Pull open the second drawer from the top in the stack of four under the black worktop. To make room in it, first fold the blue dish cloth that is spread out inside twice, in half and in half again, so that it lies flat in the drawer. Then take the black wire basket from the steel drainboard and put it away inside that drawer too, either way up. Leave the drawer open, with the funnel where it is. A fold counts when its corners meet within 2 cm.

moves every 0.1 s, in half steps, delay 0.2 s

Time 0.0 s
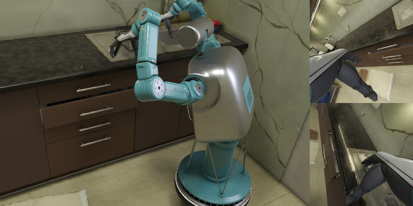C533 R518656676500600500407500537096t515488623i521606624m504606625e572636727 L477645568500600500593500463096t515512623i521394624m504394625e505650510

hold
E510502
E536508
E569515
E596520
E607522
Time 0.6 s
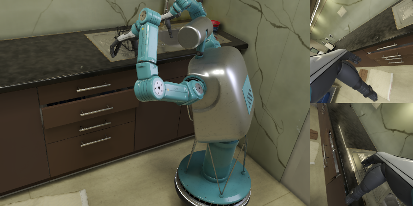C533 R518656676500600500407500537096t515488623i521606624m504606625e572636727 L477645568500600500593500463096t515512623i521394624m504394625e505650510

E598521
E570515
hold
hold
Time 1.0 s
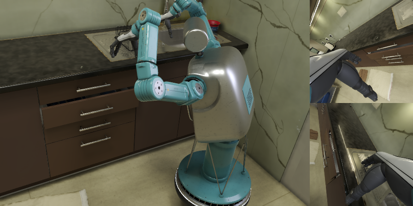C533 R518656676500600500407500537096t515488623i521606624m504606625e572636727 L477645568500600500593500463096t515512623i521394624m504394625e505650510

hold
hold
hold
hold
L500502500m500501500
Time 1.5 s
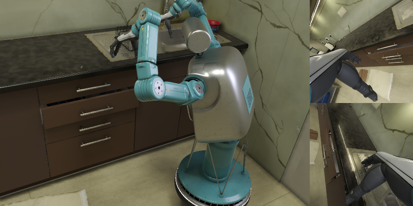C533 R518656676500600500407500537096t515488623i521606624m504606625e572636727 L477645568500600500593500463096t515512623i521394624m504394625e505650510

L498512504502504502500t500494501i500506501m500506500
L493526508506508504500t500489501i500511501m500512500
L487548513510514507500t500489501i500512501m500512500
L482568521513520511500t500488500i500512500m500512500
L478586527515526513500t500488500i500511500m500512500
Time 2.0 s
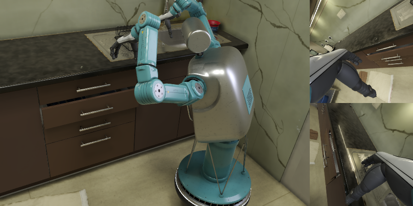C533 R518656676500600500407500537096t515488623i521606624m504606625e572636727 L475653570496600505590505456080t515501624i521406626m504406625e505655507

L476596528517528515500t500488500i500511500m500512500
L476600528519530515500t500487500i500511500m500512500
L476602530519530517500t500489500i500511500m500512500
L474602532519528515500t500490500i500510500m500510500
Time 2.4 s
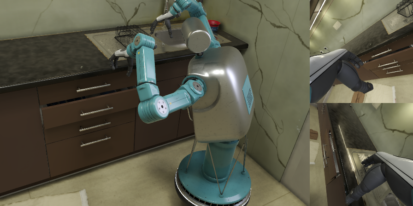C533 R518656676500600500407500537096t515488623i521606624m504606625e572636727 L471670576489598516579519442055t515488624i521418626m504418625e512671497

L471600536519526515500t500498500i500506500m500505500
L469600538517522515500t500498500i500504500m500503500
L467598540517520515500t500501500i500501500m500501500
L465596544517518515500t500496499i500504499m500502499
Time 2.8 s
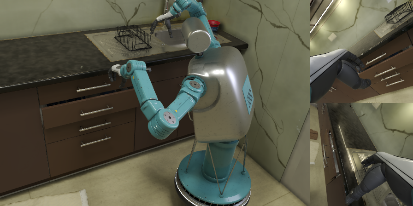C533 R518656676500600500407500537096t515488623i521606624m504606625e572636727 L464694585482593533562537431038t515481624i521428626m504428625e521679492

L463596545515514515500t500498500i500500499m500501500
L461594547513510513500t500497500i500502500m500501500
L460592549513508513500t500494499i500503500m500502500
L462584549511506513500t500499500i500499500m499500500
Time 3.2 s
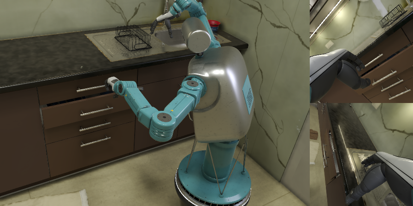C533 R518656676500600500407500537096t515488623i521606624m504606625e572636727 L456713595476586545551550430033t515478624i521430625m504429625e517681494

L467576548509504511500i500498500m500499500
L469572546509504509500
L467574546509504511500
L464576550509504511500
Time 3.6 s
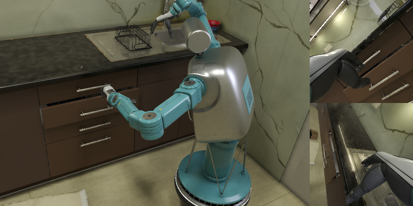C533 R518656676500600500407500537096t515488623i521606624m504606625e572636727 L449729606472581552545559432033t515477624i521429625m504429625e506688501

L462582551509502511500
L462582551509502511500
L465578548509500511500
L469566542509500509500
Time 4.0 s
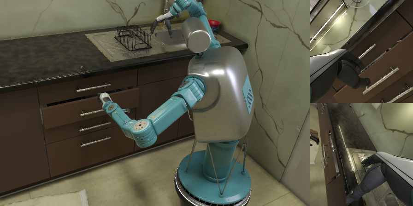C533 R518656676500600500407500537096t515488623i521606624m504606625e572636727 L441746617468575558538567436033t515477624i521429625m504429625e501709512

L478550528506500506500
L487530517504500504500
L495512508502500502500
hold
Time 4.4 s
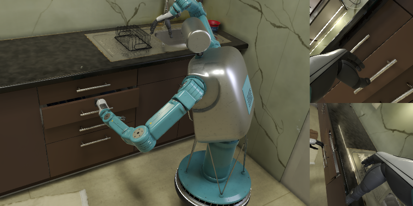C533 R518656676500600500407500537096t515488623i521606624m504606625e572636727 L437755623465571561536571439033t515477624i521429625m504429625e502722521

hold
L497506508t500499500
L493516516t500495500i500502500m500501500
L490526525t500499500i500501500
L488532531
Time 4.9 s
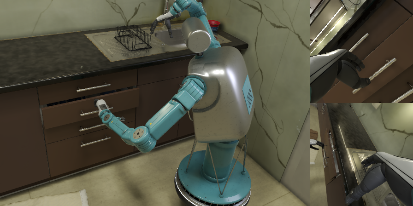C533 R518656676500600500407500537096t515488623i521606624m504606625e572636727 L436756624465571562535571439032t515476624i521429625m504429625e501723524

L486532529t500502500
L486528525t500498500i500502500m500502500
L489522519t500496500i500504500m500505500
L493516514i500504500
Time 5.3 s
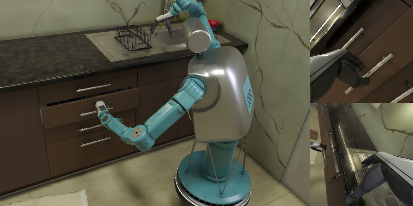C533 R518656676500600500407500537096t515488623i521606624m504606625e572636727 L433763630465571562535571439031t515476624i521430625m504430625e500727532

L497508508t500496500i500504500m500505500
Lt500496500i500504500m500505500
Li500504500m500505500
Lt500496500i500504500m500505500
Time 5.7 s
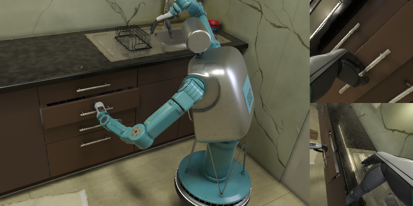C533 R518656676500600500407500537096t515488623i521606624m504606625e572636727 L432765632465571562535571439020t515471624i521436625m504436625e499729535

Lt500496500i500504500m500505500
Li500504500m500505500
Lt500496500i500505500m500505500
Lt499496500i500505500m500505500
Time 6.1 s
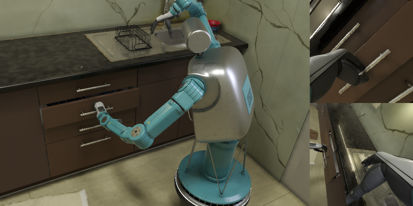C533 R518656676500600500407500537096t515488623i521606624m504606625e572636727 L432765632465571562535571439011t516467624i521440625m504441625e499729534

Lt499496500i500505500m500501500
Lt500501500i500505500
L500502498t501493498i500505498m500504498
L503502492t502482493i499511495m500508497
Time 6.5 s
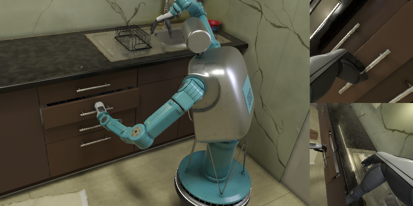C533 R518656676500600500407500537096t515488623i521606624m504606625e572636727 L432765632465571562535571439005t515464625i521444626m504444626e499729534

L509502483t503471487i498518491m500511495
L516500467t503472486i498519490m501512494
L523496454t504473487i500520491
L533494438
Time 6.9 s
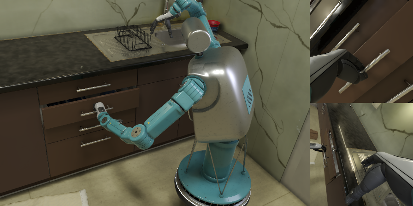C533 R518656676500600500407500537096t515488623i521606624m504606625e572636727 L433766631465571562535571439000t515460623i517445625m504446625e501729532

L541494431i496518492
L546494423
L546494421
L542494419
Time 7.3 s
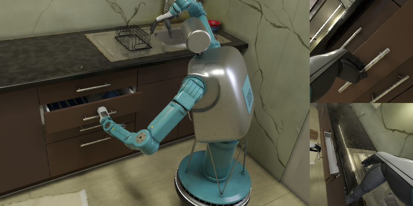C533 R518656676500600500407500537096t515488623i521606624m504606625e572636727 L442766616465571561536571439000t515459623i516445625m505447625e509728519

L542494419
L542494419
L542494419
L542494419
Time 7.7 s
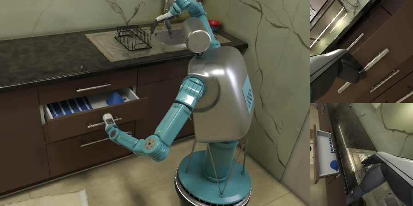C533 R518656676500600500407500537096t515488623i521606624m504606625e572636727 L451766600465571561535571439000t515459623i517446625m505447625e520723507

L542494419
L542494419
L542494421
L542494421
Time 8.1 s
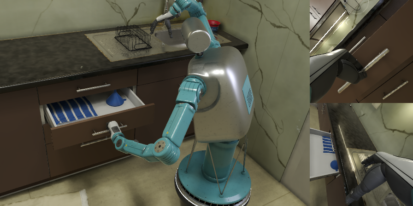C533 R518656676500600500407500537096t515488623i521606624m504606625e572636727 L459766586465571561536571439000t515459623i517446625m505447625e530716497

L542494421
L542494423
L539494427
L533494436
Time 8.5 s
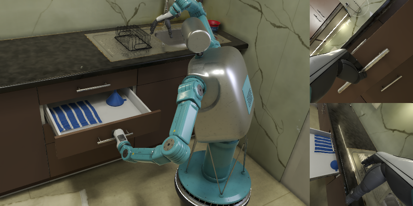C533 R518656676500600500407500537096t515488623i521606624m504606625e572636727 L469766568465571561536570439000t515459623i517446625m505447625e537706490

L526494448
L519494461
L512494473
hold
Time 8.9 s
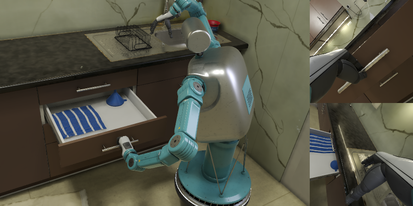C533 R518656676500600500407500537096t515488623i521606624m504606625e572636727 L475766558465571561535570438000t515459623i517446625m505447625e542700488

hold
hold
L500500500500500500500
hold
hold
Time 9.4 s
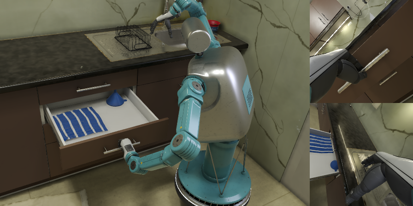C533 R518656676500600500407500537096t515488623i521606624m504606625e572636727 L476766556465571561535570438000t515459623i517446625m505447625e543699488

hold
L500500500
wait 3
Lt503477489
Lt502488495i502509496m500504498
Lt500501500i500499500m500499500
hold
Lt500501500i499498500m500498500
Lt500501500i499498500m500498500
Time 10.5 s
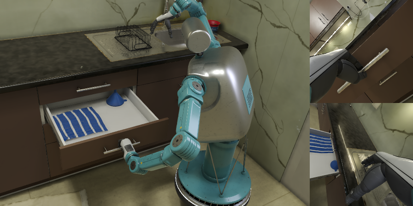C533 R518656676500600500407500537096t515488623i521606624m504606625e572636727 L476766556465571561535570438000t515460623i517444625m505446625e543700488

Lt500503500i499497500m500497500
Lt500511501i500491500m500492500
Lt500515501i502488501m500492500
Lt500512501m500491500
Lm500492501
Li502498500
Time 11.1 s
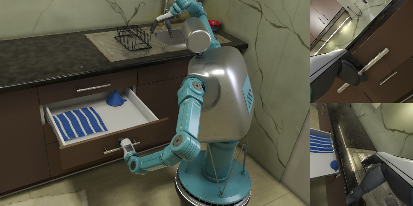C533 R518656676500600500407500537096t515488623i521606624m504606625e572636727 L476766556465571561535570438024t515473624i518433625m505436625e543700488

Li502499500
hold
hold
Li501500500
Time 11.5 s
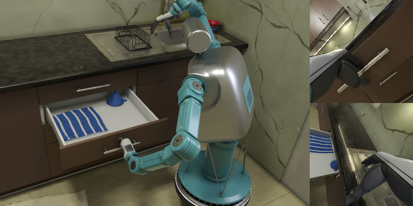C533 R518656676500600500407500537096t515488623i521606624m504606625e572636727 L476766556465571561535570438030t515476624i521431626m505431626e543700488

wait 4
Li500499500
L502492494t500503501i500497500m499497500
L505480484t500500501i500499500m499499500
L510464475t500506501i500495500m500494500
L514450469498500500500t501508500i500492500m500491500
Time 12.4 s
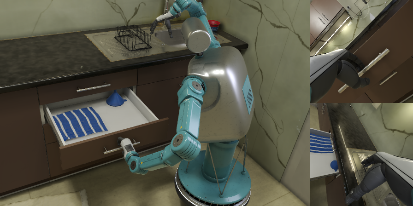C533 R518656676500600500407500537096t515488623i521606624m504606625e572636727 L477764554465571561535570438033t515477625i521429626m504429626e544698487

Re500500500 L508430474494500498500i500492500e553460492
L497410486488502493500t500501500i500499500m500499500e553458494
L480404501483500489500t500501500i500499500m500500499e532456496
L467412520479500488500t500506500i500494500m500495500e504456496
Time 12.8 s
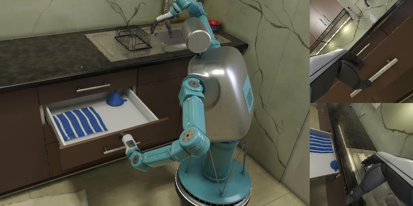C533 R518656676500600500407500537096t515488623i521606624m504606625e572636727 L478750549467575558537566435048t515484625i521422626m504421626e554689485

L455436543477500486500t500513500i500487500m500488500e468468498
L445464562475500484500t500513500i500487500m500487500e434490501
L439486574477498484500e407498507
L436494578479496484500e395498517
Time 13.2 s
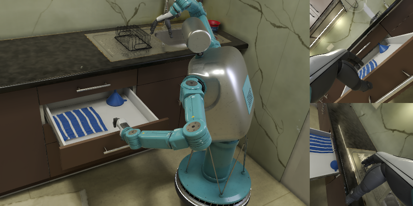C533 R518656676500600500407500537096t515488623i521606624m504606625e572636727 L470737557476587544543550424067t515494625i521412626m504412626e548682485

L440500578479498484500e388500524
L436506582477496484500e381504540
L436510578477496486500e382502548
L454510557483496491500e413496542
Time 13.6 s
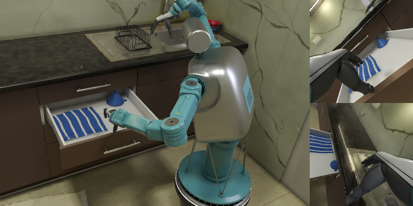C533 R518656676500600500407500537096t515488623i521606624m504606625e572636727 L455738575488596527549529418074t515498625i521409626m504409625e523683490

L471510534490498493500e448492530
L480510523494498496500e464488521
L482512521494498496500
L482510523
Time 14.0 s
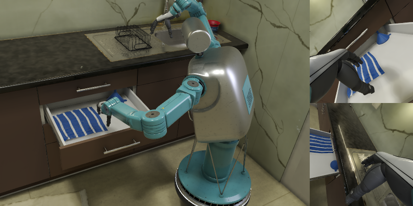C533 R518656676500600500407500537096t515488623i521606624m504606625e572636727 L450740582492598520551521417074t515498625i521409626m504409625e509681498

L486510529496500496500e462472531
L480516531494500496500e448438550
L459528539490498495500e430424581
L446546552488496493500e420448605
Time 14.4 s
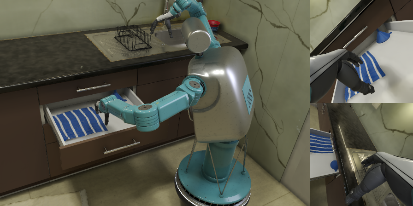C533 R518656676500600500407500537096t515488623i521606624m504606625e572636727 L445743589495599516552516416074t515498625i521409626m504409625e500674506

L443564562489496491500e422482617
L447568562490498493500e436510608
L454562557494498496500e451528593
L463556547496498496500e464536576
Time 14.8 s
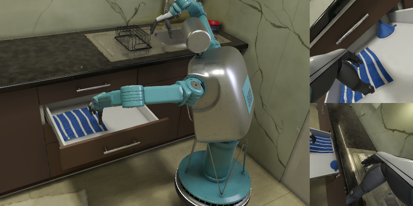C533 R518656676500600500407500537096t515488623i521606624m504606625e572636727 L434755601500600508554506416074t515498625i521409626m504409625e485669528

L473542534
L484526521498498500500
L493512510
L498506504500500500500
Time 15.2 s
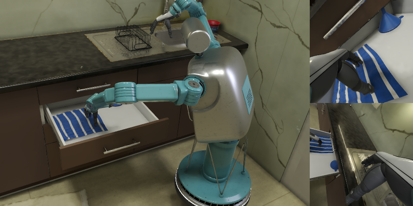C533 R518656676500600500407500537096t515488623i521606624m504606625e572636727 L429763608502600506555504417074t515498625i521409626m504409625e479675540

L500502500
hold
L500500500
L500510500
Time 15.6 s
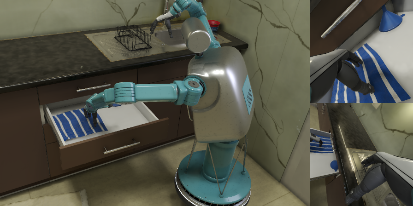C533 R518656676500600500407500537096t515488623i521606624m504606625e572636727 L428763608502600506555504417074t515498625i521409626m504409625e479676541

L500520500
L500526500
L502528500
L504522498498500498500
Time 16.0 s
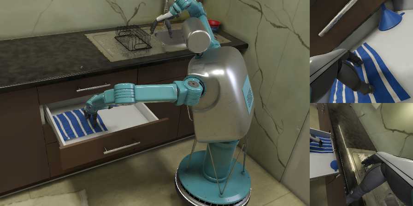C533 R518656676500600500407500537096t515488623i521606624m504606625e571636727 L428768608502600506555504417074t515498625i521409626m504409625e479679541

L508514497
L519504491
L533504484t500501500m500501500
L543504481t501497500i500502500m500502500
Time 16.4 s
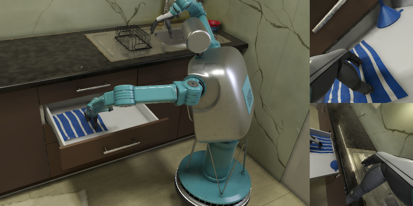C533 R518656676500600500407500537096t515488623i521606624m504606625e571636727 L431770607503600505555503417074t515498625i521409626m504409625e479679542

L548504479t501493500i500504500m500503500
L541504481i500504500
L529504486t502504500i500498500m500498500
L517504493t503508500
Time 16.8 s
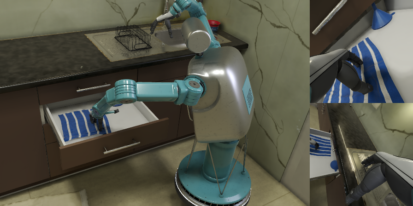C533 R518656676500600500407500537096t515488623i521606624m504606625e571636727 L439770603502600505555503417064t512491625i521412626m504411625e480672540

L508504499t505509500
Lt506507500
Lt506504499
Lt505503499
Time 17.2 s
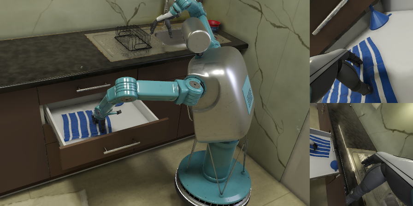C533 R518656676500600500407500537096t515488623i521606624m504606625e571636727 L440770602503600505555503417076t514500625i521408626m504408625e480670540

hold
Lt503500500
hold
L502504500t502499501
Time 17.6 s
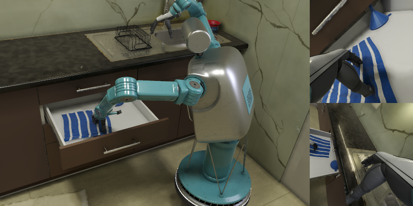C533 R518656676500600500407500537096t515488623i521606624m504606625e571636727 L441770603503600505555503417078t516501624i521408626m504408625e480671540

L502508500t502498501
L506510502
L514510505t502497500
L520510507t503496500
L523510510
L525510510502498500500t506496501
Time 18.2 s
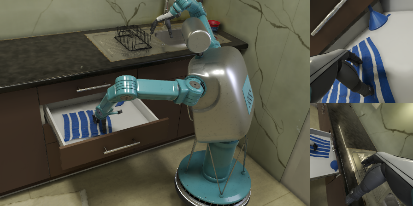C533 R518656676500600500407500537096t515488623i521606624m504606625e571636727 L442770603503600505555502416077t512500624i521408626m504408625e480669542

L523510510t508496501e499492512
L520510507t510497501e500498504
Lt512497501e498506504
Lt513497501m501500500
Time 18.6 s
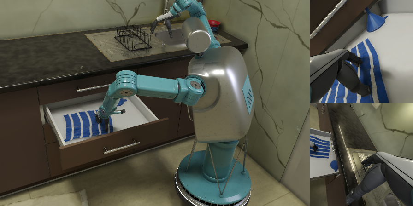C533 R518656676500600500407500537096t515488623i521606624m504606625e571636727 L446770605502600505555503417075t510498624i521408626m504408625e480666545

Lt514497501
Lt515497501
L506504500t515497501
L502492498t515497501
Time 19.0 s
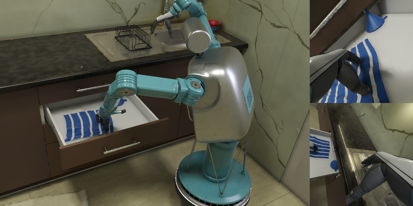C533 R518656676500600500407500537096t515488623i521606624m504606625e572636727 L446770605502600504555502416074t513498624i521408626m505408625e480666546

L492476495t504493500i500504499m500506500
L478458492502498502500t494489500i500510500m499511500
L459456489497500508500t492491500i500511500m499511500
L435462487495502514500t496490499m500504499
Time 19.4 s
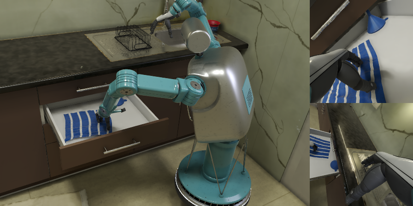C533 R518656676500600500407500537096t515488623i521606624m504606625e571636727 L443764604502600505555503417059t518489625i521415625m504416625e481663543

L417474484491504517500t498501500i500501500m500501500
L407484477488504521500t499498500i500503500m500502500
L404494475488504523500t500489499i499510499m500507500
L404506473488502523500t500498500i500502500m500501500
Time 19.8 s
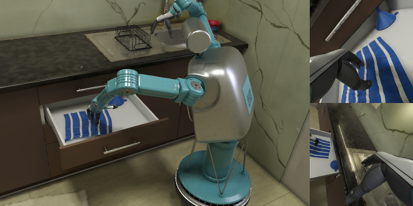C533 R518656676500600500407500537096t515488623i521606624m504606625e572636727 L428759600490600499553504415052t516486625i521419626m504419625e481664542

L410514471490502521500t500503500i500498500m500499500
L422516474491504519500m500498500
L437516477493502516500
L457512487495500512500
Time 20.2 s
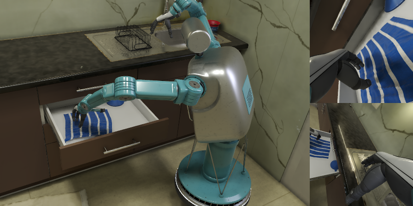C533 R518656676500600500407500537096t515488623i521606624m504606625e572636727 L406761594474596491550505414049t515485624i521421625m504421625e479675544

L476506492
hold
L498502498500500502500
hold
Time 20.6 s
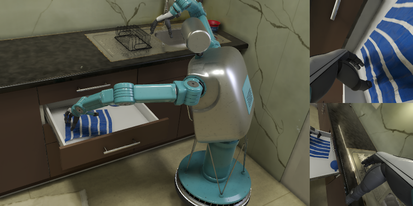C533 R518656676500600500407500537096t515488623i521606624m504606625e571636727 L402763592471595490550506414050t515486624i521421625m504421625e478680545

L500500500
L506496498500498500500t500498500i500501500m500501500
L514488497502496498500t500492499i500504500m500502500
L530476494504490496500t500497500i500502500
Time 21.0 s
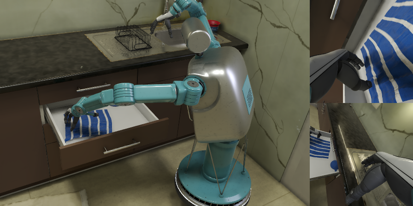C533 R518656676500600500407500537096t515488623i521606624m504606625e571636727 L403762592470595490550506414049t515485624i521421625m504421625e478679544

L547464487506482496500t500496500i500503500
L557456482508478497500t500489499i500507499m500504500
L558456480508478495500t500499500i500502500m500501500e522412506
Re500500500 L554460480506478494500t500503500m500502500e527430490
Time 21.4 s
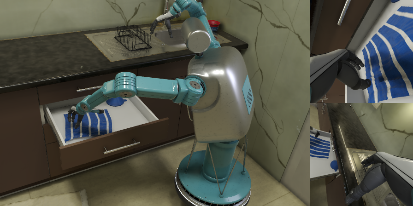C533 R518656676500600500407500537096t515488623i521606624m504606625e571636727 L413754589474596492561510421036t515476624i521427625m504424625e481662546

L558458480506476494500i500497500e531434482
L570448477509472493500
L578442472513470493500i500499500e550424470
L583440464514468497500e558440444
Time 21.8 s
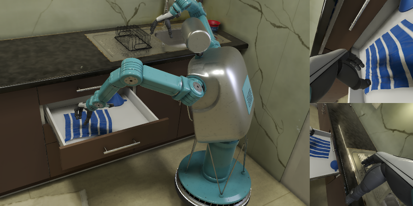C533 R518656676500600500407500537096t515488623i521606624m504606625e571636727 L424746585478597493573511433042t515482624i521425625m504425625e487646542

L574450449516472503500e563474400
L559468428519478511500e570522359
L540484417521484522500e578566339
L522498415520492528500e583596352
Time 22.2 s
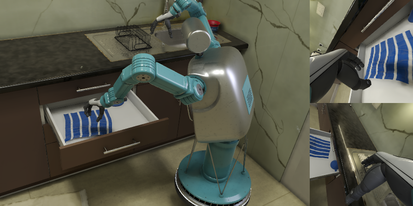C533 R518656676500600500407500537096t515488623i521606624m504606625e571636727 L441735572474596502585524452042t515482624i521424625m504425625e501641522

L503510428520498531500e579610381
L489518453518502531500
L473524488516506531500
L454526523514510529500
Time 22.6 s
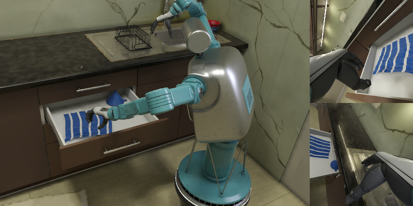C533 R518656676500600500407500537096t515488623i521606624m504606625e571636727 L441736561455588513578546458042t515482624i521424625m504425625e517663496

L441532540510508523500e506676494
L435538543501504510500e493662520
L436538550494504500500
L438540548485502489500
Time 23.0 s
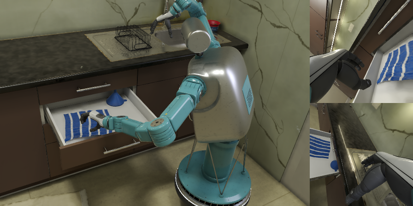C533 R518656676500600500407500537096t515488623i521606624m504606625e571636727 L427743569444580521568559457042t515482624i521424625m504425625e518696495

L441542538479498478500
L448540526476494474500
L454538521474494472500
L457538519474494472500
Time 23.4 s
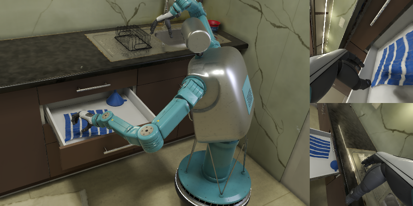C533 R518656676500600500407500537096t515488623i521606624m504606625e571636727 L416753576456590507577541451042t515482624i521424625m504425625e505705506

L457538519474494472500
L459540517476494474500
L463538517478494476500
L473538514483494483500
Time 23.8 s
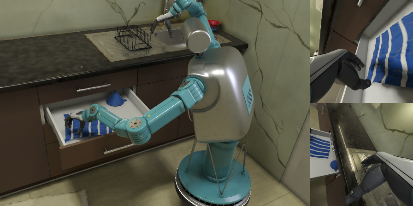C533 R518656676500600500407500537096t515488623i521606624m504606625e571636727 L408761579473596491584518449042t515482624i521424625m504425625e493707520

L483538509491496489500
L492536501496498496500
L498528500
hold
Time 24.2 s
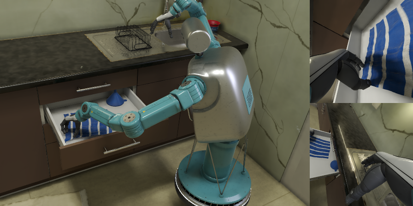C533 R518656676500600500407500537096t515488623i521606624m504606625e571636727 L405768580483597482586506450042t515482624i521424625m504425625e488709531

L500508498
hold
hold
Lt500498500i500502500m500501500
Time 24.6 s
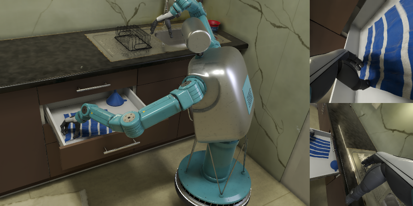C533 R518656676500600500407500537096t515488623i521606624m504606625e571636727 L405769580483597482586506450042t515482624i521425625m504425625e488710531

Lt501496500
Lt501491499i500506499m500503500
Lt501485497i500509498m500504499
Lt502483497i500510498m500505499
Lt502487498i500508499m500505499
Lt501495500i500503500
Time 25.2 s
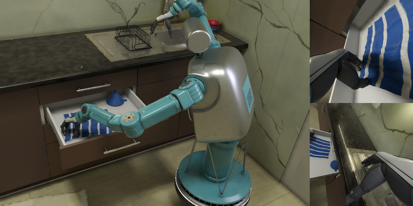C533 R518656676500600500407500537096t515488623i521606624m504606625e571636727 L405770580483597482586506450021t515468622i521435623m504430624e488710531

Lt500501501i500500501m500502500
Lt500503502m500502501
Lt500504502i500499501m500501501
Lt500505502i500497501m500500501
Lt500509502i500495501m500498501
Lt500511502i500494501m500497501
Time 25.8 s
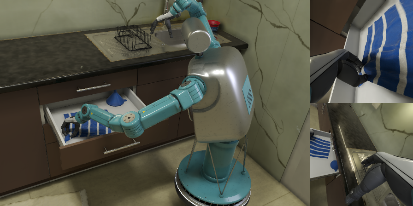C533 R518656676500600500407500537096t515488623i521606624m504606625e571636727 L404770580482597482586507450016t516466623i521436625m504433625e488710531

Lm500497500
Lt500510501
Lt500510501
Lt501510501
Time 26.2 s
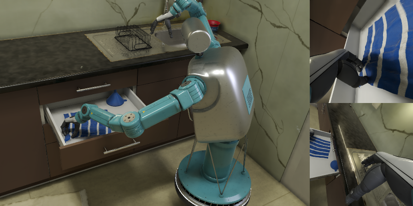C533 R518656676500600500407500537096t515488623i521606624m504606625e571636727 L404770580482597482586507450027t515472624i521430625m504430625e488710531

Lt501504501i500501500
Lt501497500i500503499m500501500
L502508500t502492499i500506499m500503499
Lt502489498i500507498m500504499
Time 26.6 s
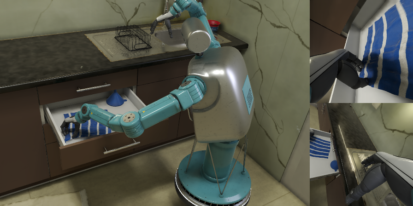C533 R518656676500600500407500537096t515488623i521606624m504606625e571636727 L404770580483597482586506450029t514475624i521432625m504430625e488710531

hold
L500506500t502492498i500504499
Lm500502500
Lt501494499i500503500m500502500
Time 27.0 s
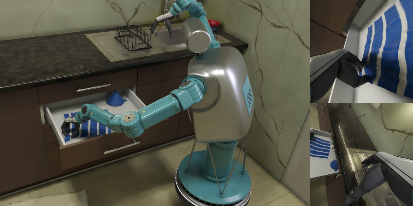C533 R518656676500600500407500537096t515488623i521606624m504606625e571636727 L405770580483597482586506450014t515465622i521438623m504434624e488710531

Lt501493498i500505499m500503499
Lt501495499m500503499
Lt501494499i500505499m500504499
Lt500497500
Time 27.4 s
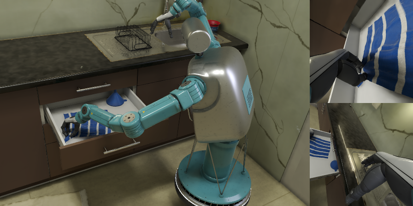C533 R518656676500600500407500537096t515488623i521606624m504606625e571636727 L404770580482597482586507450004t516459620i521442623m504437623e488710531

Lt501492498i500506499m500504500
L502504500t501493498
Lt501491497i499507498m500504500
Lt501492497
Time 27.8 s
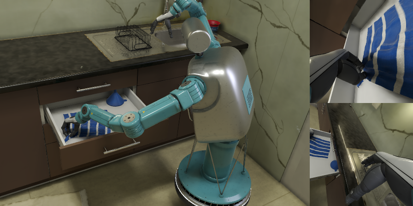C533 R518656676500600500407500537096t515488623i521606624m504606625e571636727 L404770580482597482586507450000t516457621i521443623m504441623e488710531

Li499508498
L500506498m500502500
Lt501488496i500510497m500503499
Lt502485494i500512496m500504499
Lt502481492i500514494m500505498
L500508500t502479490i499517493m500506498
Lt502478490
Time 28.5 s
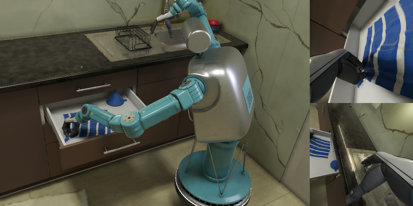C533 R518656676500600500407500537096t515488623i521606624m504606625e571636727 L404770580482597483586507450000t516457622i521443624m504445623e489710531

Lt503478489
Lt503477489i498518492m501505497
hold
hold
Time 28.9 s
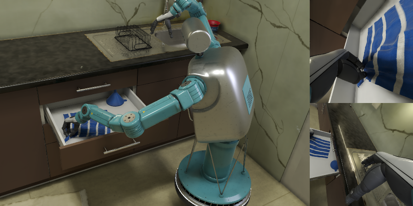C533 R518656676500600500407500537096t515488623i521606624m504606625e571636727 L404770581482597483586507450000t514457622i518443624m504446623e488710531

hold
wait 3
L500496494
L501482490i503519492
L499468484
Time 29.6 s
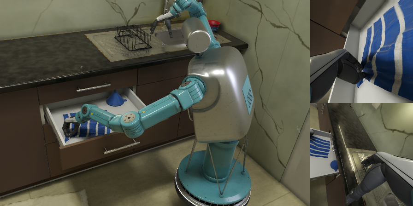C533 R518656676500600500407500537096t515488623i521606624m504606625e571636727 L405770580483597482586506450000t513457622i517443624m504446623e489710531

L499462480t504483493i503515495m500504499
L498470478t504490497i504510497m500501500
L497478480t503492497i504509497
L499488488t502491497
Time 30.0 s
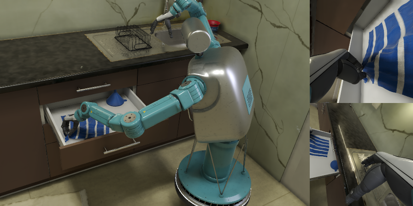C533 R518656676500600500407500537096t515488623i521606624m504606625e571636727 L404764576482597482586506450000t514458622i519444625m504446624e489707527

Li500509497
hold
hold
hold
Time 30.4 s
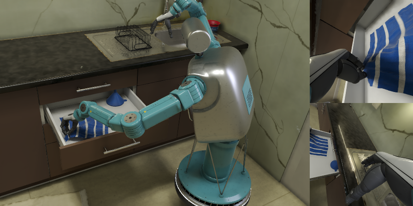C533 R518656676500600500407500537096t515488623i521606624m504606625e571636727 L404762575482597482586506450000t515458623i521444625m504447623e489706526

L500500500
L500496500
L502490502
L502488502
L500488502
L500486504
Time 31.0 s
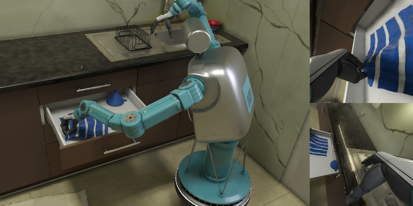C533 R518656676500600500407500537096t515488623i521606624m504606625e571636727 L404760575483597482586506450000t515458623i521444625m504447623e489706526

L502486504t502488496i499511496m500502500
L502484504t502485494i499513495m500503499
L502484506t503482492i499515494m500504499
L502482506t504479490i499518492m500504498
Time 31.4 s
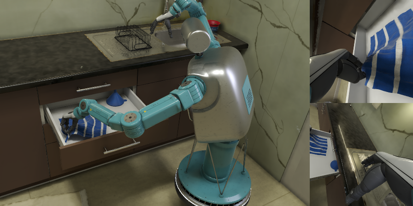C533 R518656676500600500407500537096t515488623i521606624m504606625e571636727 L404759575483597482586506450000t515457623i521444626m504448623e489705526

L502480506t504476488i498520491m500505498
L502480504t504476488i497520491
L502476506m501505497
L502494500500500500500m501506497
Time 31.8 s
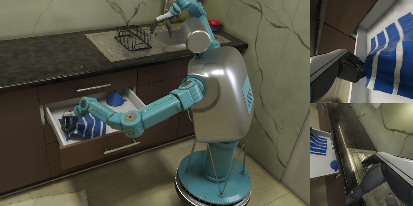C533 R518656676500600500407500537096t515488623i521606624m504606625e571636727 L405757576483597482586506450000t514453621i525446625m504449623e489704525

L500496500t506478489i498520490
hold
hold
hold
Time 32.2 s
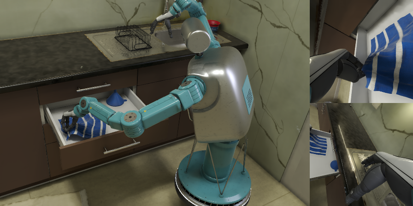C533 R518656676500600500407500537096t515488623i521606624m504606625e571636727 L405757576483597482586506450000t512453621i520445626m504447624e489704526

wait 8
L500490502
L500488502
L502486502
L502484502
L502482502
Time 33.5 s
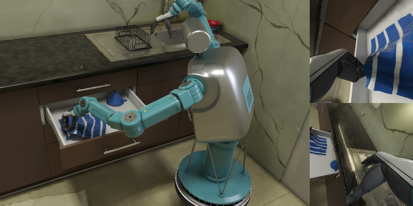C533 R518656676500600500407500537096t515488623i521606624m504606625e571636727 L405756575483597482586505450000t512453622i520445626m504447624e489704526

L502480502
L500478504
L502494502
Lt507477488
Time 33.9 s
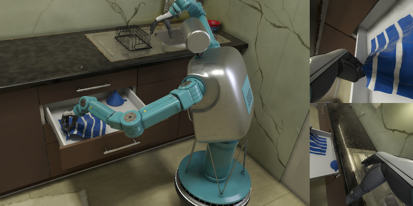C533 R518656676500600500407500537096t515488623i521606624m504606625e571636727 L405756575484597482586505450000t511453622i520445626m504447624e489704525

hold
hold
hold
L502490502
hold
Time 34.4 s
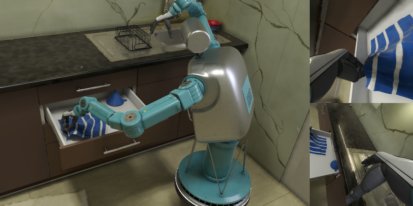C533 R518656676500600500407500537096t515488623i521606624m504606625e571636727 L405756575483597482586506450000t512453622i520445626m504448624e489704525

L502496506
L503506510
L505516516
L508526523
L510532525
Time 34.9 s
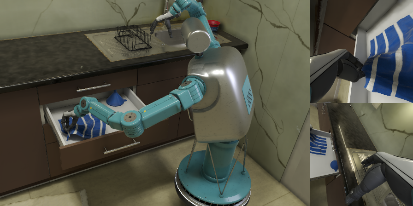C533 R518656676500600500407500537096t515488623i521606624m504606625e571636727 L405759578482597482586506450000t512453622i520445625m504447624e489705527

L510536523
L509534517
L507530511
L506522506
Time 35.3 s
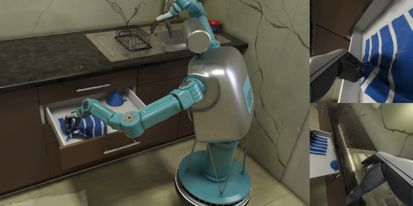C533 R518656676500600500407500537096t515488623i521606624m504606625e571636727 L407766583483597482586506450000t512453622i520446625m504447624e489709530

L502514502t506480490i499518491
Lt505487494i500514494m500504498
Lt504493497i498509496m500502499
Lt503494498i495506498
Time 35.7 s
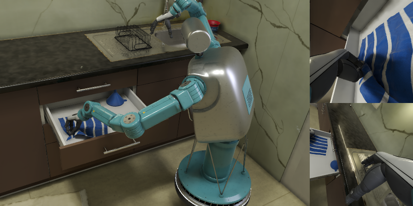C533 R518656676500600500407500537096t515488623i521606624m504606625e571636727 L407768583483597482586506450000t514452621i526448624m504448624e489711531

Li497507497
Li498508497
hold
Lt505500499i499503498m501500499
Lt504512502i499493500m500492501
Lt504522503i499485501m500488501
Lt504522503i499484501m500491501
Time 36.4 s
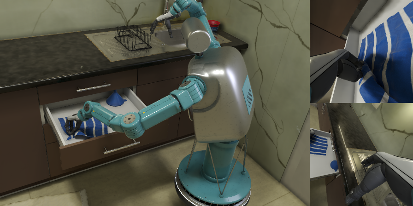C533 R518656676500600500407500537096t515488623i521606624m504606625e571636727 L407768583483597482586506450000t511453621i522447625m504445624e489711531

Lm500491500
Lt500506500i500496500
Lm500496500
hold
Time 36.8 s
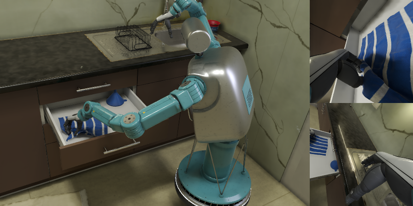C533 R518656676500600500407500537096t515488623i521606624m504606625e571636727 L407768583483597482586506450029t515476624i521431626m504432625e489711531

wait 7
Lt500502500i500498500m500498500
L502488500t500508500i500492500m500492500
L504474500500502500500t500513500i500487500m500487500
L510460507502504500500t500513500i500487500m500487500
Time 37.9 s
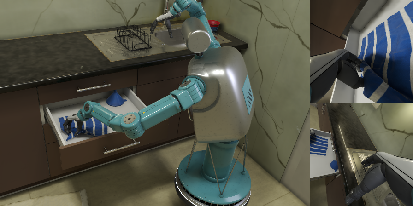C533 R518656676500600500407500537096t515488623i521606624m504606625e571636727 L407768583483597482586506450032t515477624i521430626m504430625e489710531

L519452513502508498500m500492500
L532466522504516494500
L546488531507526490500
L555504538509532487500
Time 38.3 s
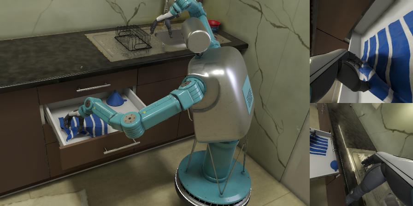C533 R518656676500600500407500537096t515488623i521606624m504606625e571636727 L411759586483597485583506444059t515490624i521416626m504416625e489707527

L559506540509534487500
L559506542511534487500e505494488
L559508542511534487500
L553506538509530487500
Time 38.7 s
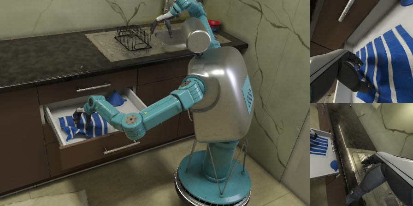C533 R518656676500600500407500537096t515488623i521606624m504606625e571636727 L424760595490599495567503426060t515491624i521416626m504416625e491707524

L548506533507528488500
L534504525507520492500
L523504516504514494500
L512502507
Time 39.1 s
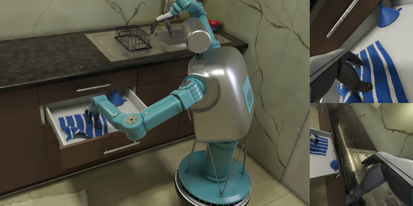C533 R518656676500600500407500537096t515488623i521606624m504606625e571636727 L434761602497600502552503415060t515491624i521416626m504416625e491707524

hold
L500500500
hold
L500502500
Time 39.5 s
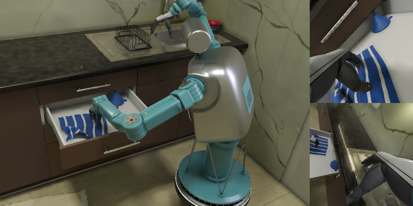C533 R518656676500600500407500537096t515488623i521606624m504606625e571636727 L436762603498600502549503413060t515491624i521416626m504416625e491707524

L500512500
L500522500
L500534500
L500538500
L502532502
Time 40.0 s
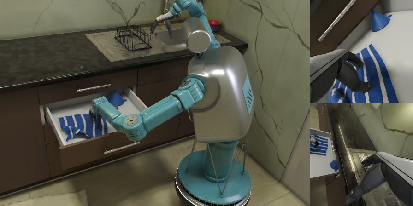C533 R518656676500600500407500537096t515488623i521606624m504606625e571636727 L436766603498600502549503413060t515491624i521416626m504416625e492709525

L504520504500502500500
L511508513
L520508524500504500500
L530508528500508500500t502498501
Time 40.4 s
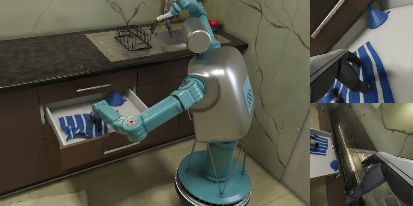C533 R518656676500600500407500537096t515488623i521606624m504606625e571636727 L437770604498600502549503413061t514492624i521416626m504416625e492711526

L534508527502510500500
L537508511502514500500
L541508493500518498500t504497500
L540508477500520498500
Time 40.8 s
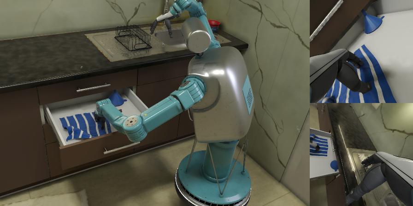C533 R518656676500600500407500537096t515488623i521606624m504606625e571636727 L444770609498600502541503409059t513490625i521416626m504416625e492712526

L536508471502518500500t504500500e514486467
L528508472502516500500
L522508477500512498500t503504500
L513508487500508498500
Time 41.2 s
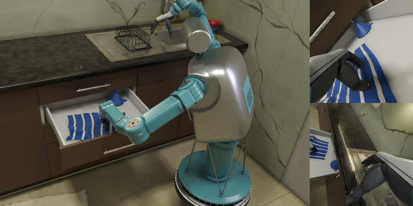C533 R518656676500600500407500537096t515488623i521606624m504606625e572636727 L450770604498600503530503405056t516487624i521416626m504416625e494709521

Lt502505500
L502508496
Lt501505501
hold
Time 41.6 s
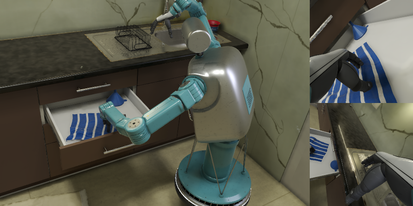C533 R518656676500600500407500537096t515488623i521606624m504606625e571636727 L451770603499600503526503404058t517489624i521416626m504416625e495709520

hold
Lt500504500
L502510498t499503500
L506510502
L507508509
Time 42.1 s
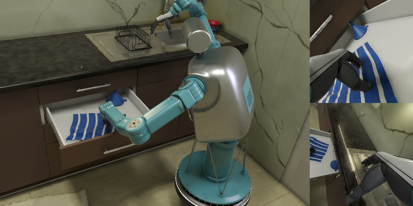C533 R518656676500600500407500537096t515488623i521606624m504606625e571636727 L451770603499600503527503404061t516491625i521416626m504416625e495709520

L511508513
L513508517t501502500
L511508517t502495500i500502500m500502500
L509508513t502500500i500499500m500499500
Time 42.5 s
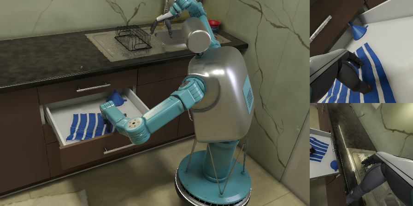C533 R518656676500600500407500537096t515488623i521606624m504606625e571636727 L452770605499600502526502404064t513495624i521416626m504416625e494710521

Lt502494500i500500499m500499500
Li500502500m500502500
Lt503488501i500507500m500505500
Lt503483500i500510500m500507500
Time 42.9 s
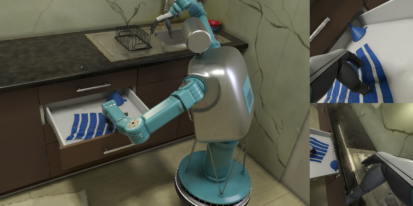C533 R518656676500600500407500537096t515488623i521606624m504606625e572636727 L453770607499600502526502404065t512496624i521416625m504416625e494710522

L504506502t502496500i500497500m500498500
L505508508t503499500
L505508510t503503500
L506508506t504502500
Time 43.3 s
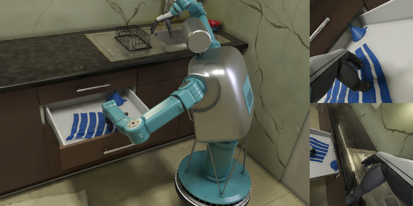C533 R518656676500600500407500537096t515488623i521606624m504606625e572636727 L454770608499600502526502404056t512490624i521418626m504418625e494710522

Lt505500500
L500500500500500500500
Lt506499501
Lt505499501
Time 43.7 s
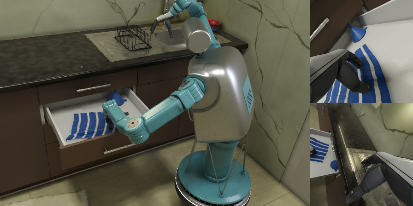C533 R518656676500600500407500537096t515488623i521606624m504606625e571636727 L454770608499600502526502403061t514492624i521416625m504416625e494710522

hold
hold
L500490500t500498500i500502500m500502500
L498474500t499496500i500505500m500504500
L492458499500500502500t498496500m500504500
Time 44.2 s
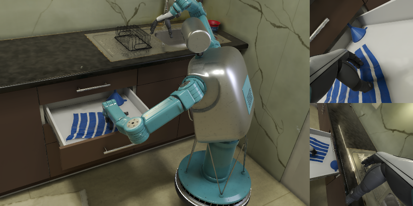C533 R518656676500600500407500537096t515488623i521606624m504606625e572636727 L454769608499600502526502404060t518491625i521416625m504416625e494710522

L480452497500502504500t498500500i501500500m501500500
L454466493499504508500t499494500i500503500m500502500
L427484489499504512500t499499500i500501500m500501500
L409498487499506516500t500497500i500503500m500502500
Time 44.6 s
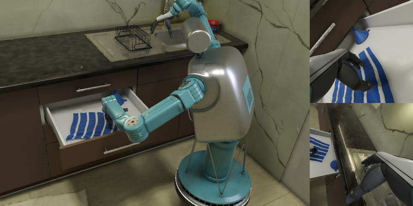C533 R518656676500600500407500537096t515488623i521606624m504606625e572636727 L451761608496600502525503403054t516488625i521419625m504419625e492707522

L401502487499508520500t500500499i500499500
L397502485499508520500i500499500
L397502485499508520500i500499500
L407502485499506518500t500501500
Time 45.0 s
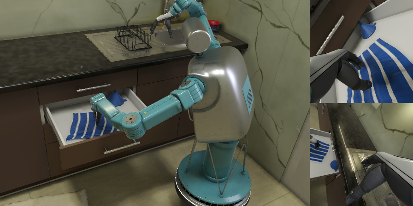C533 R518656676500600500407500537096t515488623i521606624m504606625e572636727 L428760605483599502519505402049t515485624i521421625m504421625e488708530

L419502488499506516500
L440502492499504514500
L460502495497502510500
L480500497
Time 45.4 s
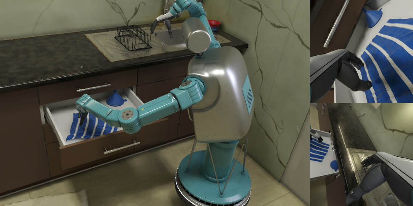C533 R518656676500600500407500537096t515488623i521606624m504606625e572636727 L410761602473596502514507401050t515486624i521420625m504421625e485708540

hold
hold
hold
R493508491502498500500t500502501i500498501m500497500
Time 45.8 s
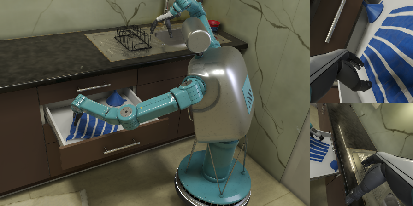C533 R518656676500600500407500537096t515488623i521606624m504606625e572636727 L408760602471596502514506401050t515486624i521420625m504421625e484708542

R483516481506498500500t500508501i500492501m500492500
R471530464512494501500t500511501i500489501m500488500
R457542451516492499500t500512500i500487500m500488500
R446554438520490499500t500512500i500489500m500488500
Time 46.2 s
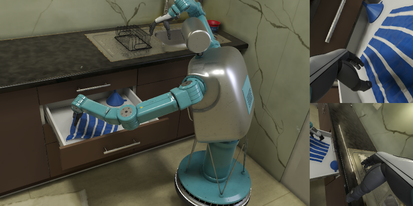C533 R514660671500600506406498534084t515497624i521596626m504597625e567635725 L408761602470596501514506401050t515486624i521420625m504421625e484708542

R441558432524490502500t500512500i500489500m500488500
R441560430524490502500t500512500i500489500m500488500e433490423
R441562430524488502500t500506500i500497500m500499500
R441564430522486502500t501515499i500492499m500497499
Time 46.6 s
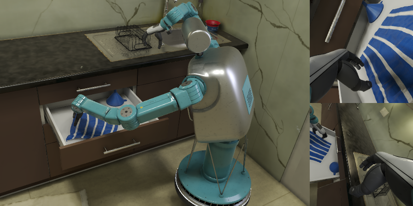C533 R503671659499598521404493528059t515509624i521583626m504584625e553633711 L408761602470596501514506401050t515486624i521420625m504421625e484708542

R443568430522484502500t500502500i500498500m500497500
R449572432520480501500t500506500i500494500m500495500
R453574432518476503500t499496500i500501500
R458578437516470503500i500501500m500499500e454542445
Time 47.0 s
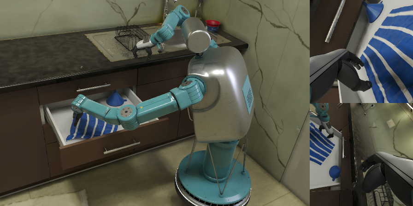C533 R491685645495593536402489515047t516517624i521578625m504580625e540636693 L408761602471596501514506401050t515486624i521420625m504421625e484708542

R462582439514466503500e451562458
R470584446510464503500e449584478 Le500500500
R476582450508464501500e453600491
R481578453506462500500e462600497
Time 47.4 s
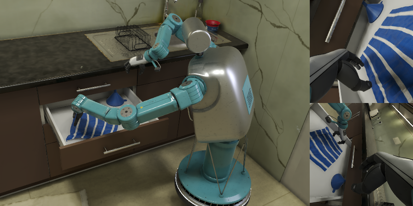C533 R482704631483588544402487487049t515515624i521579625m504579625e529649684 L408761602471596501514506401050t515486624i521420625m504421625e484708542

R485578457506462500500e474590504
R487576459506462500500e481586507
R487574461504462500500e486590503
R486570465504462500500e493590512
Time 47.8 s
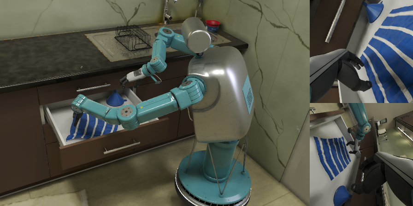C533 R478720622471586542409489460050t515515624i521579625m504579625e523668683 L408761602471596501514506401050t515486624i521420625m504421625e484708542

R484566471502462500500e501586518
R482558477502462500500e506572523
R481554483502462498500e508552525
R481550487500460498500e510542527
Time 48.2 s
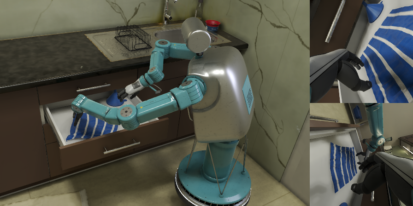C533 R474734615461585534423490436050t515515624i521579625m504579625e523686686 L408760602470596501514506401050t515486624i521420625m504421625e484708542

R481546491500462498500e510530527
R500500500500500500500
R500502498
hold
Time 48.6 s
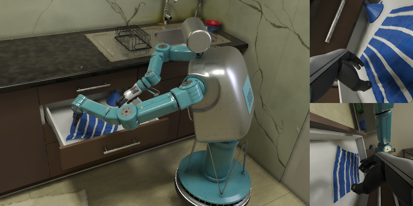C533 R472737614458585531430491430050t515515624i521579625m504579625e523690688 L408761602471596501514506401050t515486624i521420625m504421625e484708542

hold
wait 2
R502490498e500466496 L500488502e507506509
R502474498500500500500e505424490 L500470500500500502500e516506523
R502456500e513398487 L502456500e522494536
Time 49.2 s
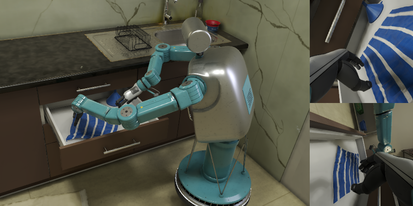C533 R473737614458585531430491429050t515515624i521579625m504579625e523688687 L408760602470596501514506401050t515486624i521420625m504421625e484708543

R502460500e515406485 L502462498e519482541
R498476502e513430485 L500482500500500498500e513486539
R498494502e507458490 L500500500e508500531
Le503508516
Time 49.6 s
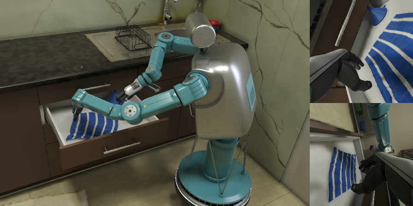C533 R473729614457585531430491429050t515515624i521579625m504579625e526669684 L408752602470595502514507401050t515486624i521420625m504421625e488706551

L498502500498500500500
hold
hold
R490498499490516495500e498528500 L500500502
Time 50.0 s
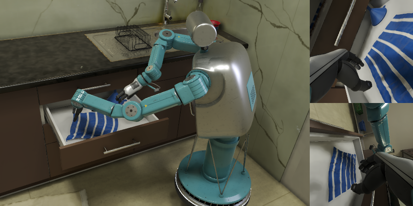C533 R473729614458585531430491429050t515515624i521579625m504579625e526667684 L408753602471596501513506401050t515486624i521420625m504421625e489707553

R480496499481532491500e496556496 L500504502500500502500
R476496500477540488500e499568492 L500508502
R478496500475542488500e499554486 L500510502500500504500
R480498501473546488500e499536480 L502512504500500506500
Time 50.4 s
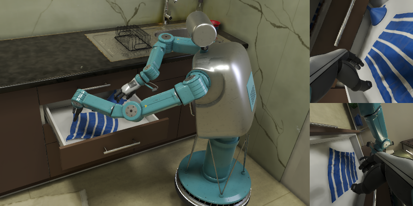C533 R470729614468591528417488445050t515515624i521579625m504579625e526676683 L408754602470595501514506401050t515486624i521420625m504421625e489708553

R480502501471550488500 L502518504500502506500
R480504501467556486500 L500520504502502506500
R484506501465560483500 L502522506502502506500
R486512501461566479500e498504470 L500524506499502508500
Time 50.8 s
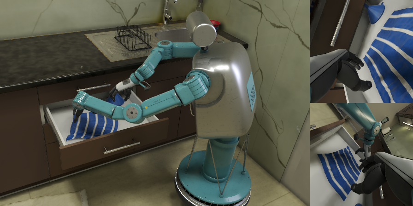C533 R466729613489599513401490488050t515515624i521579625m504579625e526682678 L408757603465594502512507401050t515486624i521420625m504421625e490710553

R488514499459570479500e498500470 L500522506499500508500
R490518499458576477500e498498470 L502522506499500508500
R494524500456582475500e500504472 L502518506500502506500
R496528498456588475500e500504472 L500514506500502506500
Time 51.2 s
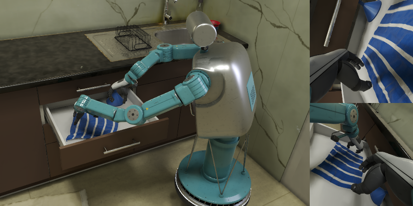C533 R464732612504599488406508533050t515515624i521579625m504579625e525683672 L408762604461592502511507401050t515486624i521420625m504421625e492713553

R500532496458592473500e502508474 L500512504
R502536496460594473500e502508476 L502510502500500502500
R502538496460596475500e503516480 L500506502500500502500
R502540496462598475500e505516482
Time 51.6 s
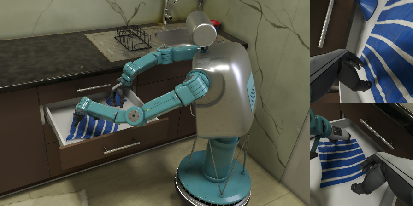C533 R464740610501587451457545579050t515515624i521579625m504579625e526685667 L408764605458591502510507401050t515486624i521420625m504421625e493715553

R500542496466600475500e505520482
R500542498468600476500e503518486
R498542498470600478500e505520490
R498540498472600478500
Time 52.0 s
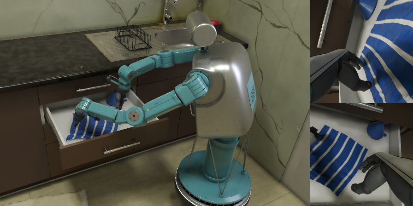C533 R463747609477576439518565574050t515515624i521579625m504579625e527689663 L408765605457590502510507401050t515486624i521420625m504421625e493715553

R496538498473598478500
R494534500473596478500e504516500
R494530500473592480500e504516506
R494526502473588480500
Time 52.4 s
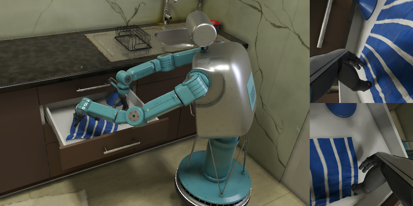C533 R461756609445570454571568520050t515515624i521579625m504579625e528693662 L408765605457590502510507401050t515486624i521420625m504421625e493715553

R496524500473586478500e505516508
R494522500473582478500e503512510
R494518502472576478500
R496516502472570476500
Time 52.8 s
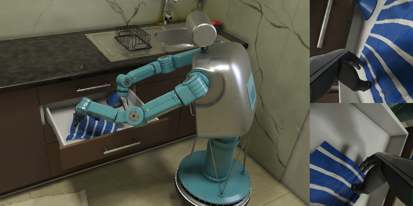C533 R460760610435572476576557468050t515515624i521579625m504579625e529697664 L408765605457590502510507401050t515486624i521420625m504421625e493714553

R496512500472564476500
R496508498473558478500e503508514
R496508500475554478500e503508516
R496504500475548478500
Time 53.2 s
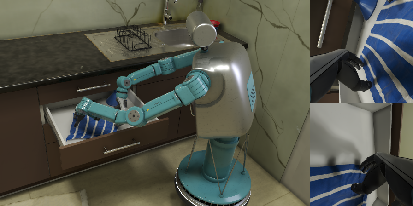C533 R459763610440580491557534425050t515515624i521579625m504579625e530700667 L408765605457590502510507401050t515486624i521420625m504421625e493714553

R498504498475544478500
R498502500479538480500e501502514
R498502498481534483500
R498500502483530485500
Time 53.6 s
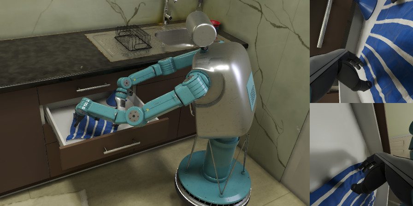C533 R459764610452588495530510405050t515515624i521579625m504579625e530702669 L408765605457590502510507401050t515486624i521420625m504421625e493715553

R498502502483528485500
R498500500483524485500
R498500500485522487500
R498500502491514491500
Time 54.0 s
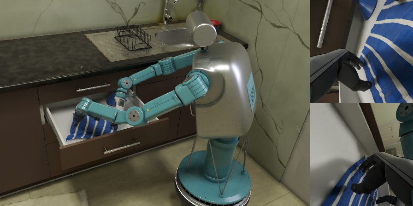C533 R459765610461592493512497401050t515515624i521579625m504579625e531703671 L408765605457590502510507401050t515486624i521420625m504421625e493715553

hold
R500500500500500500500
hold
R500500500
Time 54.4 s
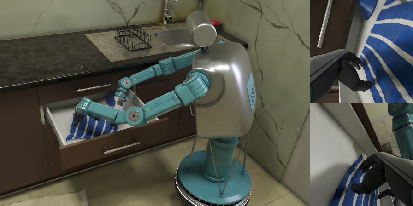C533 R459765610464593491506493400050t515515624i521579625m504579625e531704672 L408765605457590502510507401050t515486624i521420625m504421625e493715553

R500506500500500502500 L500506500
R502514500500500504500 L500514500
R502520500500500506500 L500520500
R502522498499500508500 L500520500
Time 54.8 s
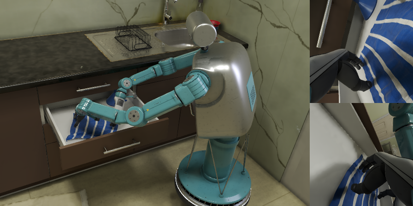C533 R459766611462592491506493400050t515515624i521579625m504579625e532705672 L408766605457590502510507401050t515486624i521420625m504421625e493715554

R500520500499500508500 L500518498
R502516500500500506500 L500516500
R500508500 L500510500
hold
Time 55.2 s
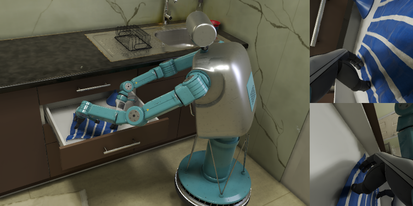C533 R459770610457590491506493400050t514514624i521579625m504579625e533708673 L408769605457590502510507401051t515486624i521420625m504421625e493715555

Rt502500501 L500508500t501499501
hold
Rt503500501
R500508500502502500500 L500510498496498500500t501498500
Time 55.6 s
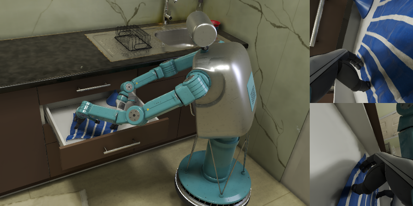C533 R459770610457590491506493400050t513514624i521579625m504579625e533708673 L408769605457590501511507401051t514487624i521420625m504421625e493715556

R498510498t504500500 L498510496494498500500
R498510500502502500500 L498510498496498500500t502498500
Li500501500
Rt504501500
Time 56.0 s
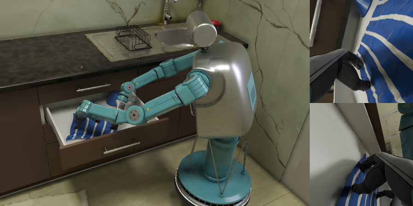C533 R458770610456590494505495400051t514513624i521579625m504579625e533707673 L408770605457590498512504401050t515485625i521420625m504421625e493715556

Rt503503500i500498500m500498500 Lt501498500i500502500m500501500
Rt502506500i500497500 Lt501495500i500503500
Rt502511499i500493499m500497499 Lt501491499i500506500m500503500
Rt502515498i500491499m500496499 Lt501488498i500508499m500504499
Rt502515498i500490499m500495499 Lt501487498i500509499m500505499
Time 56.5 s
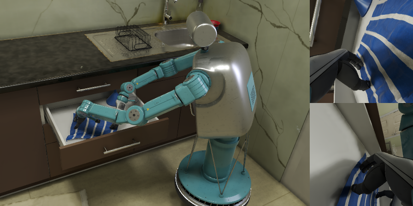C533 R458770610456590493505495400043t514519624i521577625m504577625e533707673 L408770605457590499512504401043t515481624i521422625m504423625e493715556

R502508500t502508499m500496500 L502510494498500498500i500508499m500505499
R502508500t501498501i501498501m500498501 L503508492t500496500
R500508500i501498501m500499501 L501508492t500500501
R500510500t500498501i501498500m500498500 L501510492m500502501
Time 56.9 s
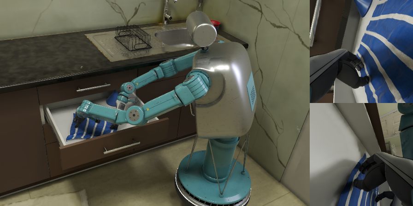C533 R459770609456590493505494400028t515529623i520571625m504572625e533708673 L408770605457590499512504401028t516471623i520428625m504428624e493715556

R500510498i501498500 Lt500502500
Rt500502500i501498500m500497500 L501510492t500501500i501504500m500502500
R500510498t501503500i500497500 L501510492t500499500m500502500
R502512498t501505500i500497500m500497500 L501510490t500498500i501505500
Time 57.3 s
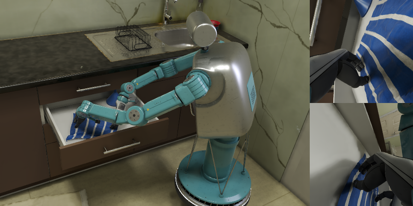C533 R459770609456590493505494400027t515527623i521568625m504570625e533707672 L408770604457590499512504401027t515472623i521429625m504430625e493715555

R502512498t501509498i500494499m500496499 Lt501493498i500508499m500503499
R500512498t502511498i500493499m500495499 L501512492t501488497i500511498m500505499
Rt502510497i501492498m500495499 L501512492t501488497i500511498m500505499
R500510502t501508498i501493499m500496499 L501512490t500491498i500509498m500504499
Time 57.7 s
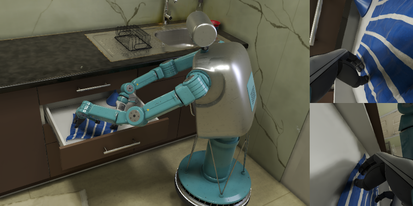C533 R459770607456590493505494400016t515534622i520564624m504566624e533707671 L408770604457590499512504401017t516466622i521434624m504433624e493715555

R500510502502500498500i501494499m500497500 L503510492t500494499i500506499m500504500
Rt500501500 L503510492t500498500m500503500
R502512504t499487504i501506502m500503502 Lt499514504i501493503m500498502
Ri501508503 Li501491503
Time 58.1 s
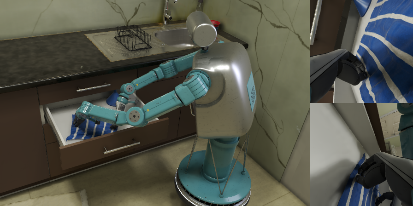C533 R459770607456590492505494400004t516541621i521559623m504562624e533707670 L408770603457590499512504401001t516457620i520442623m505439624e494716554

R498502500500500500500i501509503 L498502500500500500500i501490503
Ri501509503m500501500 Li501490503
Rt500496501i501508502 Li501491503
Ri501507502
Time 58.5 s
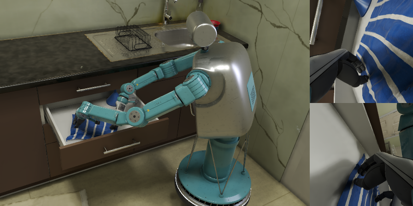C533 R458770607456590492505494400020t515530624i521563625m504565625e533707671 L407769602457590499512505401020t515471624i521436625m504435625e493715554

Rt500499500 Li501494501
Rt500501500i501505501m500499500 Li501496501
R500498500 L502500500
R500488500m500501500 L502490500
R500484502t500494500i500508500m500506500 L502486500t500506500i500492499m500494500
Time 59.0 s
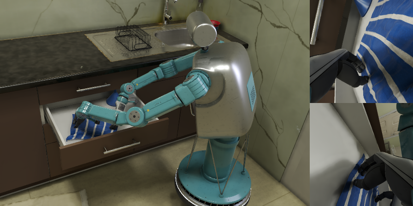C533 R459769607456590492505494400023t515529625i522569626m504564625e533707671 L408769603457590499512504401023t515471624i522431627m504435625e494716554

Rt500489500i499508499m500512500 Lt500512500i499491498m500488500
R500498502t500484500i499511499m500516500 L500500502t500516500i499488498m500485500
R500500502t500482500i499514499m500517500 L500502502500500498500t500518500i499487499m500483500
R500500504502500498500t500482500i500515500m500517500 L500500504t500517500i500486500m500483500
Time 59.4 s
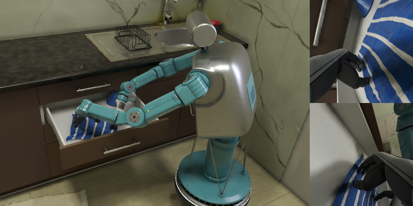C533 R458767607456590492505494400047t515517625i521579626m504578625e532706673 L408767603457590499512504401048t515484624i521420625m504422626e493715553

R502500504 Lt500512500
R502502504 L500502504498502500500
R500502506502498500500 L500502504
R500502506 L500502504498502498500
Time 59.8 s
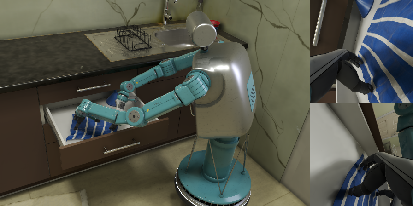C533 R459767608457590493505495400074t515502625i521592626m504592625e532706673 L408767603458591498511504401074t515498624i521408625m504408626e493715554

R500500506502498498500 L500502504
R499500508 L502500506
L502502504
R500502504
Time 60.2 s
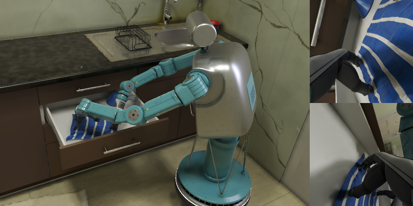C533 R459767609458590494506496400076t515501625i521592626m504592625e532705673 L408767604459591498511503401076t515499624i521408625m504408626e492714555

R500502504 L500502502500502498500
R500502504502500498500
R500500504 L500500504
hold
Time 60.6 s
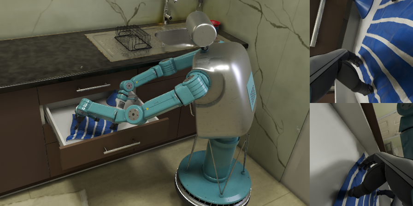C533 R458768610458591495506497400076t515501625i521592626m504592625e532705673 L408768605459591498510503401076t515499624i521408625m504408626e492714556

hold
hold
R500506500 L500504498
R500510500 L500508498
R500512498498498500500 L500514498
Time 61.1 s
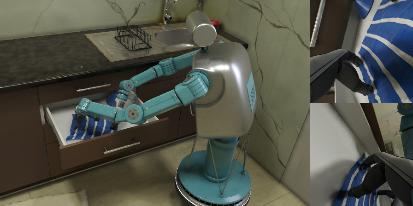C533 R458768610458591495506497400076t515501625i521592626m504592625e532705673 L408768605459591498510503401076t515499624i521408625m504408626e492713556

R500514498 L500514496
R500514500500500502500 L500512496
R500512500 L500512496
Rt501500500i500501500
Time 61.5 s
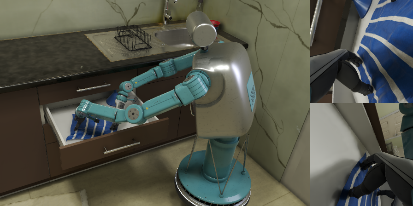C533 R459770610458591494507496400077t514500625i521592626m504592625e533706671 L408770605459591499510503401076t515498624i521408625m504408626e492714557

Rt501505500i500498500m500498500 L500512496
Rt501509501i500496500m500497500
hold
Rt502507501m500497500
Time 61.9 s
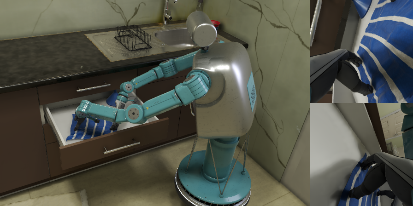C533 R459770610457590494507496400075t513501624i521592626m504591625e533707671 L408770605459591499510503401076t514498624i521407625m504408626e492714557

Lt501499500
R500512502i501496500 Li500502500m500501500
Rt503507500i501495500m500499500 L500514494498498500500t501497500i500504500m500503500
R500514500t503512500i500492501m500497500 Lt501495501m500501500
Rt503516499i500489500m500495499 L501514492498500498500t501487501i500509501m500504500
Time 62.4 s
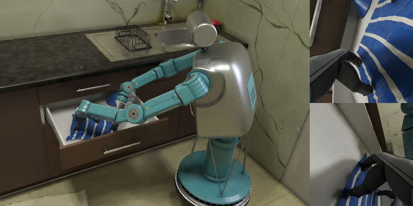C533 R458770610457590494507496400070t513504625i520590625m504588625e533707671 L408770605459591498510503401075t514498624i521407625m504409626e492714557

R500514500t503516499i500488500m500494499 Lt502480500i500513501m500506500
Rt503507500i501492500m500496500 L500514494t502480499i501514500m500506499
R500514502t503500500m500496501 L501516492t503483498i501514500m500506499
R500514502t502494500i501497500m500498501 L501516492i501512499m500507499
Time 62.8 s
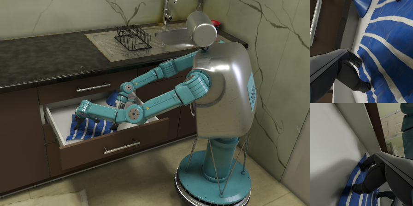C533 R459770609457590493507496400051t513517624i520584625m504582625e533707670 L408770604459591498510503401050t514481624i520416625m504415625e492714556

R500514500i501498500m500500501 L501516490t501497500m500507500
Ri501499500m500502500 Lt500501500
R500514502i501501500 L503516490t500505501i501504500m500501500
R500514502t503498500i501499500m500500499 Lt500509501i501501500
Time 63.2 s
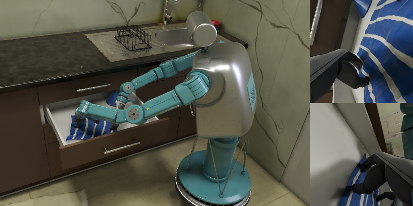C533 R459770608457590493507495400053t513514624i520582625m504581626e533707670 L408770604459591499510504401037t515474623i520421625m504422625e492714556

R500514500t503498501 L503516490t500512501i501498500m500496500
Rt504498501i502500501 L501516490t500512501i501498501
Lt501511501i502499501m500497501
Lt502509501
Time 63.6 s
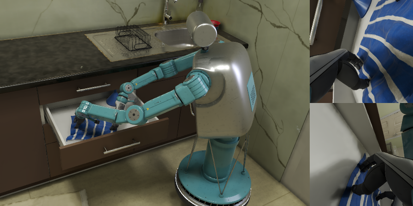C533 R459770608457590493507496400053t513512624i520580625m504581625e533707669 L408770603459591499510503401051t514485624i520418625m504419625e493714555

Rt504499500i502501500 Lt502506500
Rt505500500i502502500
L502516496494500498500
L502512498488500497500i502500500
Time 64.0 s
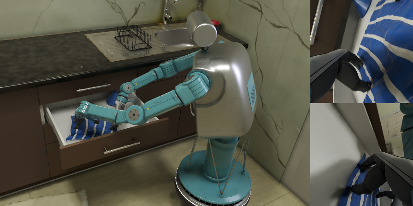C533 R458770608457590493507496400054t514512624i521580625m504581625e533707669 L408770602459591499510503401058t515491624i521418625m504418626e492714555

Ri502502501 L502506500482500497500t501500500i501501500m500501500
Rt505500501 L502504504472500496500t500494500i501504500m500502500
L502502504466500496500t500492500i501505500
Rt505500500i502503500 L502502502466500496500t500494500i501503500
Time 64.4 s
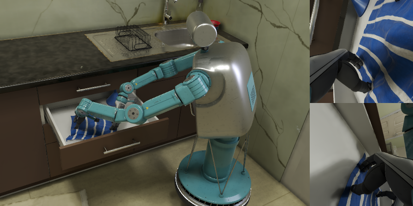C533 R458770608457590493507496400053t514512624i521580626m504581625e533706669 L408769603460591489510493401058t516491624i520417625m504419626e491712557

Rt505499500 L500502498468500496500t499501500i501499500m500497500
R502516502i502503500 L500502496476500496500t499508500i501493500m500493500
R502516502t505499500i502503500 L501502492484498497500t499504500i501498500m500498500
L501504490t500507500i501493500m500494500
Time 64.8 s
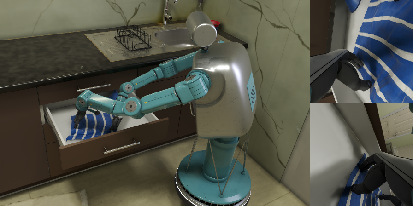C533 R458770608457590493507496400053t515512624i521580625m504581625e533706669 L408767602462587470510472405059t515490625i521416625m504416626e489708563

Rt505500500 L501506492496500498500t500502500i501497500m500498500
L501506490t500507500i501490500m500493500
Ri501504501 L501506490t500502500i501494501m500498500
Rt505500501 L501506490t500507500i501489500m500494500
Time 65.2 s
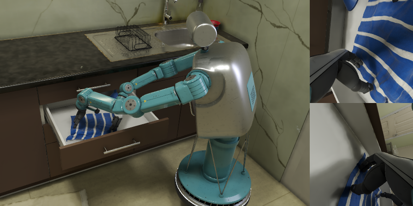C533 R458770608457590493507496400054t515512624i522581625m504581625e533706669 L408766601462587469510470405069t515495625i521411625m504411626e488707562

L501508492502500500500t500503500i501492500m500498500
L501510490504500500500t500508500i501487498m500492500
Ri501504500 L501510490504500500500t500504500m500496500
L501510492504500498500t500508500i501485497m500492500
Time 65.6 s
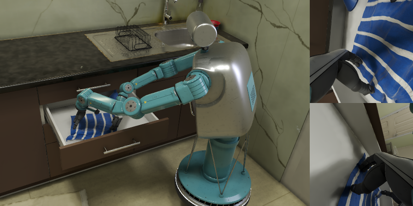C533 R458770608457590494507496400054t515512625i521581626m504581625e532706669 L408766599462588470510472404078t515500625i521406626m504407626e489708560

L501510492506500498500t500503500i501489498m500496500
L501510490508500501500t500506499i502489496m500493499
L501510490508500501500
Rt505499500 Li501497498
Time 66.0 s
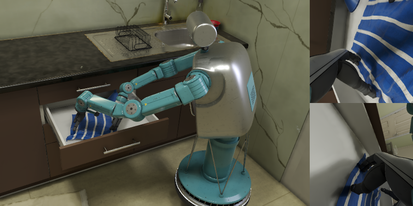C533 R458770608457590494507496400054t515512625i521581626m504581625e532706669 L408767598461589476510478403096t515508624i521390622m504398625e490710557

Li501500500
L500504498i501504502
Li500508503
Ri500504500 Li500510504
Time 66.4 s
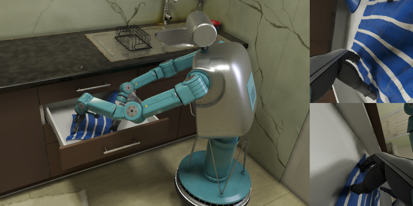C533 R458770608457590494507496400054t515512625i522581626m504581625e532706669 L409767597461589477510480403096t515510624i522389622m504396625e490711555

Li500511503
Rt505500500 Li500510503
Li500510503
Ri501502500 Li500510503
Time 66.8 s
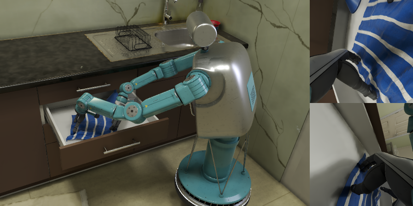C533 R458770608457590494507497400055t515512624i521583625m504581625e532706669 L409767598461589477510480403096t515510624i521399625m504396625e490711555

Rt505500500i501501500 Li501508502
Li501506501
Ri501500500 Li501503500
hold
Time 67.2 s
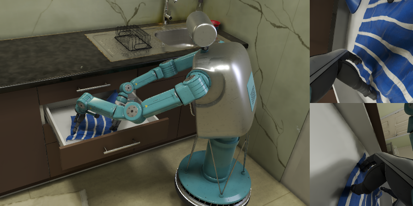C533 R458770608457590494507496400055t515512624i521583625m504581625e532706669 L409767598461589478510480403094t515510624i521405627m504396625e490711555

Li501501500
Ri501499500 L498508496502500500500t500499500m500501500
Rt505501500 L500514496508500501500i501502501
L500518494514500501500t500498500i501503501m500502500
L499520492518500501500i501502501
Ri501498500 L499520492516500501500t500497501i501496500
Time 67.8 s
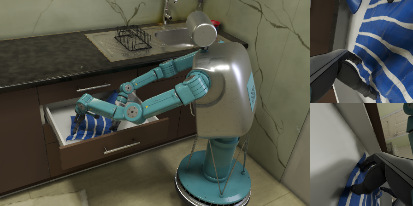C533 R458770607457590494507497400055t515512624i521583625m504581625e532706669 L409767597461590482510485402092t515509624i521406627m504397625e491712553

Ri501498501 L498518494510500501500t500493502i500497499m500503501
L500516496506500500500t500488502i500501500m500505501
Rt505502501i501498501 Lt500483502i501506500m500506501
Ri501498500 Lt500483501i501507500m500506500
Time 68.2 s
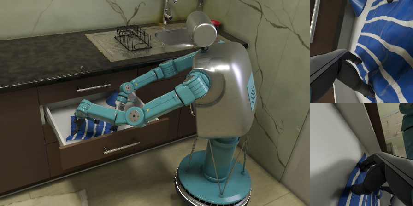C533 R458770607457590494507496400055t515511624i521582625m504581625e533706669 L409769597460591493510497401087t515504625i520405627m504400625e493714551

L498512498498500498500i501506500
Ri501498500 Lt501492500i501504500m500503500
Rt505503500 L500512496i501503499m500502500
Ri501497500 Lt500496499i501503498m500503500
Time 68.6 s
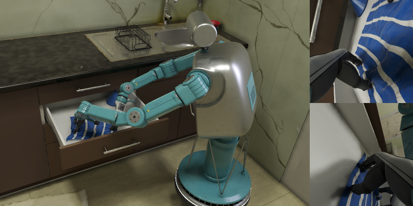C533 R458770607457590494507496400055t515512625i521582626m504581625e532706669 L409769597460591495510499401061t515486627i519413629m504406626e493714551

hold
Rt504503500 Lt500496499i501506499m500504500
Lt501489497i502516498m500513499
Lt501492497i501514499m500512499
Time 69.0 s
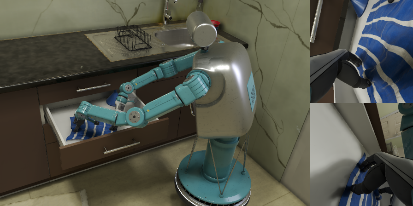C533 R458770607457590494507496400055t515512625i521582626m504581625e532706669 L409769597460591495510499401057t515482626i519412626m504409626e493715551

L498510494t500502499i501507499m500505500
L498510494496500500500t499513501i501496500m500497501
Rt504504500i501496500 Lt499517501i501493500m500494500
Li501493500m500496500
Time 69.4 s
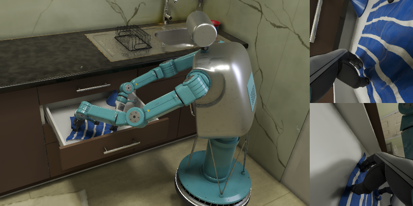C533 R458770607457590494507496400055t515512625i521582626m504581625e532706669 L409769597460591495510499401042t516477624i520421625m504419625e493715551

Li501493500
Li502493500
Li502493500
Ri500496499 Li502493500
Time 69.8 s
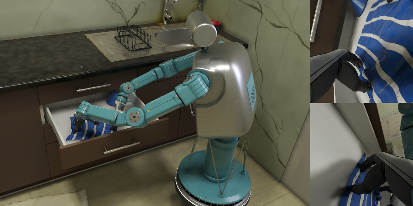C533 R458770607457590494507496400055t515512625i521582626m504581625e532706669 L408769596459591494510498401061t515491624i520417625m504414625e493715551

hold
Rt504505499 L500510504494500498500t500502500i502492500m500498500
L500508506488500497500
L501506508486500497500t500504500i502491500m500496500
Rt504504500 L501506510484500497500i502491500
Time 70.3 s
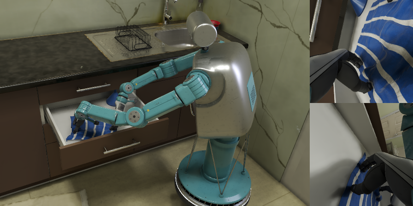C533 R458770608457590494507497400053t515513624i521580625m504581625e532706669 L408769596460591490511494401066t515493624i521412625m504413625e493714552

Ri501499501 L499508512486500497500t500504500i502491500m500496500
L499508514490500499500t500504500i502491499m500497500
L501510514492500499500t500505500i502490499m500495500
Rt504502501i501500501 L501510514t500504500i502491499
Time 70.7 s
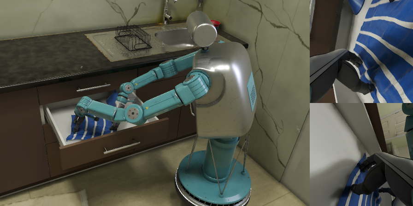C533 R458770607457590494507496400052t515514624i521579625m504581625e533706669 L408768598460590484511487401075t515498624i521406625m504409625e491712554

L501510514t500505500i502491499m500495500
Ri501501501 L499510514498502498500i502493499
L499510514t500505500i503493498m500495500
Rt504501500i501502500 L499510514500500500500
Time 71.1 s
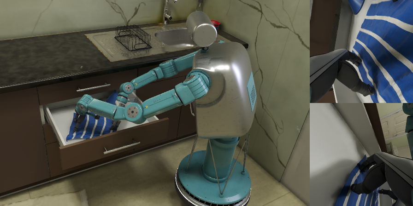C533 R458770607457590494507496400051t515514624i521579626m504581625e532706669 L408768601461591484510487401088t515503624i521398625m504403625e491712557

L499510512t500504500i502494499m500495500
Ri501503500 Lm500497500
Rt504500501 L500508506i501498500
Ri501503500 Li501500500
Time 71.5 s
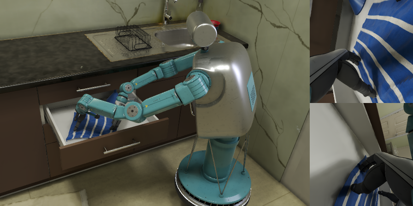C533 R458770608457590494507496400051t515514624i521579626m504581625e532706669 L408768603460590484511488401096t515508624i522393624m504399625e491712558

Rt504499501i501504500 Li501501501
Li501502501
Ri501503500
R500512504t503498500 L500504500i501503501
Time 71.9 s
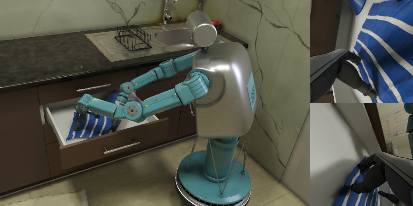C533 R458770607457590494507497400052t516514625i521581625m504581625e532706669 L408768603460590484511488401096t515508624i522394624m504398625e491711558

R500500500 L500498500i501503501
R500484500t503497500 L498488500i501503501
R502462500 L498478498i501503501
R500436500506490504500t498496500i499502500m500503501 L500472500500500500500t500495500i499506501m500505500
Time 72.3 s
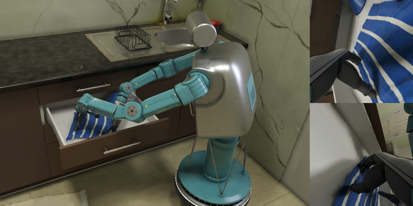C533 R458768607458590494507497400054t518513625i522583625m504581625e532705670 L408767603461591484511487401095t515508624i522397625m504398625e491712558

R496410502519472511500i499501500 L502474500t500490500i499511500m500510500
R494392506529458518500t497498499m500503500 L500474502t500489500i499511500m500512500
R497386508533452518500 L500472500t500490500i500508499m500512500
R503388510537450517500 L500476500t500489500i500509500m500512500
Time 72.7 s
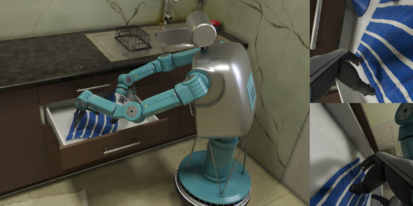C533 R457750608451587497524510403060t516509625i521584625m504584626e528695674 L408761603461591484511487401076t515499625i521408626m504407625e490710556

R509388511537448517500 L500480500t500489500i500510500m500511500
R517386515539446515500t500495500i500505500m500505500 L500484500t500499500i500501500m500500499
R523384520539444513500t500490500i500510500m500510500 L502492500t500493499i500504499m500502499
R530386522541442511500t500488500i500512500m500512500e503402488 L508496501502500498500t500499500i500503500m500503500
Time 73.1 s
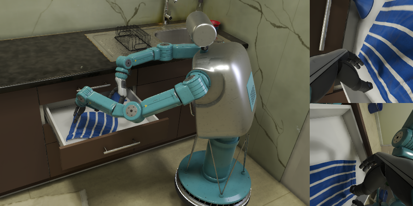C533 R459726611441581499554539425062t515509624i521585625m504585625e525677673 L408757603461591484511487401055t515488625i521418626m504419625e490709555

R536390527541442511500 L514496501502500496500t500497500i500505500
R544392533541440509500 L516494501502498496500t500496500i500503500m500501500
R547398539540440505500 L516496501504498496500t501488498i500507499m500503499
R549404544538442503500e523414510 L518494499504498494500t500500499i500501500m500501500
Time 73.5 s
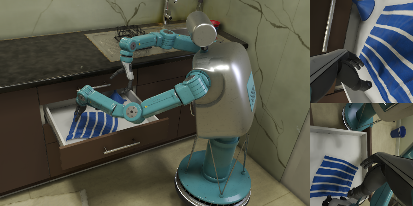C533 R466701616435576496573560469085t515497624i521597626m504597625e526658672 L411755603463592485511488401049t515486625i521421626m504421625e490710553

R551410548536442501500e531412520 L518492499504500494500t500502500i500499500m500500501
R552418554532442500500e534422530 L518492501502500496500m500499501
R550430560526444498500e539432545 L518496501502498496500
R548442564522446498500e542438553 L518494501502498494500
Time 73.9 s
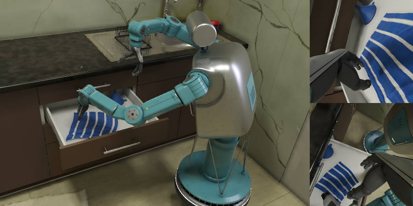C533 R477682626437577488575564519086t515496624i521597626m504597625e532640677 L415754604466593487511491401047t515484624i521422625m504422626e491712550

R545452565516446499500 L518492501504498494500
R543462567512446501500 L518492501504498496500
R537472569510448503500 L518494501504500496500
R535480567508446505500 L518492501504500494500e501500484
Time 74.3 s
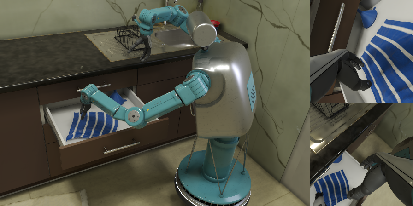C533 R488671639445579474559559555086t515496624i521597626m504597625e541631691 L419752604469594489513493401047t515484624i521422625m504422626e493713547

R536488563506446504500 L518494501502498494500
R534494559506444506500 L518494501502498496500
R532496554505442508500 L518492501504498496500
R532498550509440511500 L518492499504500494500
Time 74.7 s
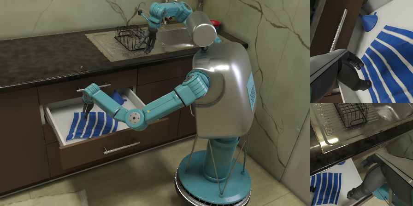C533 R495668652455578458530558576086t515496624i521597626m504597625e549632708 L423751604472596491513495401048t515484624i521422625m504422626e494713544

R531498544513440511500 L518494501502500494500
R531496538517440509500e543512549 L518494501502498496500
R530494532519438509500 L518494501504498496500
R530492528523438510500 L518492499504498494500
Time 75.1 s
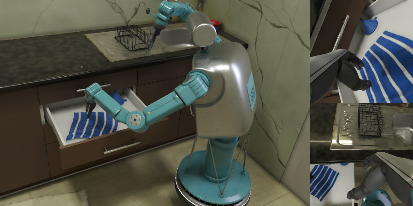C533 R504667662472581448484550585086t515496624i521597626m504597625e558637722 L427749605476597494514497401048t515484624i521422625m504422626e495714542

R526490528527440510500 L518494499504498494500
R524486524529442508500 L516492501502498494500
R525484522532444506500 L518492501502500496500
R523482520534448506500 L518492501504500496500
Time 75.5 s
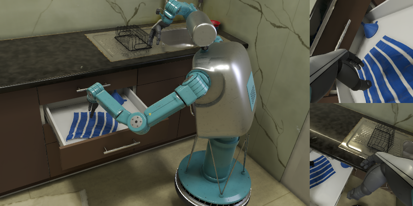C533 R510665667486588454449533579086t515496624i521597626m504597625e564639728 L431748605479598496515499401048t515484624i521422625m504422626e496715540

R521482518534450504500 L518494499504498494500
R519480517534454502500 L518492501504498494500
R519478517534456502500e516486499 L518492501
R517478515532460502500 L516494499502500496500
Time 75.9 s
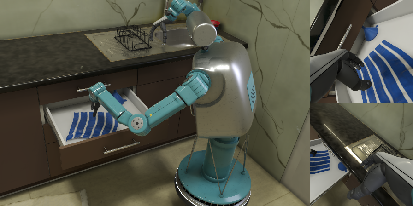C533 R515661673497597477419511558086t515496624i521597626m504597625e567638730 L435746605483598499516501401048t515484624i521422625m504422626e497715538

R513480513528468500500 L516492501502498494500
R509484511524476500500 L514494501502498496500
R508488507518482499500 L510496501502500498500
R506492504512488499500 L506498500502500498500
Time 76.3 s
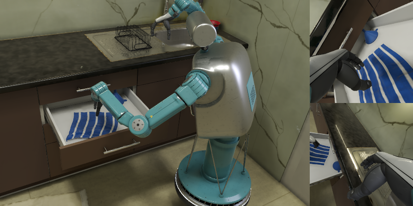C533 R518657676499600496408501540086t515496624i521597626m504597625e570636729 L438744605485599500517503401048t515484624i521422625m504422626e498716537

hold
hold
hold
L506506506i500501500m500501500
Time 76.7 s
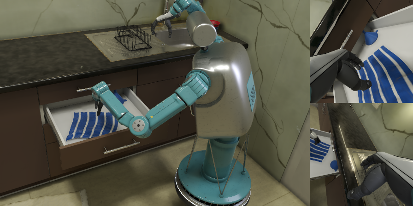C533 R518656677500600500407500537086t515496624i521597626m504597625e570635729 L439744605486599501517503402048t515484624i521422625m504422626e498716536

L513514515500502498500
L524524530500502496500t500499500
L533532542500502496500
L544542553502504496500
L550548562502506494500
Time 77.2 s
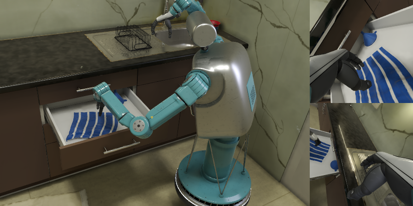C533 R518656677500600500407500537086t515496624i521597626m504597625e570635729 L443749611488599501516503401046t515484624i521423625m504422626e500719539

L552552564500504494500
L552552564500504494500
L546548555502504494500
L537546545502504494500
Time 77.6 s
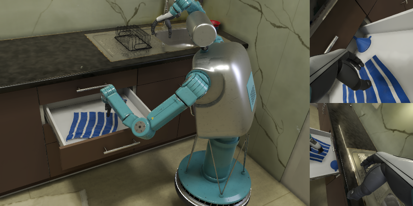C533 R518656677500600500407500537086t515496624i521597626m504597625e570635729 L453758623492600502513503401046t515484624i521423625m504422626e503725545

L522540528
L509534511
L502530502
L500524500
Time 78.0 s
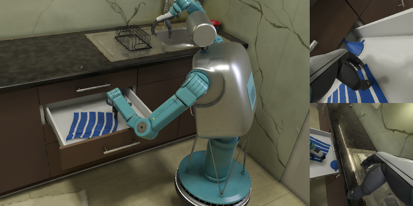C533 R518656677500600500407500537086t515496624i521597626m504597625e570635729 L460768631495600503511504401046t515484624i521423625m504422626e506729549

L500512498
hold
L500512498
L500512498
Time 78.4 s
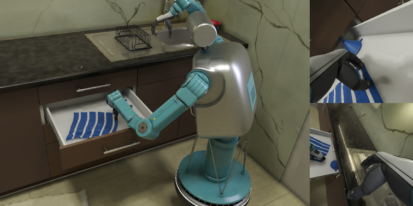C533 R518656677500600500407500537086t515496624i521597626m504597625e570635729 L460770631495600503511503401046t515484624i521423625m504422626e506729550

L500512498500500500500
L500512498494500500500
L500512500490500499500t500500501
L500510500492500497500
hold
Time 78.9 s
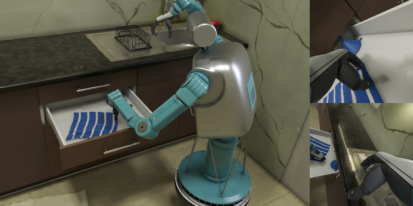C533 R518656677500600500407500537086t515496624i521597626m504597625e570636729 L460770631495600499511500401046t515484624i521423625m504423625e505729551

L500512496
hold
Lt500498500i500501501m500501500
L500512496500500500500t500495499i500502500
L500512494502500500500t500490498i500505499m500503499
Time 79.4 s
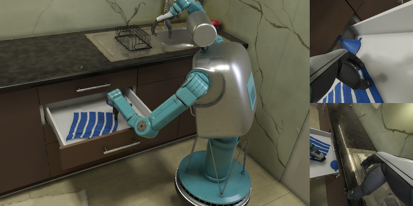C533 R518656677500600500407500537086t515496624i521597626m504597625e570636729 L460770631495600499511500401045t515484625i521424625m504423625e505728552

Lt501484497i499509499m500506499
Lt501481496i499511498m500506498
L500510500500500500500t501483497i500510499m500506499
Lt501489498i500508499m500506500
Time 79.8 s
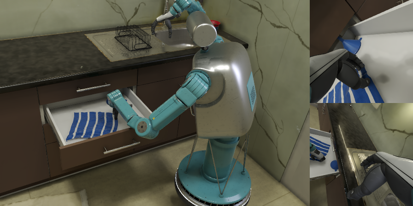C533 R518656677500600500407500537086t515496624i521597626m504597625e570636729 L460770631495600501511501401025t516470622i521431624m504429624e506729551

Lt500496499
L500508496t500501501i500501501
Lt500503501m500502500
Lt499505502i500498501
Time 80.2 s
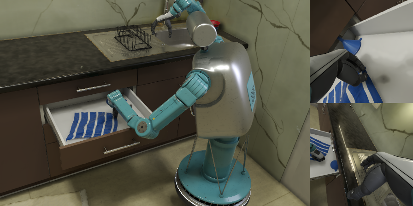C533 R518656677500600500407500537086t515496624i521597626m504597625e570635729 L460770631495600501511502401010t516462621i521438623m504434624e506729551

Lt499505502i500498501m500501501
Lt499505502i500497501
L500510496
hold
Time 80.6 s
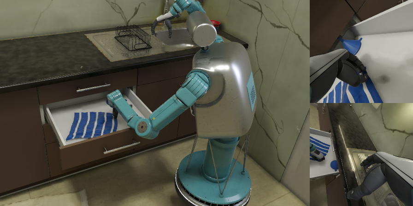C533 R518656677500600500407500537086t515496624i521597626m504597625e570635729 L460770631495600501511502401014t515465623i521438624m504436625e506729551

Lt500505501
Lt500501501i500500501m500501500
Lt500500501i500501501
Lt501495499i500504500m500503499
Lt501490497i500507498m500505498
Lt501487495i500509497m500506498
Lt501490497
Lt501493498
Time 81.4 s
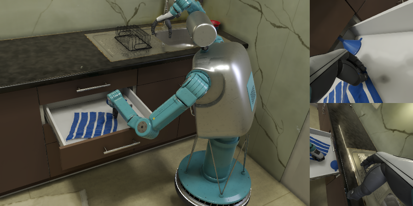C533 R518656677500600500407500537086t515496624i521597626m504597625e570636729 L460770631495600501511502401004t516460621i520443623m504440624e506729551

Lt501493498i500505499m500502500
Lm500503500
Lt501492497i500506498
Li500507498m500504499
L502510496t501491497
hold
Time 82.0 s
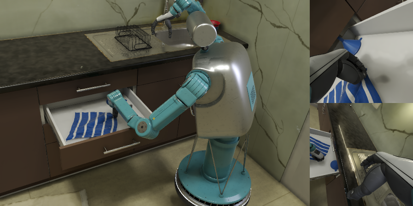C533 R518656677500600500407500537086t515496624i521597626m504597625e570635729 L460770631495600501511502401000t516456621i521445623m504444623e506729551

L500510498i499506498m500502499
Lt502492497m500502500
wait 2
Lt503491497i500506498m500502499
L500504496
L496494496i499507498
L492480495500500502500m500502499
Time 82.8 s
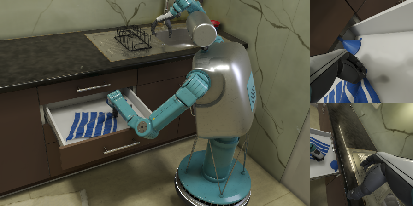C533 R518656677500600500407500537086t515496624i521597626m504597625e570636729 L460770631495600501511501401000t514454621i521447623m504446623e506729551

L486464495502498506500t503492496i499508497m500503499
L480454493506498506500
L473452490508500507500t503491497i500509497
L473458490507500509500t503491497
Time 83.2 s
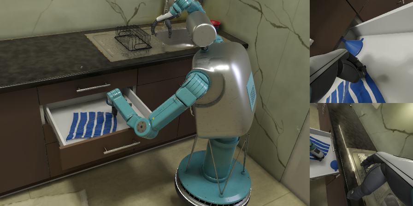C533 R518656677500600500407500537086t515496624i521597626m504597625e570635729 L457764630492600502512503401000t514453621i521446624m504447623e504727549

L482472493t501505504i500500502m500501503
L492488497502500502500t501504503i500501501m500501502
L498498500i500503500m500502501
Lt501497499i499505498
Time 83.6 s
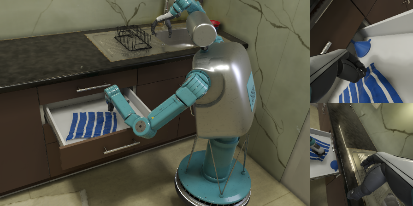C533 R518656677500600500407500537086t515496624i521597626m504597625e570635729 L453757629488599506512507401000t514456623i521446626m504448625e503725548

L500500500
Lt501501500i500499500m500496500
R500500500 L500502502t501516502i501486502m500484502
L502504502498498498500t502524502i500478501m500473502
L502506502t501527501i500476500m501474500
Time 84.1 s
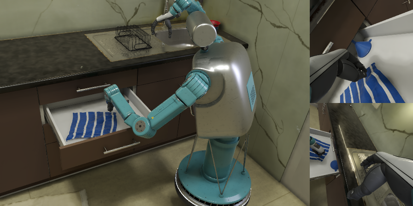C533 R518656677500600500407500537086t515496624i521597626m504597625e570635729 L453757629488599506512507401001t515459624i521444626m504444626e503725548

L504506502498498498500t500520499i500482498
L504508502498498498500i500490499
L504510504498496496500m500498499
L504510504498496496500
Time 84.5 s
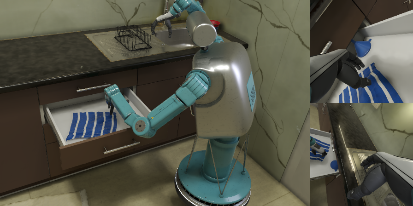C533 R518656677500600500407500537086t515496624i521597626m504597625e570635729 L453759629489599504513506401052t515486625i521419625m504418626e503726548

L506512504496496494500
L508514507496494494500
L506516506498494496500
L506518504498496496500
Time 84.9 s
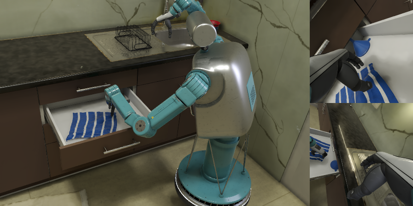C533 R518656677500600500407500537086t515496624i521597626m504597625e570635729 L455761630493600502516503401055t515488624i521418625m504418625e503726550

L504516502496496496500
L504516502
L502514502
L502514502500500498500
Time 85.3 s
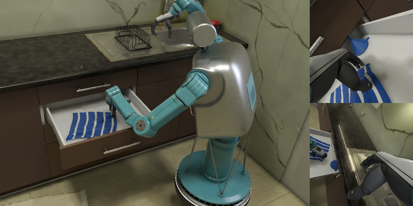C533 R518656677500600500407500537086t515496624i521597626m504597625e570635729 L456765631496600500520501402055t515488624i521418625m504418625e504727551

L500510502
L500510500
L500510500
L500510500
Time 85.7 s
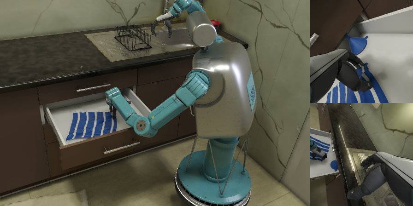C533 R518656677500600500407500537086t515496624i521597626m504597625e570635729 L456767631497600500520501402055t515488624i521418625m504418625e504728552

L500508500
L500508498
L500508500
L500508500
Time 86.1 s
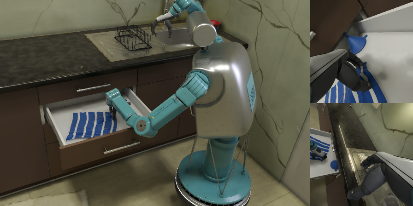C533 R518656677500600500407500537086t515496624i521597626m504597625e570635729 L456769631497600500520501402055t515488624i521418625m504418625e505728552

L500506500
L500506500
L500508500
hold
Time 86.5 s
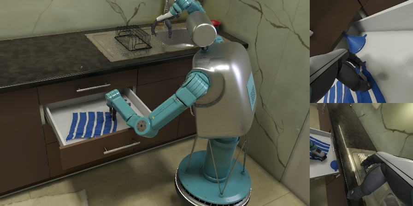C533 R518656677500600500407500537086t515496624i521597626m504597625e570635729 L456770631497600500520501402056t515489624i521418625m504418625e505728552

hold
L500508498498500500500t500498500i500501500
Lt500493500i500504500m500501500
L500508498498500500500t501487499i500508500m500504500
Lt501481498i499512499m500506500
Lt501483497i500512498m500507499
Lt500490498i500509499m500506499
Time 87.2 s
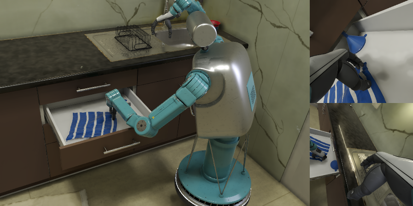C533 R518656677500600500407500537086t515496624i521597626m504597625e570636729 L456770631496600500520501402035t516475623i521426625m504423625e505728553

Lt500498500i500504500m500505500
Lt500502501
Lt500505502i500499501m500500501
Lt500508502i500495501m500498501
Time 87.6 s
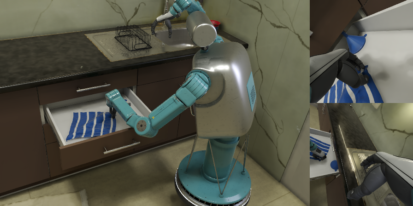C533 R518656677500600500407500537086t515496624i521597626m504597625e570635729 L456770631496600500520501402025t516470623i521432624m504428625e505728553

Lt499510502i500493501m500497501
L500508498t499509501
Lt500509501i500494501m500497501
Lt500507500i501495501m500497500
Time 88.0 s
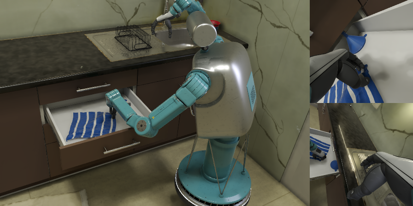C533 R518656677500600500407500537086t515496624i521597626m504597625e570635729 L456770631496600500520500402035t515477624i521427625m504426625e505728553

Lt500506500
Lt500502500i501498500m499500500
Lt500499500i500499500m499500500
Lt501492500i500503500m500502500
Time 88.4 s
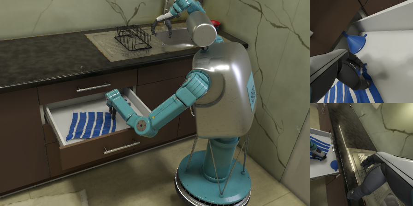C533 R518656677500600500407500537086t515496624i521597626m504597625e570635729 L456770631496600500520501402044t515484624i521426625m504424625e505728553

Lt501487498i500507499m500503499
Lt501482497i500511498m501505499
Lt501484496i500511498m500506499
Lt501488497i500508498m500505499
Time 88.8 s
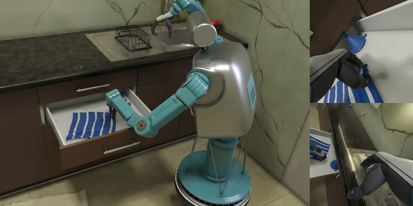C533 R518656677500600500407500537086t515496624i521597626m504597625e570636729 L456770631496600500520500402024t516470623i521433624m504428624e505728553

Lt500494499i500505500m500504500
Lt500499500m500503500
L500506498t500501501i500501501
Lt500502501m500502500
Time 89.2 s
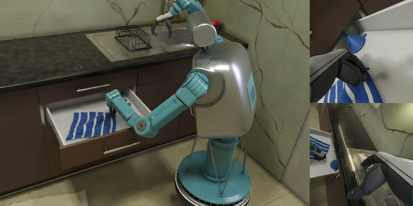C533 R518656677500600500407500537086t515496624i521597626m504597625e570635729 L456770631496600500520500402011t516464622i521440623m504435624e505728553

Lt500503502i500499501m500501501
Lt499503502i500498501
Lt499503501
Lt499503501
Lt500504501
Lt500504501i500497501
Lt500503501i500498501
Lt500498500i500501500m500502500
Lt501494499i500503500m500503500
hold
Lt501494498i500504499m500503499
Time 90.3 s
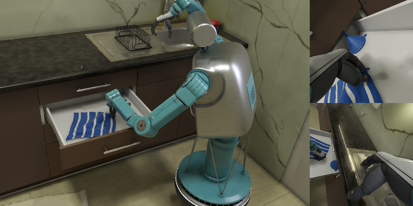C533 R518656677500600500407500537086t515496624i521597626m504597625e570635729 L456770631496600500520500402009t516463623i521441624m504437624e505728553

Lt500494498i500504499m500503499
Lt500493498i500505499m500503499
Lt501492497i500506498m500503499
Lt501491497m500503500
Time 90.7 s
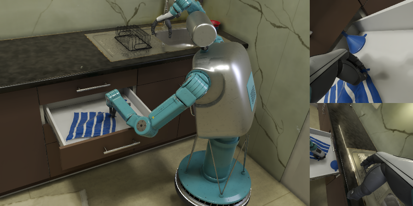C533 R518656677500600500407500537086t515496624i521597626m504597625e570635729 L456770631496600500520500402002t516459622i521444623m504441623e505728553

Lt501491497i499507498m500503500
Lt501491497
Lt501490497
Li500508497m500502499
Lt502489496
Li500509497
Lm500502500
hold
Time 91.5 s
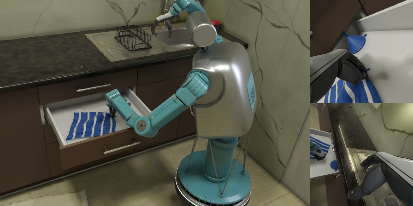C533 R518656677500600500407500537086t515496624i521597626m504597625e570635729 L456770631496600500520500402000t516459623i522444624m504445623e505728553

hold
Lt501488496
Lm500502499
Li499509497
Li499510497
L500500498t501488495
L498488496500502502500t501487495m500502499
L492468495504502506500
L486452495505502508500m500503500
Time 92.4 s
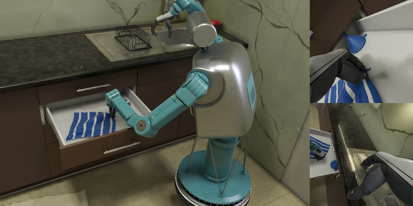C533 R518656677500600500407500537086t515496624i521597626m504597625e570636729 L455768631495600500520501402000t516459623i522445625m504445623e504728552

L478448492507502509500i498510496
L471450490509502511500
L465452487513500513500t502486495i499511496
L461452487515500513500t502486495m501502499
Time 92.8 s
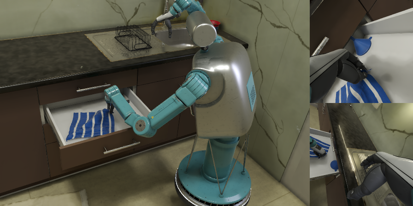C533 R518656677500600500407500537086t515496624i521597626m504597625e570635729 L451759630489599505518507402000t515459623i521444625m504446624e502726549

L459454485513500513500
L459454485513500513500i499512496m501503499
L461456485513502513500
L463458485513500513500t502485494
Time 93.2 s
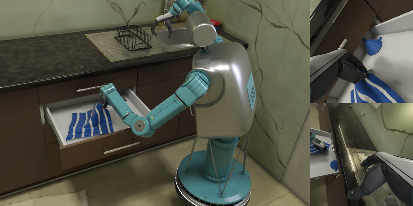C533 R518656677500600500407500537086t515496624i521597626m504597625e570635729 L441747627479596516517520403000t515459623i522445625m505446624e501723546

L471468490511500511500
L480478493507500509500i499512495
L490490497
L496496500
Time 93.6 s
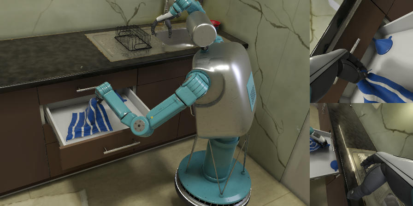C533 R518656677500600500407500537086t515496624i521597626m504597625e570635729 L436741625472593523515527405000t516459623i522445625m505447624e500722544

Li498512495
hold
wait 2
L500514504498500502500
L499526510496500504500
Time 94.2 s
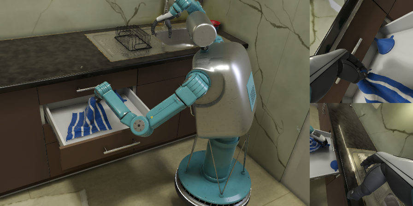C533 R518656677500600500407500537086t515496624i521597626m504597625e570635729 L435741625472593523515528405000t515459623i521445625m505447624e500721544

L497536514495500508500
L491538513495500510500
L481538509495500510500
L472534504495498510500
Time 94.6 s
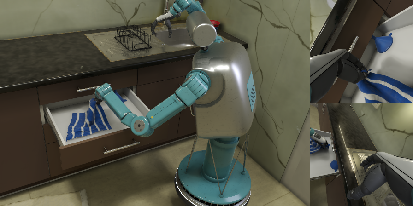C533 R518656677500600500407500537086t515496624i521597626m504597625e570635729 L434747627467592520513525404000t515459623i521445625m505447624e501723547

L464528501495498510500
L462524499495498508500
L466520498497498508500
L474516498
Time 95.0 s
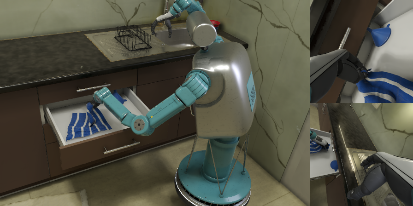C533 R518656677500600500407500537086t515496624i521597626m504597625e570635729 L427754628461591516513523404000t515459623i521445625m505447624e500723550

L486508499500498504500
hold
hold
hold
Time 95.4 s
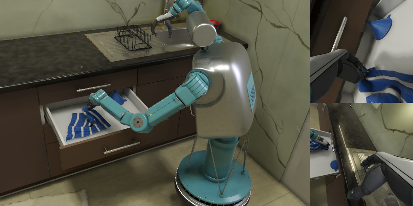C533 R518656677500600500407500537086t515496624i521597626m504597625e570635729 L423756627459590516513523404000t515459623i521445625m505447624e499723552

L498500498
L498502500498500502500
L498504500498500504500
L498508502495498510500
L496514502491498515500
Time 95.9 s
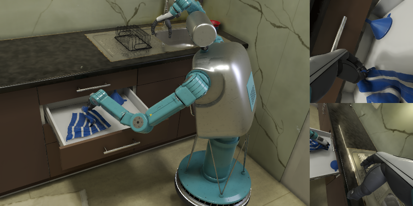C533 R518656677500600500407500537086t515496624i521597626m504597625e570635729 L423756627458589515513522403000t515459623i521445625m505447624e499723552

L494520504488496521500
L492524501486496525500
L494524502486496525500
L494520504488496523500
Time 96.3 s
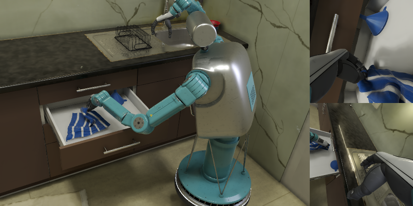C533 R518656677500600500407500537086t515496624i521597626m504597625e570635729 L421759627447584508513517402000t515459623i521445625m505447624e501725553

L494516504491496519500
L496512502493498514500
L498506500
hold
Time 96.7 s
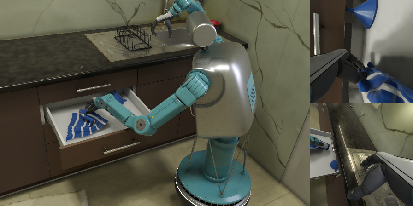C533 R518656677500600500407500537086t515496624i521597626m504597625e570635729 L419763628433575499513511401000t515459623i521445625m505447624e504728554

hold
hold
L502498500500498496500
L502496500503498492500
L504492500507498484500
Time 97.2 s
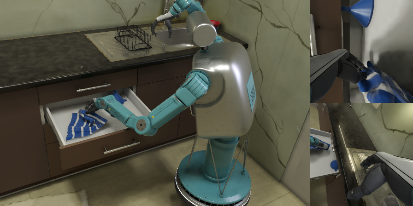C533 R518656677500600500407500537086t515496624i521597626m504597625e570635729 L419763627434575499514511401000t515459623i521445625m505447624e504728555

L506488496512498475500
L508486497514496469500
L510486499515496465500
L510486499515496465500
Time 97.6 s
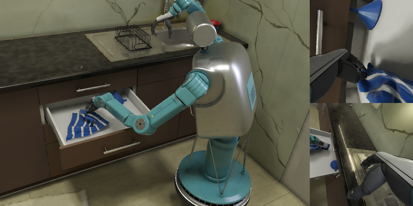C533 R518656677500600500407500537086t515496624i521597626m504597625e570635729 L422761627449586505519516403000t515459623i521445625m505447624e502726554

L508484499515496465500
L508486499515496463500
L510484499515496463500
L510486497515496465500
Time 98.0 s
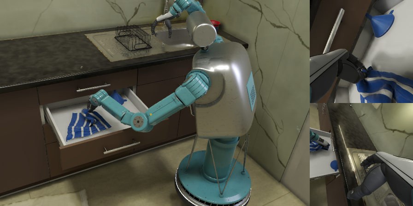C533 R518656677500600500407500537086t515496624i521597626m504597625e570635729 L424758627474596513526520406000t515459623i521445625m505447624e499722555

L508486497515496465500
L508488499515496465500
L510488499515496465500
L510488497513496463500
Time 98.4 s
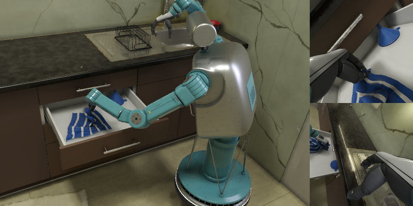C533 R518656677500600500407500537086t515496624i521597626m504597625e570635729 L427756627495597522534522409000t515459623i521445625m505447624e496719557

L508490497513496465500
L508490499512496469500
L508492499512496473500
L506494498510498479500
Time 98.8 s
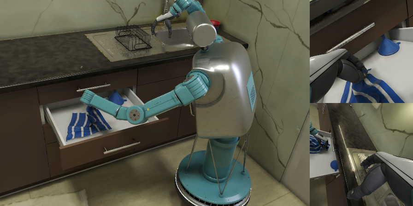C533 R518656677500600500407500537086t515496624i521597626m504597625e570635729 L430753627521592533543522412000t515459623i521445625m505447624e493715560

L504496498505498486500
L500498500502500494500
L500500500500500498500
hold
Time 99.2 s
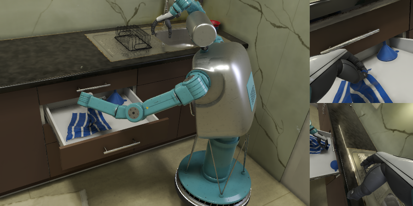C533 R518656677500600500407500537086t515496624i521597626m504597625e570635729 L431752627529589536545521413000t515459623i521445625m505447624e492713562

hold
L496510498500498500500
L490518497500496500500
L486522499500494500500
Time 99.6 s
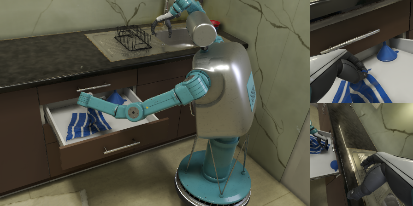C533 R518656677500600500407500537086t515496624i521597626m504597625e570635729 L431754627528589537546521414000t515459623i521445625m505447624e492713562

L482522499500494502500
L480520497500494504500
L478518496498492506500
L476516496498492506500
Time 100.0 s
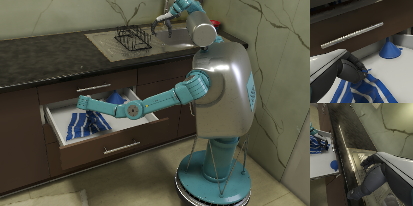C533 R518656677500600500407500537086t515496624i521597626m504597625e570635729 L427758626525589538550521416000t515459623i521445625m505447624e491711565

L474514498498492506500
L476514498498492506500
L480512499498494506500
hold
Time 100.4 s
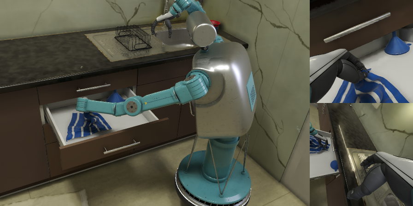C533 R518656677500600500407500537086t515496624i521597626m504597625e570635729 L422761626520590538553522418000t515459623i521445625m505447624e489707568

L496502500
hold
hold
hold
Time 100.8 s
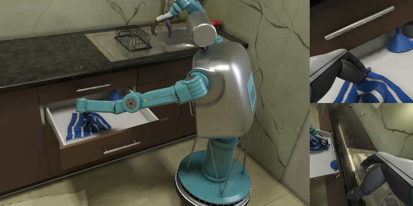C533 R518656677500600500407500537086t515496624i521597626m504597625e570635729 L421762626519591537554522419000t515459623i521445625m505447624e488705570

L506490500500502500500
L516482501500504498500
L526476500502508494500
L530474502503510492500
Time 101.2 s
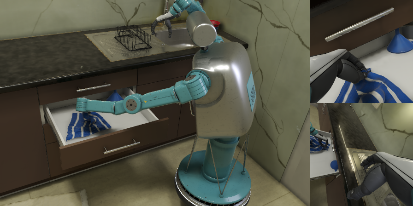C533 R518656677500600500407500537086t515496624i521597626m504597625e570635729 L423759626520591537552522418000t515459623i521445625m505447624e490708567

L534476500502510494500
L540482503502510494500
L544490503500510494500
L544496503500510496500
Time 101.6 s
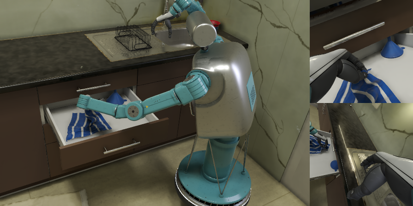C533 R518656677500600500407500537086t515496624i521597626m504597625e570635729 L430755626526589537548521415000t515459623i521445625m505447624e492714562

L544500503502510498500
L542502503502510496500
L536502505502508496500
L530502504502508498500
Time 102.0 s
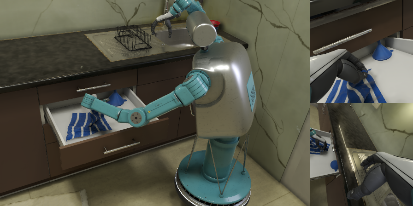C533 R518656677500600500407500537086t515496624i521597626m504597625e570636729 L440755627531588535542521411000t515459623i521445625m505447624e496720558

L518502501
hold
hold
hold
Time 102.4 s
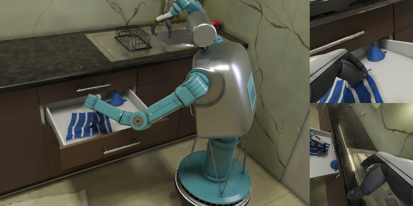C533 R518656677500600500407500537086t515496624i521597626m504597625e570635729 L443755627532588535539521410000t515459623i521445625m505447624e498722557

hold
L504506500498502500500
L508512501496502502500
L514518499494504502500
L516520499492504503500
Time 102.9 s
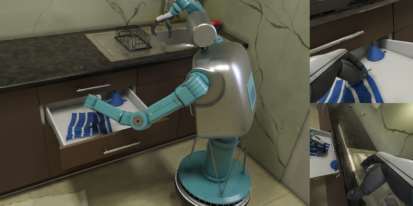C533 R518656677500600500407500537086t515496624i521597626m504597625e570635729 L444756627532589533538520410000t515459623i521445625m505447624e498722557

L516522499492504503500
L516522499494504504500
L514520497494504502500
L512516499494504502500
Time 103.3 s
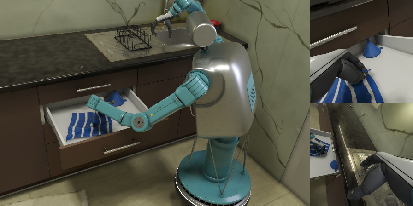C533 R518656677500600500407500537086t515496624i521597626m504597625e570635729 L448761627531591527535516408000t515459623i521445625m505447624e500724556

hold
hold
L500500500
hold
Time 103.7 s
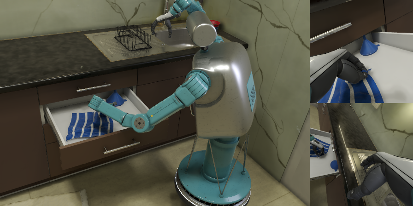C533 R518656677500600500407500537086t515496624i521597626m504597625e570635729 L449763627531592525533514407000t515459623i521445625m505447624e501725556

hold
L494496500504498498500
L484492497506496494500
L474488494509496491500
L468484494511494489500
L466484494513492489500
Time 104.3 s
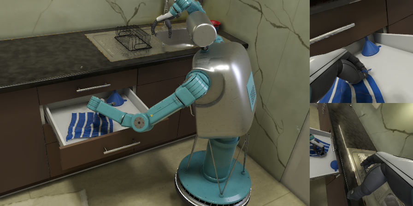C533 R518656677500600500407500537086t515496624i521597626m504597625e570635729 L445761626535589530537517408000t515459623i521445625m505447624e499723557

L464488493511492491500
L462492493508492497500
L462496495506490500500
L462500495504490504500
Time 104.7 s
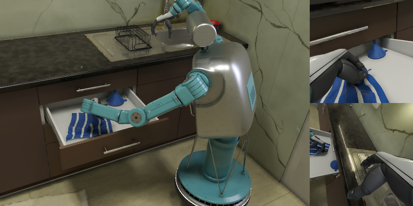C533 R518656677500600500407500537086t515496624i521597626m504597625e570635729 L438758625537584539543522412000t515459623i521445625m505447624e494717561

L462506495501490508500
L464508495501490510500
L466508498501490510500
L468506498499492508500
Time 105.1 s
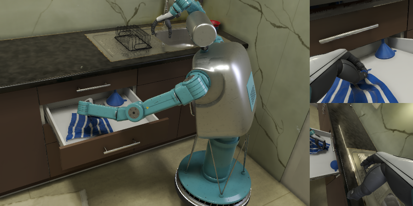C533 R518656677500600500407500537086t515496624i521597626m504597625e570635729 L431759624531585543548525416000t515459623i521445625m505447624e492712564

L474504498499492508500
L484502499
hold
hold
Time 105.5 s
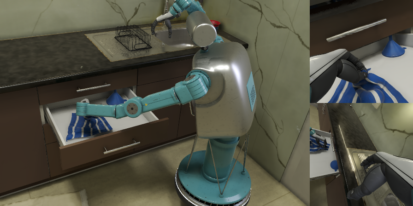C533 R518656677500600500407500537086t515496624i521597626m504597625e570635729 L425760624524586544551528418000t515459623i521445625m505447624e490709566

hold
L502500500502498496500
L502498500503496492500
L504498502505492488500
L504494504509490483500
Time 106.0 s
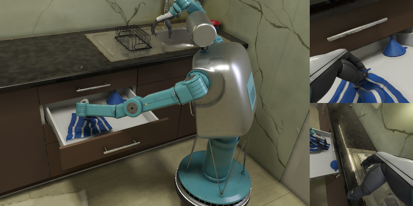C533 R518656677500600500407500537086t515496624i521597626m504597625e570635729 L425760624525586545552527419000t515459623i521445625m505447624e489709566

L506494504512486477500
L506492504512484475500
L508496505512482473500
L508494505512482473500
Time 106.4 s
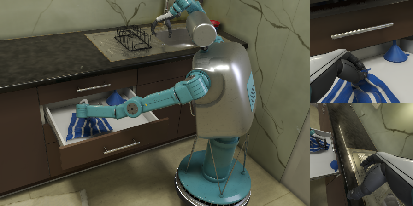C533 R518656677500600500407500537086t515496624i521597626m504597625e570635729 L427759625534577554564524427000t515459623i521445625m505447624e491711565

L510494505514482473500
L508494505514482473500
L508494507514484473500
L510494507512484473500
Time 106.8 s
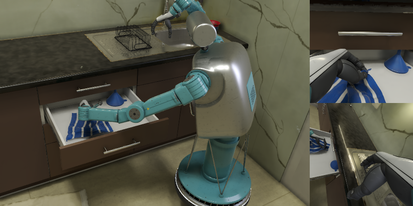C533 R518656677500600500407500537086t515496624i521597626m504597625e570635729 L429757627540564566577516438000t515459623i521445625m505447624e494716563

L510494507512482471500
L508494505514482473500t502485494
L508494505514486477500
L508496505509488481500
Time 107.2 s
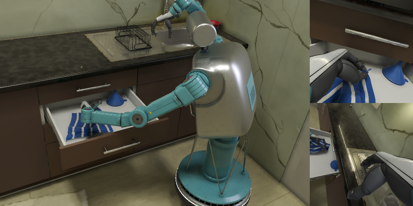C533 R518656677500600500407500537086t515496624i521597626m504597625e570635729 L431755628542549576586504449000t515459623i521445625m505447624e498722561

L506498504507490484500
L504498502505494490500
hold
hold
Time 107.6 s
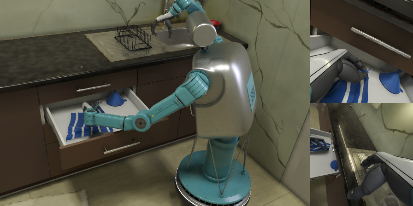C533 R518656677500600500407500537086t515496624i521597626m504597625e570635729 L432754629542540582589497455000t515459623i521445625m505447624e501725560

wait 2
L506502502500504500500
L512504503500508502500
L522506504500514506500
L530508506499520510500
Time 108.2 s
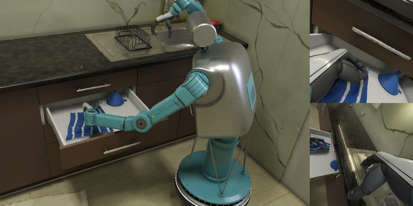C533 R518656677500600500407500537086t515496624i521597626m504597625e570635729 L433754630544539581589497454000t515459623i521445625m505447624e501725561

L534508506499524510500
L536508507499526510500
L536510507499526508500
L533508508499524508500
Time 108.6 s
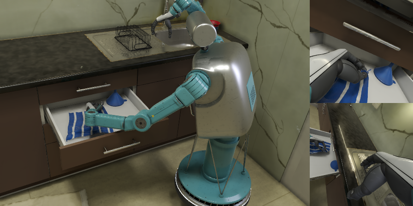C533 R518656677500600500407500537086t515496624i521597626m504597625e570635729 L440756631554543573579503439000t515459623i521445625m505447624e500724562

L526506506499518508500
L518504503500512504500
L508502501500506502500
L502500500
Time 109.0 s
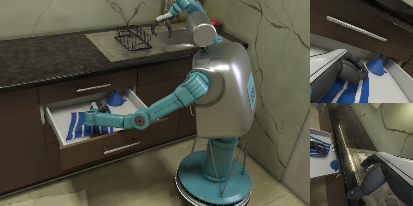C533 R518656677500600500407500537086t515496624i521597626m504597625e570635729 L446757631561546565570507429000t515459623i521445625m505447624e499723563

hold
hold
L496500500500498496500
L492498499501494492500
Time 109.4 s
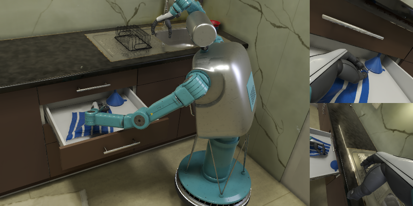C533 R518656677500600500407500537086t515496624i521597626m504597625e570635729 L447758631561547564570507429000t515459623i521445625m505447624e499723563

L486496497499488484500
L480496495498482478500
L474496494498480474500
L474494496498478472500
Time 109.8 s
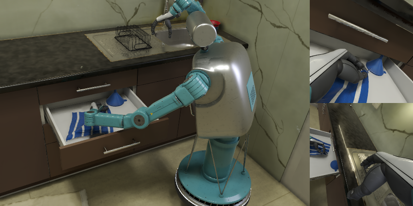C533 R518656677500600500407500537086t515496624i521597626m504597625e570635729 L444757631560540569575499434000t515459623i521445625m505447624e499722563

L474494496498478474500
L478496496498480476500
L484496497499486482500
L490498497499490488500
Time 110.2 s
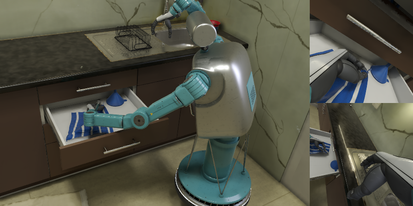C533 R518656677500600500407500537086t515496624i521597626m504597625e570635729 L438755630556530577583482447000t515459623i521445625m505447624e499722562

hold
L498500500
hold
hold
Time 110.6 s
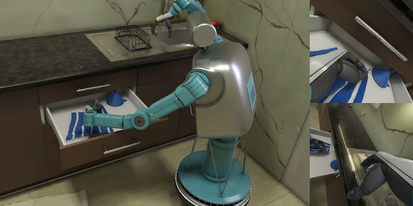C533 R518656677500600500407500537086t515496624i521597626m504597625e570635729 L437755630554528579584477451000t515459623i521445625m505447624e499722562

L498502500500498498500
L494504500498494496500
L488504497495488492500e503504488
L482506495493484487500e503504484
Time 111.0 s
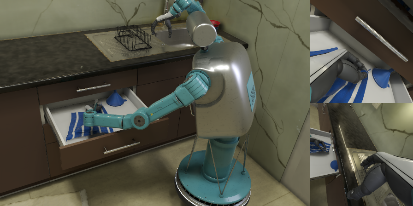C533 R518656677500600500407500537086t515496624i521597626m504597625e570635729 L436755630553527580585476452000t515459623i521445625m505447624e499722562

L476510492493478485500
L472510494491476483500
L474510494491478485500
L478508496493480487500
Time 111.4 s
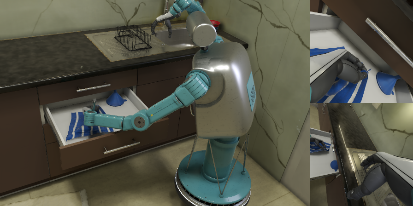C533 R518656677500600500407500537086t515496624i521597626m504597625e570636729 L431757629544527586587465466000t515459623i521445625m505447624e500724559

L486508497495486490500
L490504497496490494500
hold
hold
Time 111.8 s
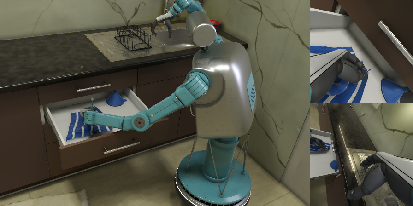C533 R518656677500600500407500537086t515496624i521597626m504597625e570636729 L427758629536527589587457478000t515459623i521445625m505447624e500724559

hold
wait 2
L496502498500496496500
L492502497501492492500
L488502497503488486500
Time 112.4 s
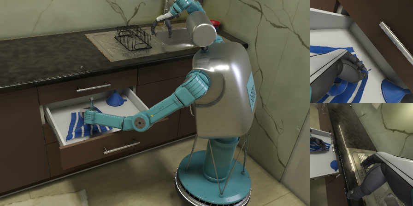C533 R518656677500600500407500537086t515496624i521597626m504597625e570636729 L427758628534527590587455480000t515459623i521445625m505447624e500724559

L484504497505482482500
L482506497506476478500
L480506497506474474500
L478506496506472474500
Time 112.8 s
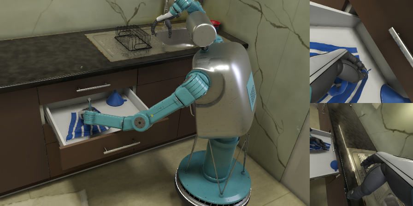C533 R518656677500600500407500537086t515496624i521597626m504597625e570636729 L423759628526520594583446489000t515458623i521445625m505447624e500724559

L476506496504472474500
L480506497504476476500
L482504499503478480500
L488504499503484484500
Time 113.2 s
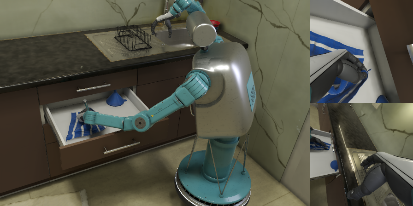C533 R518656677500600500407500537086t515496624i521597626m504597625e570636729 L418760627509513599571430503000t515458623i521445625m505447624e500724560

L492502499503490490500
hold
L498500500500498498500
hold
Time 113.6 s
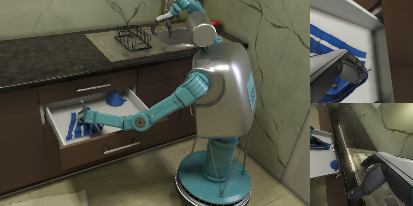C533 R518656677500600500407500537086t515496624i521597626m504597625e570636729 L416760627503511599566425506000t514458623i521445625m505447624e500724560

hold
hold
hold
hold
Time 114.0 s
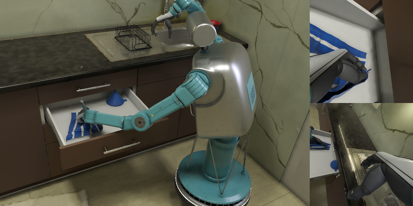C533 R518656677500600500407500537086t515496624i521597626m504597625e570636729 L416760627503511599566425506000t514458623i521445625m505447624e500724560

hold
hold
hold
hold
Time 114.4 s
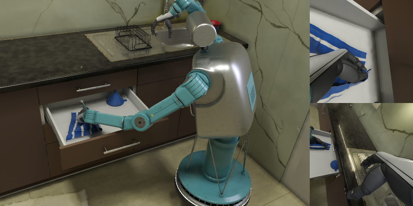C533 R518656677500600500407500537086t515496624i521597626m504597625e570636729 L416760627503511599566425506000t514458623i521445625m505447624e500724560

hold
hold
hold
hold
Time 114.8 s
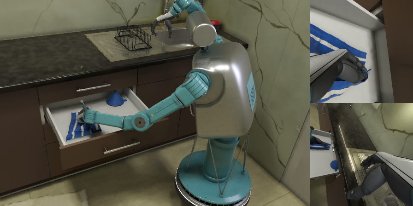C533 R518656677500600500407500537086t515496624i521597626m504597625e570636729 L416760627503511599566425506000t514458623i521445625m505447624e500724560

hold
hold
L494500496500496500500
L489500491498492500500
L481500485496486500500
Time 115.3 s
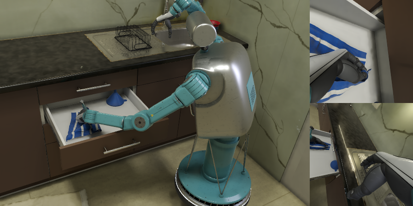C533 R518656677500600500407500537086t515496624i521597626m504597625e570636729 L415760627502511599566425507000t514458623i521445625m505447624e500724560

L475498482496482500500
L473500480498480498500
L473500482498480498500
L473500482496480500500
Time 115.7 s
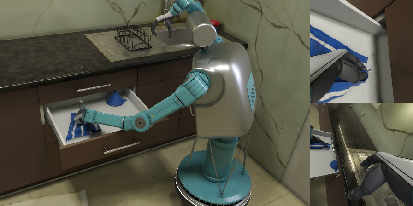C533 R518656677500600500407500537086t515496624i521597626m504597625e570636729 L411760624492513599565425515000t515458623i521445625m505447624e500724559

L473498482496482500500
L477498484496484500500
L483500489498488500500
L492500493498494500500
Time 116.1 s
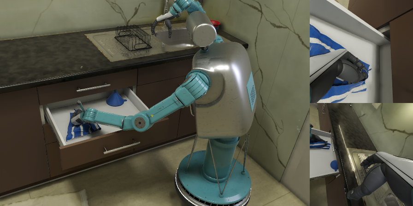C533 R518656677500600500407500537086t515496624i521597626m504597625e570636729 L405760620479515597561425525000t515458623i521445625m505447624e500724559

hold
hold
hold
hold
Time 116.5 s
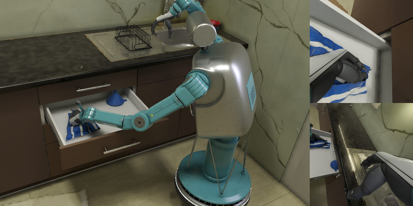C533 R518656677500600500407500537086t515496624i521597626m504597625e570636729 L403760618475517595560425529000t514458623i521445625m505447624e500724559

hold
L503500492500498500500
L505500482498498500500
L508500474496496498500
L510500473494496498500
L510502473494496500500
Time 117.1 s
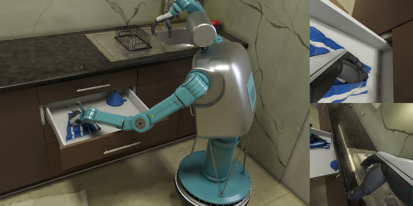C533 R518656677500600500407500537086t515496624i521597626m504597625e570636729 L404760616474518595559425530000t514458623i521445625m505447624e501725556

L510500471494496500500
L510500471496496500500
L510500471496496500500
L508500476496496500500
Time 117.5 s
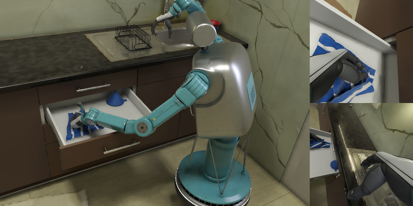C533 R518656677500600500407500537086t515496624i521597626m504597625e570636729 L406760610471522593558426535000t514458623i521445625m505447624e505728551

L507500480
L503500488498498500500
hold
L500500500
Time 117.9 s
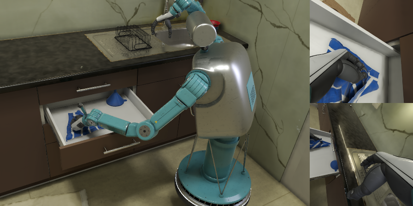C533 R518656677500600500407500537086t515496624i521597626m504597625e570636729 L408761605469524592557427539000t514458623i521445625m505447624e507729548

hold
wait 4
L504500504500504500500
L507498509500510502500
L513496513502518504500e495492490
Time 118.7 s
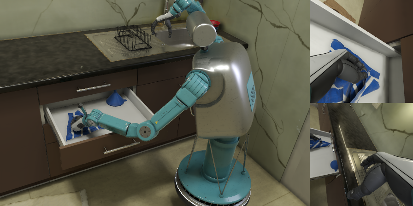C533 R518656677500600500407500537086t515496624i521597626m504597625e570636729 L408761605470525592557427538000t514458623i521445625m505447624e507729548

L517496519502524506500
L520494524501530508500
L524494528501536510500
L526494528501538510500
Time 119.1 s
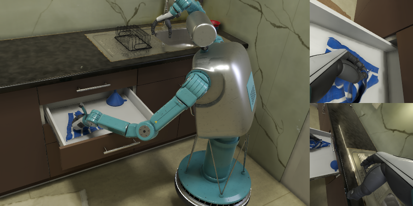C533 R518656677500600500407500537086t515496624i521597626m504597625e570635729 L412760609484523596565429527000t515458623i521445625m505447624e505728547

L526492528501536512500
L526494526503534514500
L526494524503534516500
L527494522503534518500
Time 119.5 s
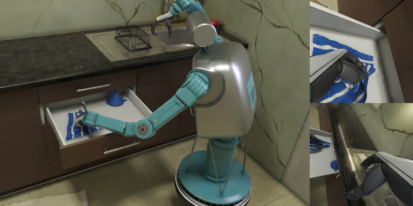C533 R518656677500600500407500537086t515496624i521597626m504597625e570635729 L418758615508521597576436508000t515458623i521445625m505447624e503726548

L525494520503532520500
L525494516502532522500
L525496514500530524500
L525496514502530524500
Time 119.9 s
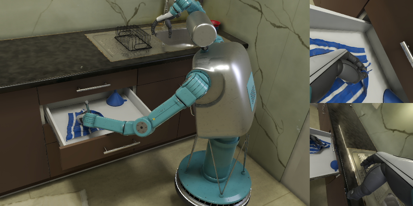C533 R518656677500600500407500537086t515496624i521597626m504597625e570635729 L425757619528522593584448487000t515458623i521445625m505447624e502725551

L525496514502530524500
L525496514502530524500
L525496512502528524500
L523498512500528524500
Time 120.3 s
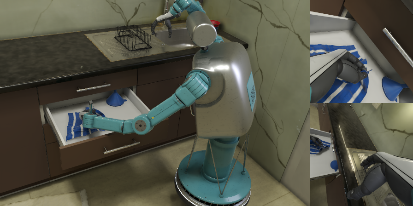C533 R518656677500600500407500537086t515496624i521597626m504597625e570635729 L430756621541527587587461470000t515459623i521445625m505447624e500724554

L523498512498528526500
L525498510498526526500
L526500508496526526500
L524502506494526528500
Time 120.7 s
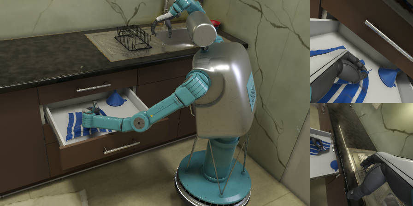C533 R518656677500600500407500537086t515496624i521597626m504597625e570635729 L436756624553537576585480451000t515459623i521445625m505447624e499722556

L524502506494526530500
L524504504494524530500
L524504504494522528500
L524504504494522528500
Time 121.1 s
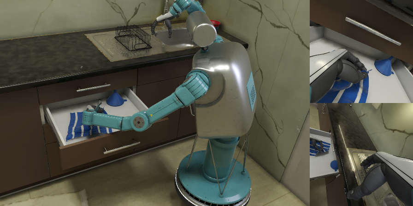C533 R518656677500600500407500537086t515496624i521597626m504597625e570635729 L441757624557552564577494436000t515459623i521445625m505447624e499723556

L524504504494524528500
L522504504492524529500
L520506501490522529500
L518508499490522527500
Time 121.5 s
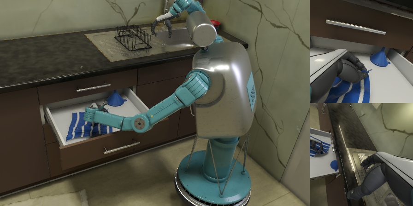C533 R518656677500600500407500537086t515496624i521597626m504597625e570635729 L446759625555564553566505425000t515459623i521445625m505447624e500724555

L518508497488522525500
L516508497486524527500
L514508497486524527500
L514508497488522527500
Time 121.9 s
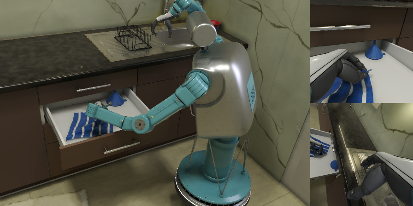C533 R518656677500600500407500537086t515496624i521597626m504597625e570635729 L450761624546581536549510414000t515459623i521445625m505447624e501724553

L514510497488522527500
L514510497486522525500
L514510497486522525500
L512508497488520525500e499496486
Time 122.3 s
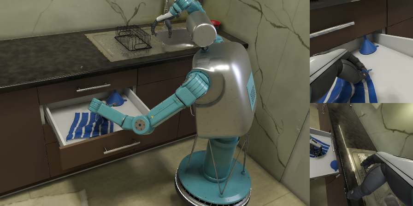C533 R518656677500600500407500537086t515496624i521597626m504597625e570635729 L452763623536591523534510407000t515459623i521445625m505447624e501724551

L512508497488518521500e499498486
L508506499491512515500
L506504498495508510500
hold
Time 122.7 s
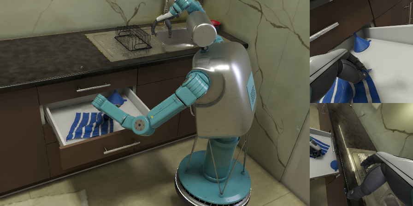C533 R518656677500600500407500537086t515496624i521597626m504597625e570636729 L454766622521597510519506402000t515459623i521445625m505447624e501724549

L502500500500502500500
L500502500
hold
L500500500
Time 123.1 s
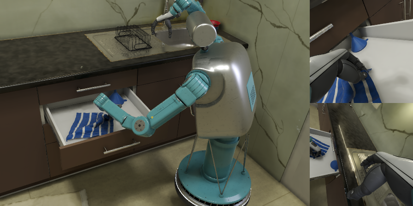C533 R518656677500600500407500537086t515496624i521597626m504597625e570636729 L455766621519598509517505402000t515459623i521445625m505447624e501724548

L502502500498500504500
L506506500497502508500
L510510499495504514500
L512514499493506520500
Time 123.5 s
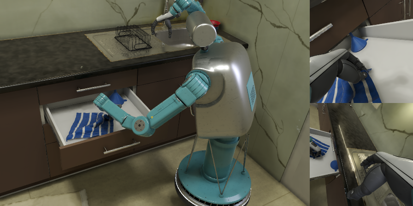C533 R518656677500600500407500537086t515496624i521597626m504597625e570636729 L455766621518598508516505401000t515459623i521445625m505447624e502725548

L514516501492506524500
L514516501492506524500
L510512499495504518500
L508508499497504510500
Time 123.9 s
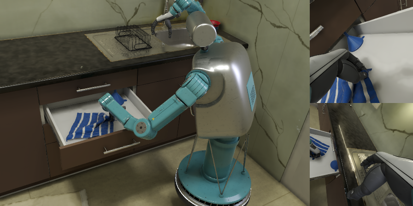C533 R518656677500600500407500537086t515496624i521597626m504597625e570636729 L457769621501600502511502401000t515459623i521445625m505447624e505727544

L506508502498502504500t502490496i499509496m500501499
L502508504t501499500i500502499m499497501
L502508506t500508501i500495500m499492501
L500508506t500507501i500496500m499494501
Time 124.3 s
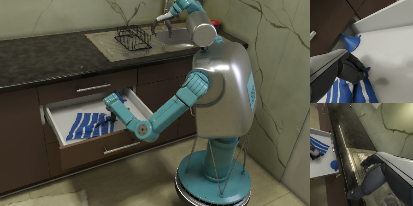C533 R518656677500600500407500537086t515496624i521597626m504597625e570636729 L458770621496600500510501401000t515459623i521445625m505447624e506727544

L500506506t501512501i500491500m500491501
L500506506i500494501m500497501
L500506506t501514501i499490500m500494500
L500506504i500495500m500498500
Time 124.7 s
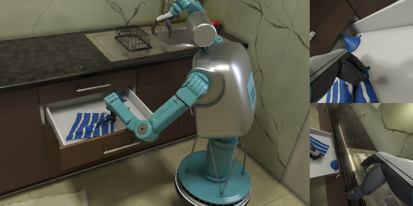C533 R518656677500600500407500537086t515496624i521597626m504597625e570636729 L458770623496600500510501400011t515465623i521439625m504438625e505728545

L500506504t501515501i500492500m500494500
L500506504i500498500m500496500
L502506504t501513500i500496500m500494500
L502506504t501510500
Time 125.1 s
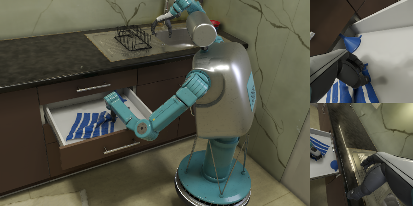C533 R518656677500600500407500537086t515496624i521597626m504597625e570636729 L457769624496600500510501400029t515476624i521431625m504434625e505727546

L500506504t501510500i500496500m500495500
L500506504t501509500i500496500m500495500
L500506504i500496500m500495500
L500506506t501507500i500495500m500495500
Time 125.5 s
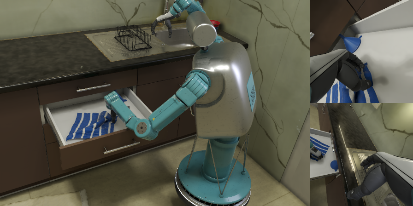C533 R518656677500600500407500537086t515496624i521597626m504597625e570636729 L457770625496600500510501400045t515487624i521427625m504427625e505727547

L500504506i500496500m500495500
L500504504t501505500i500495500m500495500
L500504504i500496500m500496500
L500504506t501502501
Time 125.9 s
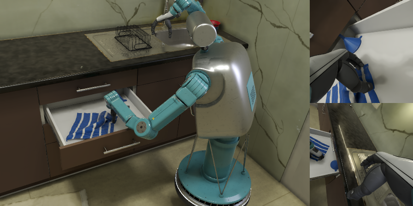C533 R518656677500600500407500537086t515496624i521597626m504597625e570636729 L457770627496600500510500400056t515493624i521421625m504421625e504727548

Lt501500501
Lt501498501
Lt501496501
Lt501495501
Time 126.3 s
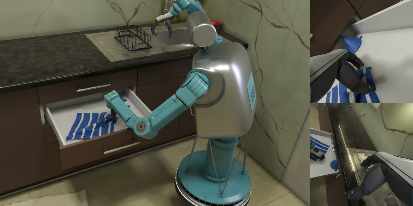C533 R518656677500600500407500537086t515496624i521597626m504597625e570636729 L457769627496600500510500401061t516494625i521419625m504419625e504727549

L500502500t501494500
L500492500t500493500
L500480500t500493500
L494462498502494496500
L484452493505488492500t499499500
L471458488505480488500t499501500
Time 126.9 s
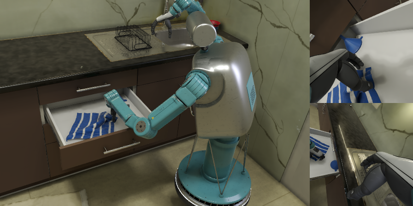C533 R518656677500600500407500537086t515496624i521597626m504597625e570636729 L457767627497600500510500401054t516487625i521419625m504419625e503726548

L459470483507474484500
L455480481507470480500
L455482479507468480500
L455482479507468480500
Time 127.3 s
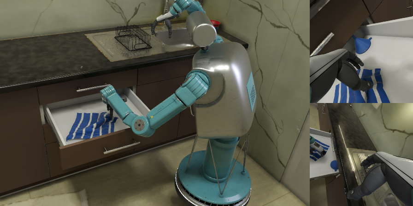C533 R518656677500600500407500537086t515496624i521597626m504597625e570636729 L450758624508600505529503404054t515487625i521419625m504419625e500723549

L455482479507468480500
L453484481507468482500
L453486483507468484500t500498499i500503500m500503500
L451488484509468487500t500497499i500502500m500501500
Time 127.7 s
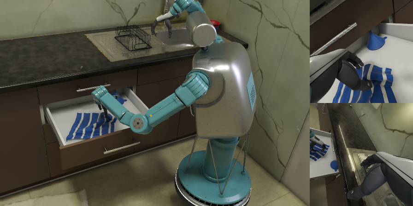C533 R518656677500600500407500537086t515496624i521597626m504597625e570636729 L442755620519597513548502413054t515487625i521419625m504419625e498721550

L449492484507466488500t500491499i500506500m500503500
L447496486507464490500t500499500i500501500m500501500
L445498490507464492500t500494500i500505500m500503500
L442500494504464496500t500503500i500499500m500501500
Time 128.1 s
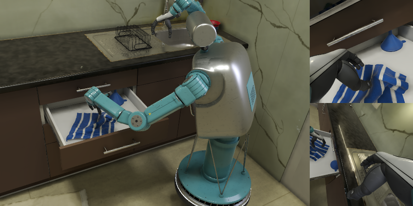C533 R518656677500600500407500537086t515496624i521597626m504597625e570636729 L431752617524594524568501427046t515482624i521423625m504421625e495718552

L442500494504462498500
L444502494504462498500m500499500
L444504496504464498500
L448504496504466498500i500499500
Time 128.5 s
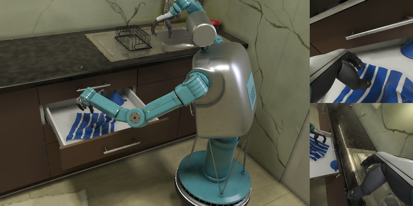C533 R518656677500600500407500537086t515496624i521597626m504597625e570636729 L419752616520592534586500448046t515484624i521423625m504422625e493715555

L456502497504470498500
L468502498502478500500
L480500499500486500500
L490500499500494500500
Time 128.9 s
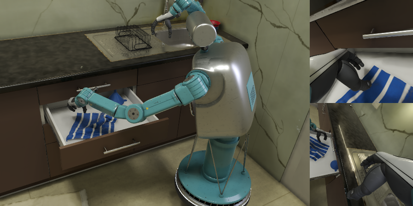C533 R518656677500600500407500537086t515496624i521597626m504597625e570636729 L408753616512591540596500471048t515485624i521422625m504422625e491712560

hold
hold
hold
R495504490500498502500t500508500i500495500m500494500
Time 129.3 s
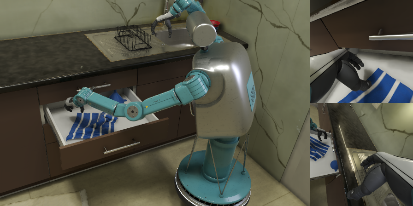C533 R518656677500600500407500537086t515496624i521597626m504597625e570636729 L407753616511591541596500473048t515485624i521422625m504422625e491712561

R486508477502498504500t500513500i500489500m500488500
R473512458504496506500t500514500i500489500m500488500
R462518441505494508500t500513500i500489500m500488500
R453522424507492511500t500505500i500495500m500495500
R448526416507490513500t500504500i500496500m500495500
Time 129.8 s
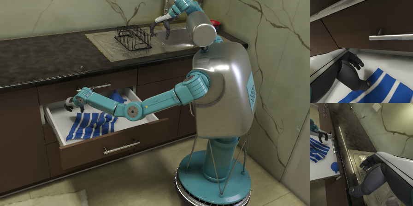C533 R514658670497600501406496535062t516509624i521586626m504586625e563634724 L407753615511591541596500473048t515485624i521422625m504422625e491712561

R446528412507490515500t500499500i500499500m499500500
R446528412507490515500t500505500i500496500m500498500e447488430
R446526412507490515500t500501500i500498500m500498500
R446526412507490513500t500504500i500497500
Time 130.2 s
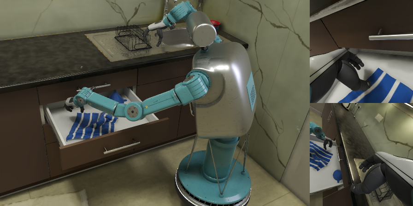C533 R503664653488599507405486528053t516513624i521582626m504581625e550632710 L407753616511591541596500473048t515485624i521422625m504422625e491711561

R446532414507490513500t500510499i500493499m500496499
R444536416507490511500t499500500i500499500m500499500
R445546426508490507500
R444560436506492502500
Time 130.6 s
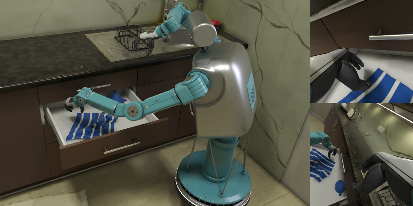C533 R489671632478597512405476519040t515521624i521575625m504577625e540632693 L407753616511591541596500473048t515485624i521422625m504422625e491711561

R445576450506492496500t500497500
R446586464507492488500
R451592480507494484500
R455596491507496482500e468574476
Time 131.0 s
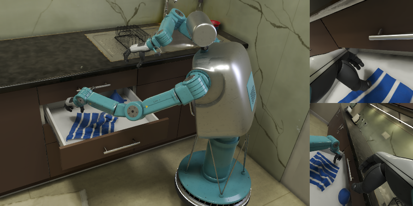C533 R478686621480597516403478512047t515516624i521578626m504578625e533640681 L407753615511591541596500473048t515485624i521422625m504422625e491711561

R458600495505496480500e466594477
R458602495506496478500e472594472
R458598497507496480500e482586469
R460598497507496482500e489580463
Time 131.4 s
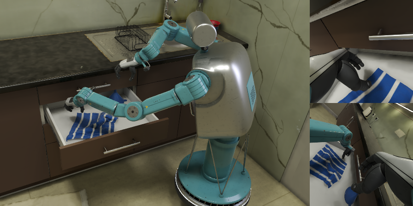C533 R470704619492598520401490509048t515515624i521578626m504578625e526657675 L406753616511591541596500473048t515485624i521422625m504422625e491712561

R464598503505498486500e494580470
R467594508505498490500e500576476
R471590514e503572484
R473588518502498502500e507568492
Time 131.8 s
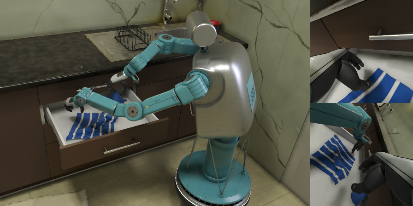C533 R462728620505597525400503506048t515515624i521578626m504578625e525674667 L407753616511591541596500473048t515485624i521422625m504422625e491712561

R476586522502498506500e506558498
R478584525502498506500e508550501
R478578525502498506500e510552501
R482570523501498508500e510550501
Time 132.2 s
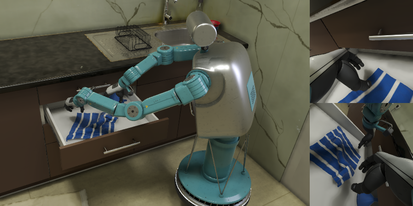C533 R456746624503596526400501505048t515515624i521578626m504578625e526687666 L407753616511591541596500473048t515485624i521422625m504422625e491711561

R487554517e510536497
R491534511502500504500e506520494
R496516504
hold
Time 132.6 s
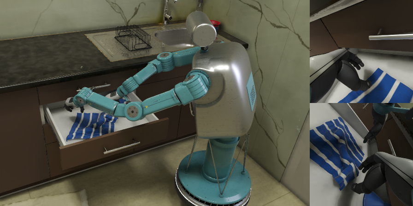C533 R453758628499596528400498504048t515515624i521578626m504578625e528695665 L407753615511591541596500473048t515485624i521422625m504422625e491711561

hold
hold
hold
R500502502498502500500
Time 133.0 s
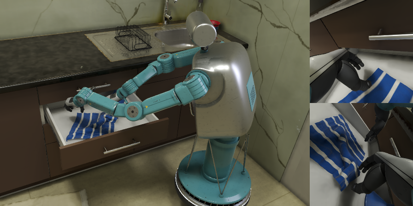C533 R453759628499596528400497504048t515515624i521578626m504578625e528695665 L407753616511591541596500473048t515485624i521422625m504422625e491711561

R500506504494506502500
R500514506490512501500
R501518508488518501500
R501524510484520503500
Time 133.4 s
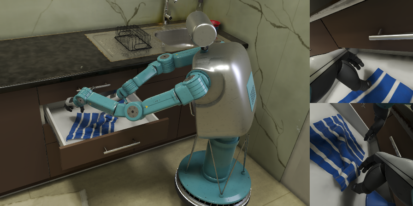C533 R453761629499597523401497511048t515515624i521578626m504578625e529696666 L407753615511591541596500473048t515485624i521422625m504422625e491712561

R501528510484520503500
R501530508488516501500
R502532504494510502500
R500528502
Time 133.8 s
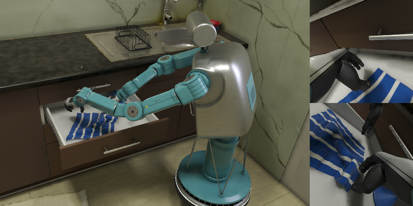C533 R453766630500599514403497523048t515515624i521578626m504578625e530700666 L407753615511591541596500473048t515485624i521422625m504422625e491712561

R500522500498500500500
R500512500
hold
hold
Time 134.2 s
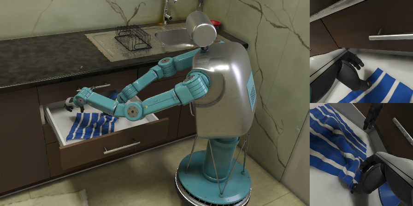C533 R453770630500599512403497525048t514516624i521578626m504578625e531701665 L407753615511591541596500473048t515485624i521422625m504422625e491711561

R500504504504498500500t501500501
R497504508506492500500
R497504514510488501500
R497506520514484499500
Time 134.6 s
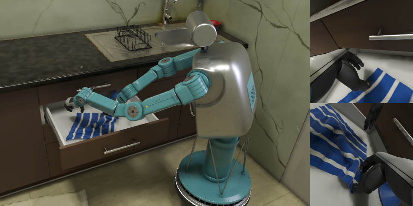C533 R453770631500599514402497521048t515515625i521578626m504578625e530701665 L407753615511591541596500473048t515485624i521422625m504422625e491711561

R497506520514480499500
R494506522514480499500
R494506522514480501500
R497506520514482501500
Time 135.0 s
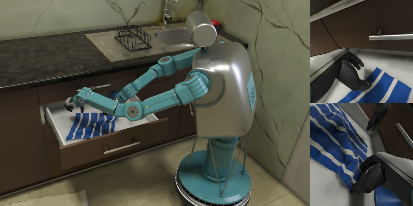C533 R452770635499597524400497507048t515515625i521578626m504578625e530700667 L407753616511591541596500473048t515485624i521422625m504422625e491712561

R497506518512486501500
R497506514508490501500
R497506510504494500500
R500506506t500500499
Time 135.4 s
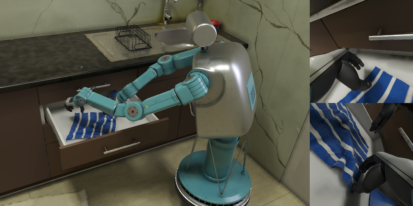C533 R451770637496595530400497498048t515515625i521578626m504578625e530700669 L407753615511591541596500473048t515485624i521422625m504422625e491712561

hold
hold
R500506502t500501500
R500508502t500502500i500499500m500499500
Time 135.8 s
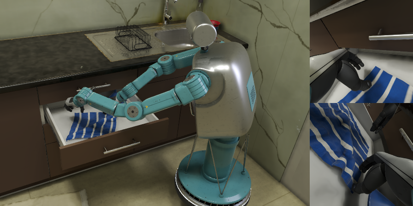C533 R451770638496595530400497497048t515515624i521578626m504578625e530700670 L407753615511591541596500473048t515485624i521422625m504422625e491712561

Rt500505500i500497500
R498508504t501510499i500494499m500497499
R496508504t502516498i500489498m500495499
R496508502502500498500t502518497i500488498m500494499
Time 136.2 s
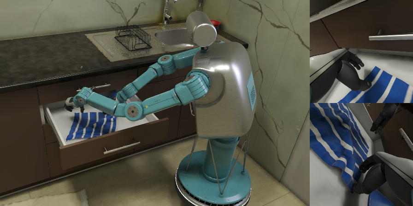C533 R451770638496595530400496497044t514518624i521576625m504577625e530700669 L407753615511591541596500473048t515485624i521422625m504422625e491711561

Rt502515497i500489498m500494499
R500506500t501510498i500491499m500494499
R498506502t500504500m500495500
Rt499499501i500497500
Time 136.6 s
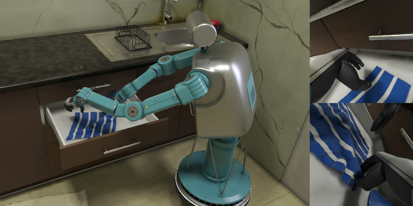C533 R450770638496595531400496497015t517537621i521564623m504569623e530700668 L407753616511591541596500473048t515485624i521422625m504422625e491712561

R498506502t499497502i500499501
R498506502t499496502m500499501
R498506500t499496502i500501502
R498506502m500499501
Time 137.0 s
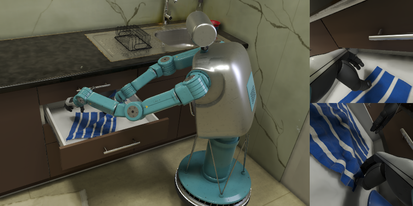C533 R449770638496595531400496497014t516534622i521561623m504566624e530700666 L407753615511591541596500473048t515485624i521422625m504422625e491711561

R498506502m500498500
R498508502
R498508502t500498501
hold
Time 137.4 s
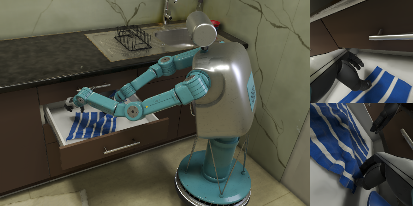C533 R448770638496595531400497497015t515532623i520559624m504565625e530700665 L407753615511591541596500473048t515485624i521422625m504422625e491711561

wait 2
Rt500498500
R498508504500500498500t500499500m500498500
R496508504t501502500i501502501m500500501
R496508502t501507499i501500500m500499500
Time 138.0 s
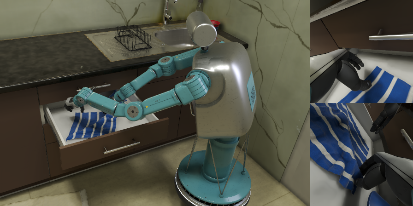C533 R448770638496595531400497497015t515531624i520559624m504564625e530700664 L407753615511591541596500473048t515485624i521422625m504422625e491712561

R496508502t502513497i500496499m500497499
R496508502t502517495i500493498m500495498
R496508500m500495498
Rt501509497i500495499
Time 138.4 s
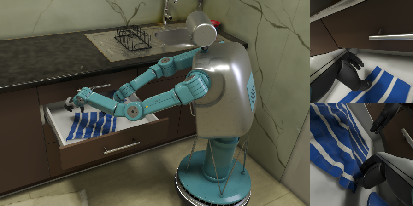C533 R447770638497595531400497497002t516541622i521555623m504561624e530700662 L407753616511591541596500473048t515485624i521422625m504422625e491712561

R498508500t501510497m500498500
R496508500t501510496i500495499m500498500
R496506500t501511496e507512484
R498508500t501512496i500495499m500498500e509518487
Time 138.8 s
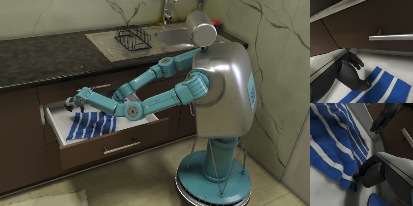C533 R446770638497595531400497497000t515540622i521554623m504558623e530700660 L407753615511591541596500473048t515485624i521422625m504422625e491711561

R500508502
Rt502513495i499494498
Rm500498499
Ri499494498
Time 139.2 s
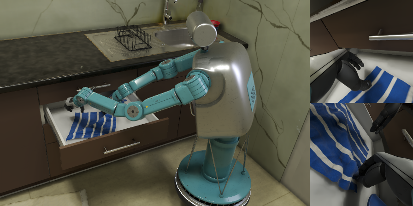C533 R446770637497595531400497497000t515540623i520553623m504555623e531702659 L407753615511591541596500473048t515485624i521422625m504422625e491711561

hold
Rm500499500
Rt502514495
R502500502
R502494500
R504486496502500502500i500492498m500498500
R509480491504498504500t502511496i500493498m500499500e494490522
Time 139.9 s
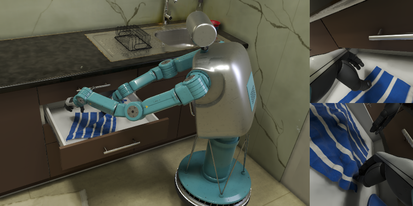C533 R446770638497595531400498497000t515541623i520554624m504555623e531702660 L406753616511591541596500473048t515485624i521422625m504422625e491712561

R513486487507496509500t501506498i500496499m500500501e496494524
R517492483511496513500t501504499i500497499e501506520
R519494483513494515500e503514516
R517494483513494515500e503510510
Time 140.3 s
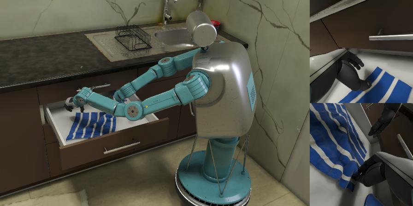C533 R448766635490593535400492495000t515541623i521554625m504556624e531701665 L407753616511591541596500473048t515485624i521422625m504422625e491711561

R513496487509496513500
R509500491505498508500
R504500496504498502500
hold
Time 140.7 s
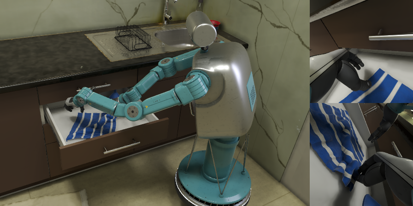C533 R451765632480589541402483491000t515541623i521554625m504556625e531703667 L407753616511591541596500473048t515485624i521422625m504422625e491712561

R500500500500500500500
hold
hold
L504506506498500502500t500501500i500499500m500499500
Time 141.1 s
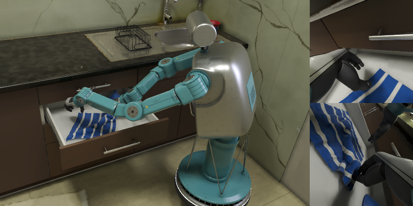C533 R451765632480589542402483490000t515541623i521554625m504556625e531703667 L407753615511591541596500473048t515485624i521422625m504422625e491712561

L507512515494500502500
L514520525488502503500
L520524535481504507500
L525534546475504506500
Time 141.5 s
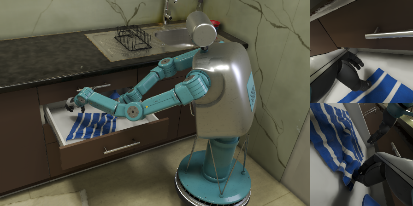C533 R451765633480589542402483490000t515541623i521554625m504556625e531703667 L409756619510593535596500473049t515485624i521421625m504421625e491713562

L526540550473504508500
L525540548473504508500
L521538540475502508500
L512534527481502507500
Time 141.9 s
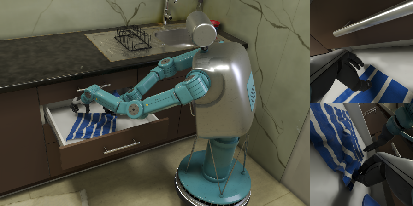C533 R451765632480589542402483490000t515541623i521554625m504556625e531703667 L413763627505598518595500470049t515485624i521421625m504421625e493714570

L505528514487502507500
L500522506492500505500
L500516504494500504500
L500508502496500504500
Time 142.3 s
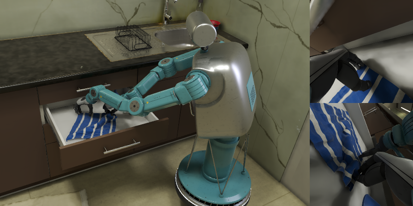C533 R451765632480589542402483490000t515541623i521554625m504556625e531703667 L414769631501600508595502469049t515485624i521421625m504421625e495714575

hold
Lt500500501
hold
Lt501500501
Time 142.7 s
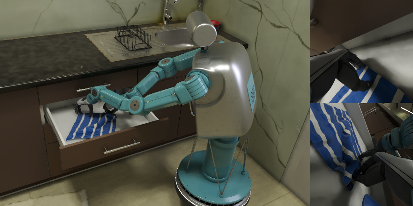C533 R451765633480589542402483490000t515541623i521554625m504556625e531703667 L414770631499600506595503469050t515486624i521421625m504421625e495714576

L500508498502500502500
L502510498502500504500
Lt501495500i500503500m500501500
L504512496t500498500i500502500m500502500
L504512496t501496500i500502500m500501500
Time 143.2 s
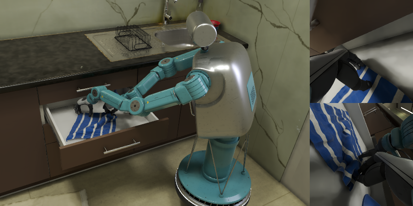C533 R451765632480589542402483490000t515541623i521554625m504556625e531703667 L414769631497600506595504469049t515485625i521422625m504421625e495715575

L504512496t501491499i500505500m500503500
L504512496t501496500i500503500m500504500
L504512496t501495500i500503500m500502500
L504512496t500499500m500501500
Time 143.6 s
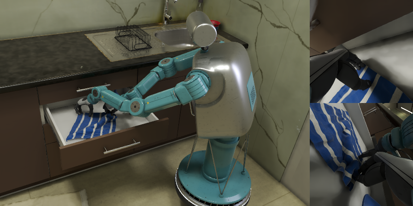C533 R451765632480589542402483490000t515541623i521554625m504556625e531703667 L415769631498600506595504469041t515481624i521426625m504425625e495716574

Lt500499500i500501500
L504512496t501493499i500505499m500503499
L504512496t500496500i500504500m500505500
L504512496
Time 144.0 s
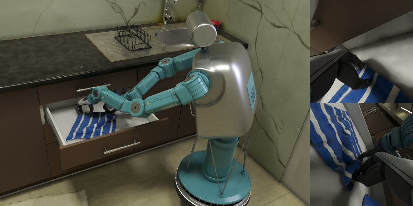C533 R451765632480589542402483490000t515541623i521554625m504556625e531703667 L416770631498600506595504469035t515478624i521429625m504426625e496717574

L504512496t500498501i500503501m500504501
L504512496t501497500m500504500
L504512496t501498500i500502500m500501500
Lt501491498i500507498m500504499
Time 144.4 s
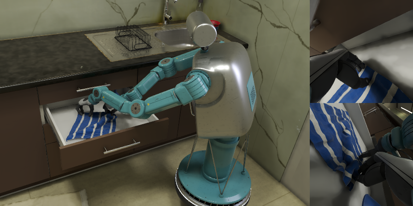C533 R451765632480589542402483490000t515541623i521554625m504556625e531703667 L416770631497600506595504469028t514475624i521433626m504432625e496717573

L502512496t502485496i500510497m500505498
Lt502488498i500508498
Lt501493499i500503499m500503499
Lt500500501i500499501m500500501
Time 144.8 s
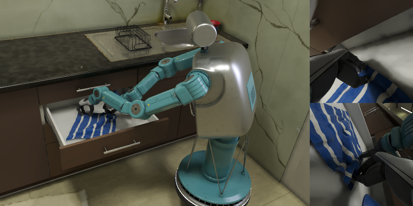C533 R451765633480589542402483490000t515542623i521556625m504556625e531703667 L417770630498600506595504469012t516465622i521441623m504436623e497718573

Rt501506498i499493498m500499499 Lt500502501i500498501m500500501
Rt501509497i499492497m500498499 L498504498t499503501i500497501
Rt501508497 L500500498t499505502i500496501m500498501
Rt501504499i500494498m500499500 L500494498t499509502i500493501m500495501
L500488496t499511501i500489501m500492501
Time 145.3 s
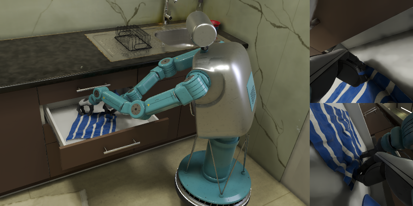C533 R451765632480589542402483490000t515543623i521556625m504555624e531703667 L417770630497600506595504469017t516468623i521438625m504436625e496718573

L498486498t500506501i500494501m500496501
L498492500t500508500i500492500m500493500
L496496502498502502500t500510500i500491500m500491500
L496498502
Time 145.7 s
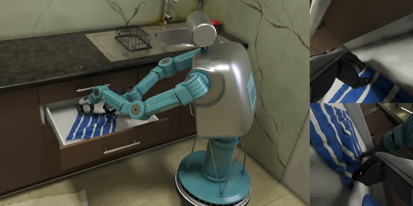C533 R451765632480589542402483490000t515542623i522555625m504555624e531703667 L416768630497600506595504469035t515478624i521428625m504428625e496718572

L494498504496502500500
L494498504496502500500
L494498502496504500500
L494498500
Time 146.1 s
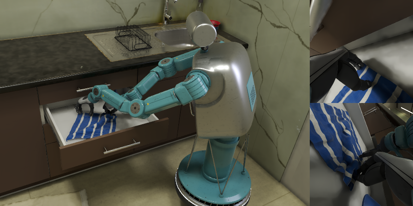C533 R451765633480589542402483490000t515542623i522555625m504555624e531703667 L415767631497600504594504467049t515485624i521421625m504421625e495716574

L496498500498502500500
hold
hold
L498504500500500498500
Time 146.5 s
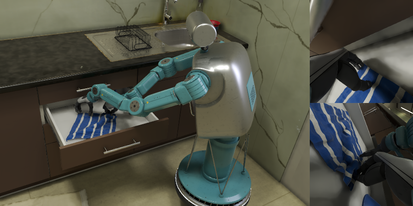C533 R451765632480589542402483490000t515542623i522555625m504555624e531703667 L414767630497600502594504466049t515486624i521421625m504421625e495715574

L498506500500500494500
L498510498502500494500
L498514498502500496500
L500518498
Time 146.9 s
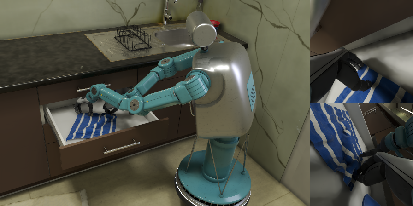C533 R451765632480589542402483490000t515542623i522555625m504555624e531703667 L414768630500600503594501466049t515486624i521421625m504421625e494713576

L500514500
L500510500
hold
Lm500499500
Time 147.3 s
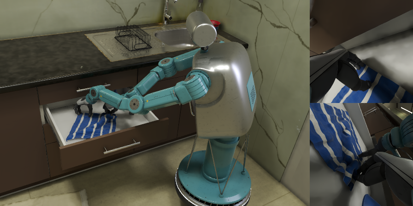C533 R451765632480589542402483490000t515542623i522555625m504555624e531703667 L414770630500600504594501466050t515486624i521421625m504422625e494713577

hold
Lm501498500
L502510498498500498500m501498501
hold
Lt501495500i500503500m500501501
L504510496500500498500t501490499i500506499m500503500
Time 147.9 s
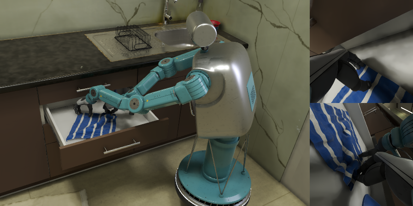C533 R451765632480589542402483490000t515542623i522555625m504555624e531703667 L414770630501600503594500466050t515486624i521421625m504421625e494713577

L506512496t501483498i500510499m500505500
L506512496t501482497i500512498m500507499
L506510496t501485497i500510498m500507499
L506510494i500507499m500506500
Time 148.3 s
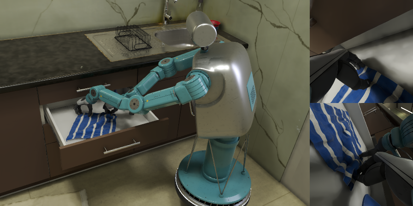C533 R451765633480589542402483490000t515542623i522555625m504555624e531703667 L414770630501600504594501466030t516473623i521430624m504426624e494713576

L506508494t500498500i500503500
L506508496t499502501i500500501
L506508496t499504502
L506508496i500499501m500501501
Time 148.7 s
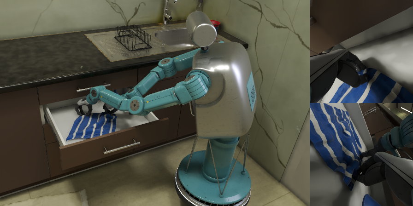C533 R451765632480589542402483490000t515542623i522555625m504555624e531703667 L415770630501600504594501466017t516466622i521436623m505432623e495715575

L506510496t500503501i500499501
L506510496t500503501i500499501m500501501
hold
Lt500503501
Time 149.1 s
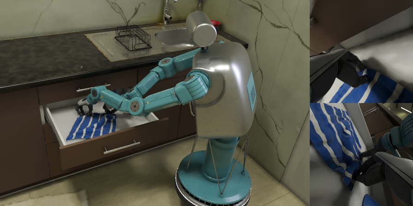C533 R451765632480589542402483490000t515542623i522555625m504555624e531703667 L416770630501600504594501466020t515469623i521435624m505433624e495715574

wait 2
L506512496i500499501
Li500500501m500501501
L508512497t500499500i500501500m500499501
L508514497t500493499i500505499m500501500
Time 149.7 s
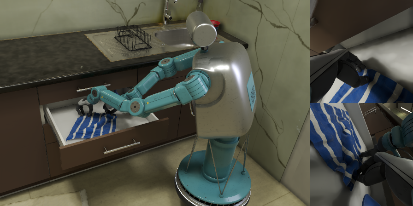C533 R451765632480589542402483490000t515542623i522555625m504555624e531703667 L416770630501600504594501466023t515471624i521434625m505433625e495716574

L508514495t501487497i500509498m500504499
Lt502484496i500510497m500505499
L506512494t501487496i500508497m500505499
L506512494t501491497i499506498m500503500
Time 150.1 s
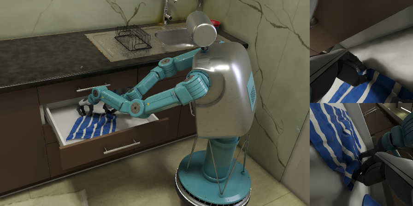C533 R451765632480589542402483490000t515542623i522555625m504555624e531703667 L417770629501600504594501466006t516461622i521442624m505437624e496717573

L506510494m500502500
L506510494
L506510496t501493497i500506498m500502500
L506512496
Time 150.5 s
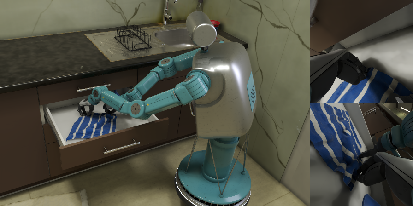C533 R451765632480589542402483490000t515542623i522555625m504555624e531703667 L418770629501600504594501466001t516458621i520443623m505440623e496718572

L508512497i500507498m500502500
L508512495
Lt501492497
L506512496m500501500
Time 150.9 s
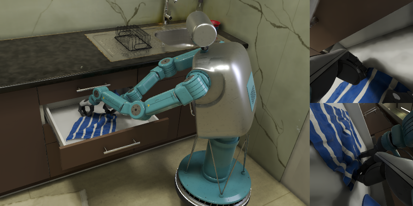C533 R451765632480589542402483490000t515542623i522555625m504555624e531703667 L419770629501600504594501466000t516458621i521443623m505442623e497718571

L506512496i500507498
hold
L504512496m500501500
hold
hold
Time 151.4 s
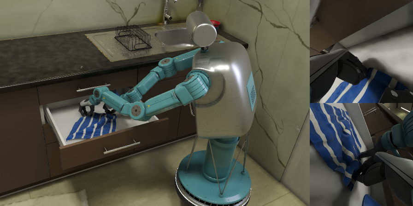C533 R451765632480589542402483490000t515542623i522555625m504555624e531703667 L419770629501600504594501466000t516458621i521444624m505442623e497719571

R498502498 L502504494502500496500t501491497m500501500e497498490
R496502498 L503496492506500494500
R496500498 L499488492510500495500i499508498
R496498500 L496484494512500497500t501491497m500502500
R490494503498500498500 L490484493510498497500
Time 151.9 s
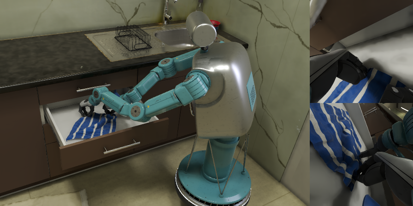C533 R450765632480589542402483490000t515542623i522555625m504555624e531703666 L419769628503600508594500466000t516457621i521443624m505443623e496719568

R483490509496500498500 L484486497508496497500t502491497i500509497m500502500
R481488511494498496500 L480486499508494497500t502490496m500502499
R481488513494498496500 L480486497508494499500i500510496
R481488511494500496500 L480486497508494499500m500502499
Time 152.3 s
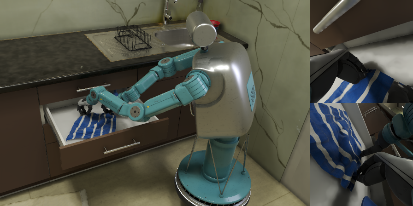C533 R447763634482590539402485490000t515542623i522555625m504555624e530701666 L416765627505599516595500469000t515457622i521444625m505444623e495717568

R481490511494500496500 L480488497508492499500
R479488509494498496500 L480486499508492499500
R479488511 L480486499508494497500
R481488513496500498500 L480488497508494497500
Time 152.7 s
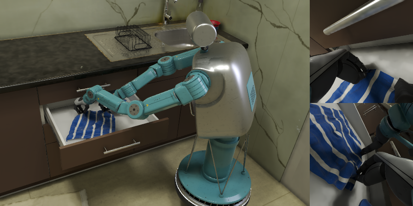C533 R443761635485592536401487490000t515542623i522555625m504555624e530699665 L412763627506597522596501473000t516456622i522444625m505444623e493714569

R483490511494500496500 L482488497508494499500
R489494507 L490492499
R496496500
hold
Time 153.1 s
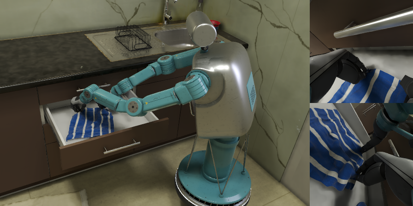C533 R440759637487593533401490490000t515542623i522555625m504555624e529697664 L409760626506596527597500477000t516456622i522444625m505444623e492712570

R500500500
hold
R500500500 L500500498
R498490494498498500500 L499492492504498498500
R499478486496496500500 L499484486508498497500
R499472482496494500500 L499480482510498497500
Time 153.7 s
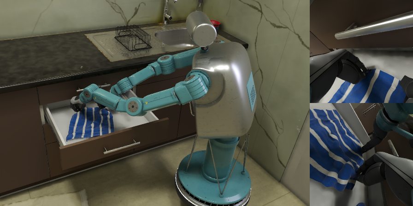C533 R440759637487593533401490490000t515542623i522555625m504555624e529697664 L409760626506596527597500477000t516456622i522444625m505444623e492712569

R501472482494494500500 L499480482510500499500
R501472480494494502500 L499480482510500499500
R499470482496496502500 L501478482510498497500
R499472482496496500500 L501478482512498497500
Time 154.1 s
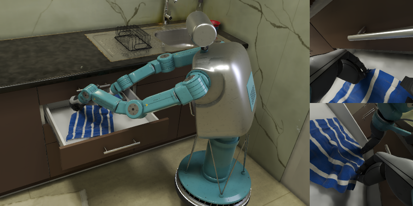C533 R440752633485595528402489486000t515542623i522555625m504555624e528694667 L409755622508593535597500478000t516456622i522444625m505444623e492713565

R499474480494494500500 L499480482510500499500
R502480478494492502500 L501486480510500499500
R504486474494490502500 L502488476510498497500
R506488470496490500500 L502492472508496497500
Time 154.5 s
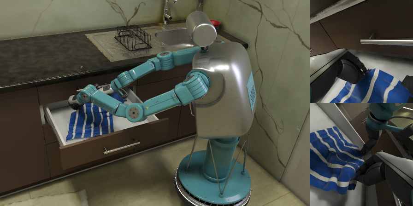C533 R440747628483596524402487482000t515542623i522555625m504555624e527692668 L409751619509590542598501478000t516456622i522444625m505444623e493715560

R504488468496490500500 L502492474508498499500
R504488468494490502500 L502492474510498499500
R504490470494490502500 L502494474510498497500
R504490472494490502500e498490500 L502492474510498497500
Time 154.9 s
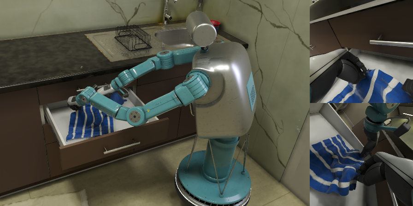C533 R441744622482596520404487476000t515542623i522555625m504555624e527691667 L409749614509588547598500480000t516456622i522444625m505444623e494716555

R504490470496490502500 L502494474508498499500
R506496472496490502500 L502498474508498499500
R506506472496488504500 L502504474508498499500
R506510472496488506500 L504506474508496499500
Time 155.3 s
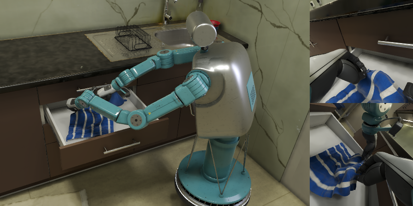C533 R442742615479597515406484469000t515542623i522555625m504555624e527690666 L410748608510583554598500482000t516456621i522444625m505444623e496718551

R506508472496488506500 L504508476508498499500
R506508472496488506500 L504506474508498499500
R506508472498488504500 L504506474508498499500
R506508472498488504500 L504506474508498499500
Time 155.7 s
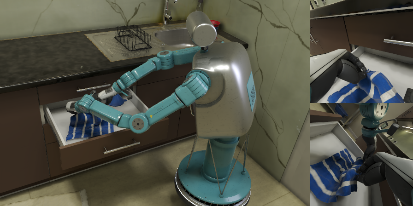C533 R443744609474596510410479461000t515542623i522555625m504555624e527692666 L411749603510580559599500484000t516456621i522444625m505444623e498720547

R506508474498488506500 L502508476508498499500
R503506484498492504500 L501504484
hold
R500500500 L500500500
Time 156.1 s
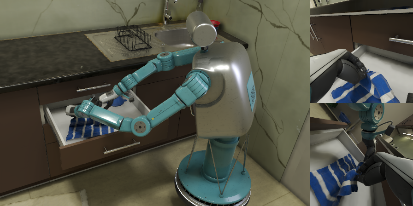C533 R444746604470595506414476455000t515542623i522555625m504555624e528693665 L411750599509577564599500485000t516456621i522444625m505444623e500721544

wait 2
R500500500
R500502500 L500502500
R500510496498498502500 L500508496502498500500
R502518494498494504500 L503516492504498500500
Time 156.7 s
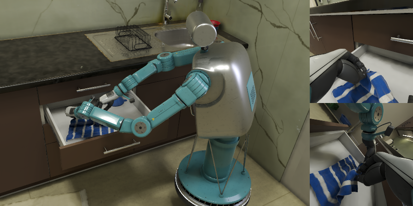C533 R444746604470595506414476455000t515542623i522555625m504555624e528693665 L411750598509577564599500485000t516456621i522444625m505444623e500721544

R503524492496492504500 L503520490506498498500
R503524492496492504500 L501520488506498498500
R502524494496492504500 L501520488506498498500
R502524494496492504500 L503520490506498500500
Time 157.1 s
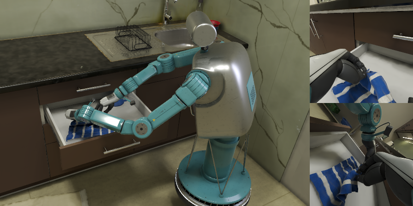C533 R444750602467595502417472451000t515542623i522555625m504555624e529696665 L411754596509574566599500487000t516456621i522444625m505444623e501723544

R500524494496492506500 L501520490506498500500
R501524492498492506500 L501520490506498498500
R503524492498492504500 L503520490506498498500
R503520492496492504500 L503518490
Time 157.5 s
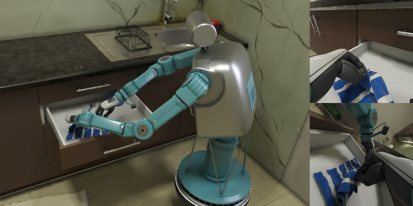C533 R444755601464593497421468447000t515542623i522555625m504555624e530700665 L412758594508571570599500488000t516456621i522444625m505444623e502724544

R502514496 L500510494502498500500
hold
L500500500
hold
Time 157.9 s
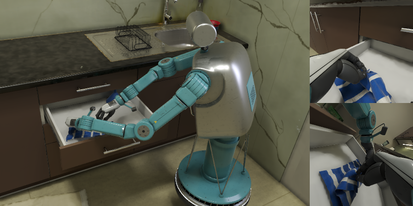C533 R445758600463593494424466445000t515542623i522555625m504555624e531702664 L412760593508570571599500489000t516456621i522444625m505444623e503725544

hold
L500500500504500500500
L500500498508500499500
L500504494510498499500
L501504492514496499500
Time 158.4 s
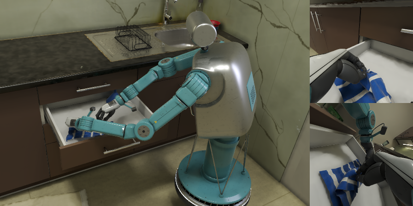C533 R445758600463593494424466445000t515542623i522555625m504555624e531702664 L412760593508568573599500489000t516456621i522444625m505444623e503725544

L501504492516496499500
L501504492516498499500
L501504492512498499500
L500502496508498499500
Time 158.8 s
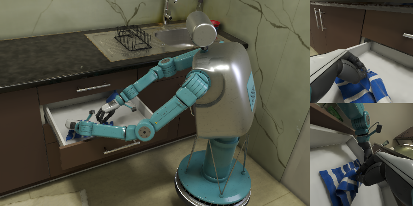C533 R445758600463593494424466445000t515542623i522555625m504555624e531702664 L412761591506558581600501492000t516456621i522444625m505444623e504726544

L498500498t501495499i499506498m500500501
L496500498t500504502i499500500m500497502
L494500498t500513503i499493501m500492502
L494500500t500511502i500495501m500496501
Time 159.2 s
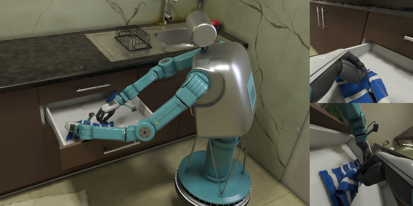C533 R445758600463593494424466445000t515542623i522555625m504555624e531702664 L412761591506556583600500492000t515458623i521444625m505443625e504726545

L494500500t500513501i500490500m500492500
L496500500t500504500i500498500m500499500
L496500500t500506500i500494500m500494500
L494500500t500502500i500498500m500498500
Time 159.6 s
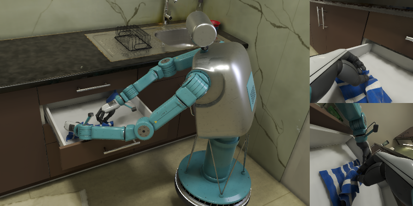C533 R445758600463593494424466445000t515542623i522555625m504555624e531702664 L410761591506556583600500492019t515470624i521436625m505436625e502724545

Lt500507500i500493500m500493500
hold
L498500500
hold
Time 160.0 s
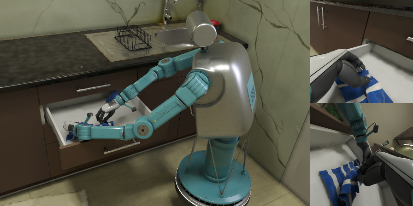C533 R445758600463593494424466445000t515542623i522555625m504555624e531702664 L410761591506556583600500492032t515476624i521429625m505430625e501724546

hold
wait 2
L500496500498502500500
L500490502494506502500
L500482504486512503500
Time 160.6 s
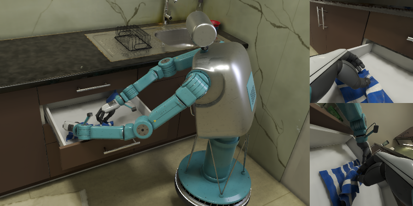C533 R445758600463593494424466445000t515542623i522555625m504555624e531702664 L410760591507557582600500492033t515477624i521429625m505429625e501723546

L502478506480516503500t500503500i500497500m500497500
L501472508476520504500t500506500i500495500m500494500
L501472510475522508500i500495500
L501476512475524512500
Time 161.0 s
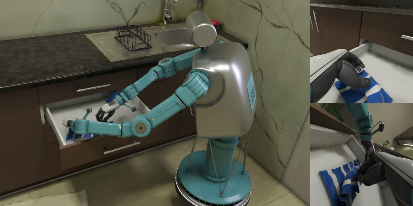C533 R445758600463593494424466445000t515542623i522555625m504555624e531702664 L410756592514567573598501481038t515480624i521426625m504426625e498720545

L503484512477526514500
L505492512481528517500
L505496512483528519500
L505498512483526519500
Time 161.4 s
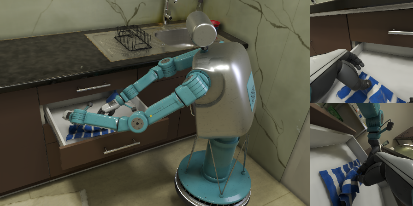C533 R445758600463593494424466445000t515542623i522555625m504555624e531702664 L411753594518581556591507460045t515483624i521423625m504423625e494715546

L505500512485526519500
L505500512485528519500
L505498512485528519500
L507500513485528519500
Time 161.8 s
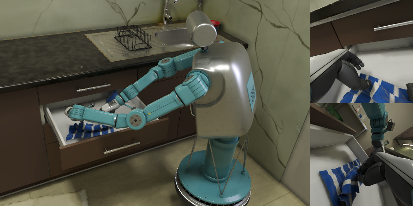C533 R445758600463593494424466445000t515542623i522555625m504555624e531702664 L412753596516588544582513444045t515483624i521423625m504423625e493713548

L507500513484526521500
L507500513482526521500
L507500513483528519500
L507500513485528519500
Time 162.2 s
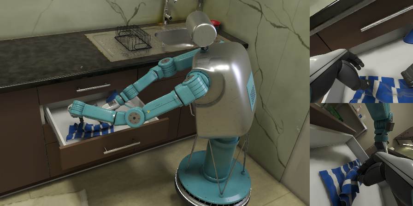C533 R445758600463593494424466445000t515542623i522555625m504555624e531702664 L413754598509596528564516425045t515483624i521423625m504423625e492712549

L507502511485528519500
L507500511485526519500
L505498512485526519500
L505500510485524517500
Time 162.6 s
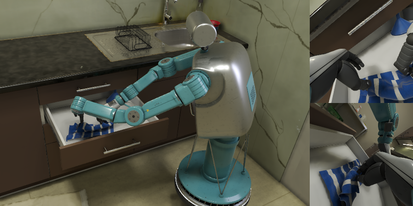C533 R445758600463593494424466445000t515542623i522555625m504555624e531702664 L414754600499599516546515412045t515483624i521423625m504423625e491711551

L505502508487522515500
L506502506491516511500
L504500504495510508500
hold
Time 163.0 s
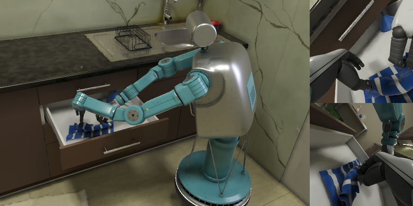C533 R445758600463593494424466445000t515542623i522555625m504555624e531702664 L415754601491599508531511406045t515483624i521423625m504423625e491711551

hold
hold
R502502496
R504506494500498502500
R507508492
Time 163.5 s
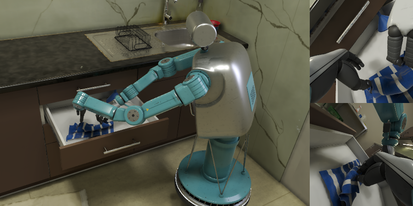C533 R445758599463593494424466445000t515542623i522555625m504555624e531702664 L415754601490599508530511405045t515483624i521423625m504423625e491711551

R507510492500496502500
R507510492500496502500
R506508494502498502500
Rt501502499i499497499m500501500
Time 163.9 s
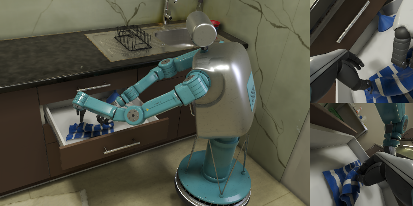C533 R446760598461592493426465443000t515542623i522555625m504555624e532703664 L415754601490599508530511405045t515483624i521423625m504423625e491711551

R504500498500500502500t500497501i499501500m500502501
R504500500t500490501i500507500m500507501
R506500502t500493501i500504500m500503501
R504500502t500490500i500508500m500507500
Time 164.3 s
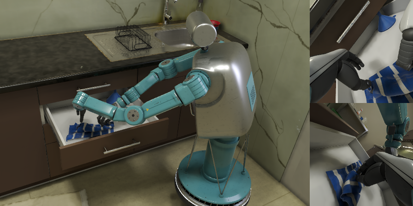C533 R447761597460592494426464443003t515539624i521557625m504558625e532704664 L415754601490599508530511405045t515483624i521423625m504423625e491711551

R504500500t500497500i500502500m500501500
Rt500493500i500506500m500506500
R502500500
Rt500496500
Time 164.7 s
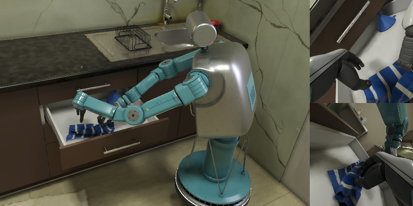C533 R448761598460592493426464443016t515532624i521562625m504562625e532705665 L415754601490599508530511405045t515483624i521423625m504423625e491711551

hold
hold
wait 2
R498496504502502498500
R495490508502506494500
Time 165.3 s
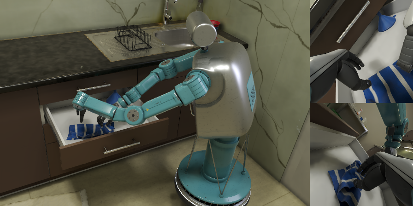C533 R448761598460592493426464443024t515527624i521566625m504566626e532705666 L415754601490599508530511405045t515483624i521423625m504423625e491711551

R493482514505512490500
R491476517507514490500
R493470520507516488500
R497468518507516486500
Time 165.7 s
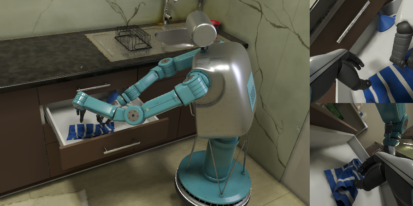C533 R446757601466594500419471448024t515527624i521566625m504566626e530701665 L415754601490599508530511405045t515483624i521423625m504423625e491711551

R501474514505512488500
R501482508503508492500
R500490506
hold
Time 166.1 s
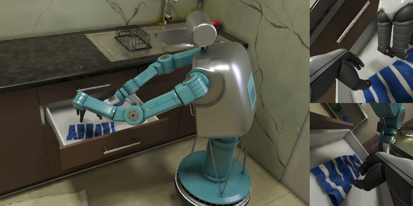C533 R447752604473596505414478454024t515527624i521566625m504566626e529696665 L415754601490599508530511405045t515483624i521423625m504423625e491711551

R500500500500500498500
R500500500
hold
R500502500t500502500i500498500m500497500 L500502498t500497500i500503500m500503500
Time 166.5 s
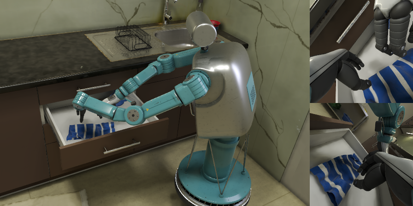C533 R447752604474596506413480454024t515527624i521566625m504566626e528696665 L415754601490599508530511405045t515483624i521423625m504423625e491711551

R498512502496502502500i500499500m500499500 L499502492500496502500t500491500i500508500m500508500
R496526502492504501500t501508499i500495499m500497499 L497504482502492504500t500488500i500512500m500512500
R494540504488506501500t500503500i500497500m500498500 L494508471504486504500t500489500i500512500m500512500e514514467
R494548504486508501500t501505499i500496499m500497499 L493512461506480506500i500505500m500504500
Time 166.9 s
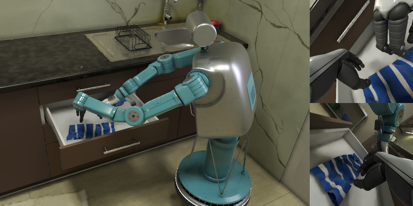C533 R446755604474596502413477457017t515532624i521563625m504564625e529697665 L415755599488599509534512407027t515474624i521432625m504432625e492712549

R496546504488506501500t500499501i500500501m500499501 L491512457505478508500t500497499i500503499m500501499
R498538502492504501500t500502500i500499500m500499500 L491510457505478508500t500501500i500502500m500502500
R498530502t500508498i500495499m500497499 L491510457506478506500t500498500i500503500m500505500
R498522504t500499500i500501500m500500499 L489512455508478507500
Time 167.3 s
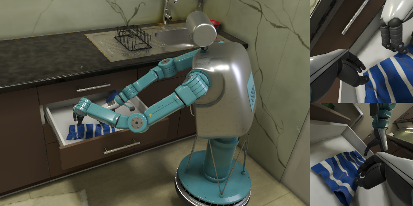C533 R445763605473596496411474462015t515533624i521562625m504562626e532703663 L413757591482598510546517413018t515470624i521437625m504435625e497717541

R500514506i500502500m500501500 L491512457505480508500t500497500i500502500
R498508506i500503501 L491512459505480508500t500496499i500504499m500501499
R497504510t500497501 L492510467504482506500t500500501i500501500m499500500
R497502514 L494506475504488504500t500498500i500502500m500501500
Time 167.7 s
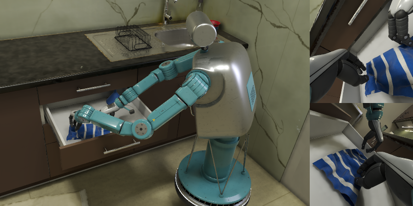C533 R445767606473596496411474463015t515532624i521562625m504562625e532705661 L410759581474596511559525423011t515467624i521441625m504440625e502720535

R495500516 L497502488502494502500t501493498i500504499m500503499
R495500516 Lt500499500i500499500m500499500
R495500514 Lt500502501
R495498512 Lm500498501
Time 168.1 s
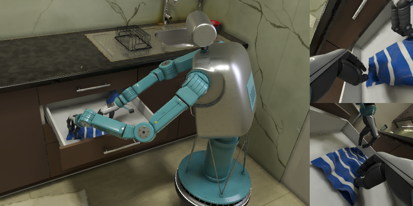C533 R444767609473596496411474463016t515531624i521562625m504562625e532705663 L409760579473596511562526426007t516464623i521442625m504441624e504721534

R497490508502502498500
R500480504504504496500
R502470500508504495500
R506462496509504493500
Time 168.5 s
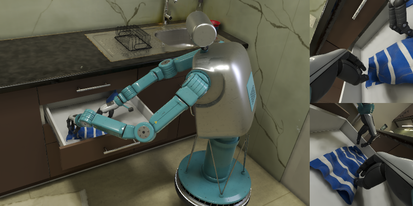C533 R444765610474597498410475463016t515531624i521562625m504562625e531703665 L409760579473596511562526426012t516467625i521440625m504440625e504721534

R515458493509504493500
R521456489507506492500
R521462489504506494500
R517472491502504494500
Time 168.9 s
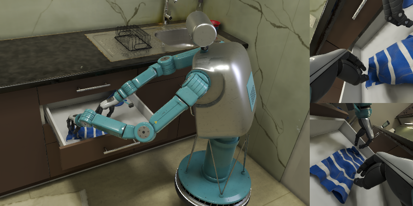C533 R446757609479598504408482465016t515531624i521562625m504562625e529698666 L409760579473596511562526426012t516467625i521440625m504440625e504721534

R510484497
hold
R500500500
hold
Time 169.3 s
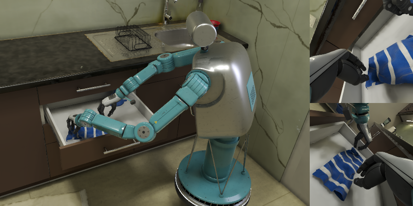C533 R449753608482598506407485467016t515531624i521562625m504562625e528696668 L409760579473596511562526426012t516467625i521440625m504440625e504721534

Rt500497500i500503500m500502500
R504490502502504498500t500492500i500508500m500508500 L500504502498504500500
R510478507504508496500t500488500i500512500m500512500e498494504 L498510504496508500500
R515460511507516492500 L495518508494514500500
R523446518509522491500i500505500 L493524510492516499500
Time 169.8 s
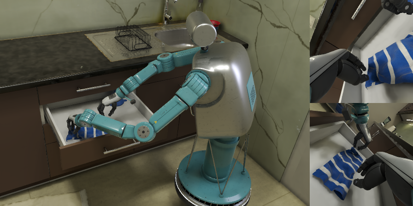C533 R450750609484598508405487470034t515523625i521571626m504571625e528695668 L409761580473596510559524423012t516467625i521440625m504440625e503721535

R528428522511526487500t500498500 L493524508494514500500
R534418527511530487500t500499500i500501500 L496522506496510500500
R538410525509530489500t500494500i500506500m500506500e488432505 L498520502
R540404523506526494500t500488500i500512500m500511500e489428511 L498518500
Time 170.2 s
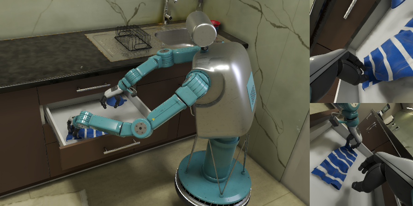C533 R457734614495598517401496489041t515519624i521575626m504575625e526686669 L408766581475596509551521417012t516467625i521440625m504440625e499719539

R541402519504520500500t500484500i500516500m500516500e495434520 L498514500
R543400515501516508500t500485500i500515500m500515500e500428526 L496508498
R543400511497512514500e504416530 L494504496
R544400507495508516500m500504500e510410531 L492502493
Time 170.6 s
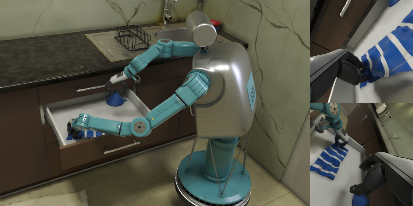C533 R466713618494598519400493503075t515502625i521592626m504592625e525672674 L407769581475596509551521417012t516467625i521440625m504440625e499719541

R544402507495508518500e516410527 L490502493
R543400509495508518500e524404524 L489500491t499500499
R545400509493506518500e530406522 L489500491
R547404515493506516500e540404523 L488500493t499501500
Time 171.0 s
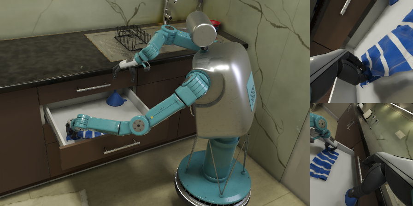C533 R474694620483597516402481508080t515499625i521594626m504594625e528652680 L406769579475596509551521417011t516466624i521440625m504440625e497717542

R550410530493508512500e548410533 L490500495
R553418544493508508500e553422546 L492498495
R554434562494506500500e552446564 L494494496
R555446574492504493500e547472578 L498482498
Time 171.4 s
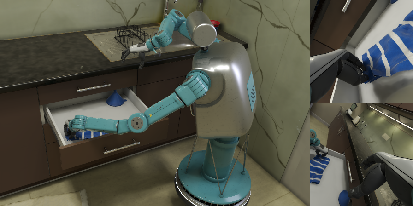C533 R484675625474596512405473514080t515499625i521594626m504594625e538634687 L404769578475596509551521417012t515467624i521440625m504440625e495715544

R554458582493504489500 L504472500500496500500
R554466586493504487500 L512468503502492500500
R554468588493504487500 L520468503506488500500
R552468588493504487500 L526470504508486501500
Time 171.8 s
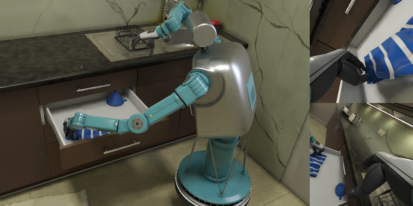C533 R496665642480598507404479519080t515499625i521594626m504594625e548630704 L404764578474596508554521418012t515467624i521440625m504440625e497716540

R548472582495504488500 L524476504508486501500
R541476569495504490500 L518482503506490500500
R530482550497502492500 L510490503504494500500
R520488531498502494500
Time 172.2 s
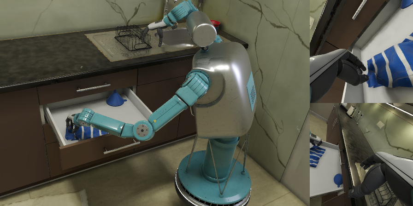C533 R507659659487599503403487522080t515499625i521594626m504594625e559632719 L409758579473596511561526425012t515467624i521440625m504440625e503720534

R509494515
hold
hold
hold
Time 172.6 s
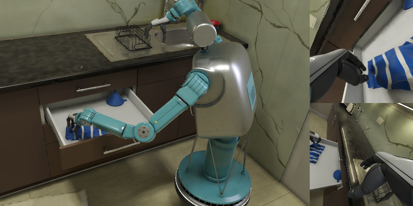C533 R510658663490599502403490523080t515499625i521594626m504594625e562633722 L410758579473596511562526426012t515467624i521440625m504440625e503721533

L500502500500496498500t500506500i500494500m500494500
L502502500500490498500t500510500i500490500m500490500
L502504500500482496500
L502504500501474492500
L504504500501468490500
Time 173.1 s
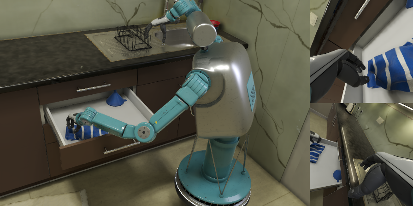C533 R509658663490599502403490523080t515499625i521594626m504594625e562633722 L410758579474596509567525430028t515475624i521432625m504431625e504722533

L504506498501464490500
L504506498503462490500
L504504500503462490500
L504506500501462490500
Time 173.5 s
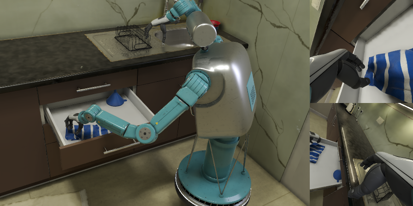C533 R509658663490599502403490523080t515499625i521594626m504594625e562633722 L411759578479598505584520450032t515477624i521430625m504430625e506724535

L502506498501462490500
L502506498503462490500
L504506500503462488500
L504506500501462488500
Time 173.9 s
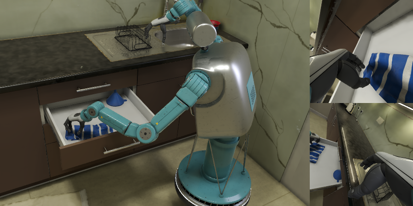C533 R509658663490599502403490523080t515499625i521594626m504594625e562633722 L412761578486599501596514476032t515477624i521430625m504430625e506727541

L502504498501464490500
L502506498501464490500
L504510498501466490500
L502516498500474494500
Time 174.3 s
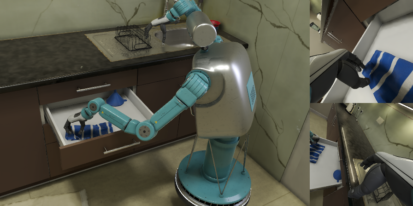C533 R509658663490599502403490523080t515499625i521594626m504594625e562633722 L413762578494600500600506503032t515477624i521430625m504430625e505728548

L502522498500484496500
L502526500
L500524502500498498500
L500524500
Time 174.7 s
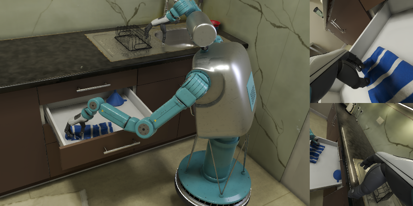C533 R509658663490599502403490523080t515499625i521594626m504594625e562633722 L413766578498600500599502516032t515477624i521430625m504430625e505728552

L500518500
L500512500
hold
hold
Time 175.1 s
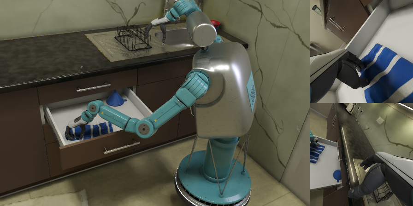C533 R510658663490599502403490523080t515499625i521594626m504594625e562633722 L413769578498600500599502517032t515477624i521430625m504430625e505728552

L500506500500500498500
Lt501502500i500498500m500498500
L500506500500500498500m500497500
Lt501503500i500496500m500496500
L500504500t501504500i500495500m500495500
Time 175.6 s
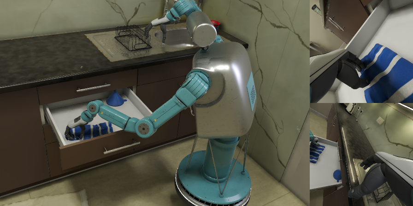C533 R510658663490599502403490523080t515499625i521594626m504594625e562633722 L413770578499600500599501517033t515478624i521429625m504429625e505728553

Lt501505501m500495501
L498504500i500496501m500496501
Lt501507501i500495501m500495501
Lm500495500
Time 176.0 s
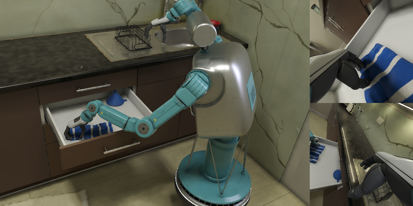C533 R509658663490599502403490523080t515499625i521594626m504594625e562633722 L413770578499600500599501517039t515479624i521426625m504426625e504728553

Lt501507500
hold
Lt501507500i500496500m500495501
L500504500t501506500
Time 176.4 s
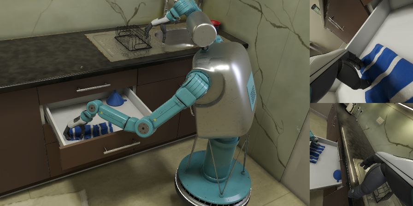C533 R509658663490599502403490523080t515499625i521594626m504594625e562633722 L413770578499600500599501517045t515483625i521423626m504422625e504728553

Lt501507500i500494500m500494501
L498504500t500507499i500494499
Lt500507499i500493499m500494500
L498504500m499494500
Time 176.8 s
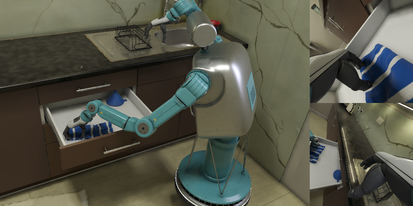C533 R510658663490599502403490523080t515499625i521594626m504594625e562633722 L413770577499600500599501517053t516488624i521420626m504419625e504728553

Lt499504500
Lt499499501i500499501m500497501
Lt499492501i500504501m500502501
Lt500487500i500508500m500504500
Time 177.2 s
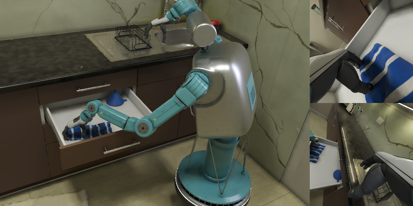C533 R510658663490599502403490523080t515499625i521594626m504594625e562633722 L412770578499600500599501517063t516494624i521415625m504416625e504727553

Lt501483499i500511499m500505499
Li500509499m500505499
Lt500493499i500506500m500505500
Lm500505500
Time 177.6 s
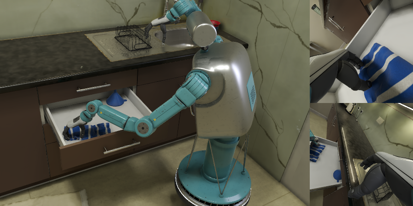C533 R509658663490599502403490523080t515499625i521594626m504594625e562633722 L412770577499600500599501517040t516478624i521425625m504421624e504727553

Lt499501500
hold
Lt500502501m500501501
Lt500502501
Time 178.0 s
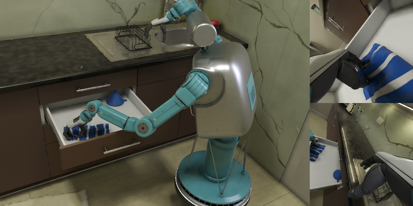C533 R509658663490599502403490523080t515499625i521594626m504594625e562633722 L412770577499600500599501517035t515477624i521428625m504426625e504727553

L500498500
L500488500m500501500
L504476502
R500500500 L510464507500502502500t500501500i500499500m501500500
L521460516500504506500t500503500i500497500m500498500
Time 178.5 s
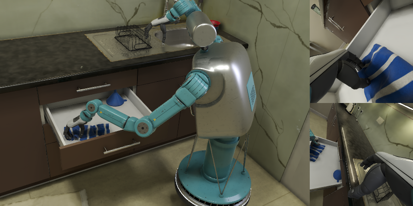C533 R509658663490599502403490523080t515499625i521594626m504594625e562633722 L413766578499600500599501517036t515479624i521428625m504427625e504727553

L534464527499508512500
L540472533499510512500
L532480526497508510500m500499500
L521486518500504506500
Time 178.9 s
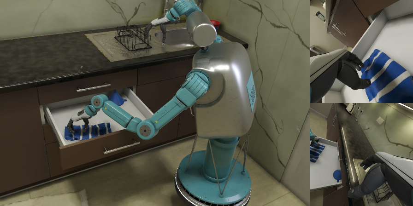C533 R509658663490599502403490523080t515499625i521594626m504594625e562633722 L418760583493600500599507512041t515481624i521425625m504425625e508731551

L509494509500502502500
hold
hold
L510502505500498500500t500499500i500501500m500501500
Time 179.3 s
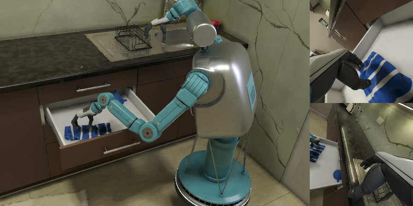C533 R509658663490599502403490523080t515499625i521594626m504594625e562633722 L421758585490599499599510510041t515481624i521425625m504425625e510732550

L522502508500496498500
L539506515500496496500
L553506522502494494500e522516500
L566508525501492492500
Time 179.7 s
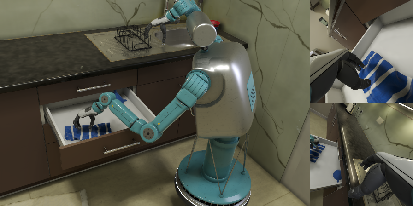C533 R509658663490599502403490523080t515499625i521594626m504594625e562633722 L425758586491600499599509512040t515481624i521426625m504425625e512734551

L570506527501492490500
L568508527501492490500
L560508524501492492500
L543506517
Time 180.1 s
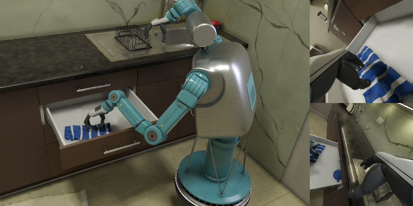C533 R509658663490599502403490523080t515499625i521594626m504594625e562633722 L442760593497600500598503518040t515480624i521426625m504426625e519738552

L529504512500498496500
L514500505
hold
L500500500
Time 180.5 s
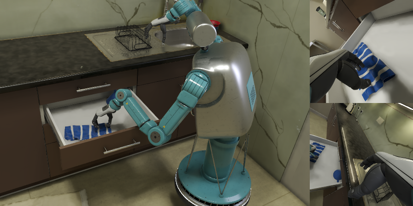C533 R509658663490599502403490523080t515499625i521594626m504594625e562633722 L447761595499600500598501520040t515480624i521426625m504426625e522740554

hold
L500502500
L500508500
L498514500
L498518500
L498520500
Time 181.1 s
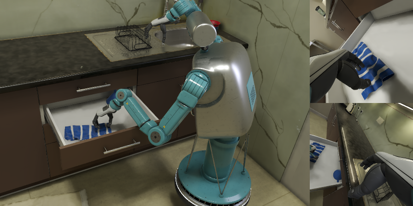C533 R509658663490599502403490523080t515499625i521594626m504594625e562633722 L447762595500600500598500520040t515480624i521426625m504426625e522740554

L498522500
L498522500
L500522500
L500522500
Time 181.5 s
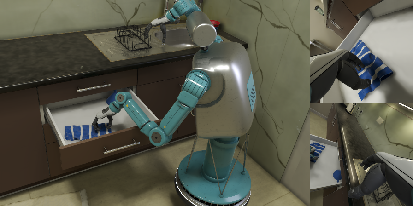C533 R509658663490599502403490523080t515499625i521594626m504594625e562633722 L447766595500600500598500520040t515480624i521426625m504426625e523741554

L498520500
L498516500
L500512500
L500512498
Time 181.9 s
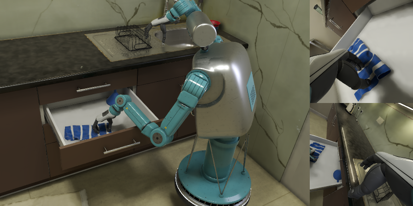C533 R510657663490599502403490523080t515499625i521594626m504594625e562633722 L446770595499600500598501520040t515481624i521426625m504426625e524741554

hold
Lt501499500
Lt501497500i500501500m500501500
L500512498500500498500t501495500i500502500
L498512498500500496500t501488498i500507499m500504499
L498514498t502480496i500512498m500506499
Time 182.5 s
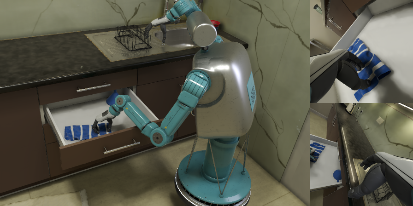C533 R510658663490599502403490523080t515499625i521594626m504594625e562633722 L446770595500600501598499520038t515480624i521427625m504427625e524741554

L498514498t502478494i500514497m500508498
L500512498t502483496i500511498m500507499
L500510498t501491498i500507499m500505500
Lt500498501m500503501
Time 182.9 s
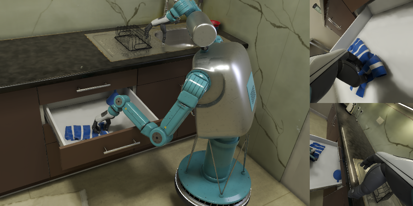C533 R509658663490599502403490523080t515499625i521594626m504594625e562633722 L445770595501600500598499520006t517459619i521440622m504435623e524741554

L500508498t500501501i500502500
L500510498t499502502i500501501m500502501
L500510498t499504502i500499501m500500501
Lt499505502i500498502m500500502
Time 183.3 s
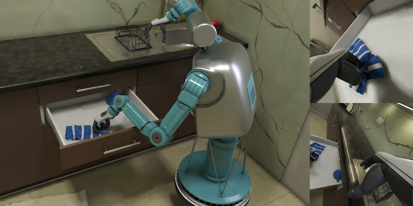C533 R510658663490599502403490523080t515499625i521594626m504594625e562633722 L445770594500600501598499520004t516460622i521443623m504439623e523741554

hold
Lt499505502i500497502
hold
L502512500t500503501i500497501m500500501
Lt501495499i500502500m500502500
Lt501487496i500507498m500505499
Lt502485495i500509497m500505499
Lt502486494i499509496m500505498
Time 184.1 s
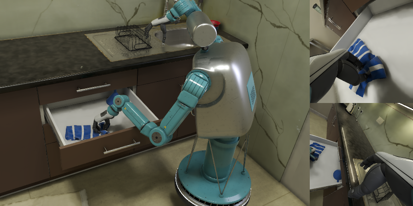C533 R510658663490599502403490523080t515499625i521594626m504594625e562633722 L444770594500600500598499520002t516460622i521444624m504442624e523741554

Lt502485494i499510496m500505498
hold
Lt502485494
Lt502484494i500511496
Lm501504499
Li499512496
hold
Lt501483493m500505498
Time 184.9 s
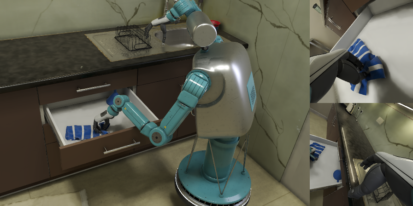C533 R510658663490599502403490523080t515499625i521594626m504594625e562633722 L444770595500600501598500520000t516459622i521444624m505445624e523741554

L502514498i499513495
hold
L502512498
L502504496
L500494496
L496482496m500505498
L494472498
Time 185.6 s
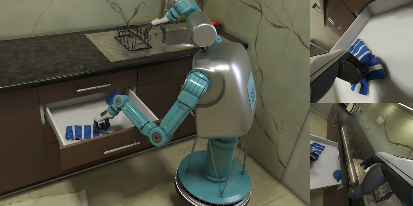C533 R509658663490599502403490523080t515499625i521594626m504594625e562633722 L445769594501600500598498520000t516459623i520445624m504446624e523741554

L492468499t502482492
L490466499i500513495
L486464497
L482462497
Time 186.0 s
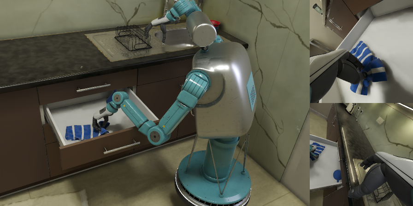C533 R509658663490599502403490523080t515499625i521594626m504594625e562633722 L443762594501600500598499520000t516459623i521445624m504446624e520739555

L480462497500500502500t502481492
L478464494e474482498
L474466494
L470470494i499514494m500505498
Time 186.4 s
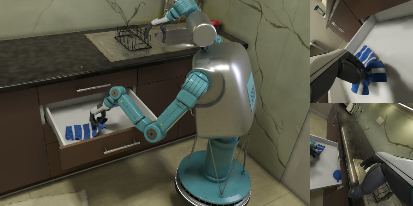C533 R509658663490599502403490523080t515499625i521594626m504594625e562633722 L439755593500600500598500520000t516459623i521445625m504446624e515736556

L465480491
L461488491
L459496491500500502500m501505498
L460504493
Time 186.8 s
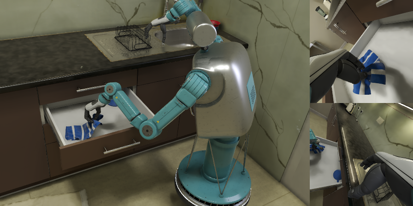C533 R509658663490599502403490523080t515499625i521594626m504594625e562633722 L432750591501600500598499520000t516459623i521445625m504447624e509732557

L464512493
L468516494
L472520494
L476522494
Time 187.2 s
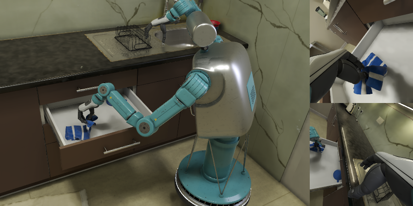C533 R509658663490599502403490523080t515499625i521594626m504594625e562633722 L424752590500600500598500520000t516459623i521445625m504447624e506729558

L478522494
L480522497
L482522497
L486518497
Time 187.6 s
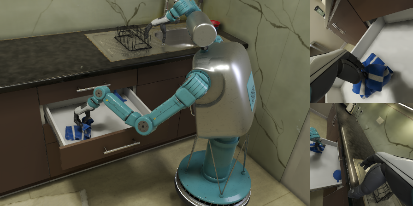C533 R509658663490599502403490523080t515499625i521594626m504594625e562633722 L419757589500600500598500520000t516459623i521445625m504447624e504728558

L492510497
hold
hold
L498506500500500498500
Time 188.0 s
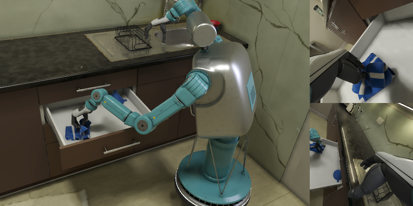C533 R509658663490599502403490523080t515499625i521594626m504594625e562633722 L417759589500600500598500520000t516459623i521445625m504447624e504728559

L494510500500500494500
L492514497502500494500
L492516497502500494500
L492514497500500494500
L494510500500500494500
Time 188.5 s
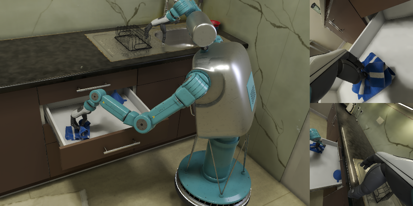C533 R509658663490599502403490523080t515499625i521594626m504594625e562633722 L416762588504600501598496520000t516459623i521445625m504447624e502726560

L498506498t501488495i499508497m500501499
Lt500501500i500498500m500494501
Lt499510501i500492500m500489501
L500502500t499512502i500490501m500490502
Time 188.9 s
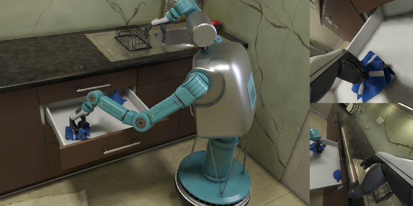C533 R509658663490599502403490523080t515499625i521594626m504594625e562633722 L415763588507600501598493520000t516459623i521445625m504446624e501725560

Lt499511502m500493501
Lt500505501i500497501
Lm500499500
Lm500501500
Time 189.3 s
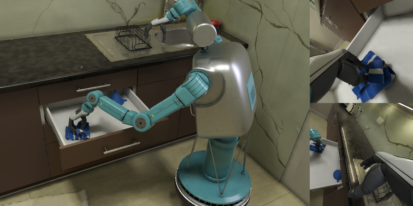C533 R509658663490599502403490523080t515499625i521594626m504594625e562633722 L415764588506600501598493520021t515471625i521435626m504435626e501725560

hold
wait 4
Lt500504500i500495500m500495500
Lt500507500i500493500m500493500
hold
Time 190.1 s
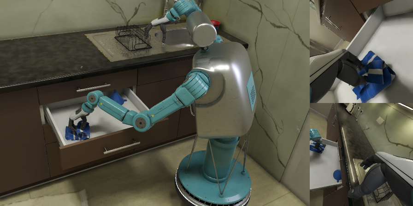C533 R509658663490599502403490523080t515499625i521594626m504594625e562633722 L415764588506600501598493520020t515471625i521436626m504436626e501725560

hold
hold
hold
hold
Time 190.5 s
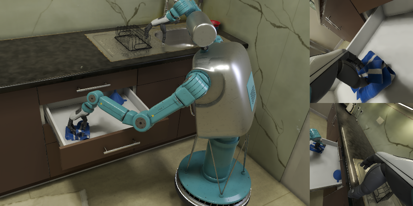C533 R509658663490599502403490523080t515499625i521594626m504594625e562633722 L415764588506600501598493520034t515478625i521429626m504429626e501725560

hold
L498494500t500501500i500499500m500499500
L498484500
L498472500
L500462500
L500458500
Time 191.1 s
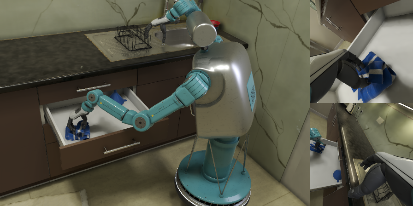C533 R509658663490599502403490523080t515499625i521594626m504594625e562633722 L415759588506600501598493520035t515479625i521428626m504428626e500724560

L498458502
L500458500
L504456498
L512458497500502504500
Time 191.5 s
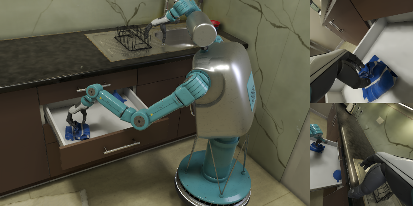C533 R509658663490599502403490523080t515499625i521594626m504594625e562633722 L415750588506600501598493520036t515479625i521428626m504428626e498722560

L523462494497506508500
L531468490497508512500
L537470487499510514500
L537474489499510512500
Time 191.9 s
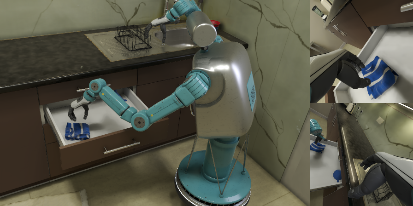C533 R509658663490599502403490523080t515499625i521594626m504594625e562633722 L419743587501600500599499516036t515479625i521428626m504428626e501724557

L529480490497508508500
L518488495498506504500
L508496499500502502500
hold
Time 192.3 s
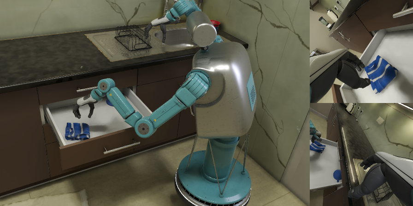C533 R509658663490599502403490523080t515499625i521594626m504594625e562633722 L425739585493600499599507510036t515479625i521428626m504428626e505728552

hold
L500500500
L500502500t500501500i500499500m500498500
L498508498500504500500t500507500i500493500m500493500
L496516494500510502500t500511500i500490500m500489500e506504478
L493528485500518504500
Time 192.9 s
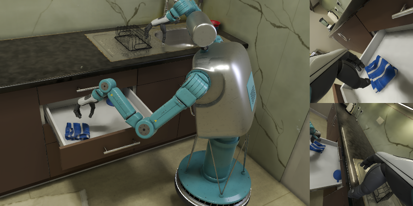C533 R509658663490599502403490523080t515499625i521594626m504594625e562633722 L425739585493600500599507510037t515479625i521427626m504427626e505728551

L493540483500524504500
L491548479500528506500
L489550479500528506500
L491548479500528506500
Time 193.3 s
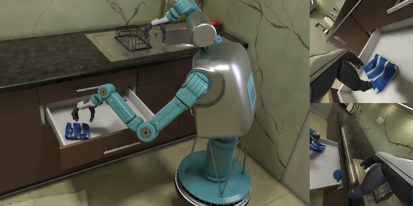C533 R509658663490599502403490523080t515499625i521594626m504594625e562633722 L424746582491600500599509496056t515489625i521418626m504417626e509730544

L491544481500526504500
L493534483500520504500
L495524490502514504500
L498510496
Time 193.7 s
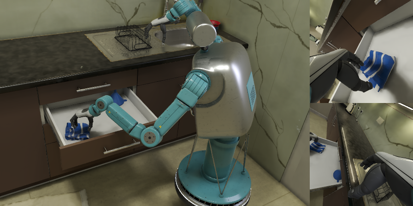C533 R509658663490599502403490523080t515499625i521594626m504594625e562633722 L421756577487599502596513475057t515489625i521418626m504417626e512731537

L500504498500502500500
hold
hold
L496508502500498500500t500496500i500502500m500503500
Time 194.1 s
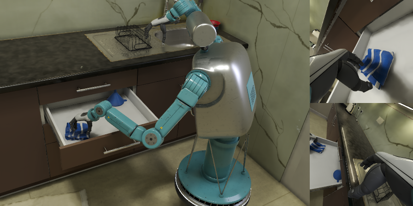C533 R509658663490599502403490523080t515499625i521594626m504594625e562633722 L421758577486599503595514472057t515489625i521418626m504417626e513731536

L490516503t500494500i500504500m500505500
L488522503500498502500m500505500
L488524503502498502500m500501499
L492524503502498502500t501491499i500506499m500503499
L494524502500498502500t500498499i500503499m500502499
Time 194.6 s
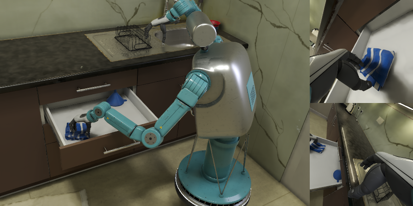C533 R509658663490599502403490523080t515499625i521594626m504594625e562633722 L419762577486599503595515473048t515484625i521421626m504421626e513731538

L498522500t500501500i500500499m500501500
L500520500i500498500
L500520500
L500516500t500503500i500497501m500498501
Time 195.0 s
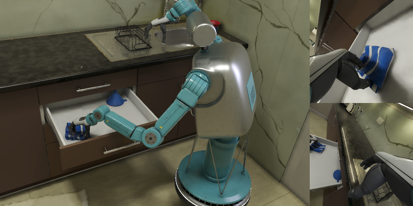C533 R509658663490599502403490523080t515499625i521594626m504594625e562633722 L418766577485599503595516474043t515482624i521424625m504423625e513732539

L498508500t500503500m500498500
L498504500500500498500t500503500i500498500m500498500
L496504502498500496500t500505500i500498500m500497500
L496504502m500498500
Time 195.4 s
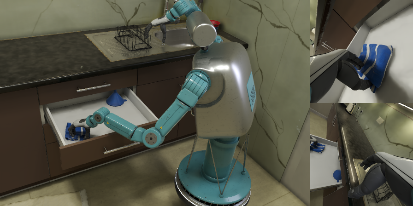C533 R509658663490599502403490523080t515499625i521594626m504594625e562633722 L418768577485599503595516474048t515484624i521421626m504421625e513732540

L496504502500500498500t500507500i500496500m500496500
L496504502500500498500i500498500m500498500
L496504502t500509500i500496500m500496500
L496504502500500498500t500507500i500498500m500498500
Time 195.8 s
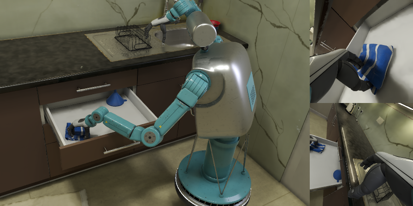C533 R509658663490599502403490523080t515499625i521594626m504594625e562633722 L417768578487599502596514474055t515488624i521418626m504418625e512732541

L496504502500500498500t500510500i500496500m500496500
L496504502500500498500
L496504500t501509499i500495500m500495500
L496504500500500498500t501507499m500496500
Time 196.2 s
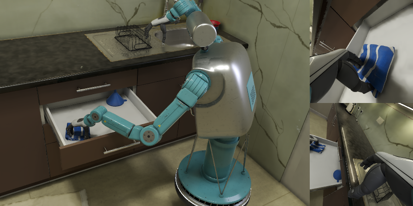C533 R509658663490599502403490523080t515499625i521594626m504594625e562633722 L415768578488599502596512474066t514496624i521414626m504414625e510731542

L496504502t501507499i500496500m500495500
L496504502t501507499i500496500m500496500
L496502502498500500500i500496500m500496500
L496502500498500498500t501504500
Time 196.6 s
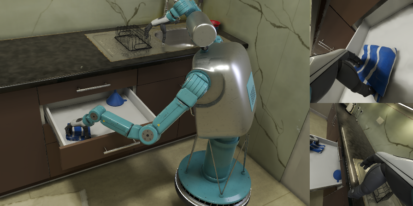C533 R509658663490599502403490523080t515499625i521594626m504594625e562633722 L415769578489599502596511474077t515502624i521410626m504410625e509730543

Lt501501501
Lt501499501
L500502500t500497501m500501500
Lt500492501i500502500m500502500
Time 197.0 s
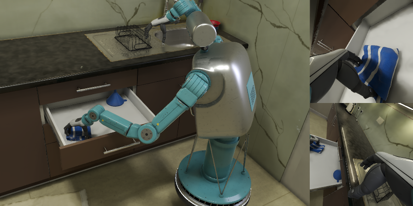C533 R509658663490599502403490523080t515499625i521594626m504594625e562633722 L414769578490600501596510474083t516505624i521407626m504407625e508729543

L500500500t500490501i500504500m500503500
L500492500t500492501i500502500m500501500
L498480500t500499500i500498500m500498500
L498466500t499504500i500495500m500496500
L502460500t499505499
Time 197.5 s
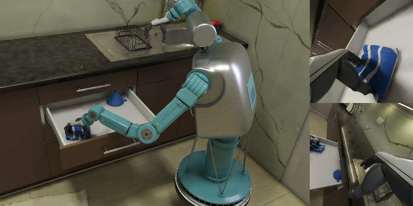C533 R509658663490599502403490523080t515499625i521594626m504594625e562633722 L414767578491600501596509474073t516497625i521409626m504408625e508729543

L510460497
L518462495500500498500
L529466492500500496500
L539470489500500496500
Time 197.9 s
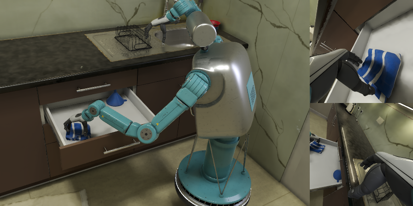C533 R509658663490599502403490523080t515499625i521594626m504594625e562633722 L415759578490600501596510474081t515501624i521405626m504405625e508728541

L543474487500500496500
L543474487500500494500
L535478490
L527484494500500496500
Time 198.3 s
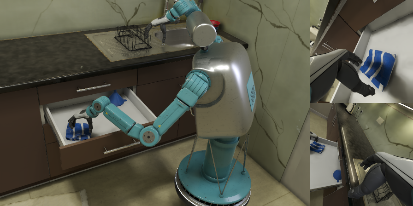C533 R509658663490599502403490523080t515499625i521594626m504594625e562633722 L425752575493600502596507474082t515502624i521405626m504405625e511729535

L514492495
hold
L500500500
hold
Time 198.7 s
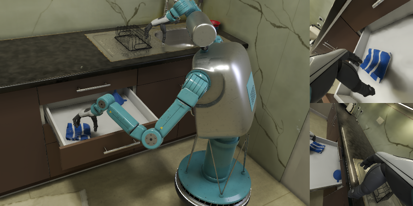C533 R509658663490599502403490523080t515499625i521594626m504594625e562633722 L429750574495600502596505474082t515502624i521405626m504405625e513730533

Lt500496500i500502500m500503500
L494494496502500498500t500494500i500507500m500509500
L487484489506502498500t500494500i500511500m500510500
L475474478512502497500t500494500i500504500m500505500
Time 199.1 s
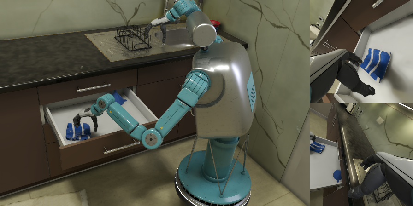C533 R509658663490599502403490523080t515499625i521594626m504594625e562633722 L428750574495600502596505474079t515500624i521406626m504406625e512729533

L466466469516504495500t500494500i500504500m500503500
L461468463516504495500i500501500
L459472459516504495500t500490500i500506500m500504500
L459482457516504495500t500499500i500499500m500501500
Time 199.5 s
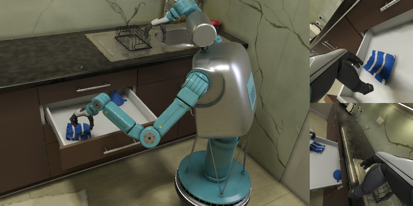C533 R509658663490599502403490523080t515499625i521594626m504594625e562633722 L423744570498599511596505472064t515493624i521414626m504414625e507724532

L457490453516504495500i500501500
L457496451516506495500i500499500
L457496451516506497500
L459496453514504497500
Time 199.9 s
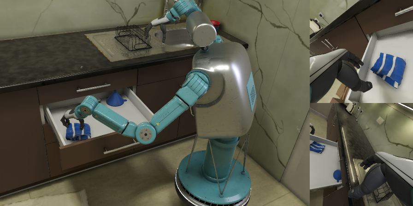C533 R509658663490599502403490523080t515499625i521594626m504594625e562633722 L413741559504597525595504469059t515490624i521416626m504416625e501717531

L461496455512504495500
L469498464510504497500
L478500474506502498500
hold
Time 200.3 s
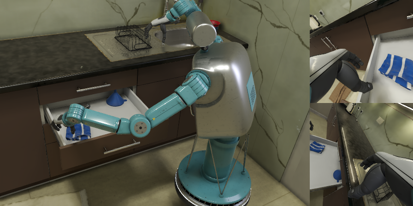C533 R509658663490599502403490523080t515499625i521594626m504594625e562633722 L405740551508594534594505466060t515491624i521416626m504416625e493706533

L496500496500500500500
hold
hold
L500498500
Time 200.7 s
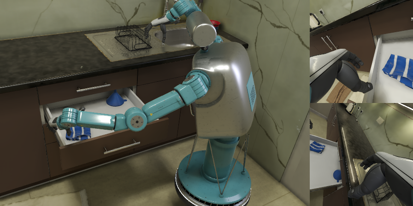C533 R509658663490599502403490523080t515499625i521594626m504594625e562633722 L404740549508593535594505466060t515491624i521416626m504416625e491703533

R502490498e498498498 L500488500e502488502
R504472498e494492496 L502470500e502464504
R506456498500500502500e496482494 L502454500502500502500e504442506
R504446498e499474490 L502444498e501428508
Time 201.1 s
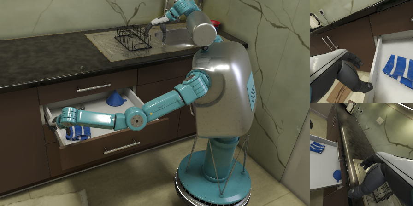C533 R510653663490599502403489523080t515499625i521594626m504594625e561632722 L404735549508593535594505466060t515491624i521416626m504416625e492700533

R500448498e501470490 L500446500e499424510
R498456500e505470490 L500456500e499422512
R500458502e509470493 L500456500e499420510
R500462500e508470495 L502448500500500502500e504430504
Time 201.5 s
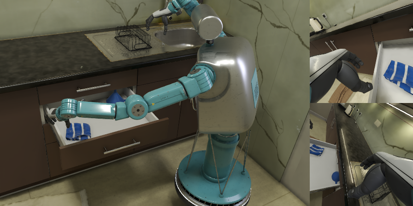C533 R510643662489599502403489523080t515499625i521594626m504594625e562626720 L404724549507593536594506466060t515491624i521416626m504416625e492684535

R498464500e506472494 L504442500502500504500e510442499
R498466500e506472494 L504438498502500506500e512446497
R496470502e506474494 L504440498e510436499
R496480502e504480498 L504458500502500502500e504420502
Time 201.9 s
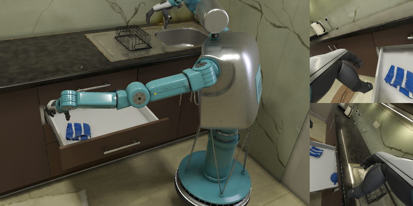C533 R510636662489599502403489523080t515499625i521594626m504594625e564619718 L404713549505593537593509466060t515491624i521416626m504416625e493670535

R496496502500500498500 L502484500e502448502
Le500486502
hold
hold
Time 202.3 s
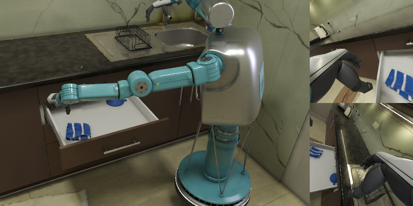C533 R509634663490599502403490523080t515499625i521594626m504594625e564617718 L405708549504593537593510466060t515491624i521416626m504416625e494660536

hold
R495502510500502500500t500497500i500503500m500503500e509496509
R488510523500504500500e519494513 Le502500500
R483518545498510500500e523504522
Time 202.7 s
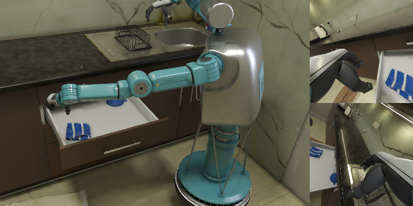C533 R509634663490599502403490524081t515499625i521595626m504595625e565617718 L405708549504593538593510466060t515491624i521416626m504416625e493659536

R475524562498514498500
R466532578498516498500
R464536588498518498500
R463538592500520498500
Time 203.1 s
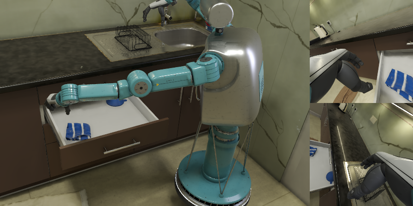C533 R503640678492600502406492534086t515496625i521597626m504597625e569620724 L405708549504593538593510466060t515491624i521416626m504416625e493660536

R461538591500522498500
R461538591498520498500
R463538592498520498500
R461538591498520498500
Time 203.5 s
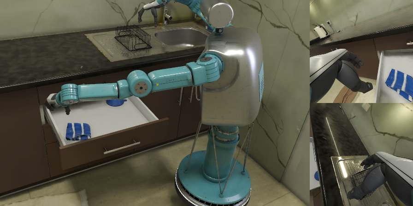C533 R496647695494600502411494546086t515496625i521597626m504597625e572627728 L405708549504593538593510466060t515491624i521416626m504416625e493660536

R461538591500520498500
R461538591500520500500
R462536589500520500500
R462538589498520498500
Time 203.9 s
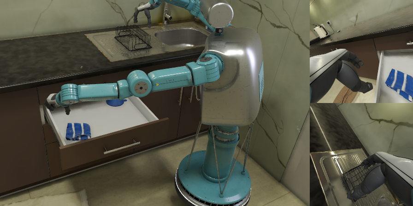C533 R487656717496600501420496560086t515496625i521597626m504597625e572632730 L405708549504593538593510466060t515491624i521416626m504416625e493660536

R462538589498520498500
R461538591500522498500
R462536589500520500500
R464534580500518500500
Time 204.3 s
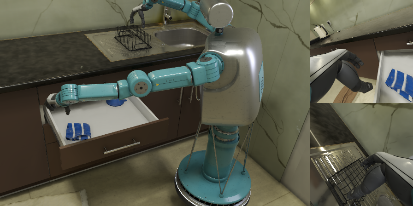C533 R479665737499600500430499572086t515496625i521597626m504597625e568635728 L405708549504593537593510466060t515491624i521416626m504416625e493660536

R469528570500516500500
R478520551500512500500
R486512531500506500500
R491504513
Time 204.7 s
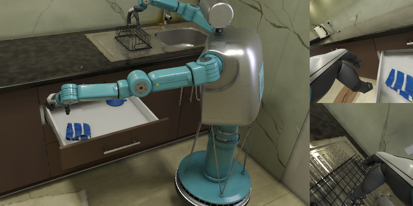C533 R474670750500600499438500578086t515496625i521597626m504597625e561637723 L405708549504593537593510466060t515491624i521416626m504416625e493660536

hold
hold
hold
R500512502
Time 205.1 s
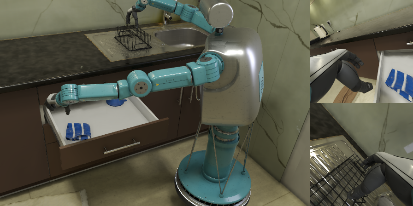C533 R473671751500600500438500579086t515496625i521597626m504597625e559637722 L405708549504593538593510466060t515491624i521416626m504416625e493660536

R500526504502502500500
R502538506
R501544508
R500538506
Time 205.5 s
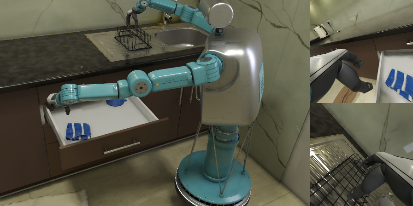C533 R473677752500600501439499579086t515496625i521597626m504597625e560640723 L405708549504593538593510466060t515491624i521416626m504416625e493660536

R500530502
R500522500
R500520500i500499500
R500514502
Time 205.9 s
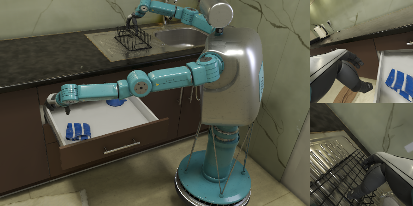C533 R473682753499600501439499579086t515496625i521598626m504596625e561643724 L405708549504593538593510466060t515491624i521416626m504416625e493660536

hold
Rm500503500
Rt500502500i500499500m500498500
Rt500508500m500495500
Rt500510500
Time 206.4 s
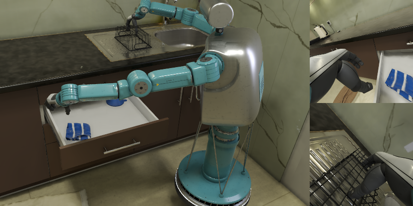C533 R473683753499600501439498579085t515497625i521598625m504595625e561643724 L405708549504593538593510466060t515491624i521416626m504416625e493660536

Rt500505500m500495500
Rt500503500i500494501m500498500
Rt501515501i499485502m500494500
Rt501528499i499478502m500490500
Rt501532498i499477501m500490499
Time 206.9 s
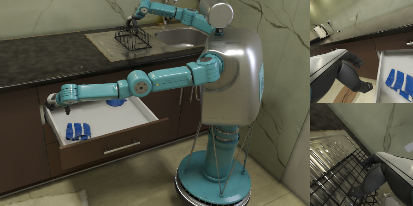C533 R473683753499600501439498579077t515502624i521597625m504591625e561643724 L405708549504593538593510466060t515491624i521416626m504416625e493660536

Rt501533497i500476500m500489499
hold
Rm500491499
hold
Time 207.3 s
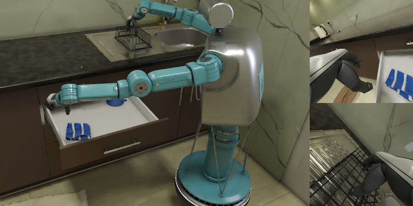C533 R473684753500600501439499579073t515504625i521594625m504588625e561644724 L405708549504593538593510466060t515491624i521416626m504416625e493660536

hold
hold
R500486498
R500470498
R500450494500498500500
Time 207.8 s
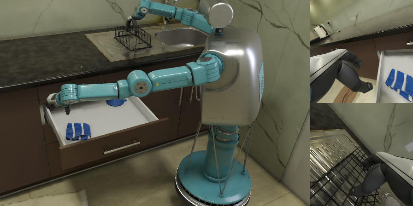C533 R473684753500600500439500579072t515504625i522594625m504588625e560643724 L405708549504593538593510466060t515491624i521416626m504416625e493660536

R503438486500496500500
R505448460500488500500
R507470432500480500500
R510490411500474500500
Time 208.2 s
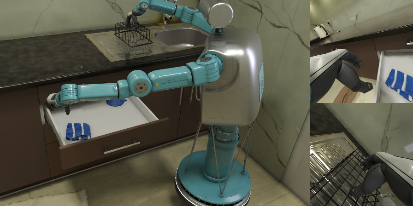C533 R473673749499600500436499576072t514504625i522595625m504587625e561638724 L405708549504593538593510466060t515491624i521416626m504416625e493660536

R511496397500472500500
R512500391500470500500t503531497i499478500m500493499
R512500391500468500500
R512502391500468498500
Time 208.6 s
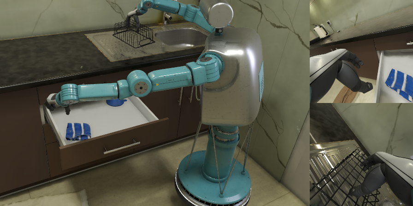C533 R475671728499600501422498562072t514504625i522595625m504587625e566639727 L405708549504593538593510466060t515491624i521416626m504416625e493660536

R512502391498468498500
R510500388498468500500t503529498i498480501
R510500390498470500500t502527498m500494500
R512500391500470500500i499481501
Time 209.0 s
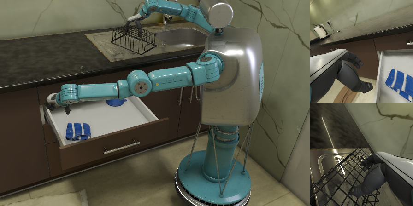C533 R478672708499600501410499544072t515504625i522595625m504587625e565639727 L405708549504593538593510466060t515491624i521416626m504416625e493660536

R512500391500468500500i499480501
R512500391500468500500
R512500391500468500500
R512500391500468500500
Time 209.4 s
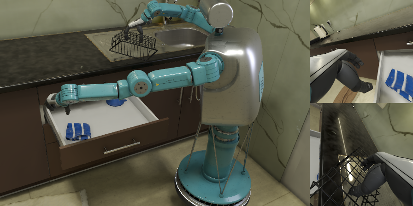C533 R480672684498600501403498523072t515504625i521595625m504588625e560639723 L405708549504593537593510466060t515491624i521416626m504416625e493660536

R512498391498468500500
R512498391498470500500
R510500390500470500500
R510500390500468500500
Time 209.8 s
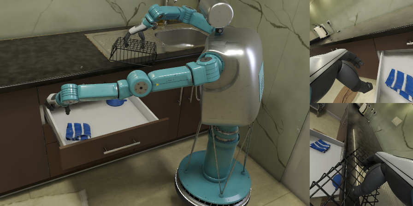C533 R482672661498600500400498500072t515504625i521595625m504588625e553639715 L405708549504593537593510466060t515491624i521416626m504416625e493660536

R512500393500468500500
R512504393500470500500
R510510392500470500500
R503530400500470500500t500526498i500480501m501494499
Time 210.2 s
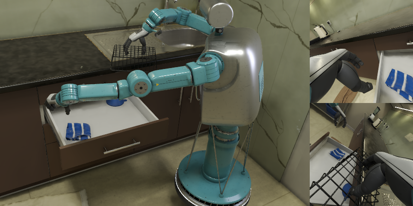C533 R485673638499600500403499477072t515504625i521595625m504588625e545638704 L405708549504593537593510466060t515491624i521416626m504416625e493660536

R496552412500472500500
R489574431500476500500
R485590451500482500500
R480600469498488500500
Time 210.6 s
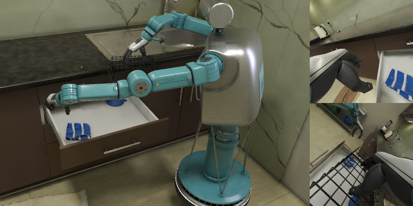C533 R485681617499600500410499457072t514504625i522595625m504588625e539644692 L405708549504593537593510466060t515491624i521416626m504416625e493660536

R477602478498490500500
R477604482500490500500
R479604482500490500500
R481606485500492500500
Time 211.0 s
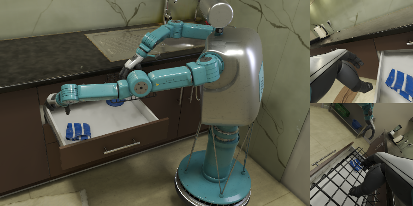C533 R480705610500600500415500448072t514504624i522595625m504588625e537656686 L405708549504593537593510466060t515491624i521416626m504416625e493660536

R485606487500494500500t503526498
R491606491500496502500
R494606496e518572471
R496604500e522572470 Le502506500
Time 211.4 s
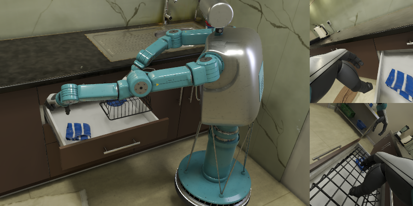C533 R477728607500600500418500443072t514504624i522595625m504588625e538668679 L405708549504593537593510466060t515491624i521416626m504416625e493660536

R500598500500500500500e520558469
R500578500t502525498i499481501 Le504514498
R500558502t502524499i499482501
R500538502
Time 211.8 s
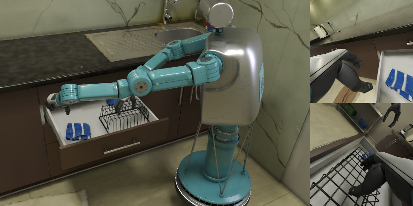C533 R476747607500600500418501443072t515504624i522595625m504588625e542681673 L405708549504593538593510466060t515491624i521416626m504416625e493659536

R500524500t502523499m500495499
R500510500
R500506500
hold
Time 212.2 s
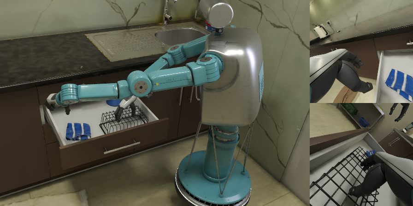C533 R476754607500600500418500443072t515504624i522595625m504587625e543683670 L405708549504593538593510466060t515491624i521416626m504416625e493659536

Rt502521499i499483501m500496500
R500498500i499485501
hold
R500500500500500500500
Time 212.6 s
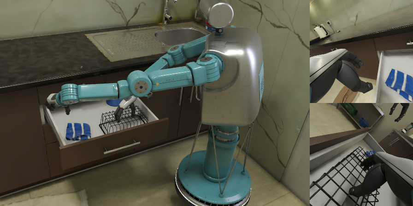C533 R476755607500600500418500443071t515505624i521595625m504587625e543683670 L405708549504593538593510466060t515491624i521416626m504416625e493660536

hold
R500498500 Le504512498
hold
hold
hold
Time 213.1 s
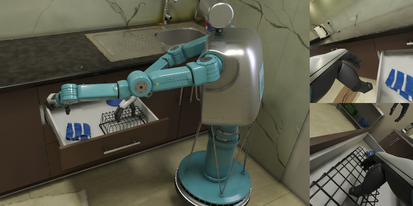C533 R476755607500600500418500443072t516505624i521595625m504588625e543683670 L405708549504593537593510466060t515491624i521416626m504416625e494661535

Rt501520500
R500500500t500509500i500493501m500498500
Rt500499500i500500501m500501500
Ri500501500
Rt500499500i500501500m500502500
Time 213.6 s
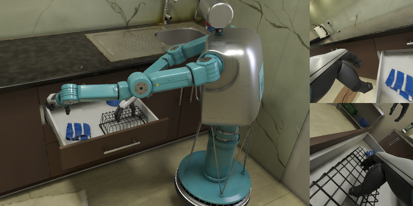C533 R476754607500600500418500443074t515503624i521596625m504588625e543683670 L405708549504593538593510466060t515491624i521416626m504416625e494661536

Rt500499500i500501500m500502500
Rt500498500i500503500m500504500
Rt500497500m500505500
Ri499502500
Rm500504500
hold
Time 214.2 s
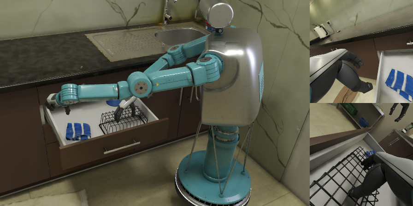C533 R476754607500600500418500443081t515501625i521601624m504592625e543683670 L405708549504593538593510466060t515491624i521416626m504416625e494661536

hold
Rt501498500i500499500m500504499
hold
Ri500498500
Rt501497500
R502500500
R502496500t501494500i500500501m500509500
R502490502t501493499i500499501
R500484500t500493499m500510500
R500480500t500493498i499497501
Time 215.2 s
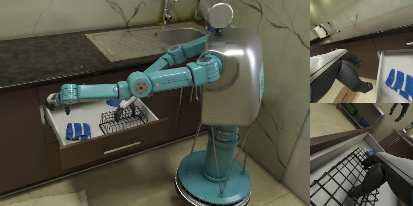C533 R476754607500600500418500443083t516500625i521602625m504594625e543683671 L405708549504593538593510466060t515491624i521416626m504416625e494661536

R500478500t500496499i500496501m500502500
R500474500t500501500i500497501m500498500
R500478500t500507501i500496501m500496500
R500488500t500512502i500494501m500494501
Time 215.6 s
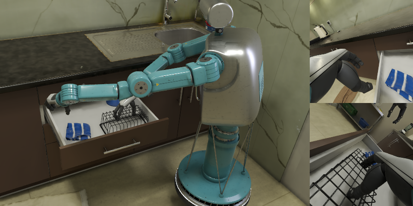C533 R476750607499600500418500443088t516496624i521598626m504600625e542681673 L405708549504593538593510466060t515491624i521416626m504416625e494660536

R500498500t500510501m500496500
Rt499495499i500502499m500501500
Rm500502500
R500494498m500502500
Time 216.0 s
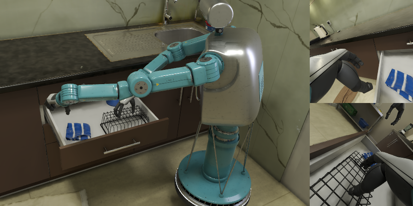C533 R476748607500600500418500443073t516505626i521593627m504595625e542680674 L405708549504593538593510466060t515491624i521416626m504416625e494660536

R502486498
R502468494
R505450492
R507432488
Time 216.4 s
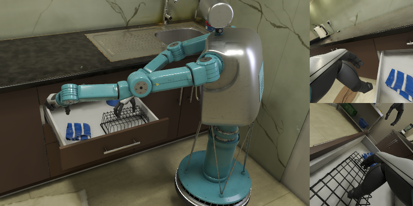C533 R477744606500600500418500443085t515497624i521597626m504597626e541679675 L405708549504593538593510466060t515491624i521416626m504416625e494660536

R509420487
R509414485
R509414485
R507420486
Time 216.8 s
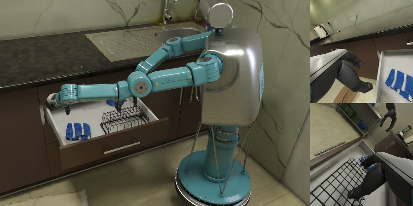C533 R478728604499600500418499443085t515497624i521597626m504597625e539670677 L405708549504593538593510466060t515491624i521416626m504416625e494660536

R507428486
R507444488
R505462492
R502480496
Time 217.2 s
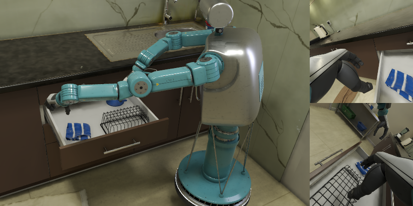C533 R480713601499600500418500443085t515497624i521597626m504597625e537662678 L405708549504593538593510466060t515491624i521416626m504416625e494660536

hold
hold
hold
hold
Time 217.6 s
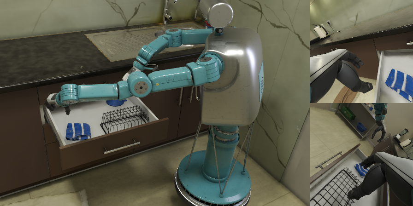C533 R480710600500600500418500443085t515497624i521597626m504597625e536661677 L405708549504593538593510466060t515491624i521416626m504416625e494660536

hold
hold
hold
hold
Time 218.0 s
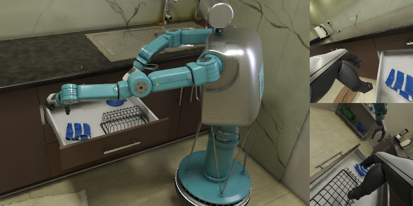C533 R480710600500600500418500443085t515497624i521597626m504597625e536661677 L405708549504593538593510466060t515491624i521416626m504416625e494660536

hold
hold
hold
hold
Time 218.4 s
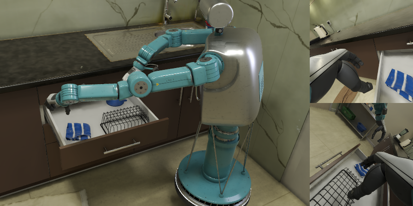C533 R480710600500600500418500443085t515497624i521597626m504597625e536661677 L405708549504593538593510466060t515491624i521416626m504416625e494660536

done
